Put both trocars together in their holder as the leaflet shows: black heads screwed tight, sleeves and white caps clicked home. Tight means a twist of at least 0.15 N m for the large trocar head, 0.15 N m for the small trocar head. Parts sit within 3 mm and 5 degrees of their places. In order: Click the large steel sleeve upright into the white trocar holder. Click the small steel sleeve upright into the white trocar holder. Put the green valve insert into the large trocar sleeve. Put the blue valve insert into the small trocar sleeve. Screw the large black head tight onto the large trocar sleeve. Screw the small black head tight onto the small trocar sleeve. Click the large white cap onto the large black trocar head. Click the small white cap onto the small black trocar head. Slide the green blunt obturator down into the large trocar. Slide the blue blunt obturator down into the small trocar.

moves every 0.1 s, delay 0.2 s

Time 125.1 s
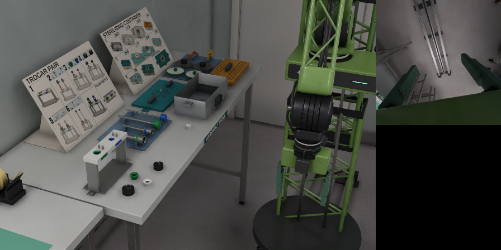C529 R574709527500600500592500461104e592549589

hold
B498500496
B494500486
B488500472
B481500459
B476499447
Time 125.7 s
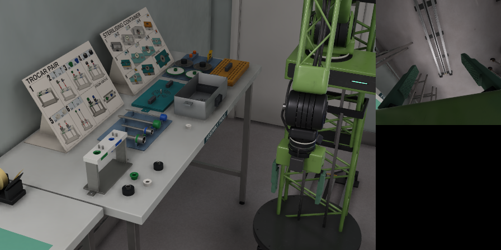C529 R569709531500600500591500458104e590549591

B472497438
B469496431
B467494427
B467492426
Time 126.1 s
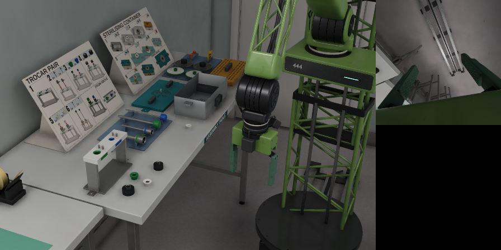C529 R540709555500600500583500444104e573549608

B468491428
B471489432
B475489439
B479490448
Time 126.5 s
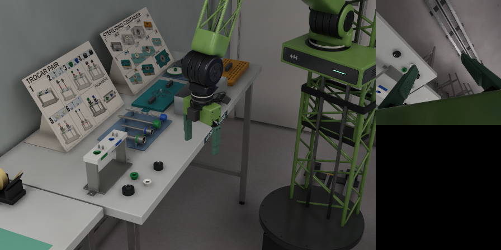C529 R511709590500600500570500428104e551549640

B485491460
B490494473
B495497487
hold
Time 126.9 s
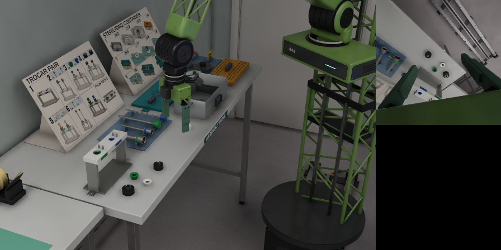C529 R489709626500600500557500418104e538549666

hold
hold
hold
hold
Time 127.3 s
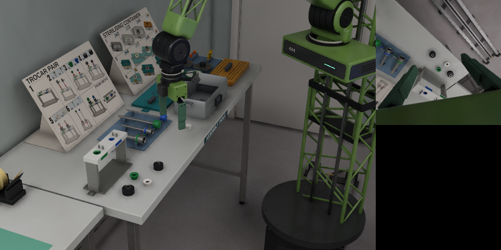C529 R487709628500600500556500417104e536549670

hold
R496504508501499500500
R493508516502496500460
R491511520505491500460
R492512521509486501460
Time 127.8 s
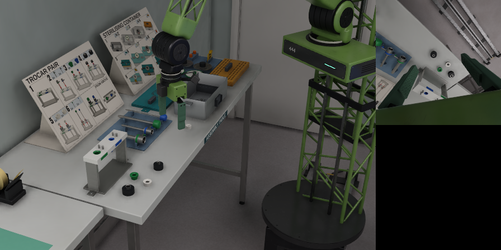C529 R486710631500600501557501418104e535549670

R493513519510484501460
R493512518510484501460
R494510517511484501470
R495510515511484501500
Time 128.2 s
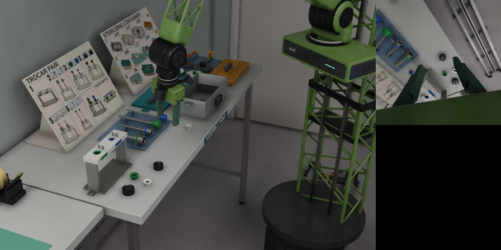C529 R483715639498599513572510432058e532553670

R495511514510484501500
R494510514510484501500
R495508512511484502500
R495508511511484502500
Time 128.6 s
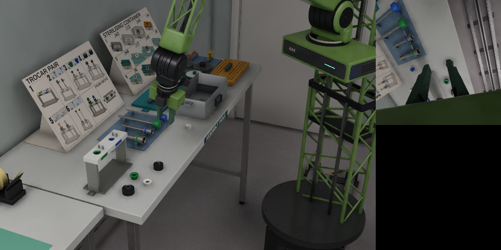C529 R480720646491596526586521454035e530558667

R495508511510484501500
R494507511510484501500
R494506509511484501500
R495507508511484501500
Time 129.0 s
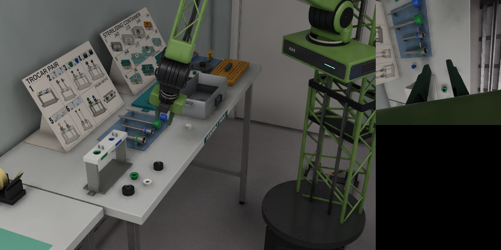C529 R478723651482591538594527480035e530562663

R495508510510484501500
R495507510510484501500
R494506508510483501500
R494507507510483501500
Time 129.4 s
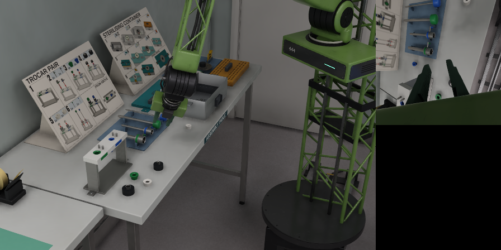C529 R475726655470584545595530508035e529567659

R494508508511484501500
R494507508511484501500
R494507507510484501500
R494508507510484501500
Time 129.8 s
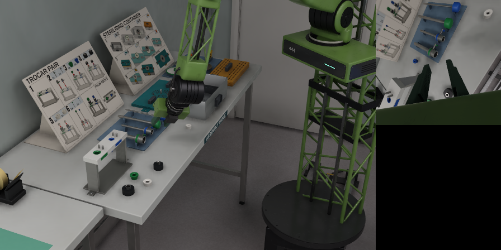C529 R473729658457576549589528536035e529572655

R494510507510484502500
R493510507510484502500
R493510507510484501500
R492511506510484501500
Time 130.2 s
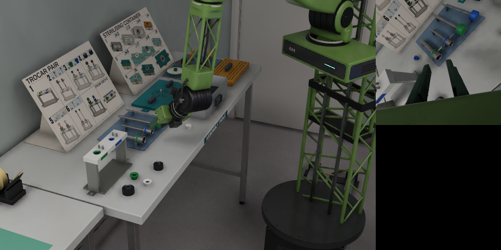C529 R470733661444568547577522560035e527577652

R492512506510484501500
R493514506510484501500
R492516506510484501500
R491517505510484501500
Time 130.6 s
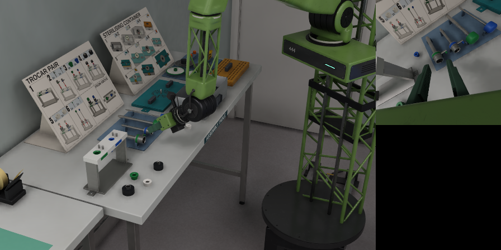C529 R466738664432560542559512580035e524585650

R492515503508487501500
R495511501506491501500
R498506500503495501500
R499502500
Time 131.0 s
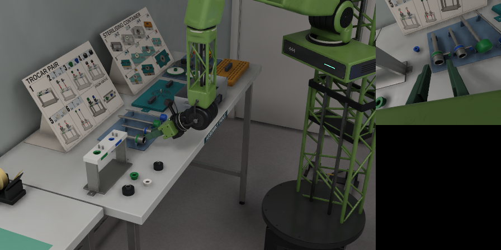C529 R463745666423554534541501591035e518594650

hold
hold
R493508504
R487515507
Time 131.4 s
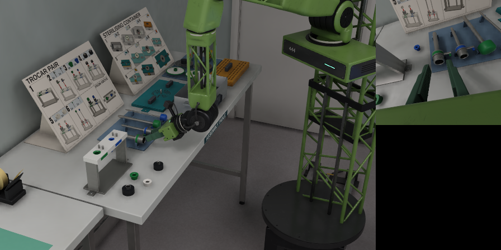C529 R463746666422553533539500592035e517597650

R485516507
R489511504
R493508503
R494507503
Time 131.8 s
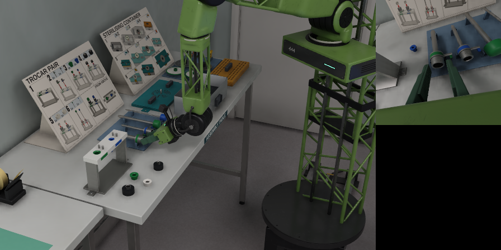C529 R457751668422553533539500592035e513602652

R496504502
R498502501
hold
hold
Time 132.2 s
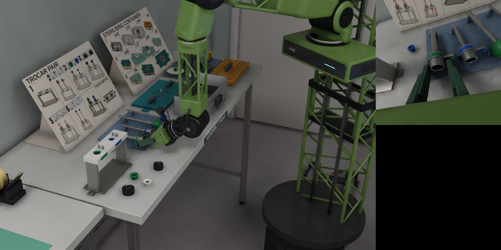C529 R455754669422553533539500592035e511605653

R500499500500500500464
hold
R500500500
hold
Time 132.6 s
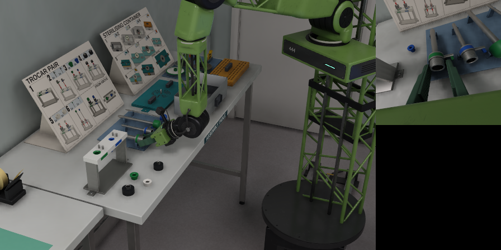C529 R455754669422553533539500592035e511605653

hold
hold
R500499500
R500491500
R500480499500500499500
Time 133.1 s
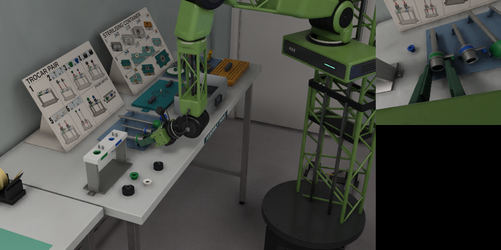C529 R455754669422553533539500592029e511605653

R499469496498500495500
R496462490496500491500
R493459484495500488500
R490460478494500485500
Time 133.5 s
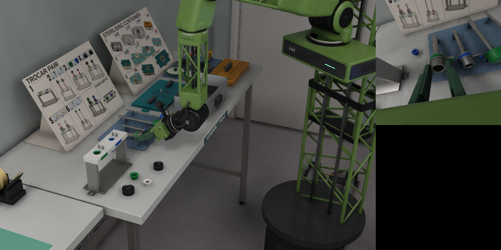C529 R455746668423555532539500592030e513596656

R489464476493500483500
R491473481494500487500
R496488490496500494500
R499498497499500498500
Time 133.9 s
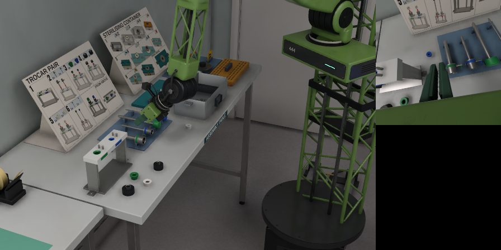C529 R451729660437573527539499592000e519573665

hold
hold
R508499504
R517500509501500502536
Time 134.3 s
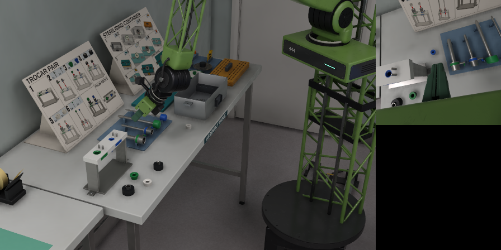C529 R450725657441577525539500592000e521569667

R523507512502500505500
R523519511504500509500
R519530510506501513500
R514534507507501515500
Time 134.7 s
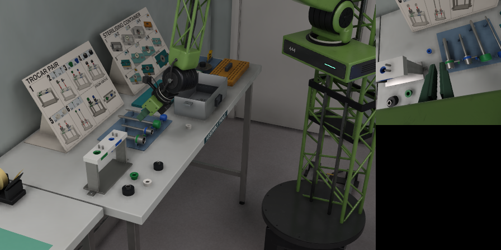C529 R455725660439575525539500592008e522569665

R508532506506500513500
R504527505504500510500
R500519504503500507500
R498513502
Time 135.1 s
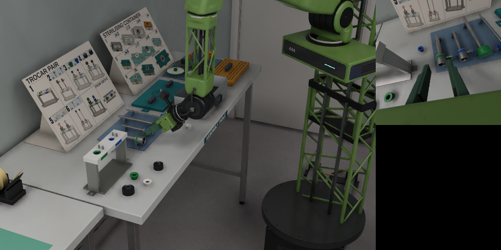C529 R463740664426559532539500592036e520587653

R499506502
R500501501
hold
hold
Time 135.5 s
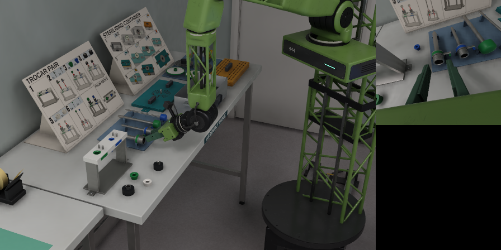C529 R463746665422553533539500592036e518597649

R492508503
R485515505
R485517506
R490512505500500501500
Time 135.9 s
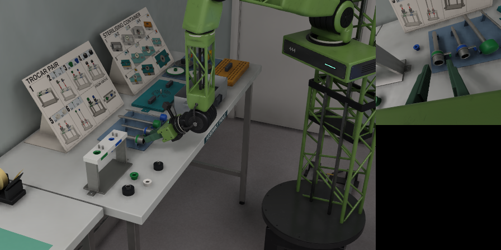C529 R461747666422553533539500592036e516598650

R493508503
R494507502
R496503502
R498501501
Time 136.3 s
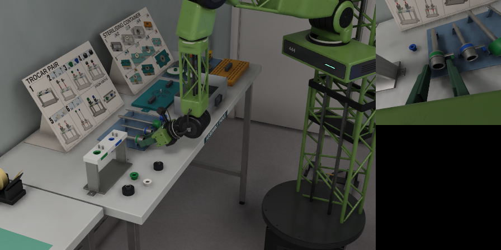C529 R456753668422553533539500592036e512604652

hold
R500501500500500500464
R500500500
hold
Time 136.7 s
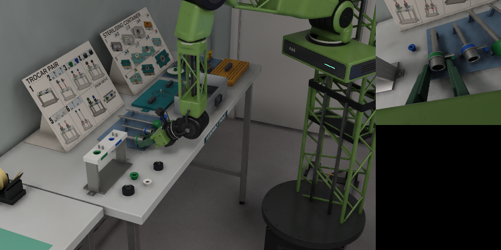C529 R455754668422553533539500592036e511605652

hold
hold
hold
R500490500
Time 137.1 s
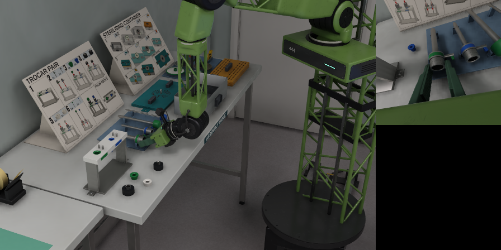C529 R455754668422553533539500592029e511605652

R500479499500500499500
R499469496498500495500
R496463491496500491500
R493459484494500488500
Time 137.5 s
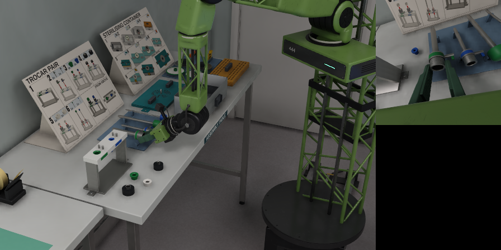C529 R455748668423554533539500592029e512601653

R490459478494500485500
R489463476493500484500
R490468477493500484500
R492474480494500486500
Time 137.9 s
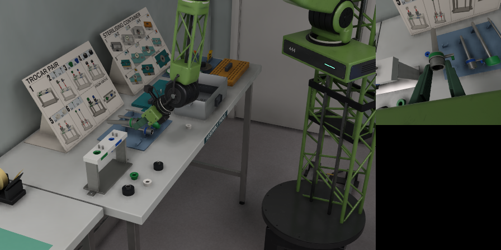C529 R452731660435570528539499592029e518578662

R493479482494500488500
R494483485495500489500
R495484487495500489500
R495486487495500490500
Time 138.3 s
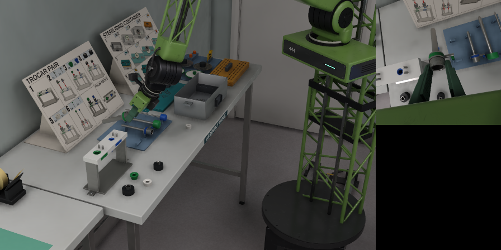C529 R449721653449583522539499592029e522565669

R495487488496500491500
R496487488496500491500
R497487488496500490500
R496487488495499490500
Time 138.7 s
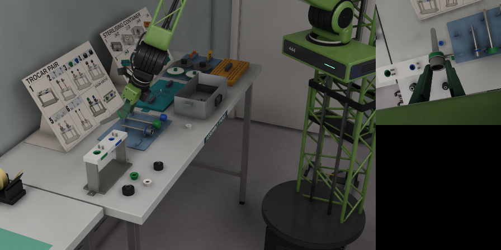C529 R446714646464592516540499592029e522560674

R496487486495499489500
R495485485495500488500
R494482482494500486500
R493479479492500484500
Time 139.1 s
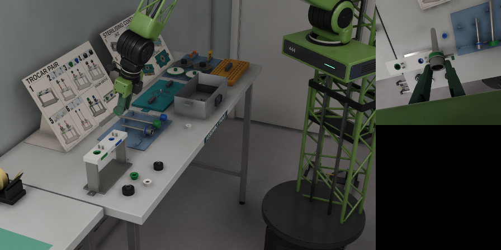C529 R445708640479597509539499592029e521559677

R493477476492500482500
R492476474492500482500
R490476473492500483500
R488475472492500483500
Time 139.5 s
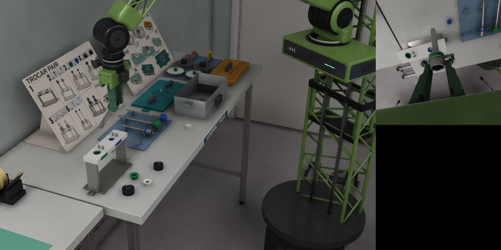C529 R442700632500600501539499592029e517562680

R486475467492500482500
R484477464492500483500
R484487466494500486500
R486499471495500488500
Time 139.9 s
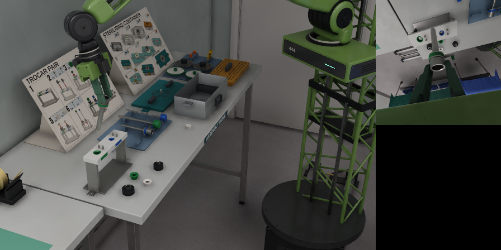C529 R437687617529595488538500592029e509574679

R490514479496501490500
R494523488496501492500
R499521495497500494500
R500515498499500496500
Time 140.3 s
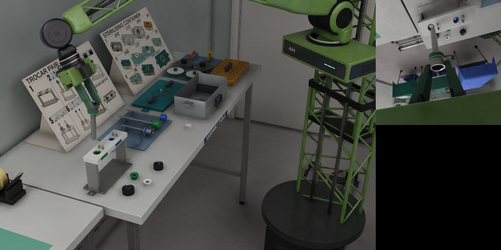C529 R431689606544588482538500592029e499596674

R500508500500500498500
R500503500
hold
hold
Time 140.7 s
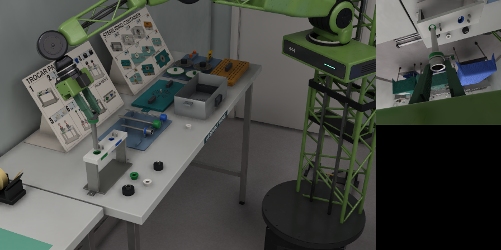C529 R431694605549585480538500592029e496606674

R501506499
R502511498
R501515499
R500517500499501499500
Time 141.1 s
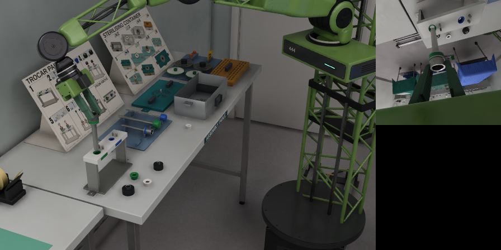C529 R432696605549585480538500592029e496607674

R499523501
R499530501498500499500
R499533501
R499533501
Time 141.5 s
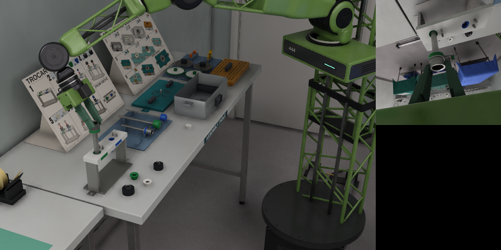C529 R432705605550584479539500592029e494611673

R500528500500501500500
R500522500
R500517501
R500513500
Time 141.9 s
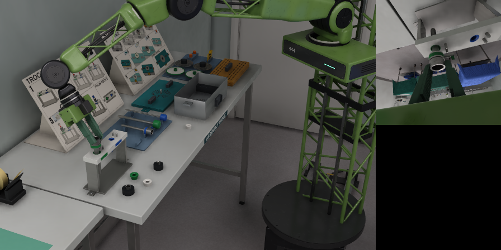C529 R431718605550584478539501592029e492619673

R500511500
R500512500
R499516500
R499520500
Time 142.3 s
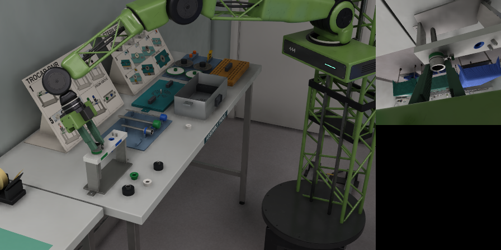C529 R432722605550584477539501592029e491623672

R500518500
hold
hold
R499512500
R499506500
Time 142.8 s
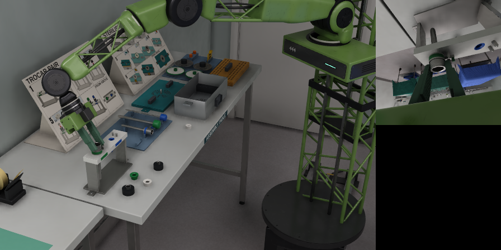C529 R432723605551583477539501592029e491625672

R499502500
R499498500
hold
hold
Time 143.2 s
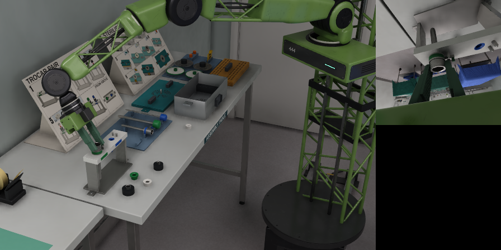C529 R432723605551583478539501592029e491624672

R499498501500500501510
R499498501500500501507
hold
hold
hold
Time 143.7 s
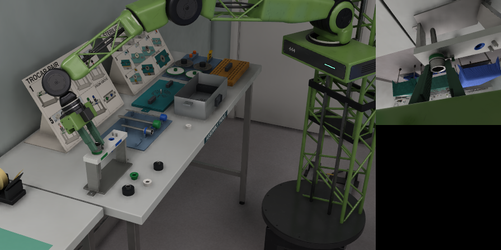C529 R432723605550584478539501592029e491623672

hold
R498495500
R495486502
R493479507501500502494
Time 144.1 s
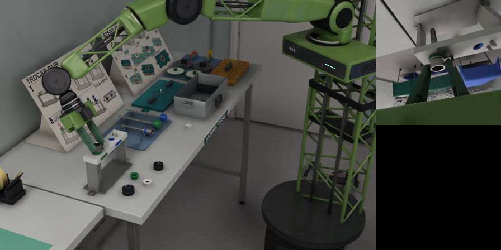C529 R431722605550584478539501592036e491623672

R495477513502500505500
R502480521503500508500
R511489529505500511500
R516496533506500513500
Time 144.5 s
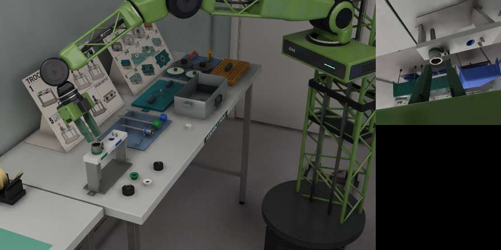C529 R429715608547586479539501592030e492616674

R520501535507500515500
R521506537508500516500
R520509536509500517500
R518511532509500518500
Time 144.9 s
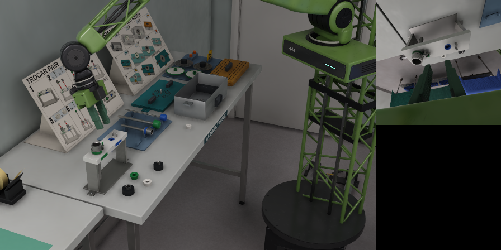C529 R435713622530594486539502592030e500589679

R517511529509500518500
R515511528509500518500
R513511524508500516500
R511510519507500514500
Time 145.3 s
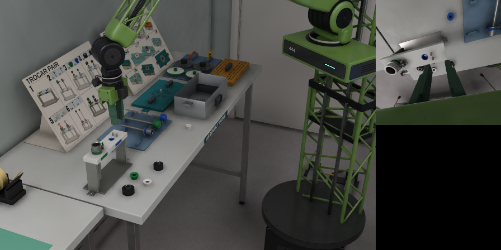C529 R443717636504600497539501592030e510571680

R509508516506500513500
R507506514505500511500
R506506513504500509500
R506507511504500508500
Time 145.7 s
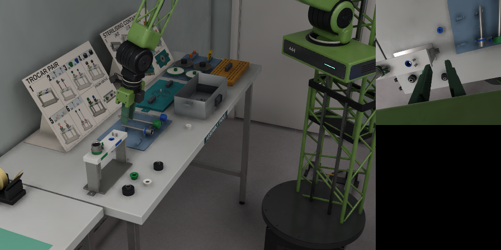C529 R448721646482598507539501592030e516564678

R506506511504500508500
R506505511504500508500
R506505511504500508500
R506506512504500508500
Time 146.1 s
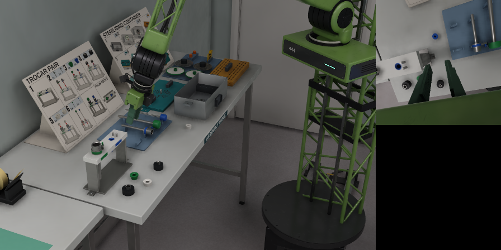C529 R451723651469594512539501592030e518563676

R507507512504500509500
R508508514505500510500
R509509515505500511500
R510510517506501512500
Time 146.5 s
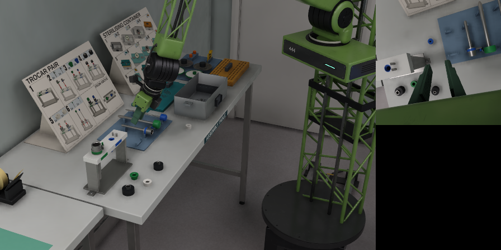C529 R454726656458589517538501592030e520564673

R513513523507501514500
R517518527507500516500
R520523530508500517500
R521525530508500517500
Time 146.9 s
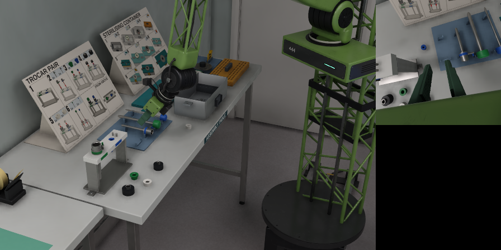C529 R459731664443578524539500592030e519570668

R517524526506500515500
R512521521505500511500
R507516514503500507500
R503511507502500504500
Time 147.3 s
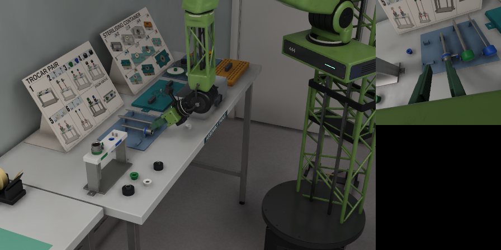C529 R467741677426560530538500592030e515587658

R501505504
hold
R500500500
hold
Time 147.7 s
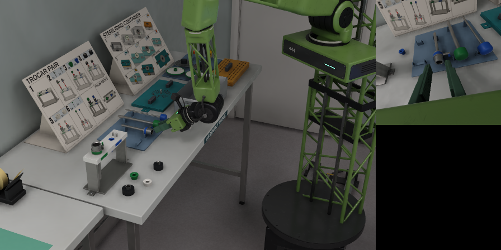C529 R468746681422553532538500592030e512597656

hold
hold
R493508503
R487515506
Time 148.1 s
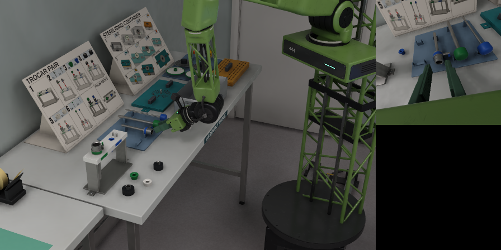C529 R468746681422553532538500592030e512597656

R486516507
R489511505
R492508504
R494507503
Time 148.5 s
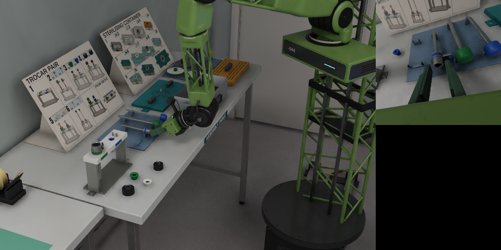C529 R464751683422553532538500592030e508601658

R497504501
R498502500
hold
R500500501500500500470
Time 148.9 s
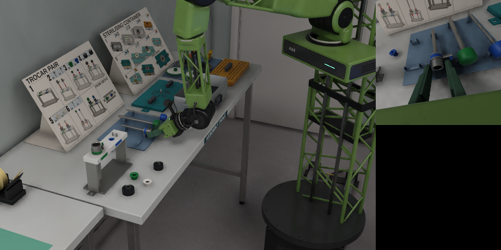C529 R462754684422553532538500592030e506604659

hold
R500500500
hold
hold
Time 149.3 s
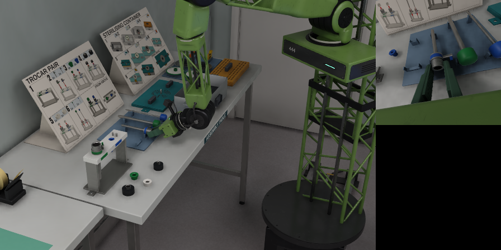C529 R461754684422553532538500592023e506604660

hold
R500495500
R500485500
R501475497499500498500
R503469491498500495500
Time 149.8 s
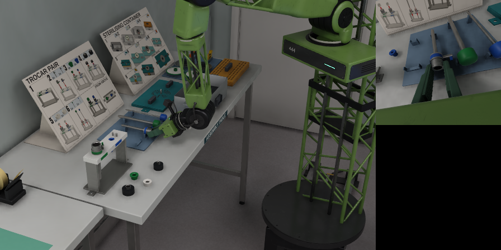C529 R461753684422553532538500592022e506604660

R504465483496500490500
R505462476494501486500
R505461473493501484500
R504463472493500483500
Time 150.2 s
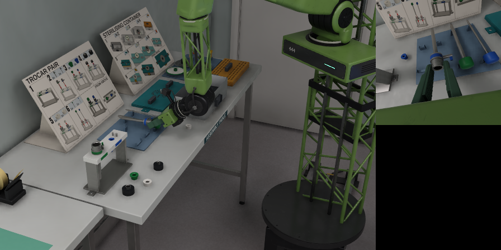C529 R462741680426560531538500592022e512587663

R502468474493500483500
R501473478493500484500
R501478481493500486500
R500482484494500488500
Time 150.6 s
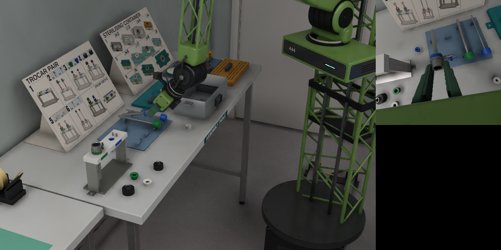C529 R464726670441577525539499592022e523563670

R499485486495500489500
R499488489496500491500
R499489490496500492500
R500490491497500492500
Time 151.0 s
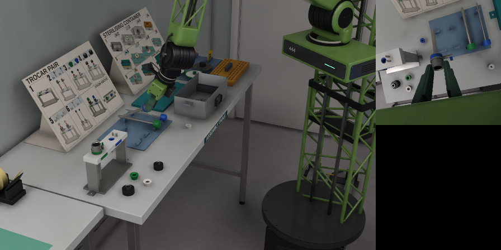C529 R465717662458589518539500592022e527553677

R499490490497499492500
R499490490497499492500
R499489491496500492500
R499489490496500492500
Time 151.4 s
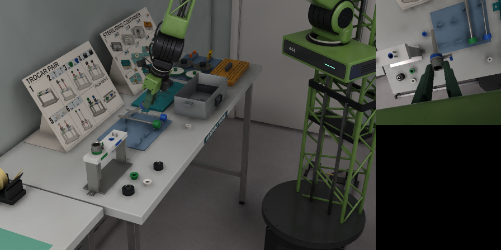C529 R464712657471595513538500592022e528550680

R499488489496500491500
R498487488496500490500
R496485486495500488500
R495482482494500486500
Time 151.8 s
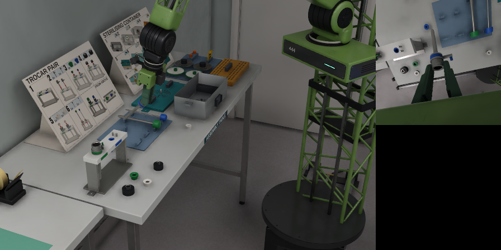C529 R464707653481598508538500592022e527548683

R493479478493500484500
R489477476492500482500
R484476475491500482500
R479477473491500482500
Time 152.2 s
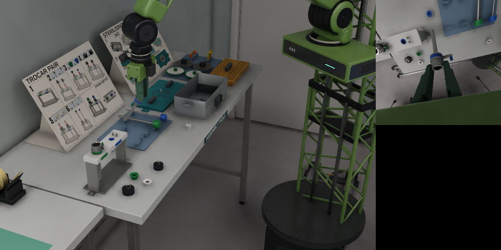C529 R462699645503600500538499592022e525549686

R473482473492500482500
R465490474493500483500
R464500478493501485500
R471511486495501488500
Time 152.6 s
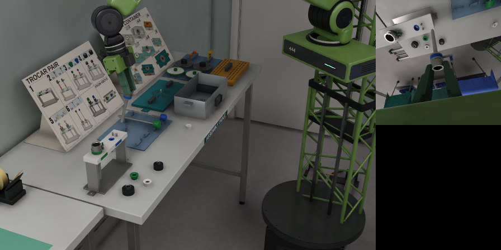C529 R455689634526596489538500592022e515559687

R481516493496500491500
R491516497498500494500
R497511499499501497500
hold
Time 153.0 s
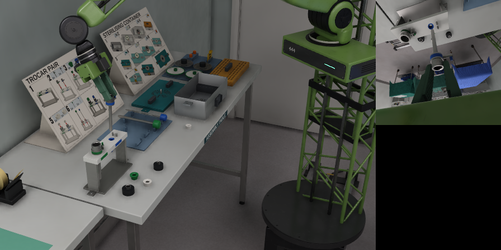C529 R441691626547586481538500593022e501581685

R500502501
hold
hold
R500506501
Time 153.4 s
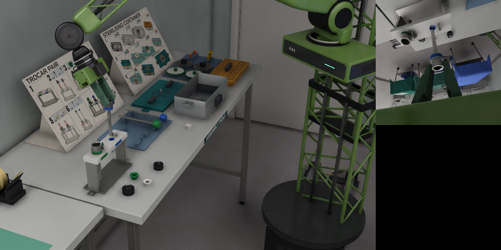C529 R440694626549585480539500592022e499584685

R501512501
R500515500
R500516500
R500523500
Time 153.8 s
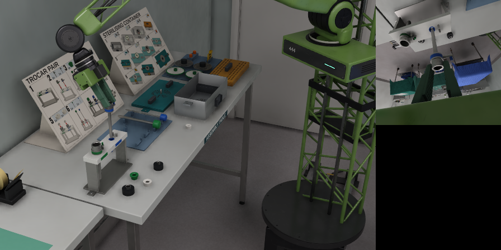C529 R440696626549585480539500592022e498586685

R500530500500500499500
R499534499
R499533500
R500528500
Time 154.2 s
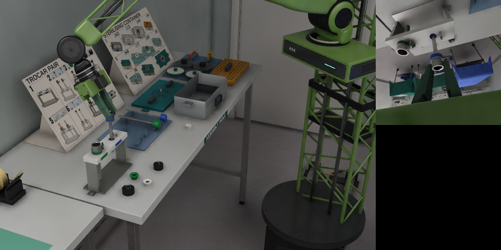C529 R440707626549585480539500592022e496592684

R500522500
R500517500
R500514500
R500512500
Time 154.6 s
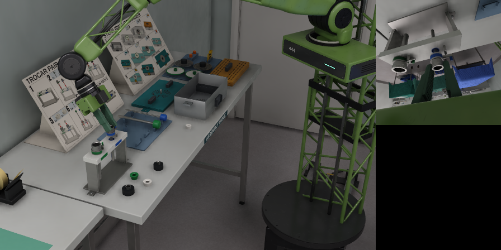C529 R440719626550584480539499592022e493600682

R500512500
R500517500
R500520500
R500519500
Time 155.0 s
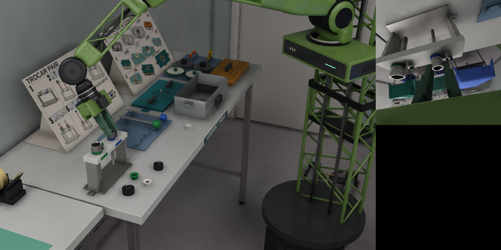C529 R440723626550584479539500592023e492603682

hold
hold
R500513500501500501500
R500507500
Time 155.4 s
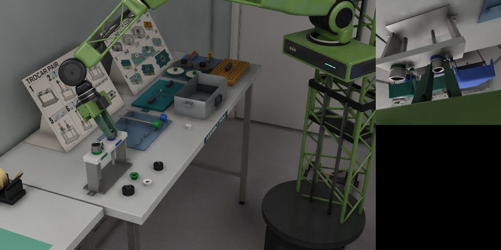C529 R440723626550584479538500592022e492604682

R500502500
R500498500
hold
hold
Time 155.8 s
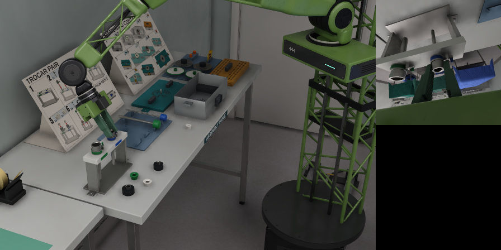C529 R440723626550584479538500592022e492603682

R500497500501500500510
R500497500501500500507
hold
hold
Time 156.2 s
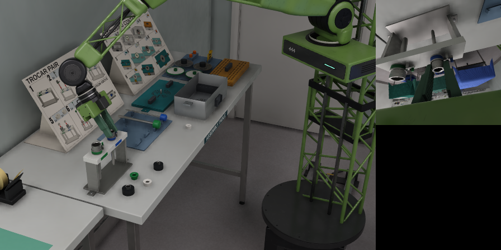C529 R440723626550584480538500592022e492603682

R498497501
R495487503
R495480502500500502511
R499478500501500504500
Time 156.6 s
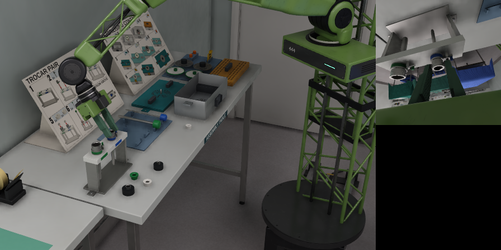C529 R440722626550585480538499592030e493602682

R510482494503500507500
R523490487505500511500
R530499483507500515500
R528510484508500517500
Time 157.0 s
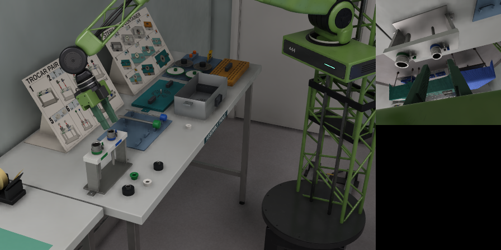C529 R439714626546587481539500592041e497593682

R522519487508500517500
R517524490508500517500
R514525493508500518500
R510528495508500518500
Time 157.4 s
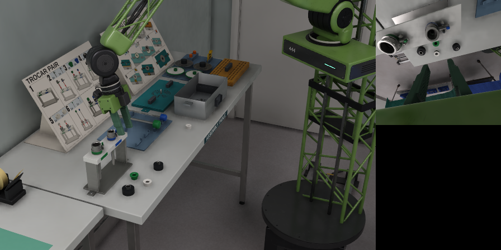C529 R452717619522597491539499592041e510579672

R506529496507500517500
R503529497507500516500
R502529498506500514500
R500530498506500513500
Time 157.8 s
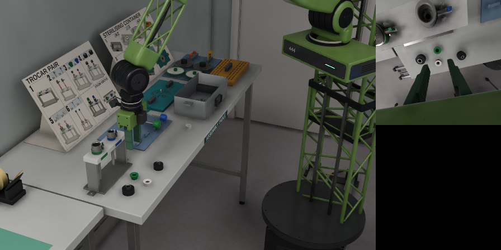C529 R456729617496600502539500592041e518578662

R498530500506500512500
R497530501505500511500
R495529502504500510500
R495523502503500507500
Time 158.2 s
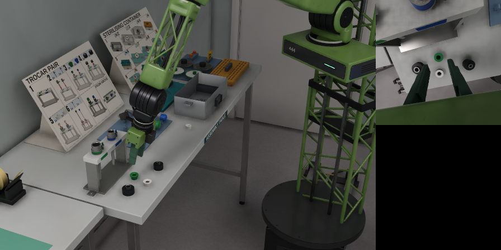C529 R457742616477597510539499592041e521585653

R497515501502500505500
R499506501
hold
R499500500
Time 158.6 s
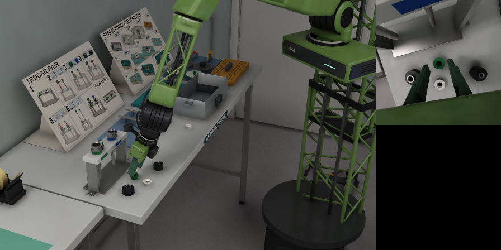C529 R455752617466593515539500592041e520594648

hold
hold
R498504501
R496508502
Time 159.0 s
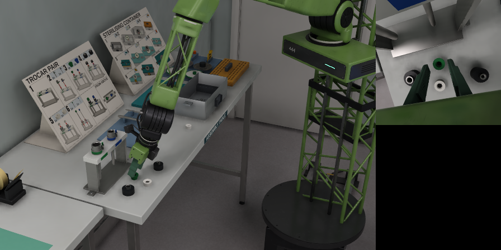C529 R455752617466593515539500592041e520594648

R496510502
R497507502
R498505501
R498504501
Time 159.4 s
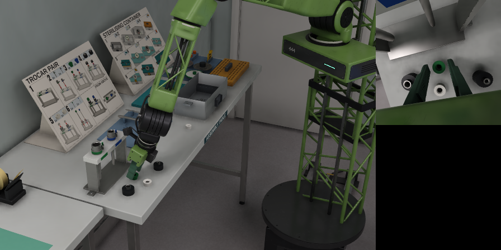C529 R454755617466593515539500592041e519597648

R499503500
hold
hold
R500500500500500500460
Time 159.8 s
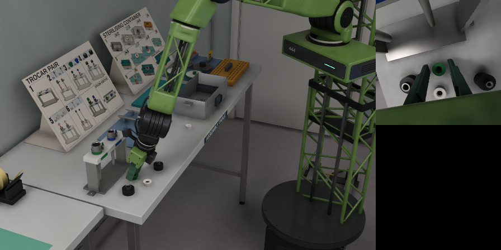C529 R453757618466593515539500592041e518598648

hold
hold
hold
hold
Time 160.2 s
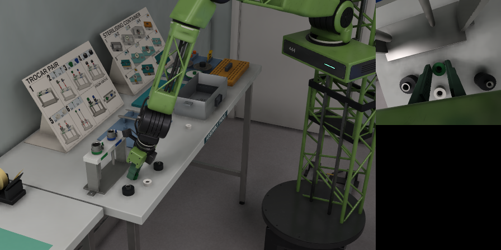C529 R453757617466593515539500592030e518599648

hold
R501498500
R504491499
R506481497
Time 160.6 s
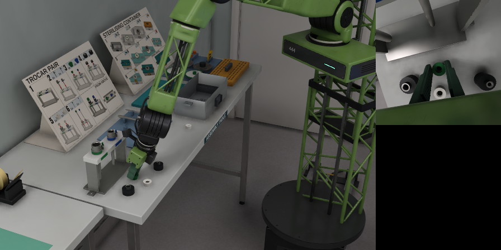C529 R453757618466593515539500592028e518599648

R503470496
R497462496
R491456495
R486451494
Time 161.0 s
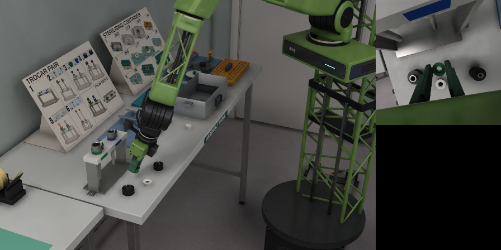C529 R454749616465593515539500592028e521592649

R482450494
R478452493
R473455492
R470459492
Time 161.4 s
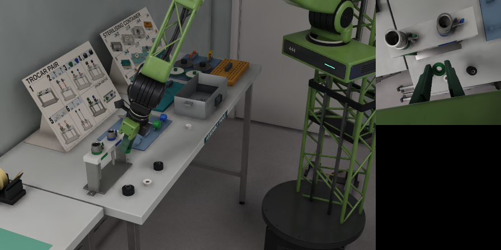C529 R448726614466593515539500592028e524580653

R467469492500499500500
R465482491
R470499492
R478511494500500501500
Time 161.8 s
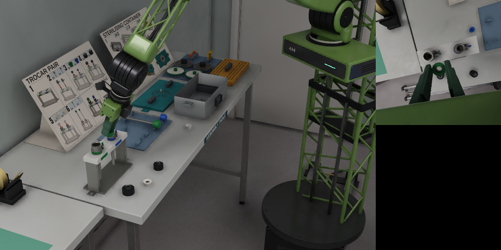C529 R436711610466593515539500592028e523576658

R487514496
R494511498
R498506500
hold
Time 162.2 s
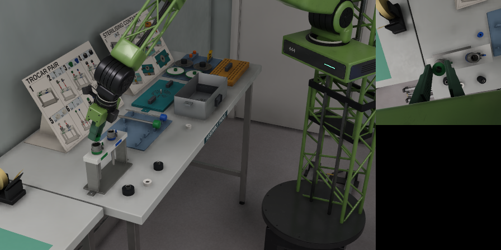C529 R426714607466593515539500592028e518584657

hold
hold
R500505499500492500500
R499510499500485500500
R499510499500482500500
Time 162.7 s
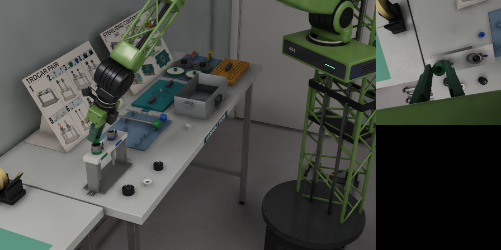C529 R426715607465593515538500592028e518585657

R499506498500481500500
R500503498500480500500
R500503498499480500500
R500504498499481500500
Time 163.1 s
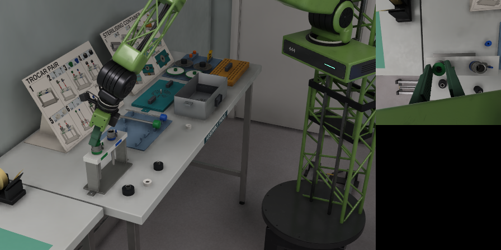C529 R425719607463593506514499599028e517584658

R500503498500482500500
R500502499500489500500
hold
hold
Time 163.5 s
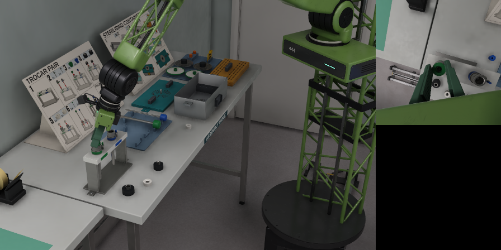C529 R425720606463593494485500599028e516582661

R500501500500500500510
hold
hold
hold
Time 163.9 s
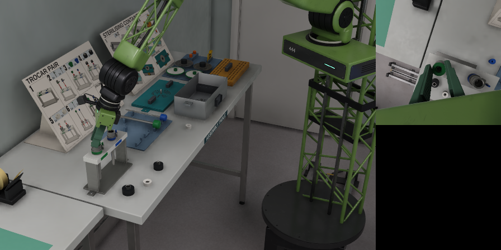C529 R426720606463593493481500598028e516582662

R500498501
R502492501
R502486503500501499497
R496485510500502498500
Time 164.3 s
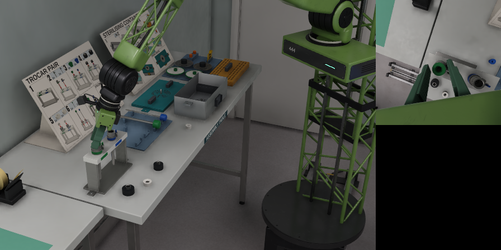C529 R425720606463593493481500598038e515582662

R486489520500504497500
R479498533500507495500
R477504542499509494500
R482513548499512492500
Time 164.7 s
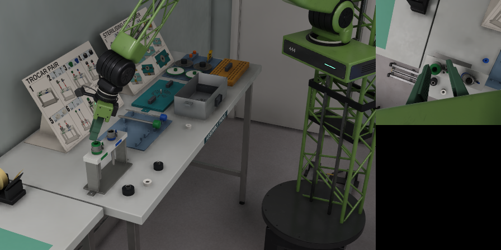C529 R424715609464593494484500599035e515578666

R490520550499514491500
R499526548499514491500
R507530546499515490500
R514535542499515490500
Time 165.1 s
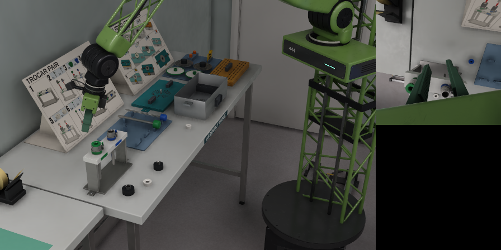C529 R416718627474596498499502600035e505582677

R519538537499515490500
R522539533499513491500
R522539528499511492500
R519536520499508494500
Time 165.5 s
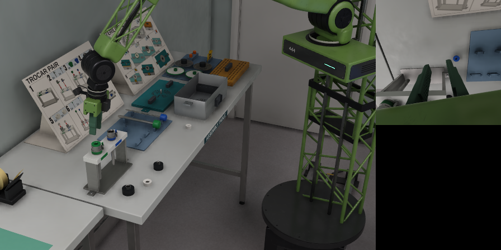C529 R421734649490599500525502597035e498587685

R513529512500505496500
R508521506500504498500
R504515503
R501507501500501499500
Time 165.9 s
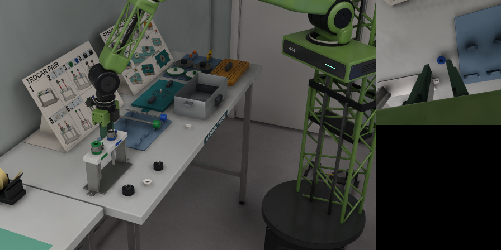C529 R428749658499600500537500593035e493594688

hold
hold
hold
R500504500
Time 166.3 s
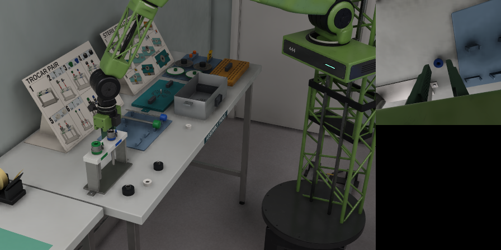C529 R429753659500600500539500592035e492597688

R500508500
R500509500
R500507500
R500505501
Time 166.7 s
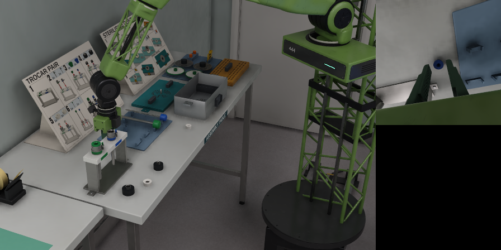C529 R429755659500600500539500592035e491598688

R500504500
R500502500
hold
R500500500500500500465
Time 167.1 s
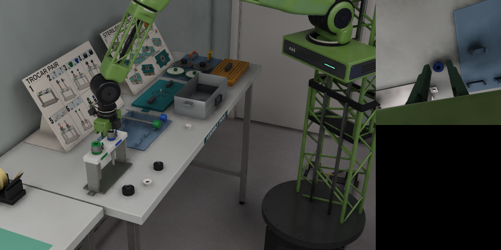C529 R429758659500600500539500592035e490600688

hold
hold
hold
hold
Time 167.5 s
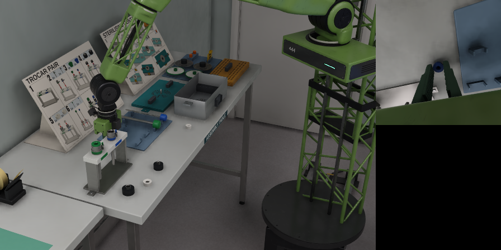C529 R429758659500600500539500592022e490601688

hold
R500498500
R500490500
R501479500500501500500
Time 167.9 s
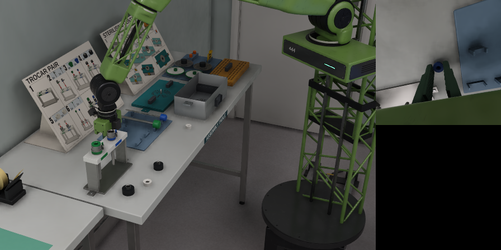C529 R429758659500600500539500592021e490601688

R501464499500505500500
R501454496500509500500
R501449492500513500500
R503449488500516500500
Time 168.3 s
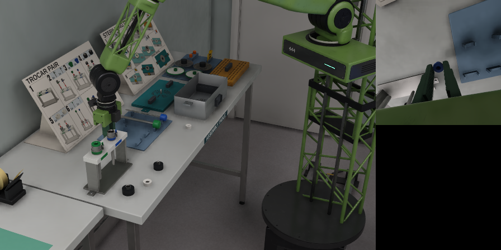C529 R430749659500600500542500591021e493593689

R504453484500518499500
R505457479500519499500
R505461473500519500500
R506465468500519500500
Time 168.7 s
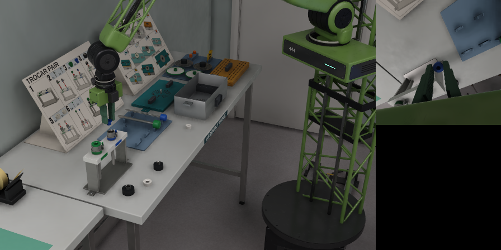C529 R431725653500600500565500576021e501578689

R508474462500517500500
R509486458500515500500
R508499462500511500500
R506510472500508500500
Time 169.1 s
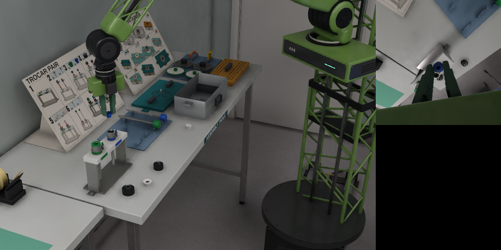C529 R434711638500600500583500556021e508571683

R503514484500505500500
R501512493500503500500
R500505498
hold
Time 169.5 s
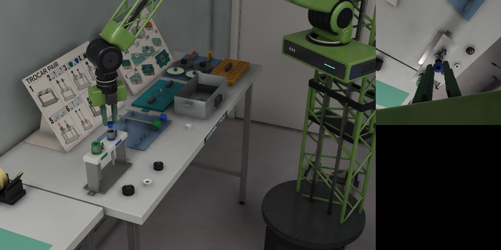C529 R437715627500600501589500546021e510576675

hold
hold
R500506501500507500500
R500511501500515500500
R500510500500519500500
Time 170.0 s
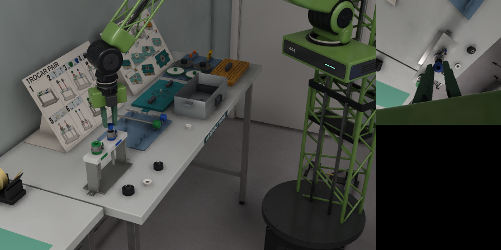C529 R437716627500600500589500546021e510577674

R500506500500519500500
R501504500500519500500
R500505500500519500500
R500504500500519500500
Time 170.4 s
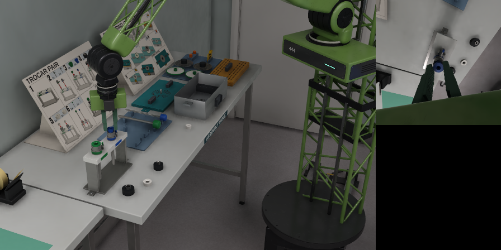C529 R437720627500600500598500518021e509579674

R500504500500518500500
R500502500500511500500
R500501500500504500500
hold
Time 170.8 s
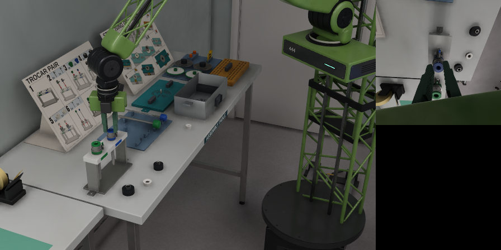C529 R437721627500600500600500492021e508580673

hold
R500501500500500500510
hold
hold
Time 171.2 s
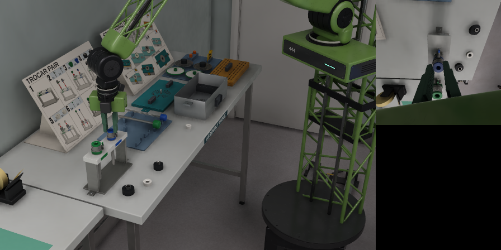C529 R437721627500600500600500490022e508580673

hold
R500494500
R500486500
R503479494500498500520
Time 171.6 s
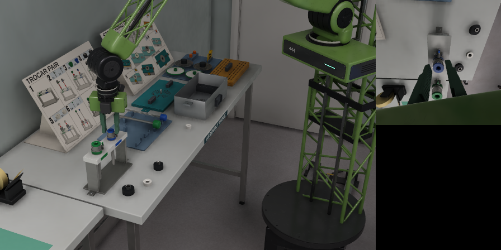C529 R437721627500600500599500490031e508580673

R508477483500496500500
R514483471500493500500
R519494462500491500500
R520509460500489500500
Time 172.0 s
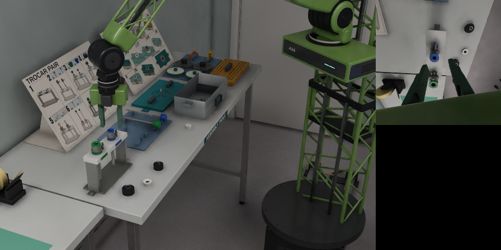C529 R438714624500600500600500493045e512576673

R519523462500487500500
R516534467500486500500
R514542474500486500500
R511547480499486500500
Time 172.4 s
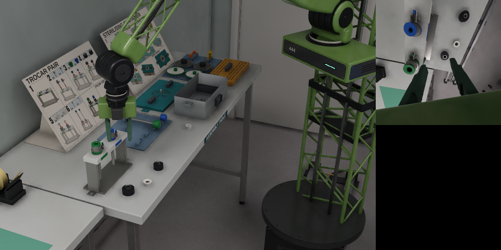C529 R447716608500600500600500509051e517579662

R507549485499488500500
R504545491500490500500
R503537495500493500500
R502526497500496500500
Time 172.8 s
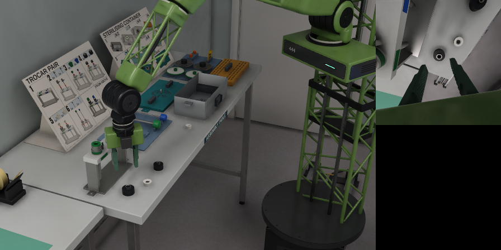C529 R452739598500600500595500531051e516594653

R500518499500497500500
R500511500
hold
hold
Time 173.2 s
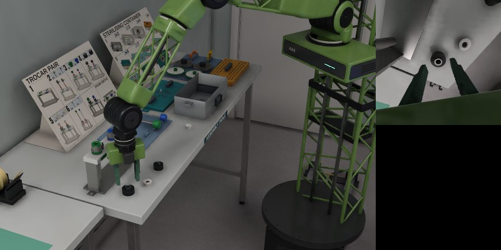C529 R453749597500600501593499537051e514603650

hold
hold
R500508500
R500516500
R499518500
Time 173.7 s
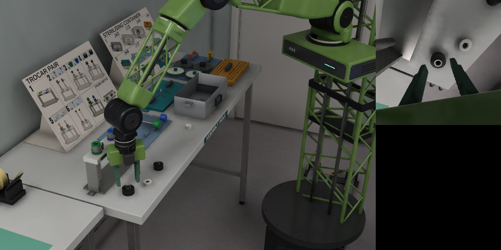C529 R453750597500600500593500537051e514604650

R499513500
R500510500
R500508500
R500505500
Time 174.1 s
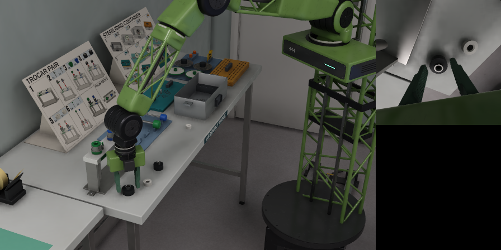C529 R452756597500600501593500537051e512609649

hold
hold
R501500500500500500460
R501500500500500500460
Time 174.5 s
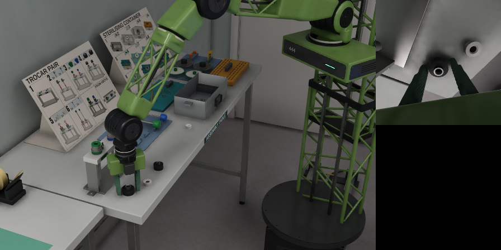C529 R452759597500600500593500537051e512611648

R500500500500500500460
R500500500500500500460
R500500500
hold
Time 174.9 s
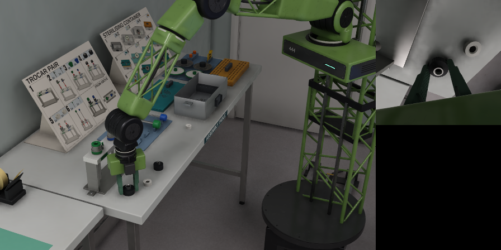C529 R453759597500600500593500537039e512611648

R500498500
R500490500
R500480500500499500500
R499471500500492500500
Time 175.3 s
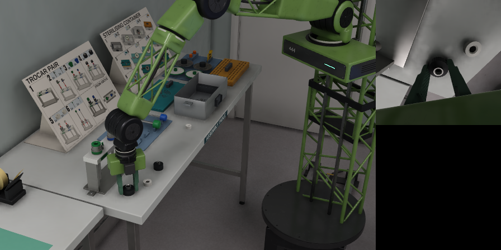C529 R453759597500600500593500537039e512611648

R498467501500485500500
R497467501500482500500
R497470501500482500500
R497474501500482500500
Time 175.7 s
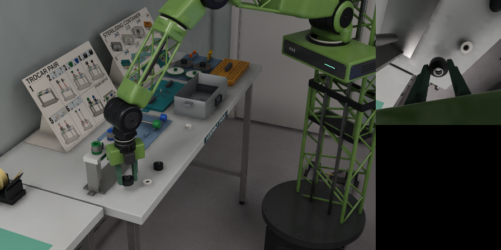C529 R452747597500600500588500548039e514602650

R496476502500482500500
R495478502500482500500
R495480502500482500500
R495482502500482500500
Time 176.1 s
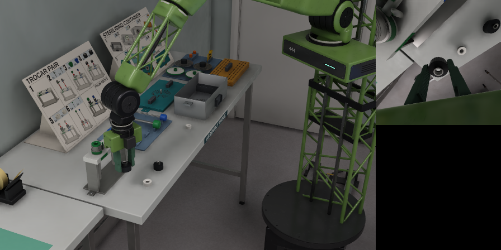C529 R451735598500600500572500570039e516594653

R494482502500482500500
R493482503500482500500
R493483503500482500500
R492483503500482500500
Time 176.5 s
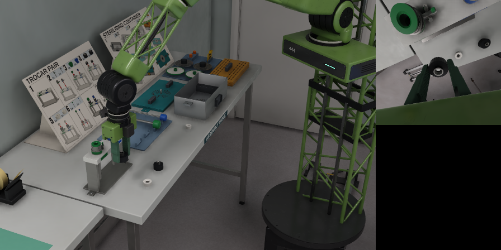C529 R448727598500600500550500587039e516589655

R491484503500482500500
R490484504500482500500
R489484505500482500500
R487483505500482500500
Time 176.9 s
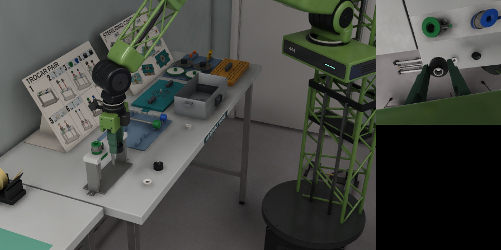C529 R445719600500600500524500597039e516586658

R484485506500482500500
R480489508500482500500
R476494510500483500500
R477502510500484500500
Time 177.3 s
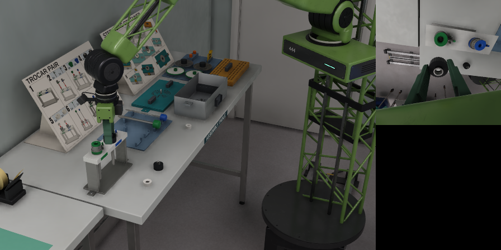C529 R439712602500600500496500600039e515584661

R481510508500486500500
R488513505500490500500
R494511502500494500500
R498505500
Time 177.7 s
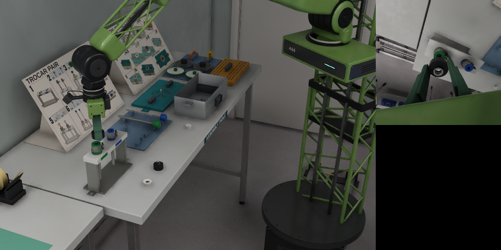C529 R431712605500600500475500597039e510589664

R500502500
hold
hold
R500503500
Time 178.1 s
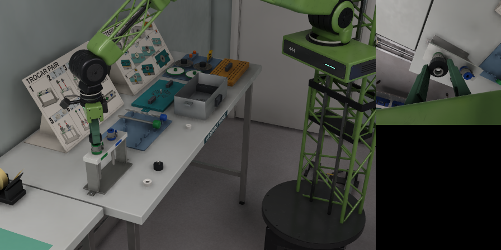C529 R428716606500600500467500594039e508592664

R500507500
R500509500
R500508500
R500507500
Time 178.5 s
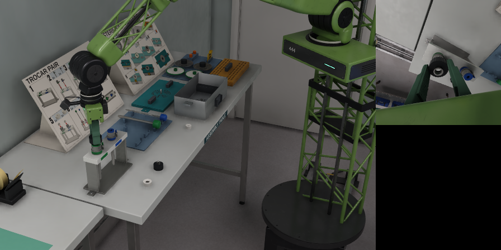C529 R428717606500600500467500595039e508593664

R500507500500502500500
R501505500500516500500
R500503500500532500500
R500503500500540500500
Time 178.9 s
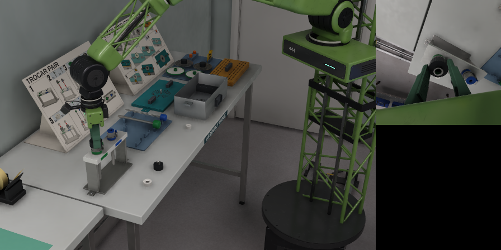C529 R428720606500600500468500595039e507595663

R500502500500541500500
R500502500500541500500
R500502500500541500500
R500502500500541500500
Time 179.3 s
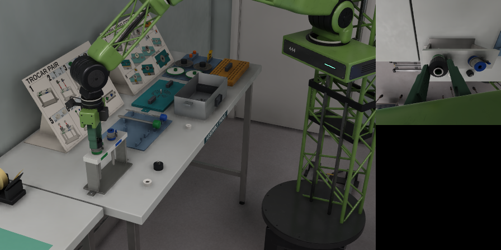C529 R428720606500600500521500598039e507595663

R500502500500541500500
R500502500500542500500
R500502500500542500500
R500502500500541500500
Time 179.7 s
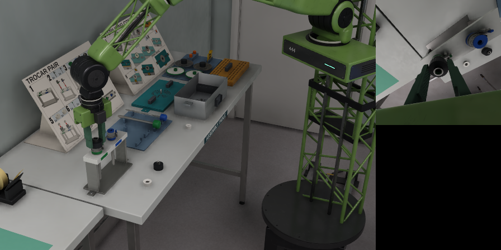C529 R428720606500600500573500568039e507595663

R500502500500541500500
R500502500500541500500
R500502500500541500500
R500502500500541500500
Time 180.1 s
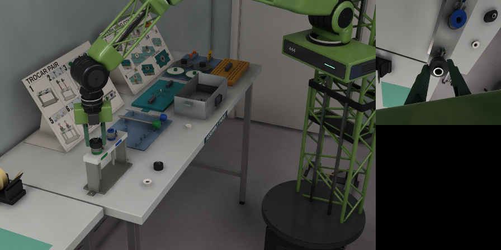C529 R428720606500600500599500513039e507595663

R500501500500541500500
R500501500500541500500
R500501500500542500500
R500501500500542500500
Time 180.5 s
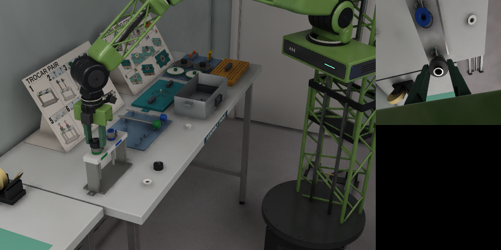C529 R428721606500600500589500454039e507595663

R500501500500541500500
R500501500500541500500
R500501500500541500500
R500501500500541500500
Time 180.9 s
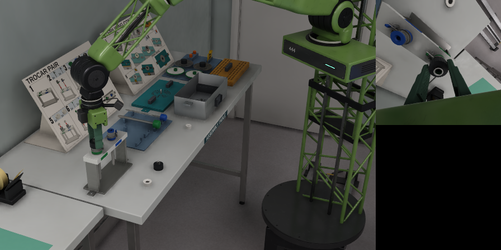C529 R428721606500600500546500411039e507595663

R500501500500541500500
R500501500500541500500
R500501500500541500500
R500501500500542500500
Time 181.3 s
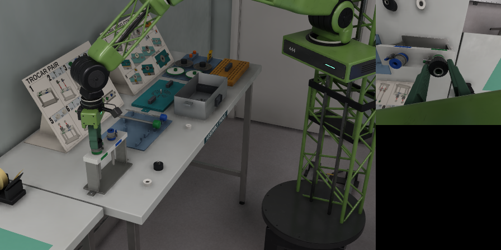C529 R428721606500600500486500401039e507595663

R500500500500542500500
R500500500500541500500
R500500500500541500500
R500500500500541500500
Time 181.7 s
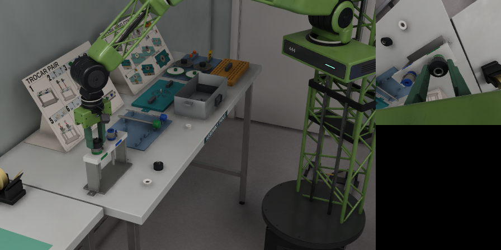C529 R428721606500600500431500427039e507595663

R500500500500540500500
R500500500500540500500
R500500500500540500500
R500500500500540500500
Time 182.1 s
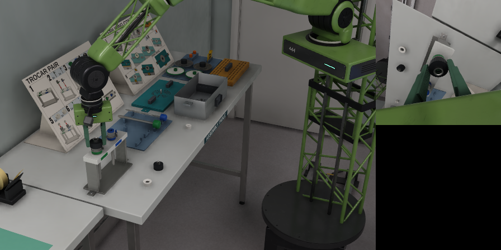C529 R428721606500600500404500473039e507595663

R500500500500541500500
R500500500500541500500
R500500500500535500500
R500500500500520500500
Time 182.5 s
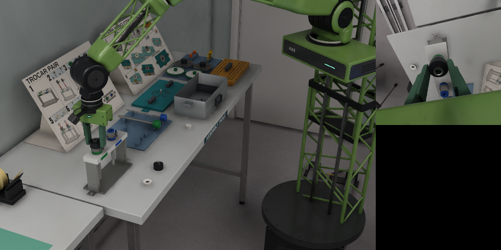C529 R428721606500600500405500533039e507595663

hold
hold
R500500500500500500510
R500500500500500500508
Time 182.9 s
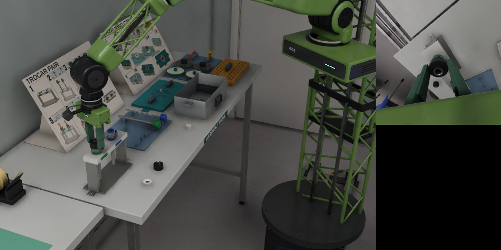C529 R428721606500600500426500568039e507595663

hold
hold
hold
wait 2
R500500500500488500500
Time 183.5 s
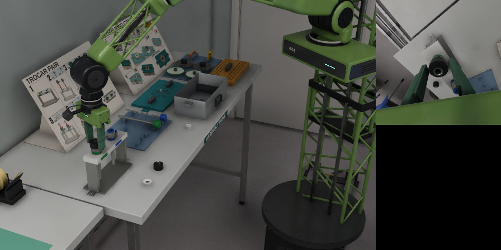C529 R428721606500600500426500568047e507595663

R500500500500471500500
R500500500500462500500
R500500500500459500500
R500500500500459500500
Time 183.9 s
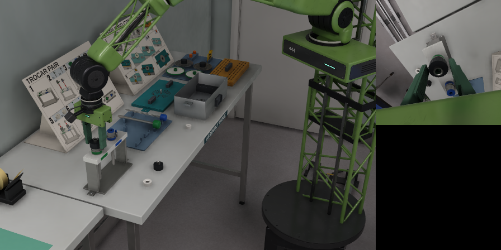C529 R428721606500600500411500545047e507595663

R500500500500459500500
R500500500500459500500
R500500500500459500500
R500500500500459500500
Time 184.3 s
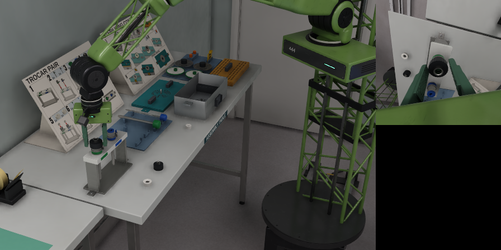C529 R428721606500600500401500484047e507595663

R500500500500459500500
R500500500500460500500
R500500500500460500500
R500500500500459500500
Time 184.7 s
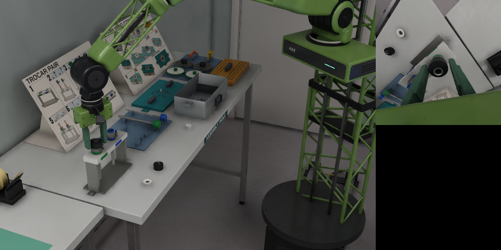C529 R428721606500600500429500430047e507595663

R500500500500459500500
R500500500500459500500
R500500500500459500500
R500500500500459500500
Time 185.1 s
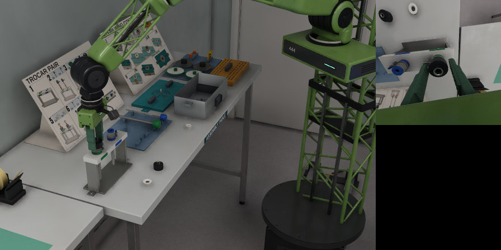C529 R428721606500600500483500402047e507595663

R500500500500459500500
R500500500500459500500
R500500500500460500500
R500500500500460500500
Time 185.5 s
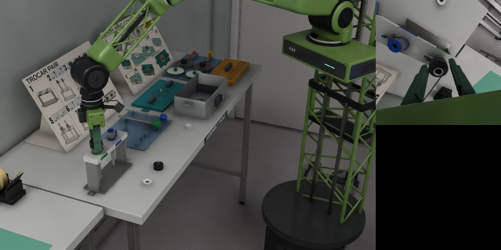C529 R428721606500600500543500410047e507595663

R500500500500459500500
R500500500500459500500
R500500500500459500500
R500500500500459500500
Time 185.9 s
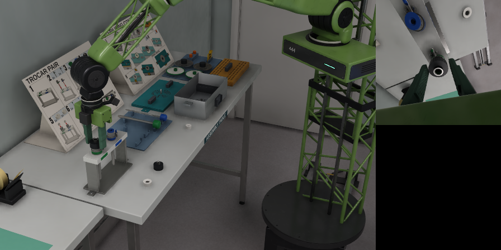C529 R428721606500600500587500451047e507595663

R500500500500459500500
R500500500500459500500
R500500500500459500500
R500500500500459500500
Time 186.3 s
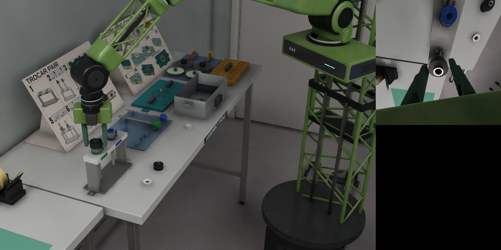C529 R428721606500600500599500511047e507595663

R500500500500462500500
R500500500500477500500
R500500500500492500500
hold
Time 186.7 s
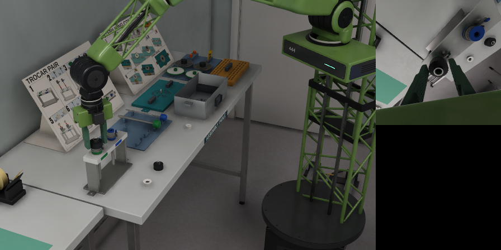C529 R428721606500600500578500563047e507595663

R500500500500500500480
hold
hold
hold
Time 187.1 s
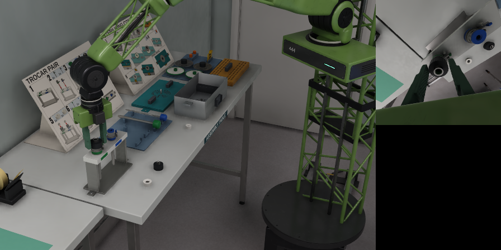C529 R428721606500600500576500565041e507595663

hold
hold
R500499500500503500500
R500499500500517500500
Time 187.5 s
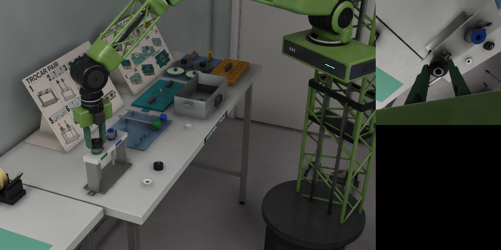C529 R428721606500600500576500565039e507595663

R500499500500533500500
R500500500500540500500
R500500500500541500500
R500500500501541500500
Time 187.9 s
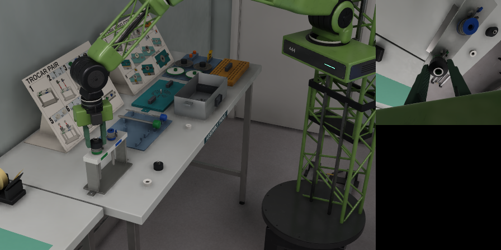C529 R428721606500600500593500537039e507595663

R500500500501541500500
R500500500500541500500
R500500500500541500500
R500500500500541500500
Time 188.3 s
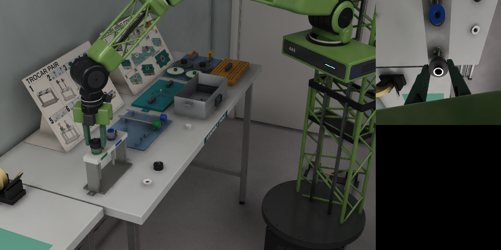C529 R428721606500600500597500476039e507595663

R500500500500541500500
R500499500500541500500
R500499500500540500500
R500499500500540500500
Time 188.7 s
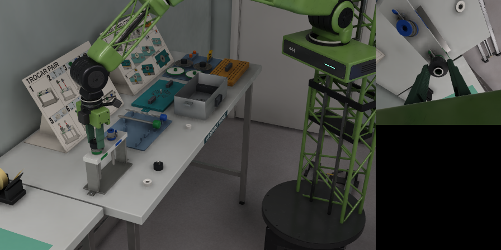C529 R428721606500600500565500424039e507595663

R500499500500541500500
R500500500500541500500
R500500500500541500500
R500500500500541500500
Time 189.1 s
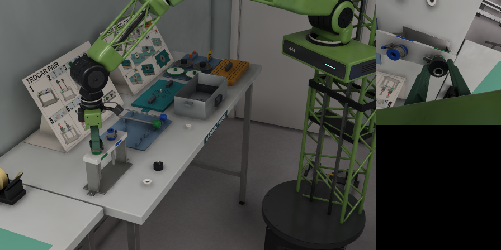C529 R428721606500600500510500400039e507595663

R500500500500541500500
R500499500500541500500
R500499500500541500500
R500499500500541500500
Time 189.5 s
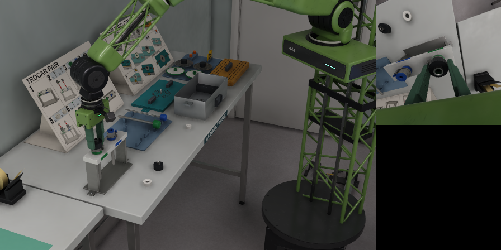C529 R428721606500600500450500413039e507595663

R500499500500541500500
R500500500500541500500
R500500500500541500500
R500500500500541500500
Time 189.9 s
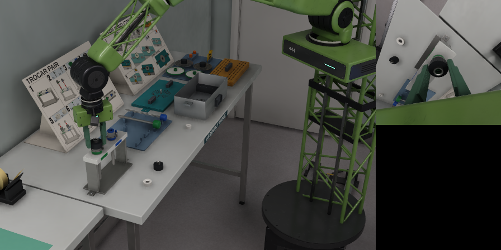C529 R428721606500600500409500459039e507595663

R500500500500541500500
R500499500500541500500
R500499500500541500500
R500499500500540500500
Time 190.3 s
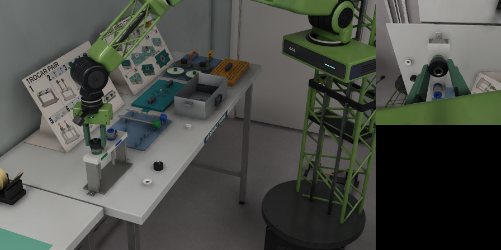C529 R428721606500600500402500520039e507595663

R500499500500534500500
R500499500500519500500
hold
hold
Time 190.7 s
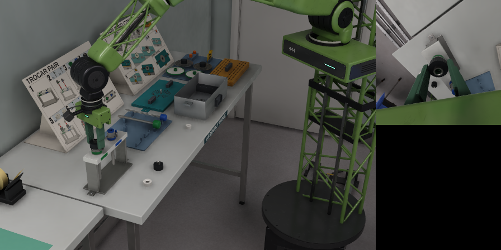C529 R428721606500600500425500567039e507595663

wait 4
R500498500
hold
hold
R500498500500500500510
R500498500500500500508
hold
hold
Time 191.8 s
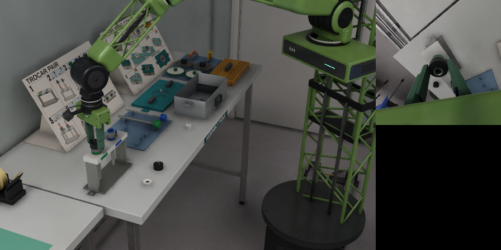C529 R428721606500600500427500568044e507595663

R500501500500494500500
R500501500500478500500
R500500500500464500500
R500500500500460500500
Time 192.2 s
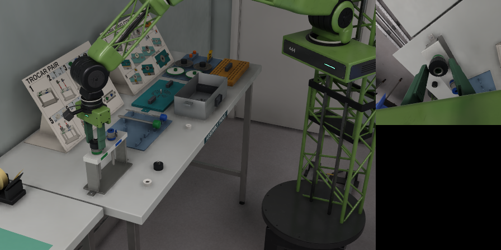C529 R428721606500600500421500562047e507595663

R500500500500459500500
R500500500500459500500
R500500500500459500500
R500500500500459500500
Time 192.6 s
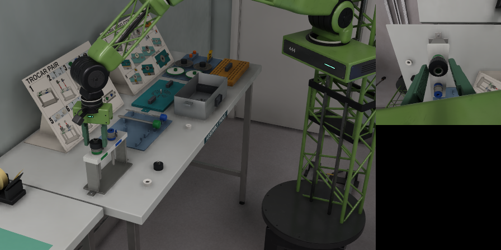C529 R428721606500600500400500506047e507595663

R500500500500459500500
R500500500500459500500
R500500500500460500500
R500500500500460500500
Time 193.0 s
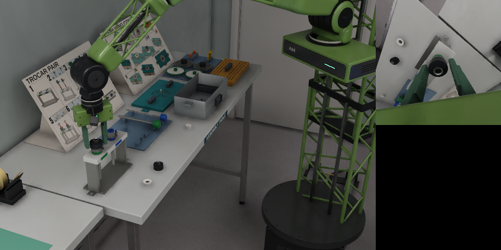C529 R428721606500600500415500447047e507595663

R500500500500459500500
R500500500500459500500
R500500500500459500500
R500500500500459500500
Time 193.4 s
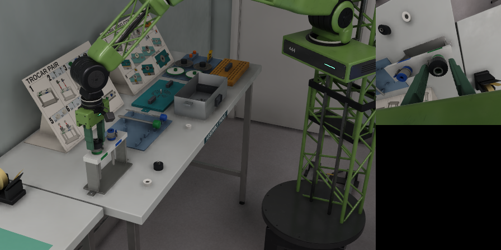C529 R428721606500600500455500411047e507595663

R500500500500459500500
R500500500500459500500
R500500500500459500500
R500500500500459500500
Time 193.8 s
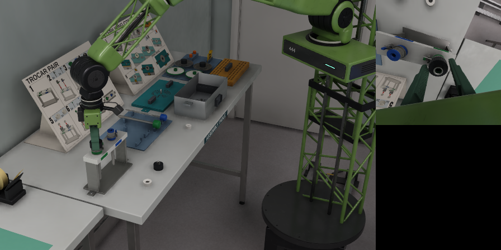C529 R428721606500600500523500403047e507595663

R500500500500460500500
R500500500500460500500
R500500500500459500500
R500500500500459500500
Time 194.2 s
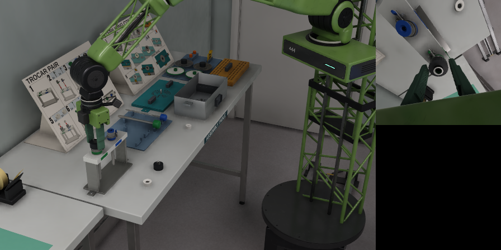C529 R428721606500600500575500433047e507595663

R500500500500459500500
R501500500500459500500
R501500500500459501500
R500500500500459501500
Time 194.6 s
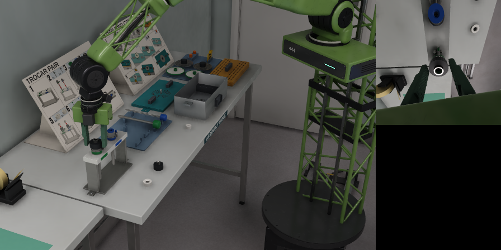C529 R428721606500600500598500482047e507595663

R500500500500459500500
R499500500500460500500
R500500500500470500500
R500499500500486500500
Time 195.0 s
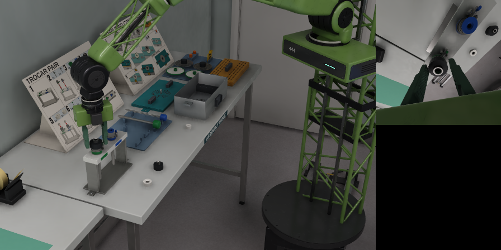C529 R428721606500600500590500543047e507595663

R500500500
R500500500500500500480
hold
R500500500
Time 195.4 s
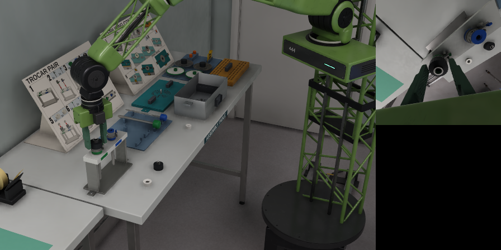C529 R428721606500600500575500566047e507595663

hold
hold
R500500500500511500500
R500500500500528500500
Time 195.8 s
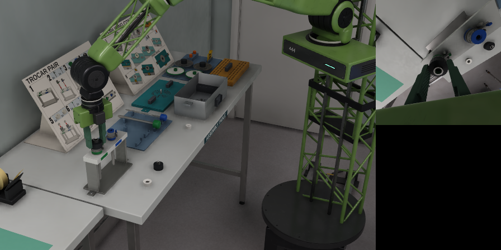C529 R428721606500600500576500566038e507595663

R500500500500538500500
R500500500500541500500
R500500500500541500500
R500500500500541500500
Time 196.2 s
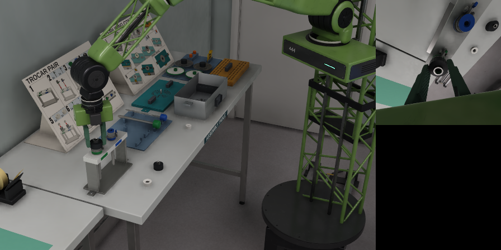C529 R428721606500600500596500528038e507595663

R500500500500541500500
R500500500500541500500
R500500500500541500500
R500500500500541500500
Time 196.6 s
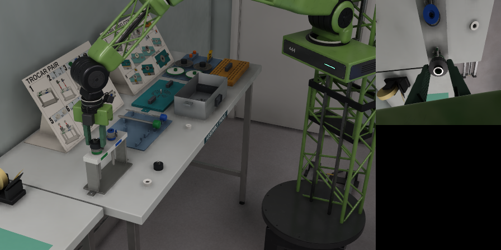C529 R428721606500600500594500467038e507595663

R500500500500540500500
R500500500500540500500
R500500500500541500500
R500500500500541500500
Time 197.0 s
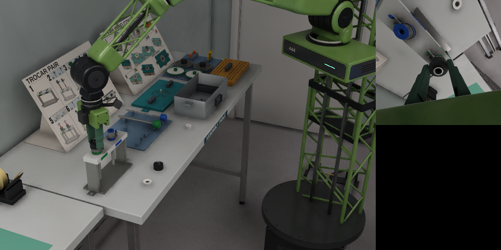C529 R428721606500600500558500419038e507595663

R500500500500541500500
R500500500500541500500
R500500500500541500500
R500500500500541500500
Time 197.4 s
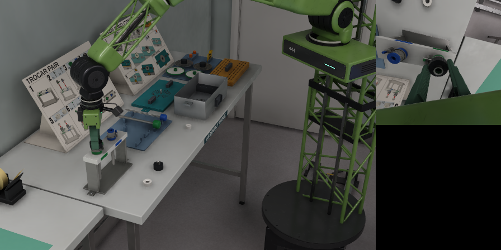C529 R428721606500600500500500400038e507595663

R500500500500541500500
R500500500500541500500
R500500500500541500500
R500500500500541500500
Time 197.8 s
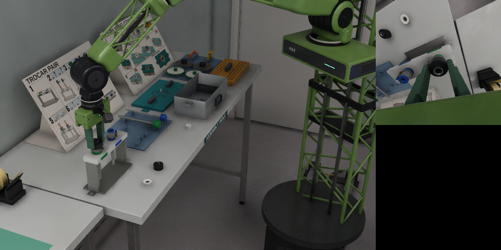C529 R428721606500600500442500419038e507595663

R500500500500541500500
R500500500500541500500
R500500500500541500500
R500500500500541500500
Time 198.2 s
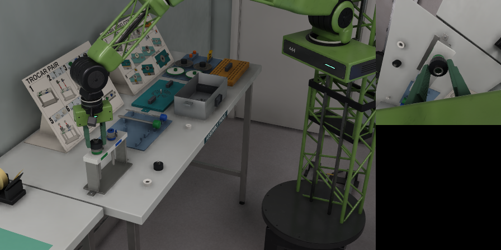C529 R428721606500600500405500467038e507595663

R500500500500541500500
R500500500500540500500
R500500500500540500500
R500500500500539500500
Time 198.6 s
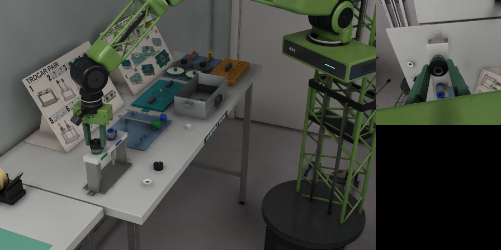C529 R428721606500600500404500528038e507595663

R500500500500526500500
hold
hold
hold
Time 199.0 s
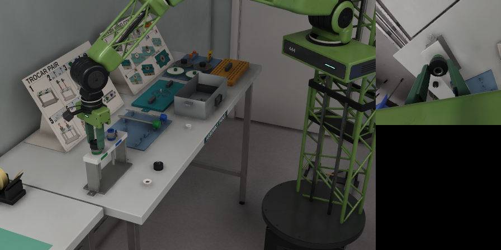C529 R428721606500600500426500568038e507595663

R500500500500500500500
R500500500500500500510
R500500500500500500509
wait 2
R500500500500498500500
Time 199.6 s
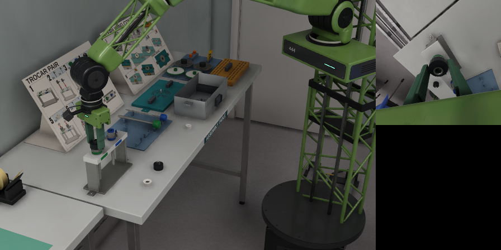C529 R428721606500600500426500568046e507595663

R500500500500485500500
R500500500500469500500
R500500500500461500500
R500500500500460500500
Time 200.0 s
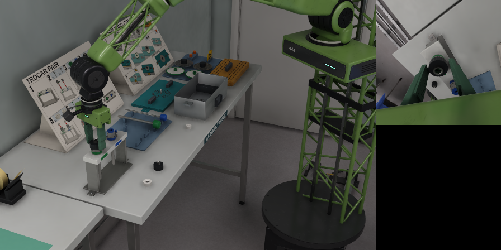C529 R428721606500600500420500561047e507595663

R500500500500460500500
R500500500500460500500
R500500500500460500500
R500500500500460500500
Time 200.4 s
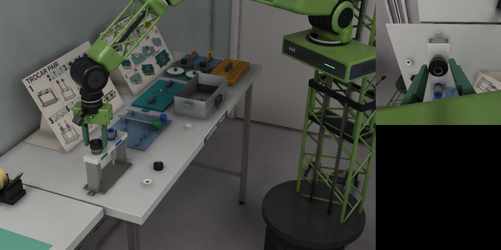C529 R428721606500600500400500505047e507595663

R500500500500460500500
R500500500500460500500
R500500500500460500500
R500500500500459500500
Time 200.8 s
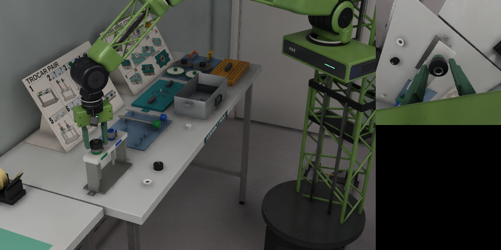C529 R428721606500600500415500447047e507595663

R500500500500459500500
R500500500500460500500
R500500500500460500500
R500500500500460500500
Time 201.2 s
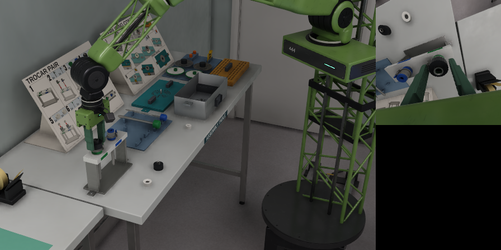C529 R428721606500600500461500408047e507595663

R500500500500460500500
R500500500500460500500
R500500500500460500500
R500499500500460500500
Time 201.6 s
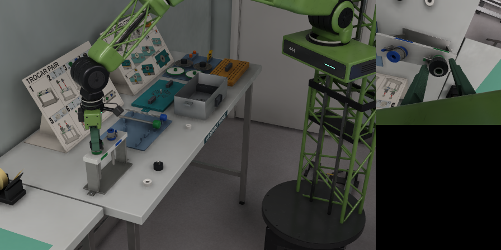C529 R428721606500600500520500402047e507595663

R500499500500460500500
R500500500500460500500
R500501499500459500500
R500500499500459500500
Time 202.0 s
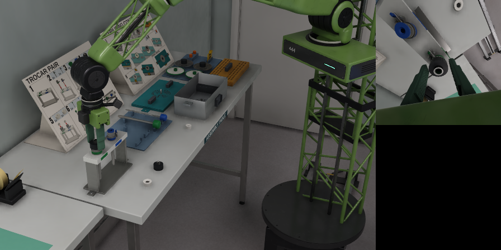C529 R428721606500600500573500431047e507595663

R500500500500460500500
R500500501500460500500
R500500500500460500500
R500500500500460500500
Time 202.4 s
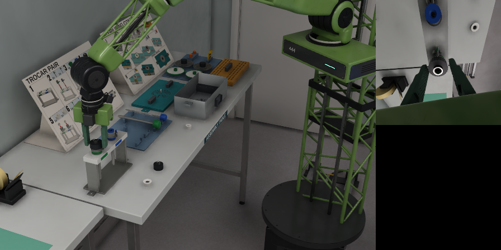C529 R428721606500600500599500486047e507595663

R500500500500460500500
R500500500500465500500
R500500500500480500500
hold
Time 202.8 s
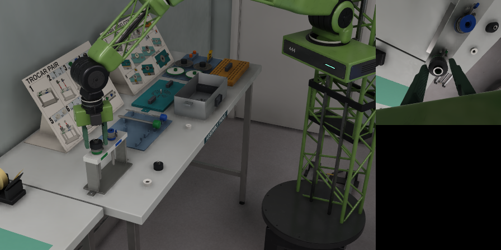C529 R428721606500600500589500545047e507595663

hold
R500500500500500500480
hold
hold
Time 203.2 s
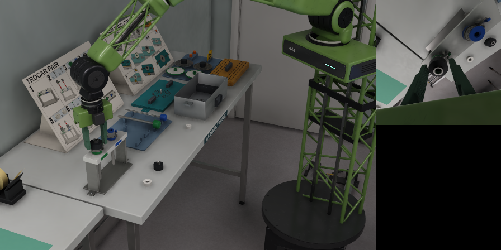C529 R428721606500600500580500560047e507595663

hold
hold
hold
R500500500500505500500
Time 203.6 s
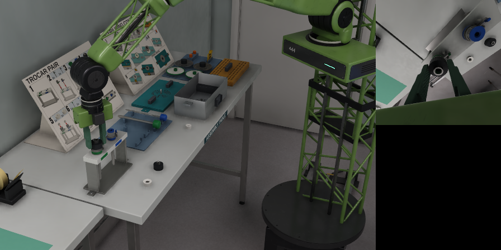C529 R428721606500600500580500560038e507595663

R500500500500521500500
R500500500500535500500
R500500500500540500500
R500500500500541500500
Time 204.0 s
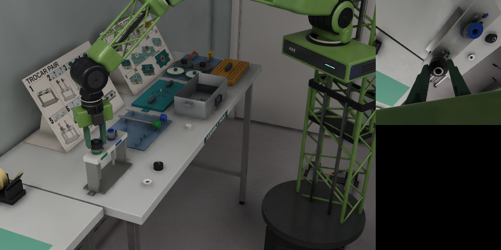C529 R428721606500600500584500554038e507595663

R500500500500541500500
R500500500500541500500
R500500500500542500500
R500500500500542500500
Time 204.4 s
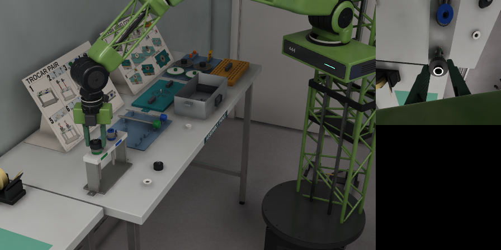C529 R428721606500600500600500497038e507595663

R500500500500541500500
R500500500500541500500
R500500500500541500500
R500500500500541500500
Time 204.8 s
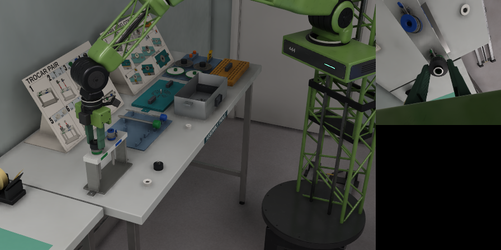C529 R428721606500600500574500433038e507595663

R500500500500541500500
R500500500500541500500
R500500500500542500500
R500500500500542500500
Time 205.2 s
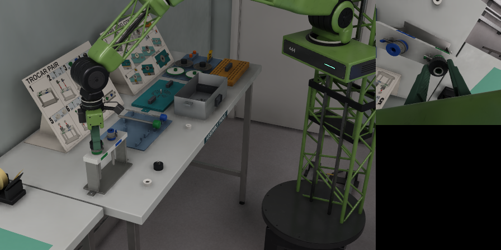C529 R428721606500600500521500402038e507595663

R500500500500541500500
R500500500500541500500
R500500500500541500500
R500500500500541500500
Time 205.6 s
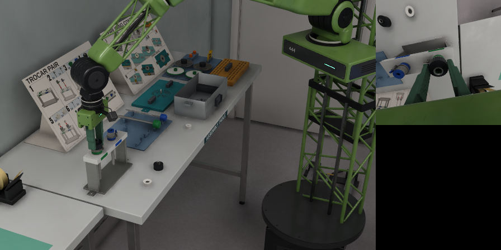C529 R428721606500600500460500408038e507595663

R500500500500541500500
R500500500500541500500
R500500500500542500500
R500500500500542500500
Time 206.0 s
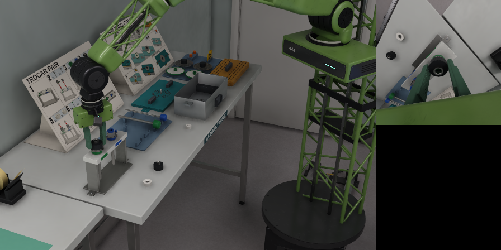C529 R428721606500600500414500449038e507595663

R500500500500541500500
R500500500500541500500
R500500500500541500500
R500500500500531500500
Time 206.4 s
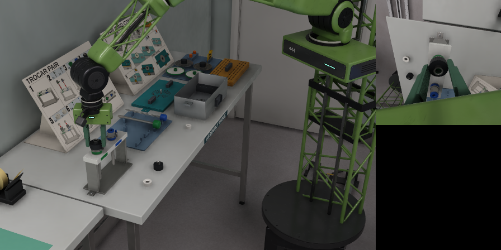C529 R428722606500600500400500509038e507596663

R500500500500515500500
hold
hold
hold
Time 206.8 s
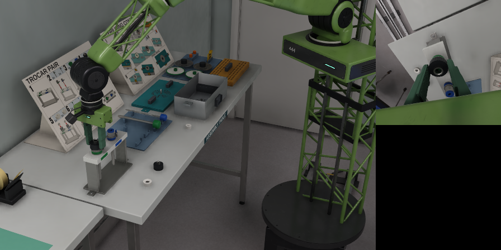C529 R428722606500600500412500548039e507596663

hold
R500500500
hold
R500501500
hold
hold
R500501500500501500510
R500501500500501500508
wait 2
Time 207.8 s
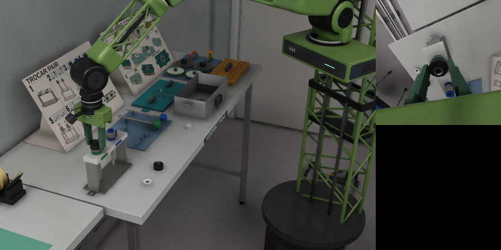C529 R428722606500600500412500548045e507596663

R500499500500495500500
R500500500500480500500
R500500500500466500500
R500500500500460500500
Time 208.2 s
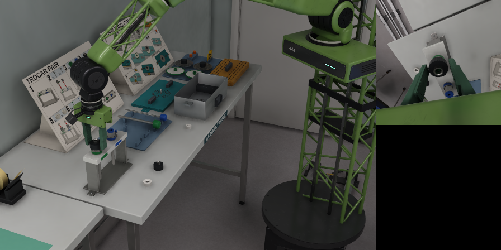C529 R428722606500600500409500542047e507596663

R500500500500459500500
R500500500500459500500
R500500500500459500500
R500500500500459500500
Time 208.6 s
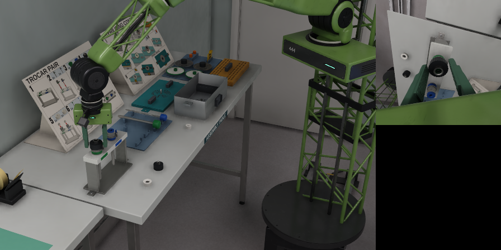C529 R428722606500600500401500484047e507596663

R500500500500459500500
R500500500500459500500
R500499500500459500500
R500499500500459500500
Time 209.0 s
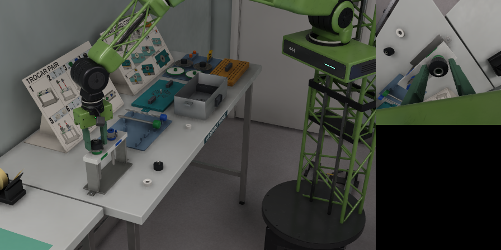C529 R428722606500600500429500430047e507596663

R500500500500459500500
R500501500500459500500
R500500500500460500500
R500500500500460500500
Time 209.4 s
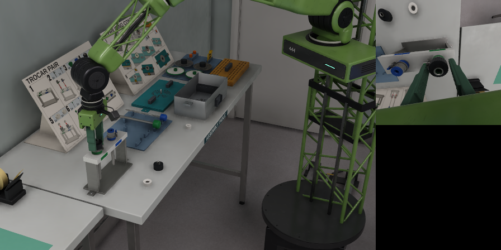C529 R428722606500600500483500401047e507595663

R499500500500459500500
R499500500500459500500
R500500500500459500500
R501500500500459500500
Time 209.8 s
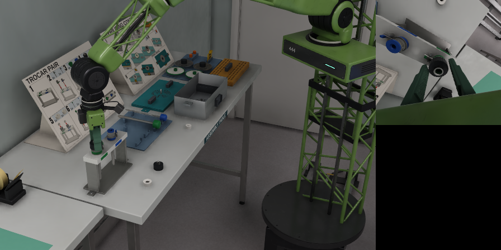C529 R428722606500600500536500407047e507595663

R500500500501459500500
R500500500501459500500
R500500500500459500500
R500500500500459500500
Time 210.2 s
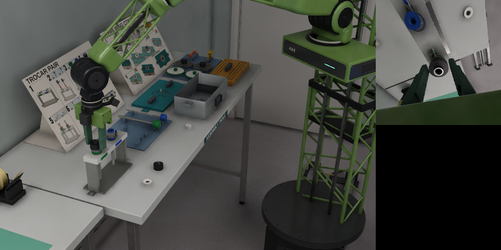C529 R428722606500600500588500452047e507595663

R500500500500460500500
R500497499500465500500
R500489500500480500500
R501481501500493500500
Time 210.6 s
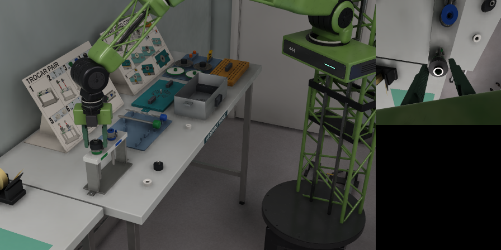C529 R428722606500600500600500504047e507595663

R503474502500497500500
R508473504500496500500
R517478509500493500500
R528488515500490499500
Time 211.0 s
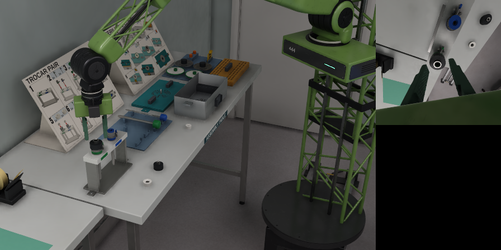C529 R429713607500600500597500524047e509590664

R536499520500487499500
R540507522501485500500
R540513521501484500500
R536516518500483500500
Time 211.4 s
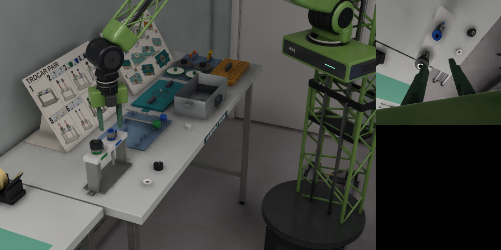C529 R442709614500600500592500540047e515576668

R532519517500482499500
R530520516500482499500
R528523515500482500500
R527526514501483500500
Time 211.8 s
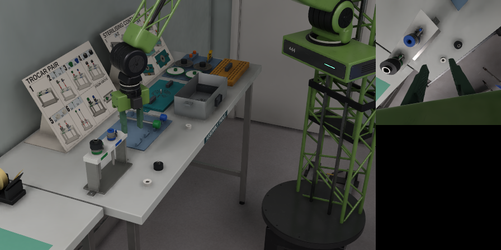C529 R457717622500600500578500563047e519568669

R526531514501483500500
R524536513500483499500
R520541511500484499500
R515542508500486500500
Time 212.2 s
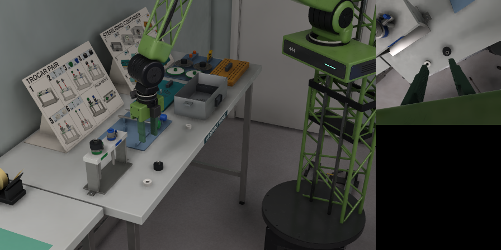C529 R469729629500600500559500581047e520569668

R510536504500490500500
R505528503500493500500
R501519501500495500500
R500513500500497500500
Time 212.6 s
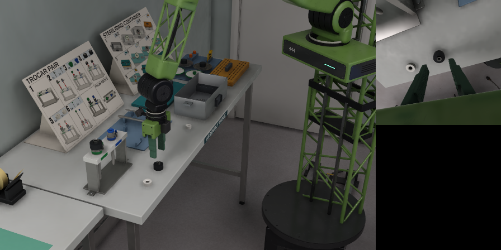C529 R474745632500600500543500590047e516578664

R500505500
hold
R500500500
hold
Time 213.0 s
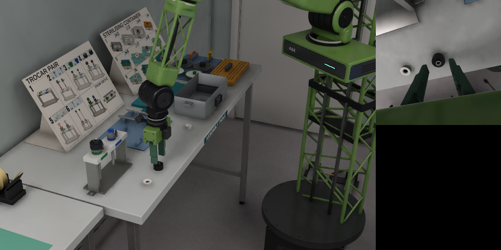C529 R475750632500600500539500592047e514583663

hold
R500508500
R500516501
R500518501
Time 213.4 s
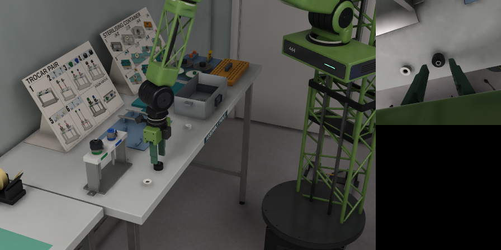C529 R474750632500600500539500592047e514583663

R500513500
R500509500
R500508500
R500504500
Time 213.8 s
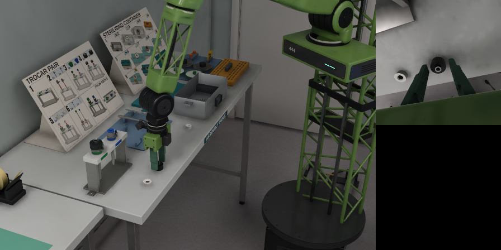C529 R475757632500600500539500592047e512588661

R500502500
R500501500500500500460
R500500500500500500460
R500499500500500500460
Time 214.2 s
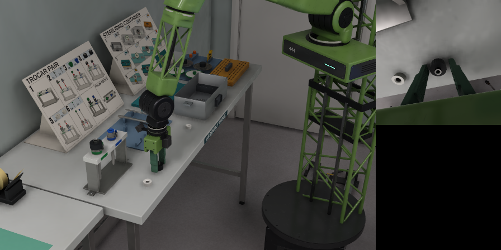C529 R475759632500600500539500592047e512590661

R500500500500500500462
hold
hold
R500498500
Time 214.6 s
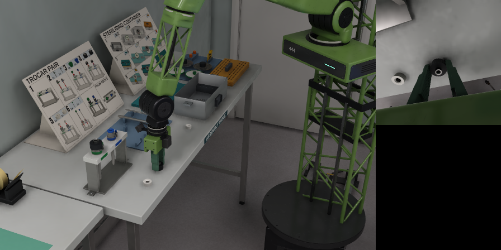C529 R475759632500600500539500592033e512590661

R500489500
R499478500500499500500
R495465499500494500500
R490456499500489500500
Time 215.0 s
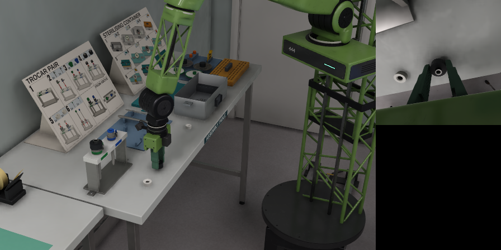C529 R474756632500600500539500592032e512588661

R483452498500485500500
R478454497500483500500
R475460497500482500500
R474465497500481500500
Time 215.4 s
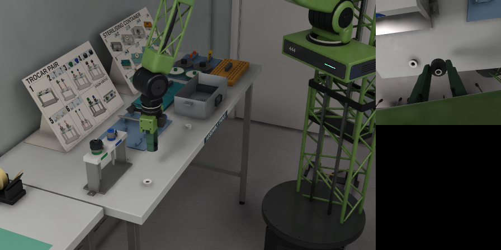C529 R469737631500600500522500598032e516576666

R472468497500481500500
R468470496500481500500
R463473495500481500500
R459477495500483500500
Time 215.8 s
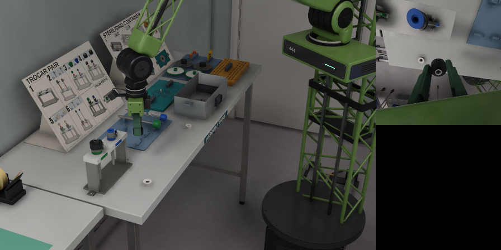C529 R457721630500600500493500600032e517569672

R461488496500487500500
R469498497500491500500
R481505497500495501500
R491508498500497501500
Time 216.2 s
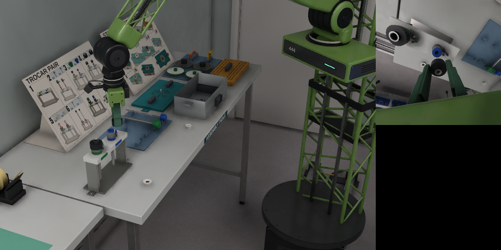C529 R441714628501600500471500596032e513572675

R496505500
hold
R500500500
hold
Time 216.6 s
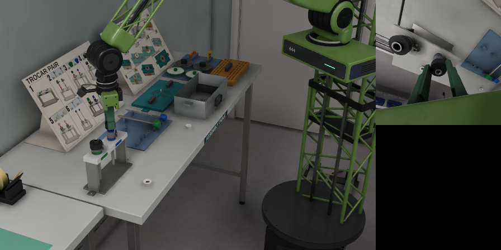C529 R437716627500600500467500594032e510577674

hold
hold
R500503500
R500507500
R500509500
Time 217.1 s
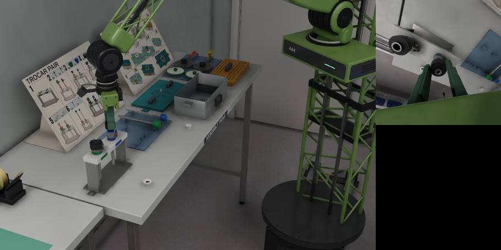C529 R437716627500600500467500594032e510577674

R501508500
R501508500
R500508500500503500500
R500505500500517500500
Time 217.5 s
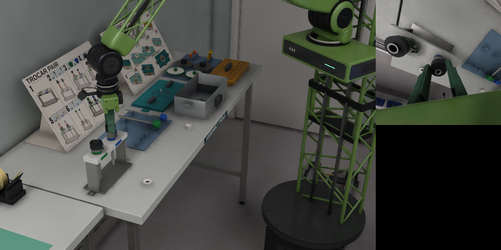C529 R437719627500600500467500594032e509578674

R500503500500532500500
R500503500500540500500
R500503500500541500500
R500503500500541500500
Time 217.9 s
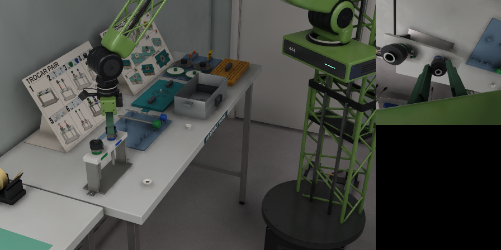C529 R437721627500600500491500600032e509580674

R500503500500542500500
R500503500500542500500
R500503500500541500500
R500502500500541500500
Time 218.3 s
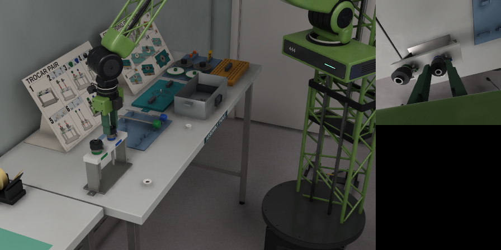C529 R437721627500600500550500586032e509580674

R500502500500542500500
R500502500500542500500
R500502500500541500500
R500502500500541500500
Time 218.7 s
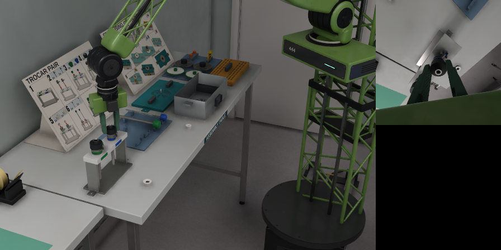C529 R437721627500600500591500541032e509580674

R500502500500542500500
R500502500500542500500
R500502500500541500500
R500502500500541500500
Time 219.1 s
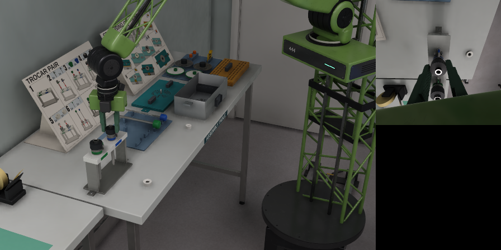C529 R437721627500600500599500489032e508580674

R500502500500542500500
R500502500500542500500
R500502500500541500500
R500501500500541500500
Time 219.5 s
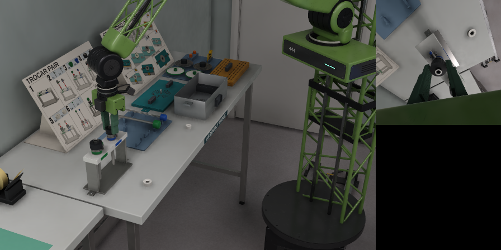C529 R437721627500600500569500427032e509579674

R500501500500541500500
R500501500500542500500
R500501500500542500500
R500501500500541500500
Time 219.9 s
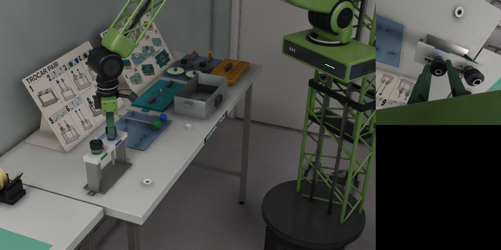C529 R437721627500600500514500401032e509579674

R500501500500541500500
R500501500500541500500
R500501500500541500500
R500501500500541500500
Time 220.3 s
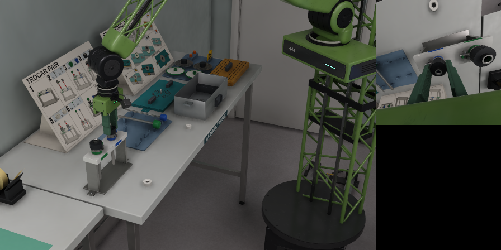C529 R437721627500600500454500411032e509579674

R500501500500541500500
R500501501500541500500
R500501501500541500500
R500501500500541500500
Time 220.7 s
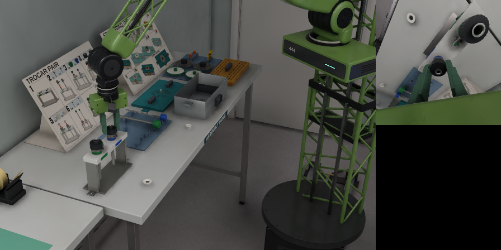C529 R437721627500600500411500454032e509579674

R500500500500541500500
R500500500500541500500
R500500501500541500500
R500500501500541500500
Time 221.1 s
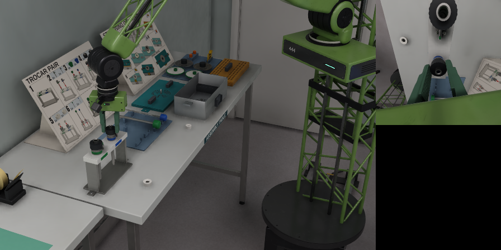C529 R437721627500600500401500515032e509580674

R500500500500536500500
R500500500500521500500
hold
hold
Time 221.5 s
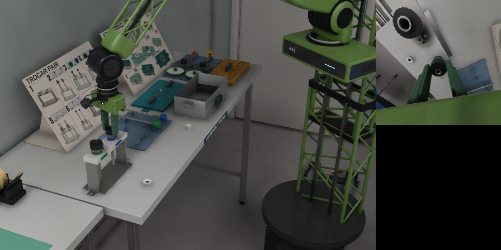C529 R437721627500600500426500567032e509580673

R500500500500500500510
R500500500500500500508
hold
hold
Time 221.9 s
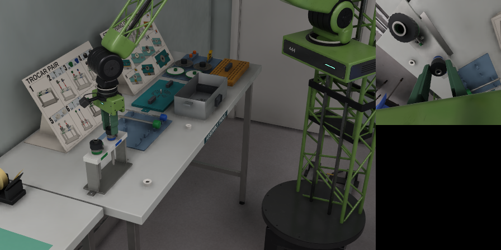C529 R437721627500600500430500572034e509580673

R500500500500499500500
R500500500500488500500
R500500500500471500500
R500500500500461500500
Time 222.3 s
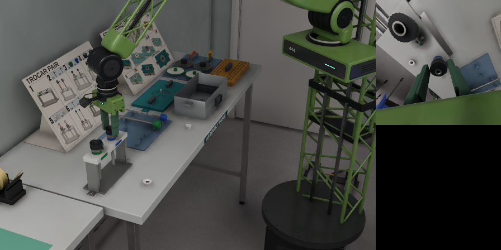C529 R437721627500600500430500571041e509580673

R500500500500459500500
R500500500500459500500
R500500500500459500500
R500500500500460500500
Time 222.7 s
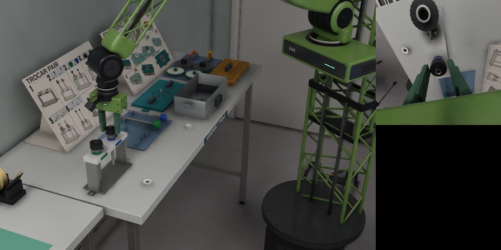C529 R437721627500600500404500527041e509580673

R500500500500460500500
R500500500500459500500
R500500500500459500500
R500500500500459500500
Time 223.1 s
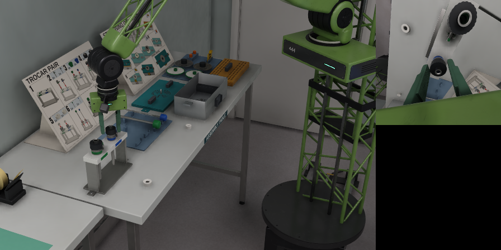C529 R437721627500600500403500474041e509580674

R500500501500459500500
R500500501500459500500
R500500500500459500500
R500500500501459500500
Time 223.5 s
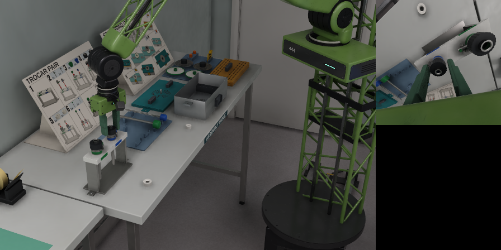C529 R437721627500600500443500418041e509579674

R500500500501459500500
R500500500500460500500
R500500500500460500500
R500500500500459500500
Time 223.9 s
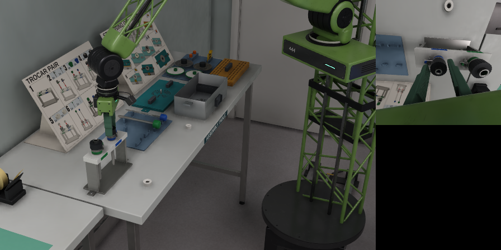C529 R437721627500600500493500400041e509580674

R500500499500459500500
R500500500500459500500
R500500500500459500500
R500500500500459500500
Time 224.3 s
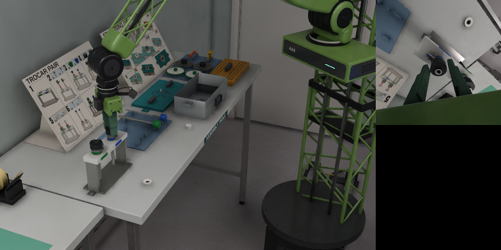C529 R437721627500600500559500419041e509579674

R500500500501459500500
R500500500501459500500
R500500500500459500500
R500500500500460500500
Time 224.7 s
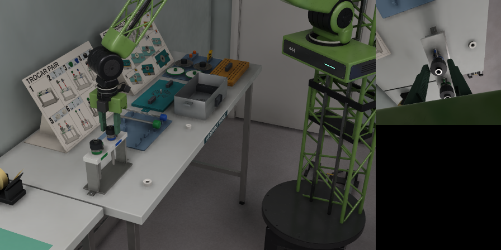C529 R437721627500600500595500468041e509580674

R500500500500460500500
R500500500500459500500
R500500500500462500500
R500500500500476500500
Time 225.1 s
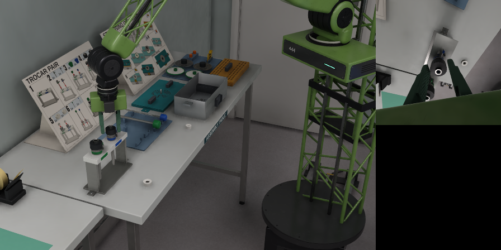C529 R437721627500600500596500529041e509580674

hold
hold
R500500500500500500481
hold
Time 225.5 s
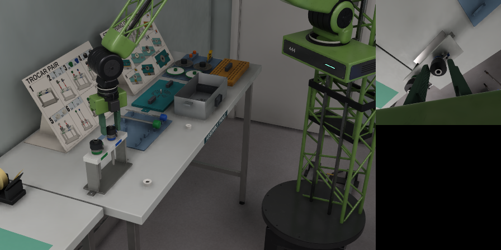C529 R437721627500600500579500562041e509580674

hold
hold
R500500500500503500500
R500500500500517500500
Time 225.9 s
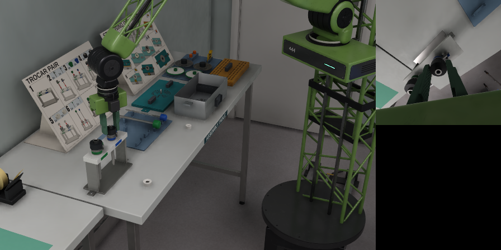C529 R437721627500600500579500562033e509580674

R500500500500533500500
R500500500500540500500
R500500500500541500500
R500500500500541500500
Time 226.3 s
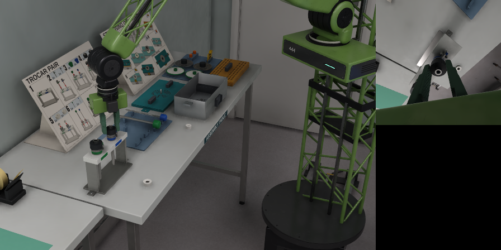C529 R437721627500600500592500540032e509580674

R500500500500541500500
R500500500500541500500
R500500500500541500500
R500500500500541500500
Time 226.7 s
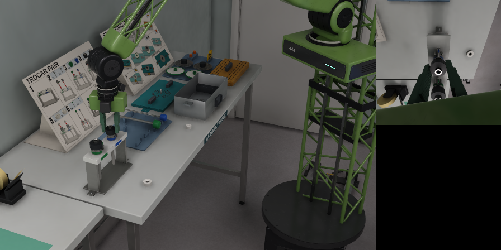C529 R437721627500600500599500487032e509580673

R500500500500541500500
R500500500500541500500
R500500500500541500500
R500500500500540500500
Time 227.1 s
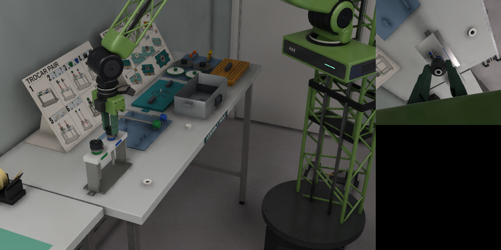C529 R437721627500600500567500426032e509580673

R500500500500540500500
R500500500500541500500
R500500500500541500500
R500500500500541500500
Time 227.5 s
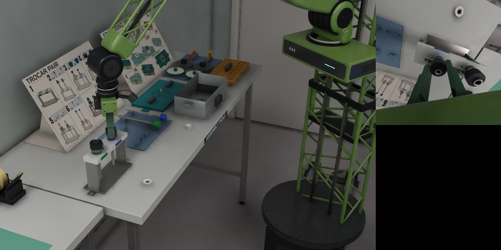C529 R437721627500600500513500401032e508580673

R500500500500541500500
R500500500500541500500
R500500500500541500500
R500500500500541500500
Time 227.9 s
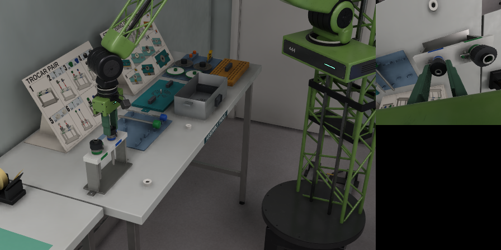C529 R437721627500600500459500409032e508580673

R500500500500541501500
R500500500500541500500
R500500500500541500500
R500500500500541500500
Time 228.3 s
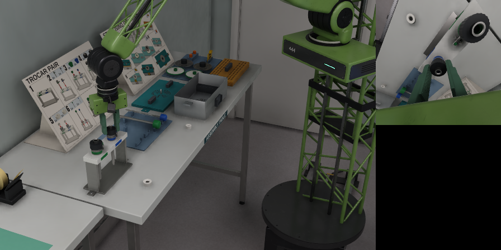C529 R437721627500600500410500456032e508580673

R500500500500541500500
R500500500500541500500
R500500500500541500500
R500500500500541500500
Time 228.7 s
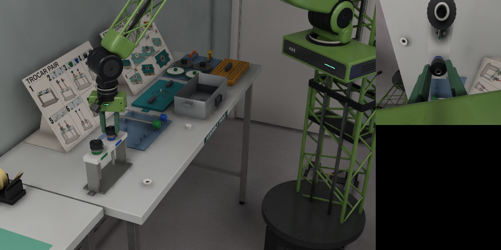C529 R437721627500600500401500517032e508580674

R500500500500534500500
R500500500500518500500
hold
hold
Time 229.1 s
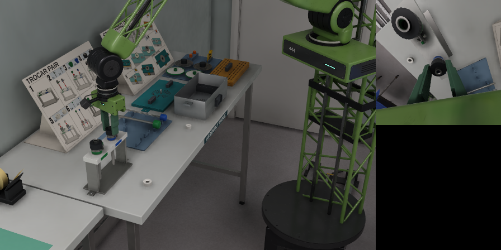C529 R437721627500600500427500568032e508580674

R500500500500500500510
R500500500500500500509
hold
hold
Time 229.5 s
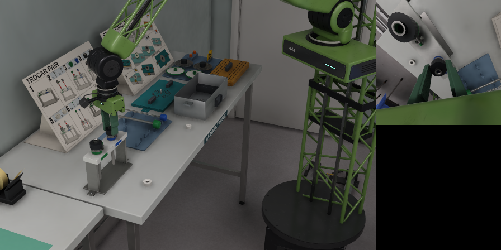C529 R437721627500600500430500571035e508580674

R500500500500499500500
R500500500500486500500
R500500500500470500500
R500500500500462500500
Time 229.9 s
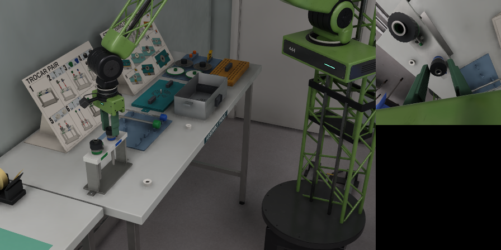C529 R437721627500600500429500571041e508580674

R500500500500459500500
R500500500500459500500
R500500500500459500500
R500500500500459500500
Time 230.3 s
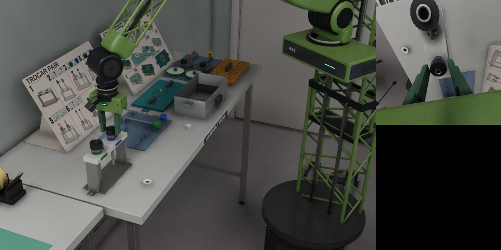C529 R437721627500600500406500534041e508580674

R500500500500459500500
R500500500500459500500
R500500500500459500500
R500500500500460500500
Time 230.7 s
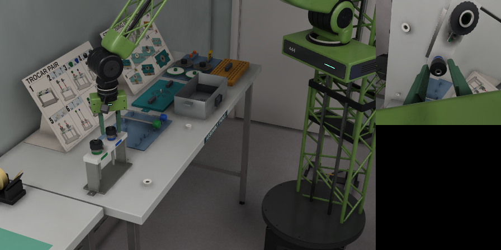C529 R437721627500600500404500472041e508580673

R500500500500460500500
R500500500500459500500
R500500500500459500500
R500500500500459500500
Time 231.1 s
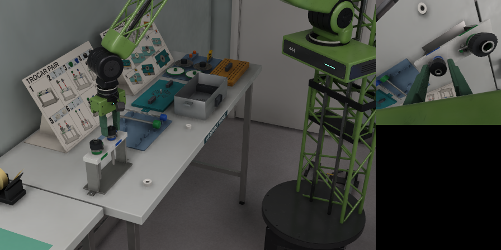C529 R437721627500600500444500417041e508580673

R500500500500459500500
R500500500500459500500
R500500500500459500500
R500500500500459500500
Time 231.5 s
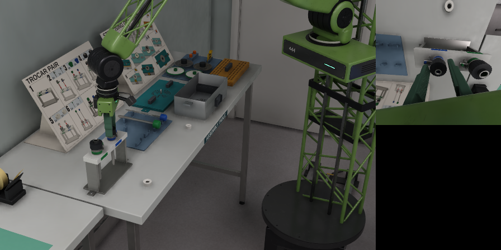C529 R437721627500600500502500400041e508580673

R500500500500459500500
R500500501500460500500
R500500501500460500500
R500500500500459500500
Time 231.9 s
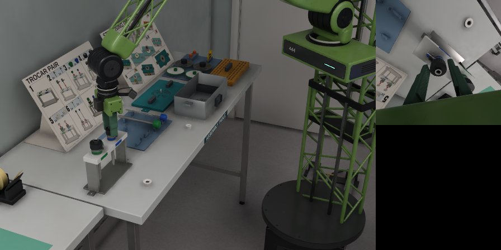C529 R437721627500600500560500420041e508580674

R500500500500459500500
R500500500500459500500
R500500500500459500500
R500500500500459500500
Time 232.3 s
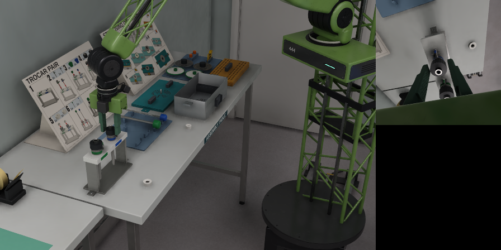C529 R437721627500600500595500469041e508580674

R500500500500459500500
R500500500500459500500
R500500500500463500500
R500500500500478500500
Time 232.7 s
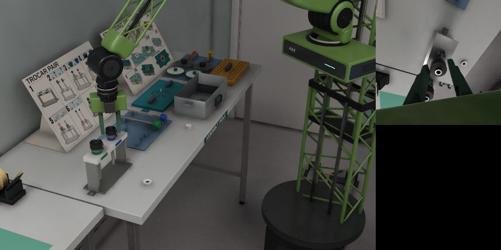C529 R437721627500600500595500531041e508580674

hold
hold
R500500500500500501480
hold
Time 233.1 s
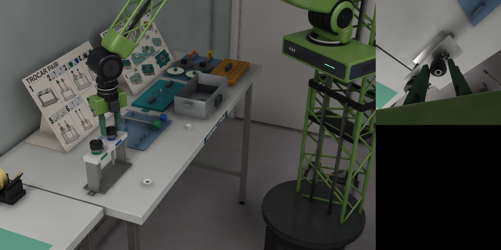C529 R437721627500600500579500562041e508580674

hold
hold
R500500500500504500500
R500500500500519500500
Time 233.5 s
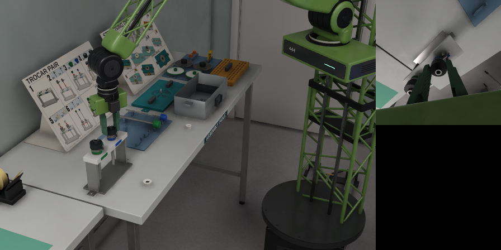C529 R437721627500600500579500562033e508580674

R500500500500534500500
R500500500500540500500
R500500500500541500500
R500500500500541500500
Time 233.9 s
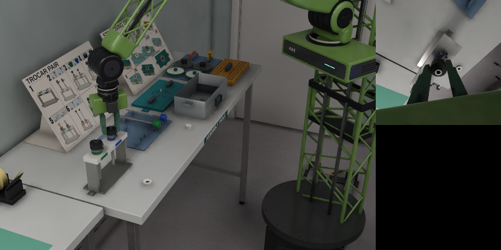C529 R437722627500600500592500538033e508580674

R500500500500541500500
R500500500500541500500
R500500500500541500500
R500500500500541500500
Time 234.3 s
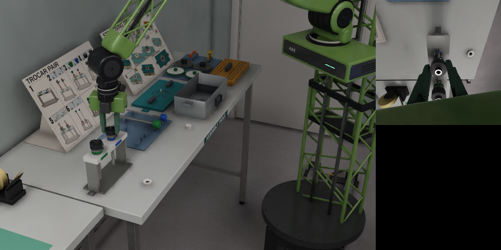C529 R437722627500600500597500478033e508580673

R500500500500541500500
R500500500500541500500
R500500500500541500500
R499500500500541500500
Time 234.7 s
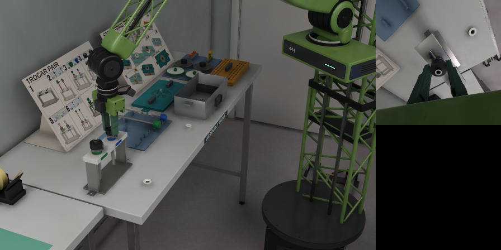C529 R437722627500600500572500430033e508580673

R499500500500541500500
R499500500500541500500
R499500500500541500500
R499500500500541500500
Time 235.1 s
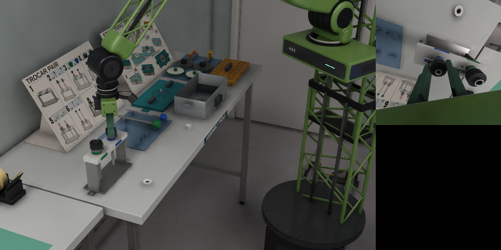C529 R437722627500600500510500401033e508580673

R499500500500541500500
R499500500500540501500
R499500500500540500500
R499500500500541500500
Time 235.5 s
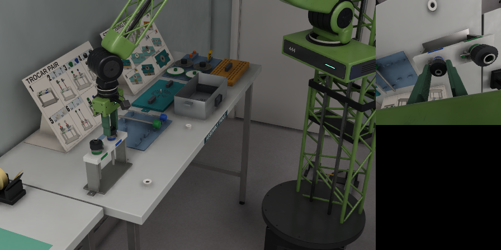C529 R437722627500600500451500413033e508580673

R499500501500541501500
R500500501500541500500
R500500501500541500500
R500500501500541500500
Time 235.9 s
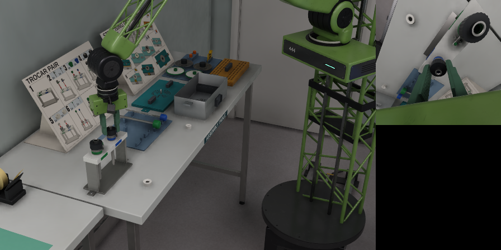C529 R437722627500600500410500457033e508580673

R500500501500541500500
R500500501500541500500
R500500501500541500500
R500500501500541500500
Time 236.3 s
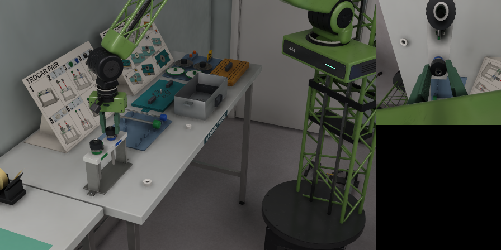C529 R437722627500600500402500518033e508580673

R500499501500533500500
R500499501500517500500
hold
hold
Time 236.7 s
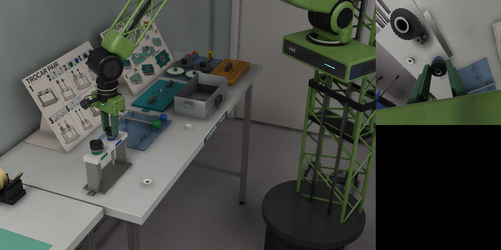C529 R437722627500600500427500569033e508580673

R500499501500500500510
R500499501500500500508
hold
hold
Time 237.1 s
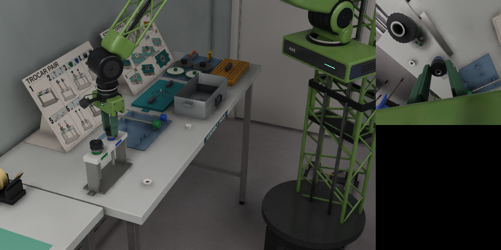C529 R437722627500600500431500572033e508580674

R500501499500497500500
R500500500500484500500
R500500500500469500500
R500500500500461500500
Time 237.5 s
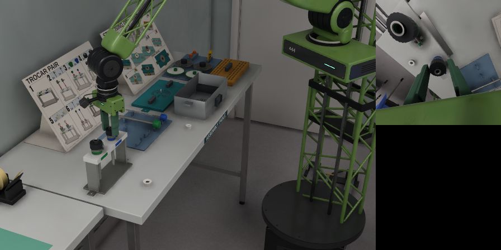C529 R437722627500600500429500571041e508580674

R500500500500460500500
R500500500500460500500
R500500500500460500500
R500500500500460500500
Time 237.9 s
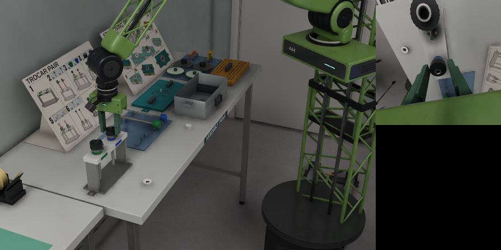C529 R437722627500600500403500525041e508580674

R500500500500460500500
R500500500500459500500
R500500500500459500500
R500500500500460500500
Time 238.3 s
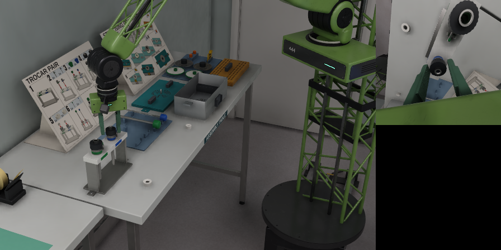C529 R437722627500600500406500466041e508580674

R500500500500460500500
R500500500500460500500
R500500500500460500500
R500500500500460500500
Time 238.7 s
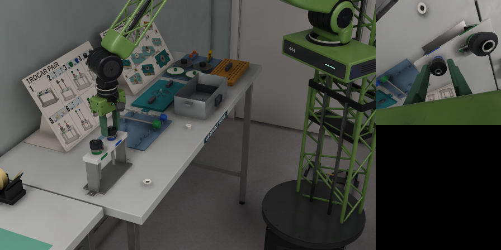C529 R437722627500600500443500418041e508580674

R500500500500460500500
R500500500500460500500
R500500500500460500500
R500500500500460500500
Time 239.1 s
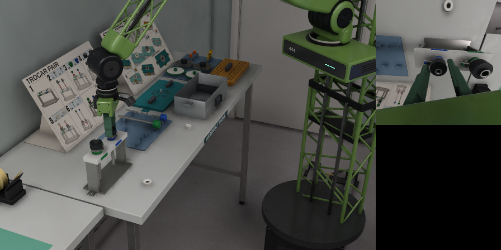C529 R437722627500600500493500400041e508580674

R500500500500459500500
R500500500500459500500
R500500500500460500500
R500500500500460500500
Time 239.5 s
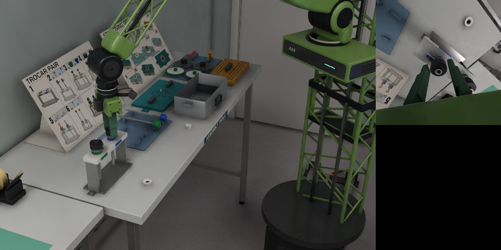C529 R437722627500600500558500418041e508580674

R500500500500460500500
R500500500500460500500
R500500500500460500500
R500500500500460500500
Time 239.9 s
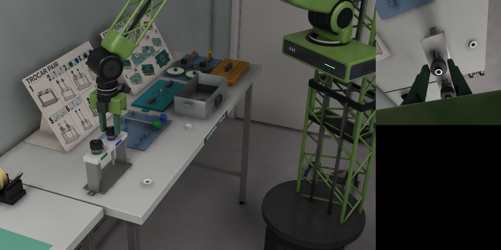C529 R437722627500600500594500466041e508580674

R500500500500460500500
R500500500500460500500
R500500500500465500500
R500500500500480500500
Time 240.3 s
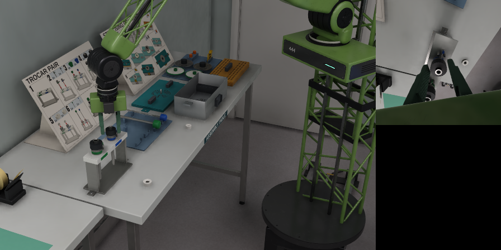C529 R437722627500600500597500526041e508580674

hold
R500500500500499500500
R500500500500500500480
hold
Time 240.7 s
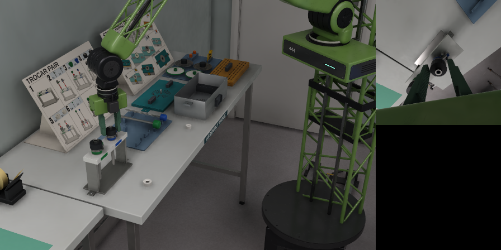C529 R437722627500600500583500556041e508580673

hold
hold
R500500500500505500500
R500500500500520500500
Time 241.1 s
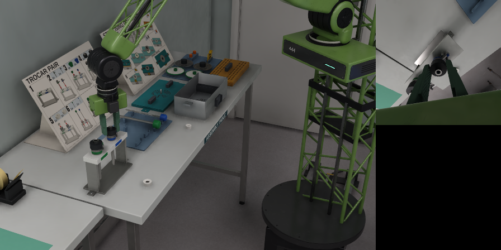C529 R437722627500600500583500556033e508580673

R500500500500534500500
R500500500500540500500
R500500500500541500500
R500500500500541500500
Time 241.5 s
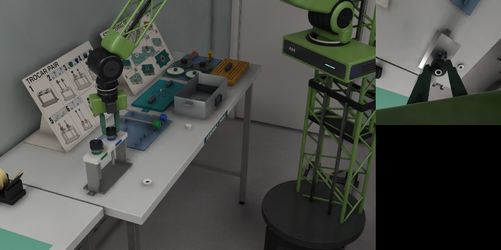C529 R437722627500600500595500531033e508580674

R500500500500541500500
R500500500500541500500
R500500500500541500500
R500500500500541500500
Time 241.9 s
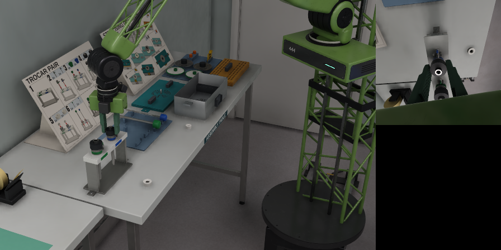C529 R437722627500600500597500477033e508580674

R500500500500541500500
R500500500500541500500
R499500500500540500500
R499500500500540500500
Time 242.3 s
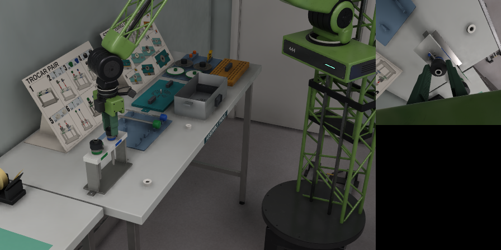C529 R437722627500600500566500425033e508580673

R499500500500541500500
R499500500500541500500
R499500500500541500500
R499500500500541500500
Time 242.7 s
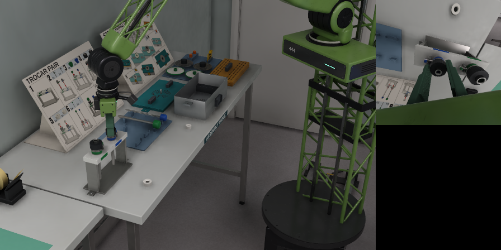C529 R437722627500600500511500401033e508580673

R500500500500541500500
R500500500500541500500
R500500501500541500500
R499500501500540500500
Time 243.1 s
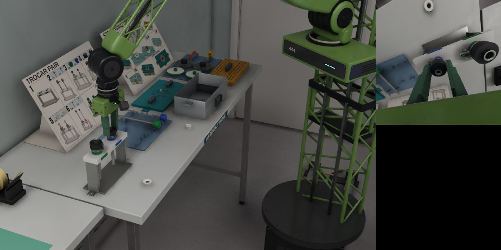C529 R437722627500600500444500417033e508580673

R500500501500540500500
R500500501500541500500
R500500501500541500500
R500500501500541500500
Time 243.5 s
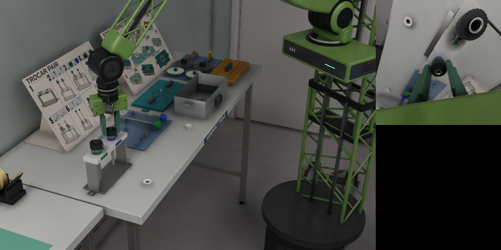C529 R437722627500600500407500464033e508580673

R500500501500541500500
R500500501500541500500
R500500500500530500500
R499500500500513500500
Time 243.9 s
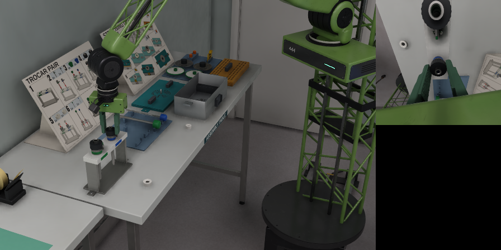C529 R437722627500600500403500524033e508580673

hold
hold
R500500500500502500510
R500500500500502500509
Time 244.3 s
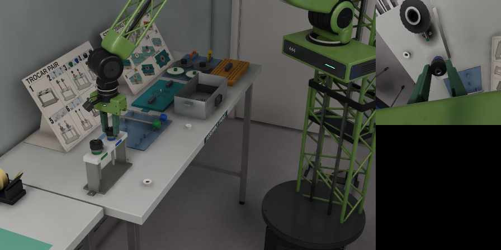C529 R437722627500600500412500547032e508580673

hold
hold
R500497500
R500488500
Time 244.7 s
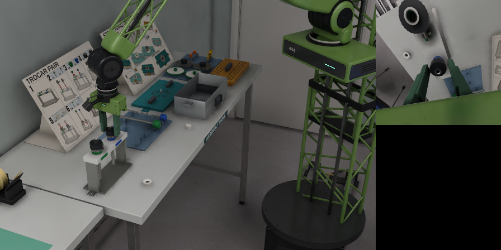C529 R437722627500600500413500549041e508580673

R501479499
R503471498
R507471495500500500497
R515479490
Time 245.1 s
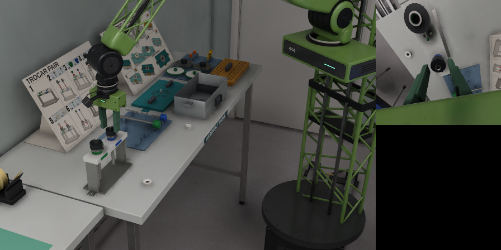C529 R437717627500600500413500549041e510577674

R524495485
R530513480500499500500
R532526479500498500500
R531536480500497500500
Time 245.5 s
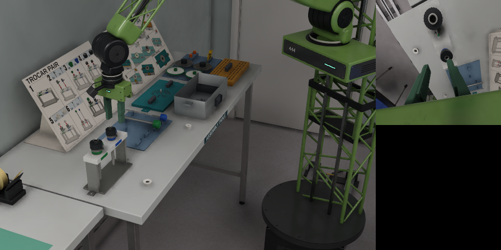C529 R442709624500600500413500549038e515570673

R528542482500497500500
R525545484500497500500
R522547486500496500500
R519548488500496500500
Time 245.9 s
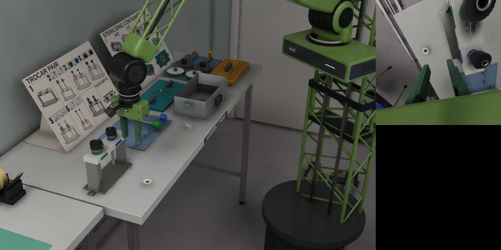C529 R457723615500600500411500546038e519575663

R516546490500497499500
R511539493500498499500
R506529496500498500500
R503520498
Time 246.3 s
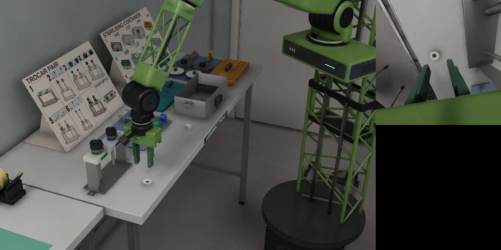C529 R465744609500600500409500541038e518588654

R501513500
R500506500
hold
hold
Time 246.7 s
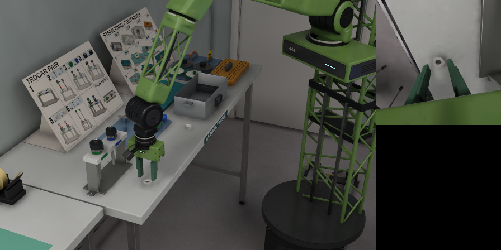C529 R467754608500600501408500539038e516595651

hold
R500505500
R500510500
R500511500
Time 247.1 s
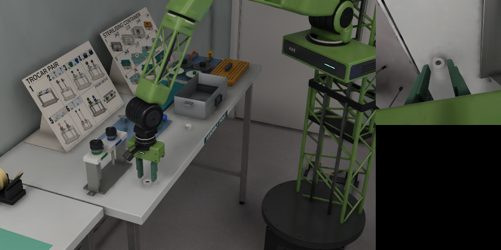C529 R467754608500600500408500539038e516595651

R500509500
R500507500
R500505500
R500502500
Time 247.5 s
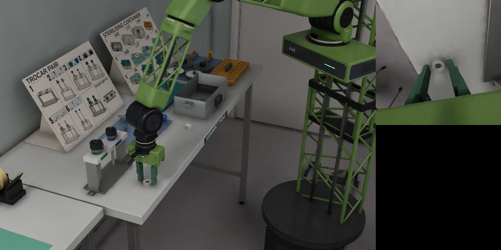C529 R467758608500600500408500539038e516599651

R500501500500500500462
hold
hold
hold
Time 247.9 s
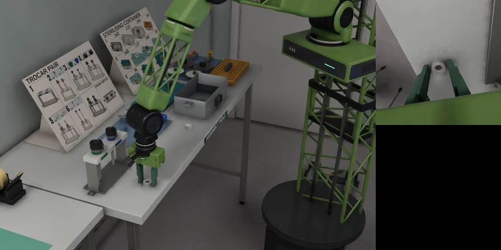C529 R467760608500600500408500539037e515600650

hold
hold
R500498500
R500490500
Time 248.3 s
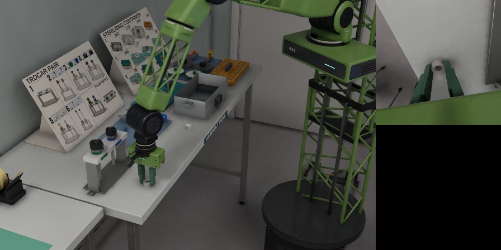C529 R467760608500600500408500539026e515600650

R499480500
R496467500500502500500
R491458500500504500500
R484453499500506500500
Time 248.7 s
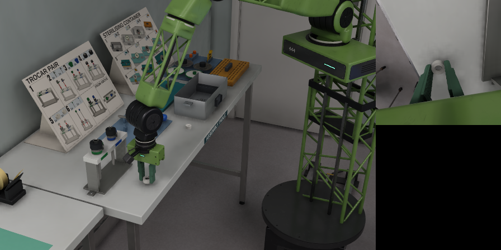C529 R467755608500600500408500539026e516596651

R479453499500508500500
R474456499500509500500
R469457499500510500500
R465461499500510500500
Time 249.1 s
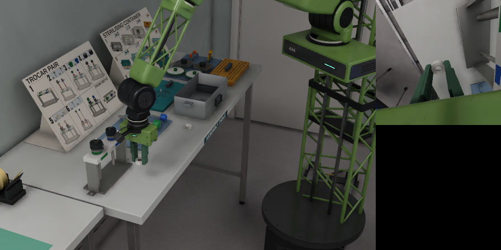C529 R461736608500600500412500547026e518585656

R463465499500510500500
R460470498500509500500
R458476499500507500500
R463488499500505500500
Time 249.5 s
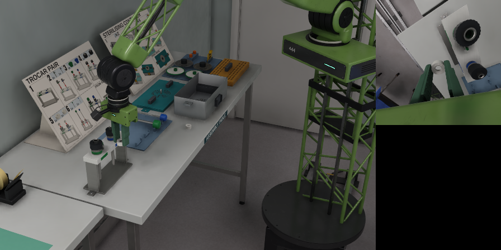C529 R446718607500600500420500560026e516581662

R472498499500504501500
R482504499
R491507500500501500500
R497506500
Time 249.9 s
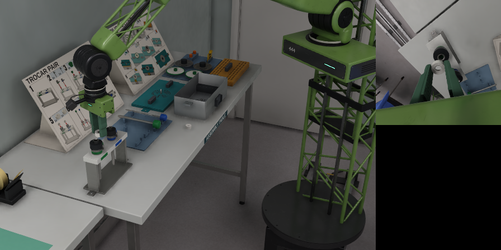C529 R430712606500600500426500567026e510588664

hold
hold
hold
R500504500
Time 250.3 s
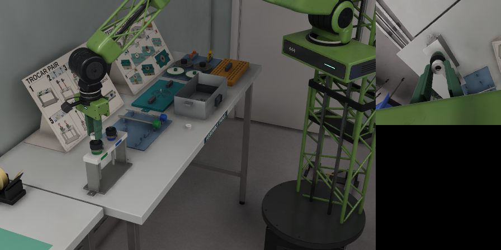C529 R428714606500600500426500568026e508591664

R500507500
R500507499
R500506500
R500505500
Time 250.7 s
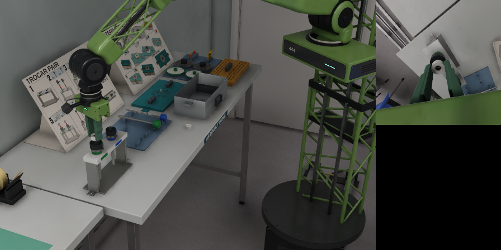C529 R428715606500600500426500568026e508592664

R500506500
R500507500
R500508500
R500513500
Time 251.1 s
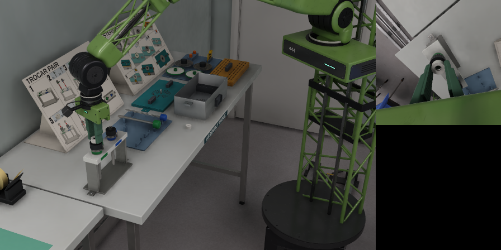C529 R428718606500600500426500568026e508594664

R500517500500500500500
R500518500
hold
hold
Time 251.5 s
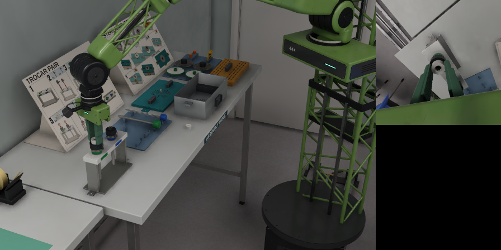C529 R428718606500600500426500568026e507594663

R500507500
R500499500
R500497500
hold
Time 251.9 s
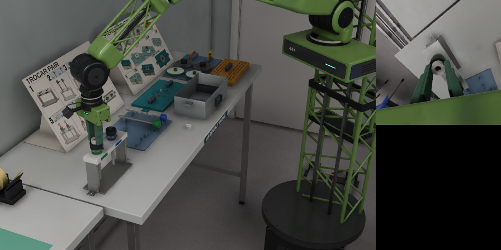C529 R428719606500600500426500568026e507594663

hold
R500497500500500500511
hold
hold
hold
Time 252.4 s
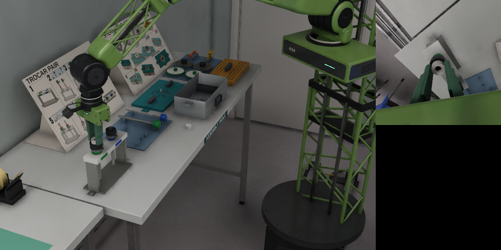C529 R428719606500600500426500568026e508594664

R500496500
R500486500
R502479506499499499495
R505478516497497497500
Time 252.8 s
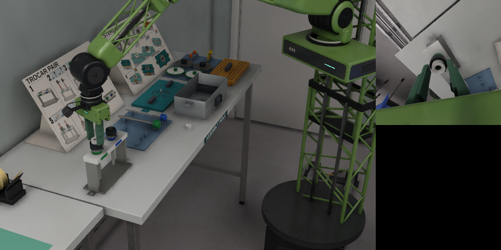C529 R428717606500600500426500568037e508593664

R508482528495496495500
R514490540494495494500
R518497546492494493500
R521502548490493492500
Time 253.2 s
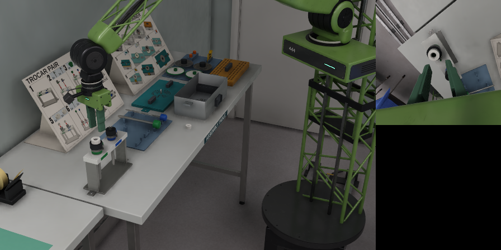C529 R430709613504600496424506565032e509584670

R523506546489493492500
R525509544487493493500
R527511542485493494500
R526511539483494495500
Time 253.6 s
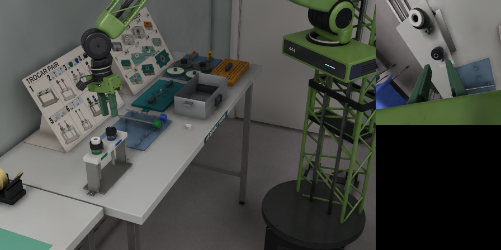C529 R439709633515597483420522555032e506572686

R525512535483495497500
R523512531483496500500
R521511528484498503500
R520511526485500506500
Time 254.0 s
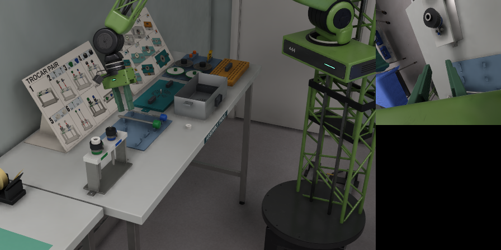C529 R450714650524589462417539540032e502567702

R518512524488502508500
R517512522491503510500
R516513521495504511500
R517514523499504512500
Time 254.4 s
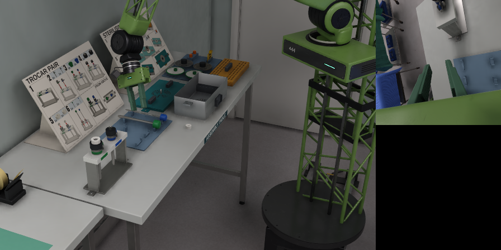C529 R458718660519581445414541531032e499565714

R518515524503504512500
R519517525507504511500
R522518527510503509500
R525520529512502506500
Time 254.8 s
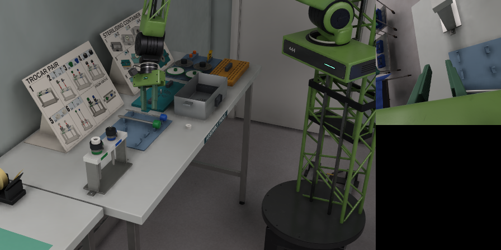C529 R466725672500580441410526535032e498563719

R527522529514501505500
R531525529514500503500
R535527530514499501500
R536529530514499499500
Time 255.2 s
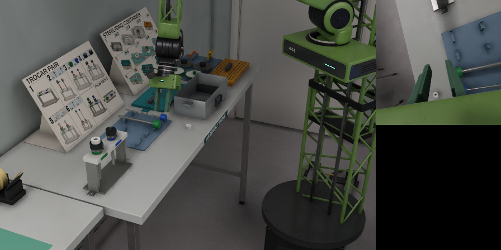C529 R476734685488588455409509541032e499563718

R536529527513499498500
R531526521510498498500
R524522516507498498500
R515516509505499498500
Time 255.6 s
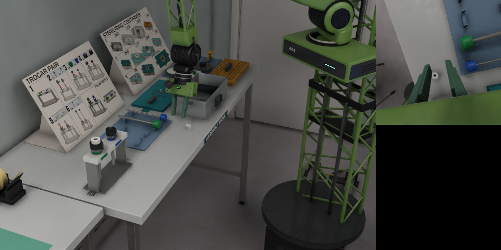C529 R491746697489596473409501541032e496569714

R510512504504499498500
R504506502
hold
hold
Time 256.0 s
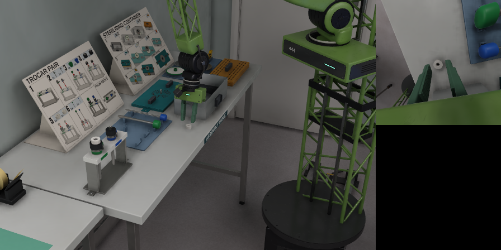C529 R499753702491598480408500539032e493576711

hold
hold
hold
R500506498
R500511497
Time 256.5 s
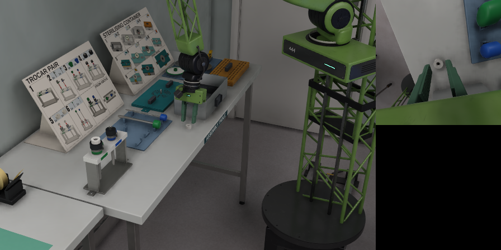C529 R499754702492598481408500539032e493577711

R499512497
R499509499
R500506499
R500505499
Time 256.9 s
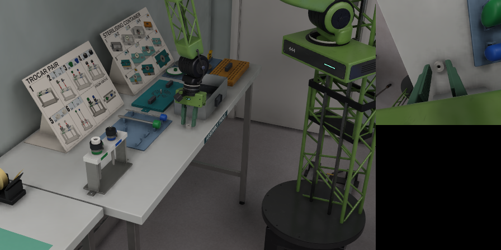C529 R499757701492598481408500539032e491580709

hold
R499501500
R499501500500500500468
R500501500
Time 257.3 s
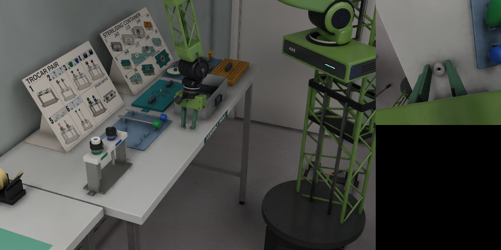C529 R499759701492598481408500539032e490583708

hold
hold
hold
hold
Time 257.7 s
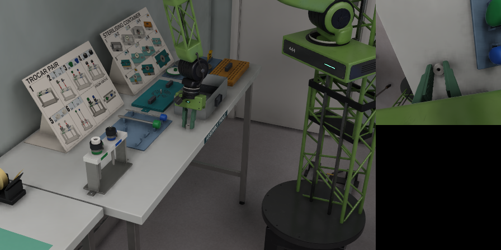C529 R499760701492598481408500539022e490583708

R500498500
R501490502
R501480503
R496471497498501500500
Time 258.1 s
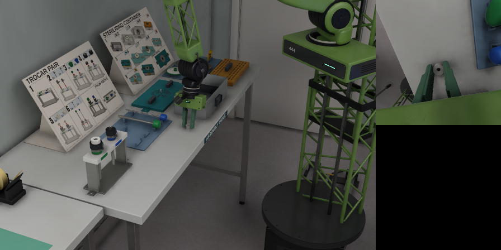C529 R499759701492598481408500539021e490583708

R490467488495501501500
R481467478494501501500
R475469469493501500500
R472472465492501499500
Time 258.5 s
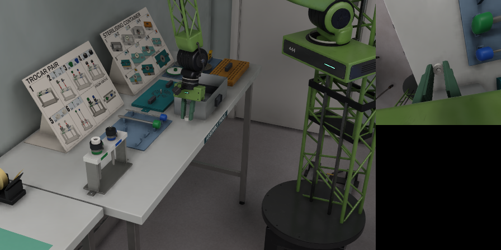C529 R497748699491597478408501540021e496571711

R472475464491501499500
R473479465490500498500
R475482467491500497500
R478484470492500496500
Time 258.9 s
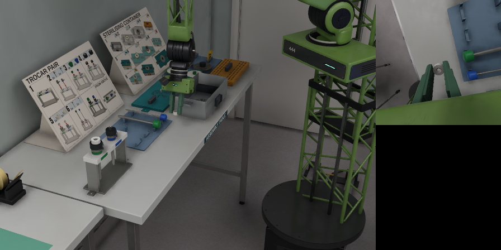C529 R486736685492594467409506541021e503561710

R481486472493499495500
R482488475496499493500
R483489478499499493500
R483490479502499494500
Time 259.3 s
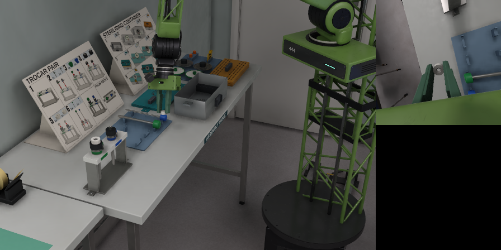C529 R476728671498590457409516539021e505559709

R483490479505500496500
R480490478508501499500
R477489476509503501500
R474489473508504502500
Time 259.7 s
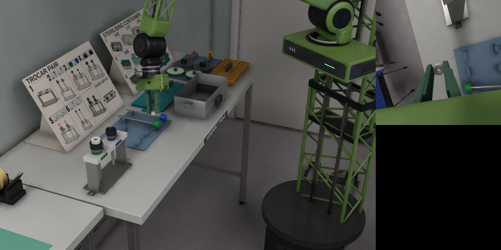C529 R469724662506591459411523538021e506559704

R472489470508504503500
R469488467508504505500
R467487465507504506500
R466488463506505506500
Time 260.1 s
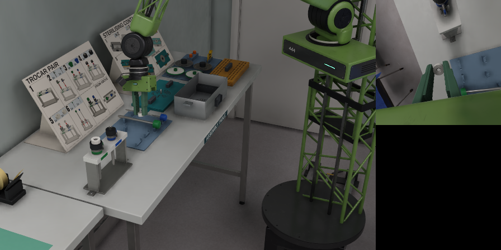C529 R459720652503595469412517544021e510560695

R466489463504505505500
R471492468503503505500
R477496476502502504500
R485500484501502502500
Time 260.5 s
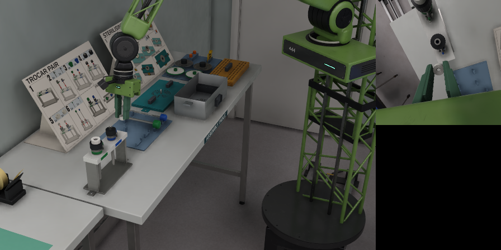C529 R443714634493598480414505552021e512564685

R491503490501501501500
R496504495
R499502498500500501500
hold
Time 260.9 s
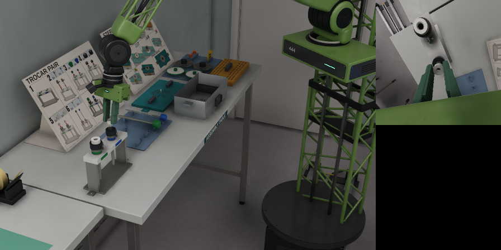C529 R436713626490598482416501554021e512569680

hold
R500504500500503500500
R500508501500506500500
R500508501500507500500
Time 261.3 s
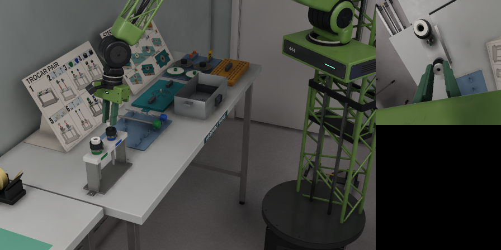C529 R436714625488598483416500554021e512569679

R500506500500506500500
R500505500500506500500
R500505500500507500500
R499506501500507500500
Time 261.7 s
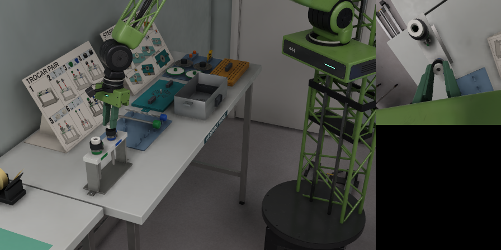C529 R436717626487598484421500561021e511571678

R499508501500507500500
R500513500
R500518500
R500518500
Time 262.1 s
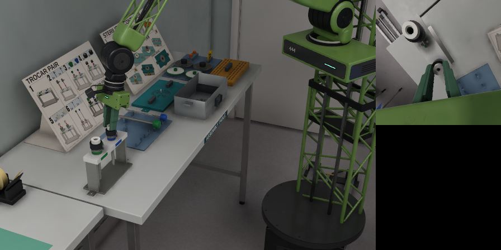C529 R435718626485598485428500569021e511572677

hold
hold
R500507500
R500499500
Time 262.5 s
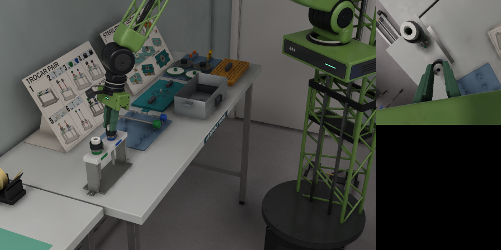C529 R435719626485598485429500570021e511572677

R500497500
hold
hold
R500497500500500500511
hold
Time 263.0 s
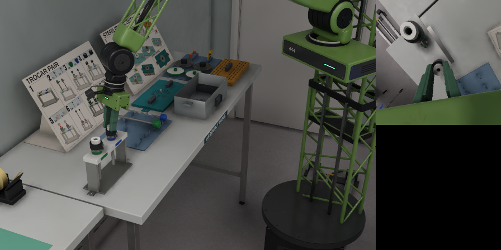C529 R435719626485598485428500570021e511572677

hold
hold
R501496501
R502487502500499499500
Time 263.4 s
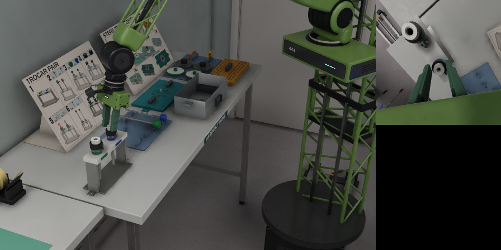C529 R435718626485598485428500570032e512571677

R506482505501496496515
R512485509502491492500
R517490513502487489500
R520493515502485487500
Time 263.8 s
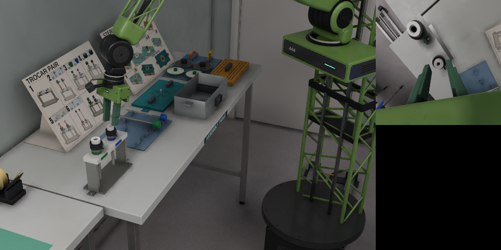C529 R437712627490598486425502567038e513568679

R520495515502485487500
R519496515502485487500
R519497515502485487500
R518497515503485487500
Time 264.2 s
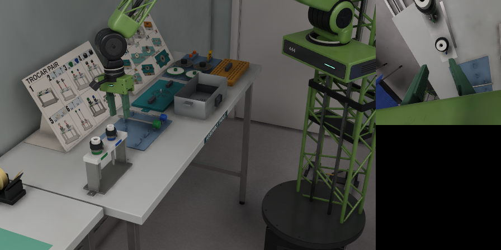C529 R446709634510599489414515549047e512567683

R518498514503485487500
R517498514503485487500
R516498514503486487500
R515497514502486488500
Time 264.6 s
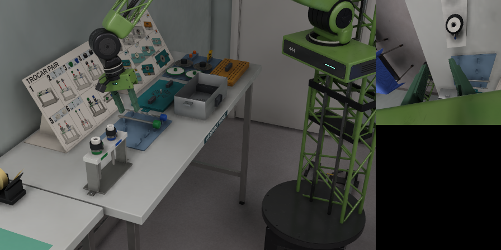C529 R454708640531595498409530530047e509569684

R514497514502485488500
R514498514503485487500
R513499513503485487500
R513498513503485487500
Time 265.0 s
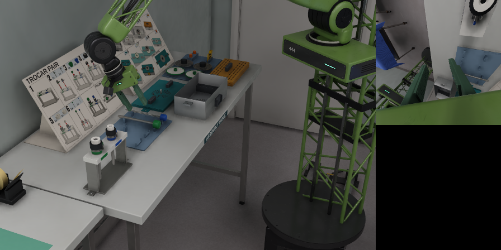C529 R459707646545589508411543513047e506574683

R513497513502485488500
R511498513502485488500
R511498513503486487500
R510498512503486487500
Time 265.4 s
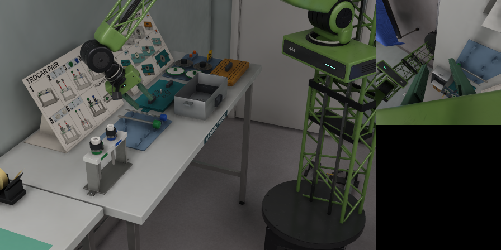C529 R465706652557579523420559496047e504580681

R510498512503485487500
R510498513503485488500
R509498513503485488500
R508498512503485487500
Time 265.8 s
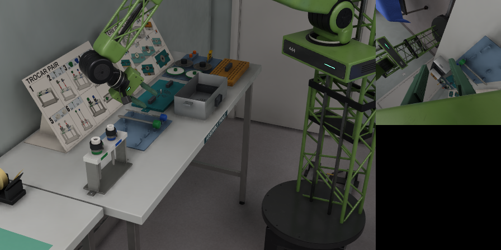C529 R470705658564564541437575481047e503586677

R507499512503485487500
R507498512502485488500
R507498512502485488500
R506499512503485487500
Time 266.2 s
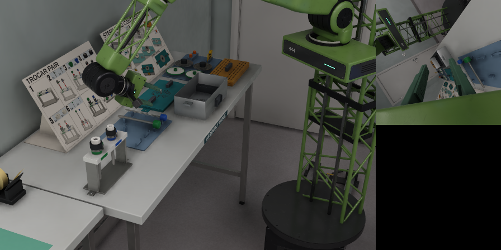C529 R473704663564550558458586472047e503592672

R505499511503485487500
R505498511503485488500
R506498511503485488500
R505500511502485488500
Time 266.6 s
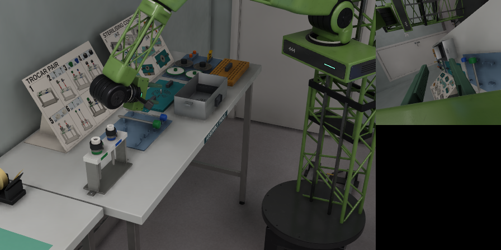C529 R475703669557536574481593468047e504595667

R503501511502485488500
R504500511503485488500
R503500510503486488500
R503501510502486488500
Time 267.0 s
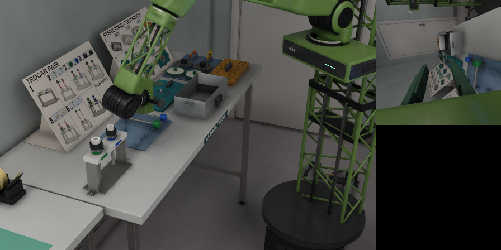C529 R477703674545524586506595470047e507597662

R503501510502485487500
R502502509503485488500
R501503509503485488500
R501503510502485488500
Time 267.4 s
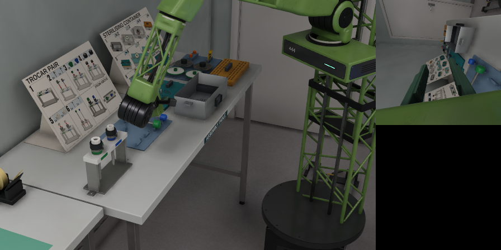C529 R479703678528513595529593478047e510598658

R502502509502485488500
R502503509502485488500
R501505509502485487500
R500505508502485488500
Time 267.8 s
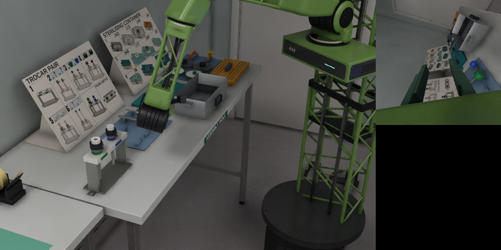C529 R479705682508506600549586491047e514598653

R500504506502489491500
R501502503501495495500
R500501501
hold
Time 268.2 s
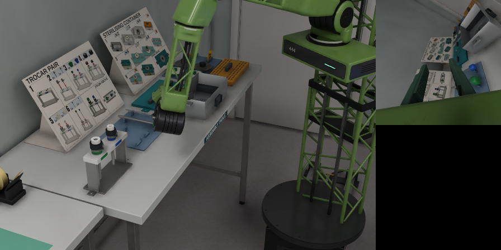C529 R479707685490503599563578504047e517597650

hold
R500503503501494495500
R500506507502487490500
R500507508502485488500
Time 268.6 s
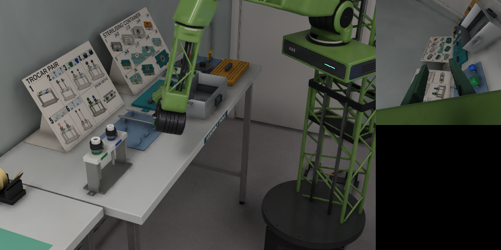C529 R479707686489503599564577505047e517597650

R499508507502485488500
R499509507502485488500
R499510506502485488500
R499511506502485487500
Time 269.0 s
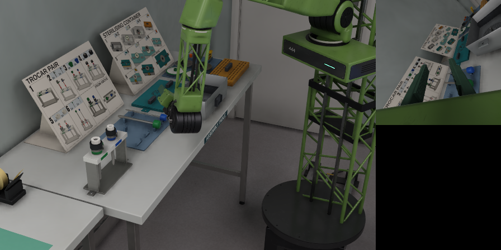C529 R479710689470503595573565521047e519596648

R499512506502486487500
R498513506502486488500
R497514506502485488500
R497515506502485488500
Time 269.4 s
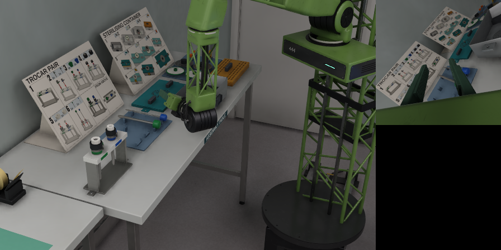C529 R479715692449508585577548542047e521595647

R496515505502485488500
R495517504502485487500
R496518504502485487500
R496519504502486488500
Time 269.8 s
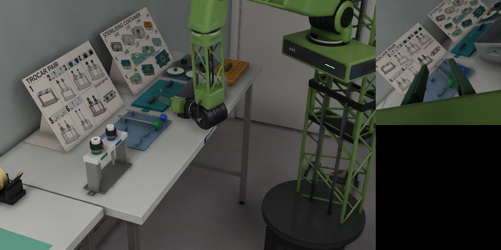C529 R477722694433516572573532561047e519596648

R494520503502486488500
R493521503502485487500
R493521503502485487500
R493522502502485488500
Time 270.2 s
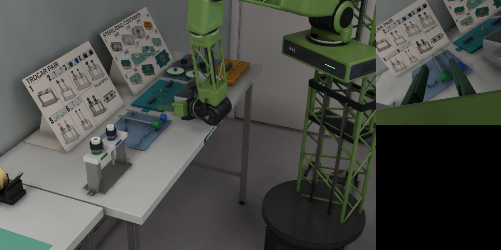C529 R475729695424526559564519575047e516598651

R493522501502486489500
R494521501502487489500
R494518501501489490500
R496510500500493494500
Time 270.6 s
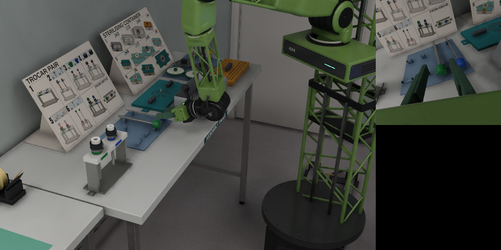C529 R472740696418540541546504589047e509600658

hold
hold
R500500500
R499501501
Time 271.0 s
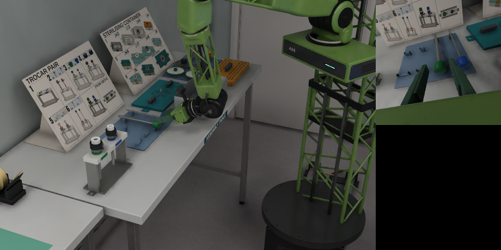C529 R470743696418546534539500592047e505601662

R493507503
R487513506
R485514507
R488511506
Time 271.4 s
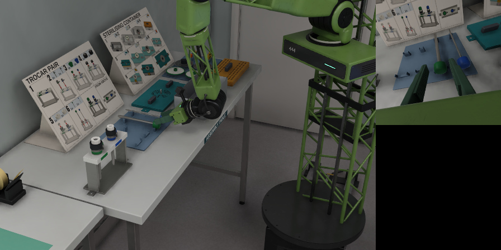C529 R469745697418546534539500592047e504602663

R492508504
R494506502
R497504501
R498502501
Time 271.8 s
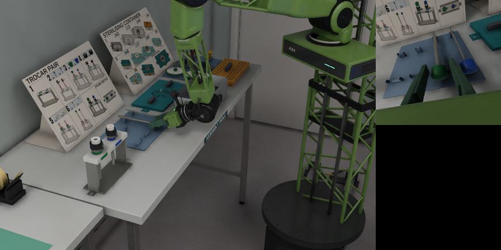C529 R463750699418546534539500592047e500607667

hold
hold
R500500500500500500460
R500500500500500500460
R500500500500500500460
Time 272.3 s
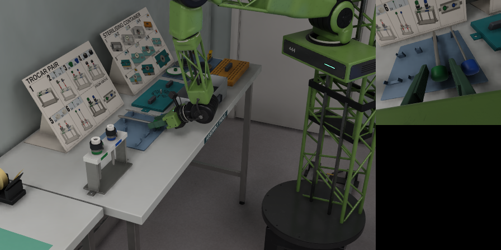C529 R463751700418546534539500592047e499608668

R500500500500500500462
hold
hold
R501498500
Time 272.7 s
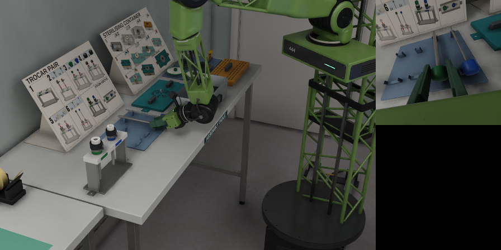C529 R463751700418546534539500592033e499608668

R501490500
R499480499
R494470497498501497500
R488463492495502494500
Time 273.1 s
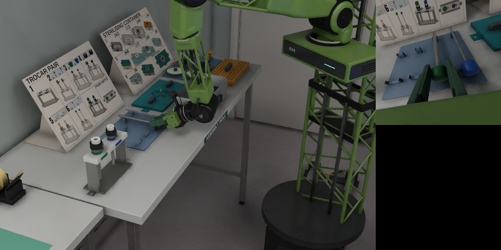C529 R463749700418546534539500592032e499606668

R481461486492504492500
R476462480491505491500
R474464476490505489500
R474466474489505488500
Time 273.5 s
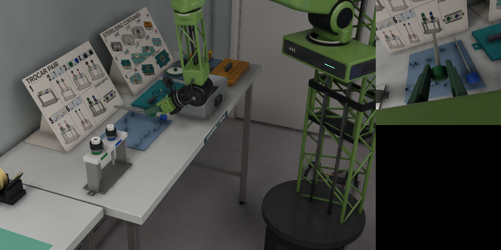C529 R459737697422552534541502591032e505585674

R476468473488506488500
R478471472487506488500
R483475475488505489500
R486480479490504490500
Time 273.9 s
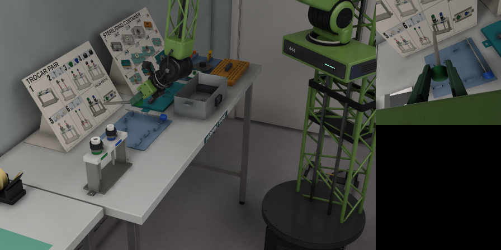C529 R447720685437571530551509586032e514563682

R489484481492504491500
R491486483493504492500
R492487484493503493500
R492488485493503493500
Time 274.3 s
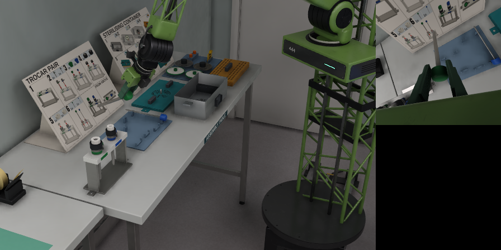C529 R441711675451584522559513580032e518555688

R493488486493503493500
R494488486493503493500
R494488485493503493500
R494487483493504493500
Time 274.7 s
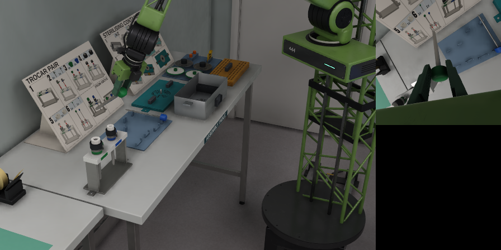C529 R438705668462591515564514576032e519552691

R494487482493504492500
R493485480492504491500
R493484477491504491500
R493482473490505490500
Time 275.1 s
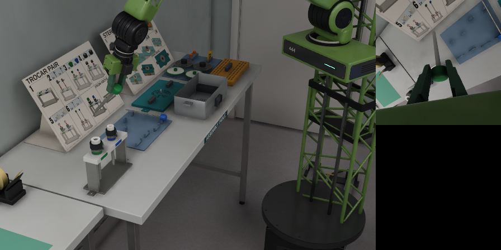C529 R435700661473596508570514571032e518551692

R492479469488506488500
R491475464487506487500
R491473460487506487500
R492472456487506487500
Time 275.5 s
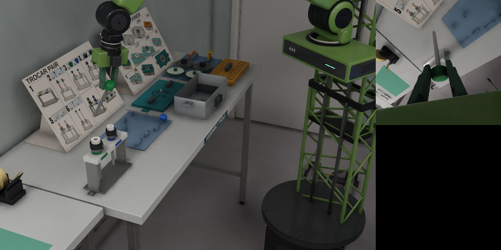C529 R432692649489599495577512563032e516553693

R493472454487506487500
R494472451488506488500
R496475449489505489500
R498482451491504490500
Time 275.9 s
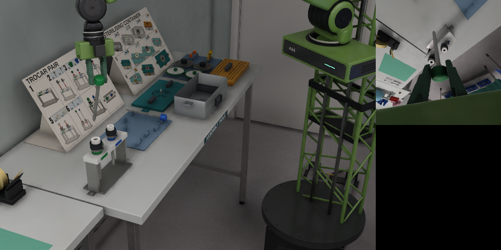C529 R428680631507597477584507554032e512559692

R500491460493504492500
R502499471495503495500
R502505484496502497500
R501508493498502498500
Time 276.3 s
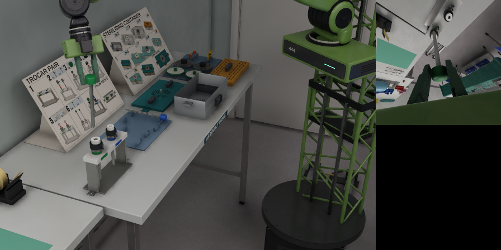C529 R428671610519591464588501548032e509568685

R500505498499501499500
hold
hold
hold
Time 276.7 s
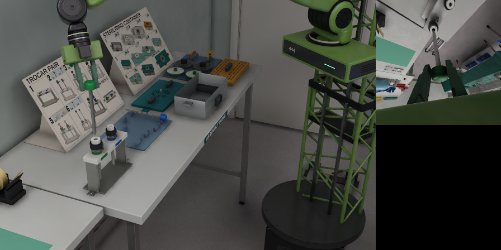C529 R428673606521589460589500546032e508571684

R500506500
R501512500
R500517500
R500519500
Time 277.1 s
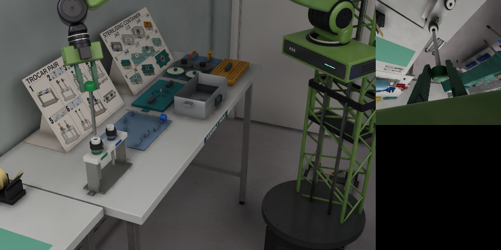C529 R428675606521589460589500546032e507572684

R500526500
R500534500
R500540501
R500542501
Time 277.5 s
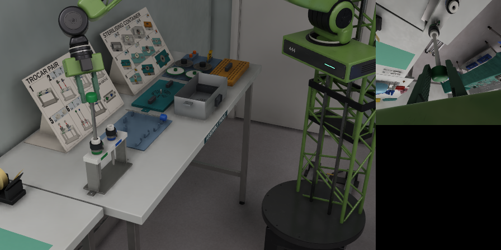C529 R428685606521589460589500546032e505576682

R500543500
R500541500
R500537500
R500531500
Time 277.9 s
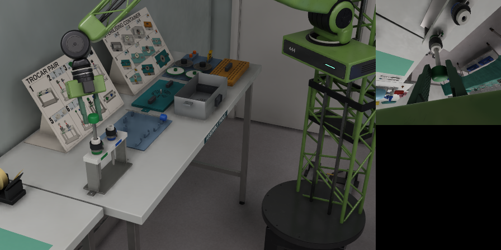C529 R428704606521589460589500546032e501585680

R500523500
R500516500
R500508501
hold
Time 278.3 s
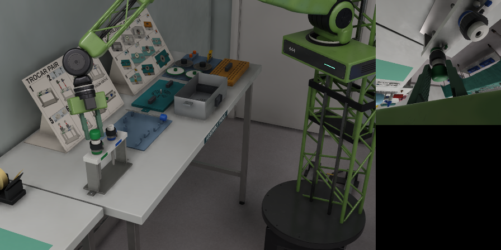C529 R428716606521589460589500546032e498594678

hold
R500501500500500500511
hold
hold
hold
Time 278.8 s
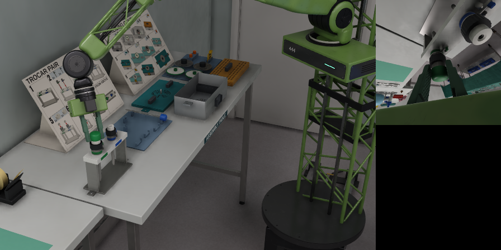C529 R428717606521589460589500546034e498595678

R499494501
R498486504
R497477510501499501500
R497470515503498503500
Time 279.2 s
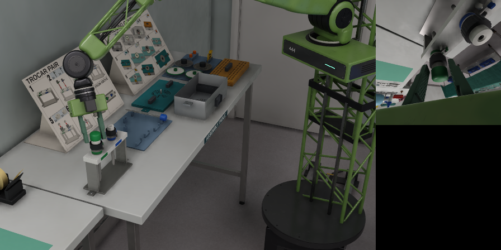C529 R428717606521589460589500546044e498594678

R500469524506498506497
R507474534507497508500
R514485542509495509500
R519497547511495510500
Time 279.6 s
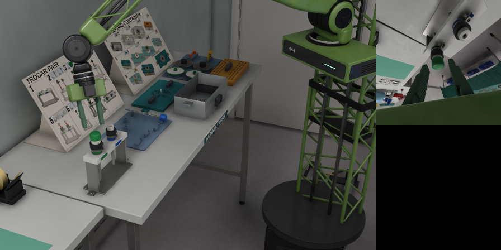C529 R427707611519591463588502548044e501584682

R523506547512494511500
R524510545512494512500
R522514542513494513500
R520515539514494513500
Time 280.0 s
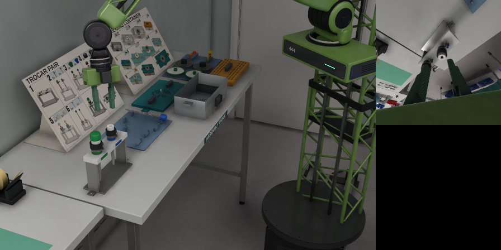C529 R435702632505597478583508555041e509566688

R517513534513494512500
R514512528511495510500
R512511523509496509500
R510510519508496508500
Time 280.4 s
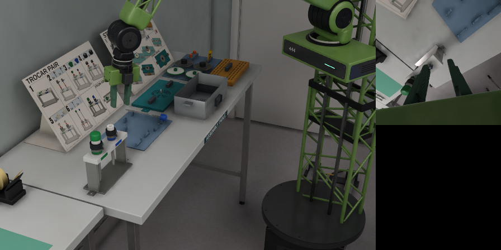C529 R442707648489599493577513563041e516557689

R509508516507496507500
R508507515506497506500
R508507515506497506500
R507507514506497506500
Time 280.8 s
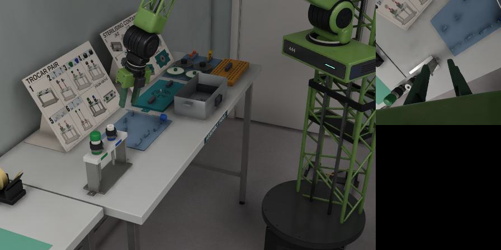C529 R447712658475597505570515570041e518554687

R507506513506498506500
R507506514506498506500
R507507515507497507500
R508508516507496507500
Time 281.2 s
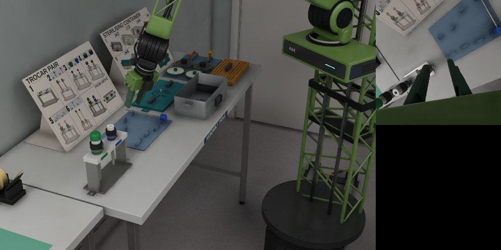C529 R451715665466593512566515574041e520554686

R510509517507496507500
R510509520508497508500
R512512523510496510500
R515514527511495512500
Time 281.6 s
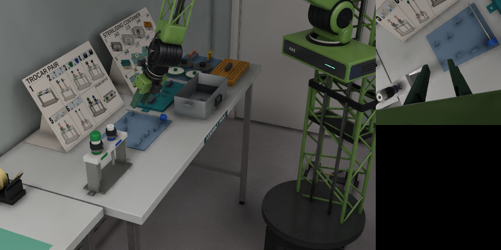C529 R454718672456588519560514579041e520556683

R518516531512494513500
R520518533512494513500
R521521535512494513500
R522523536512494512500
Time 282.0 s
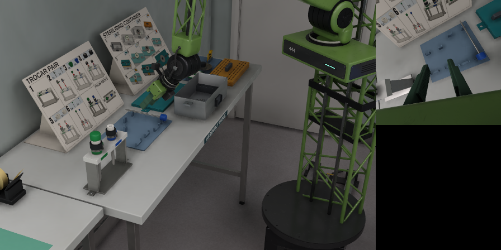C529 R461724684440575527552511585041e517563678

R523524537511495511500
R522524536510496511500
R518522530508496509500
R512519522506497506500
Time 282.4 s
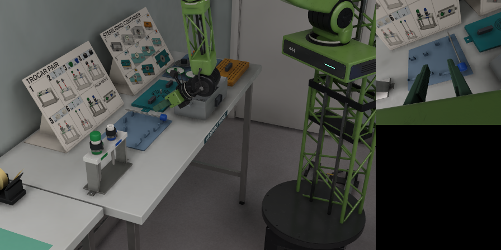C529 R470734699425558532542505590041e508582672

R507514515504499504500
R503510509503500503500
R501506504
hold
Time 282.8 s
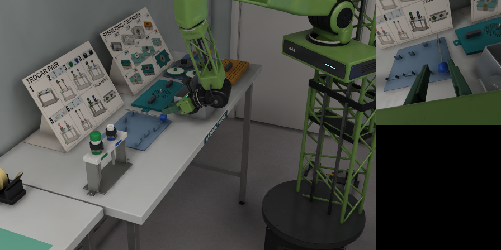C529 R476742709418547533538501593041e499601671

hold
hold
R493507504
R486513507500501500500
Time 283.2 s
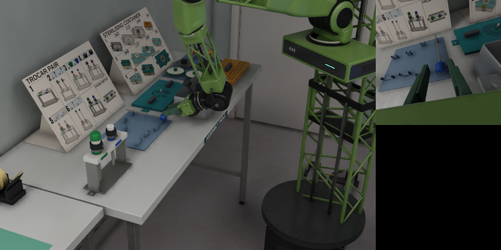C529 R476743710418545534538500592041e498604670

R485514507
R489511505
R492508504
R493506503
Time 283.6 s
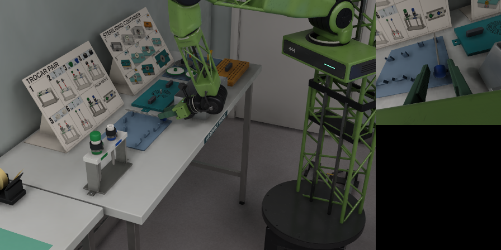C529 R471748713418545535539500592041e495608674

R497503501
R499502501
R499501500500500500460
hold
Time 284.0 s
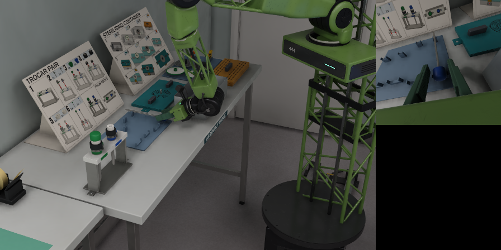C529 R469750714418545535539500592041e493610676

hold
hold
hold
hold
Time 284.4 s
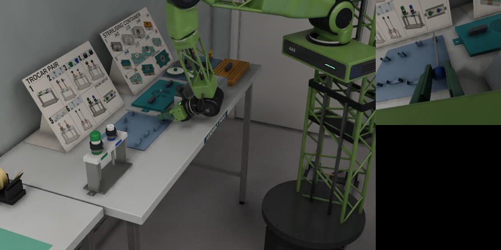C529 R468751714418545535539500592027e493611676

R500498500
R500489500
R500479499
R498469495497501497500
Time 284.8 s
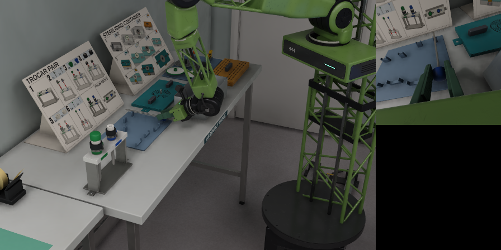C529 R468750714418545535539500592026e493610676

R495464489494503494500
R492462482492504491500
R490463475491504490500
R488465471490505489500
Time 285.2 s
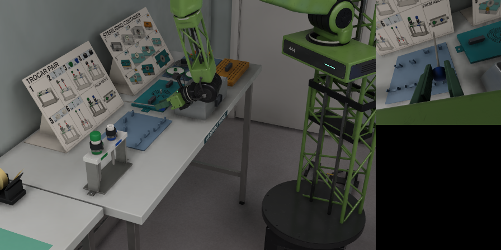C529 R467736710422552534542503591026e498593679

R488466469489506487500
R487468469487506486500
R488470470487506487500
R490475472488506488500
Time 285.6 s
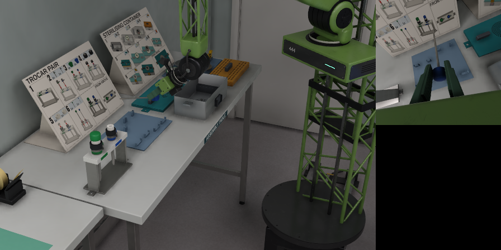C529 R462721697435570531550508586026e512565684

R491479475489505488500
R492482479490504489500
R494485483491504491500
R495488485493504493500
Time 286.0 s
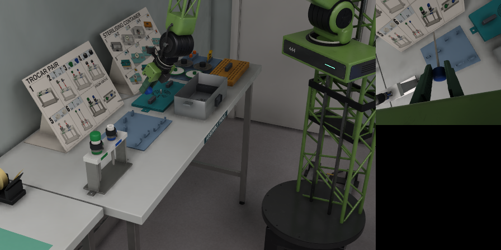C529 R458711686452585522559512580026e522549690

R495490486494503494500
R496490488494503494500
R497490489494503494500
R496490489494503494500
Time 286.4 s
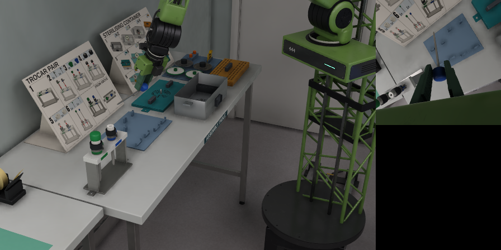C529 R456705679463591515564514575026e524544694

R496491488495502494500
R496491488495502494500
R497491488494503494500
R496490487494503494500
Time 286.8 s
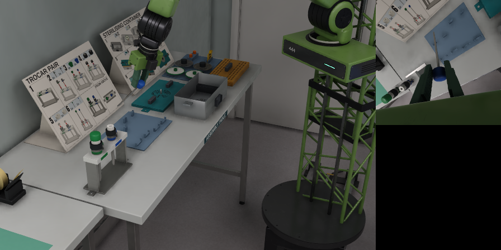C529 R454701674471595509569514571026e525542697

R495489485493503494500
R495487483492504492500
R494484481492504491500
R493482477491504490500
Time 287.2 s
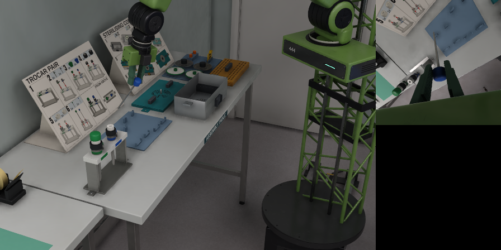C529 R452696668481598501573514567026e525541698

R491479471489505489500
R487475466487506487500
R485471462486506487500
R484470459487506487500
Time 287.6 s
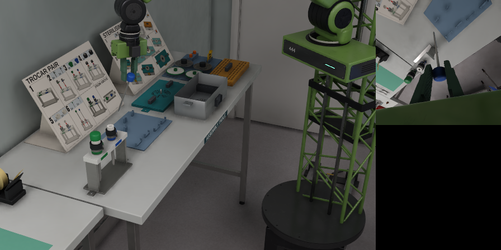C529 R449688657496599488580510559026e524542700

R483470456488506487500
R481473455488506488500
R483483461490505491500
R486493470493503493500
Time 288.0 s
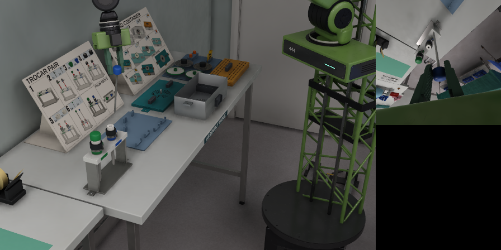C529 R442674638514594470586504551026e519547699

R492503481496502495500
R496509491497502497500
hold
R500502500
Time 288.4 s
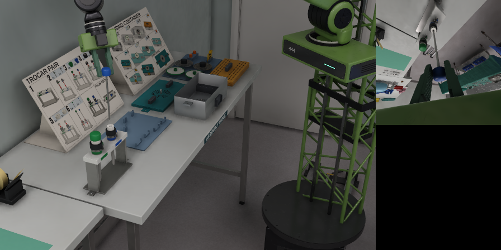C529 R437673627521590461588500547026e513555696

hold
hold
R500506501
R500512501
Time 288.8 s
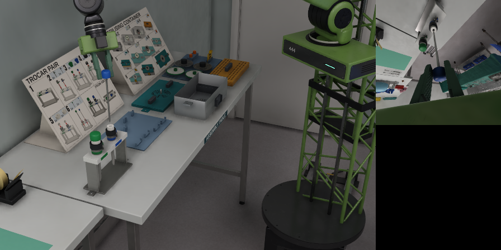C529 R437674627521589460589500546026e512557696

R500517500
R500519500
R500526500
R500535500
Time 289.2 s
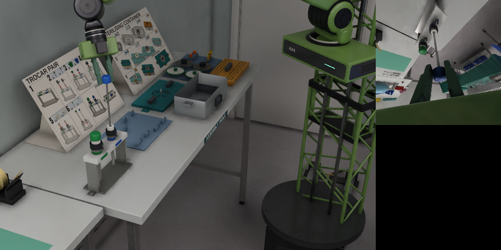C529 R437679627521589460589500546026e511559695

R500541500
R500542500
R500542500
R500541500
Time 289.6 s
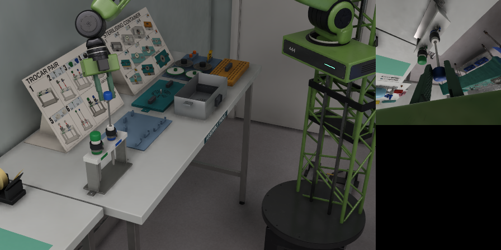C529 R437695627521589460589500546026e506566693

R500537500
R500532500
R500523500
R500516501
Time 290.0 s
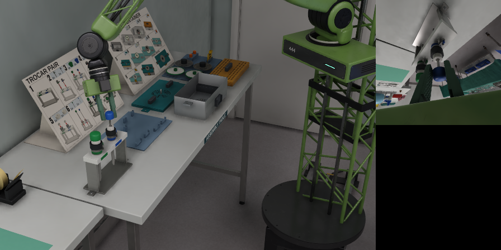C529 R437712627521589460589500546026e501576690

R500508501
hold
hold
R500501500501500500511
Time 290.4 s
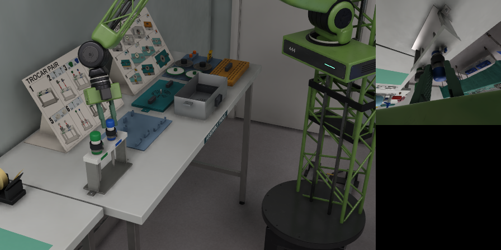C529 R437717627521589460589500546026e499581689

hold
hold
hold
R499493502
R497484505
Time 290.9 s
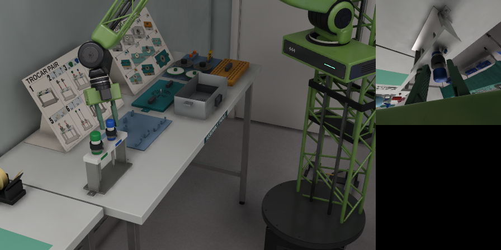C529 R437718627521589460589500546037e499581689

R496474508
R496468508
R496463508
R496456508
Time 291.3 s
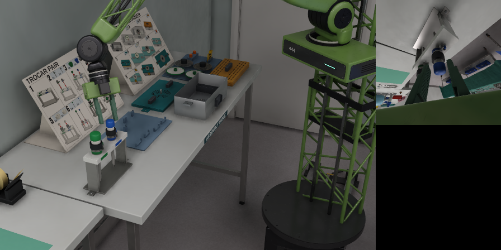C529 R436711629521589460589500546037e500577691

R497452508500500500540
R497452506500500500540
R497460505500500500540
R498470504500500500540
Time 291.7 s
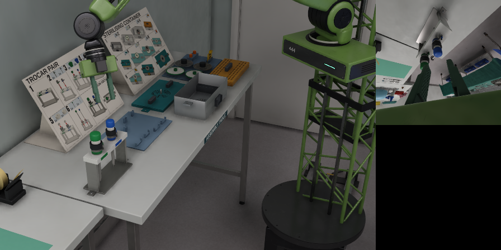C529 R434693632521589460589500546037e505566696

R499481502500500499540
R499492501500500499531
hold
R500501500
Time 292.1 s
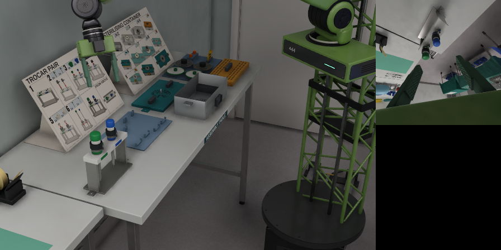C529 R433679634521589460589500546087e509559699

hold
hold
hold
hold
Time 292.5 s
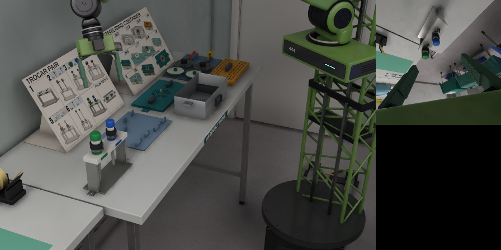C529 R433679634521589460589499546104e508559699

hold
hold
hold
hold
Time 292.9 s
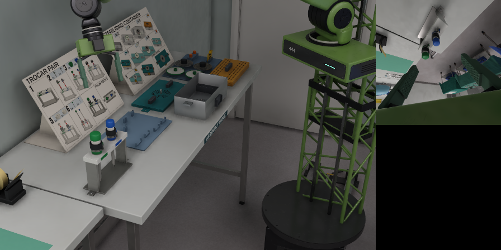C529 R433679634521589460589499546104e508559699

hold
hold
hold
hold
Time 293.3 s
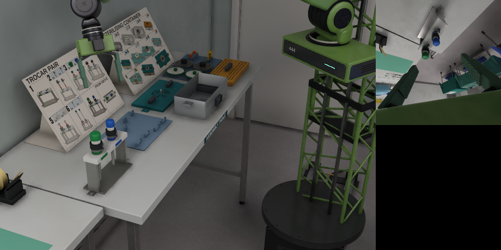C529 R433679634521589460589499546104e508559699

done
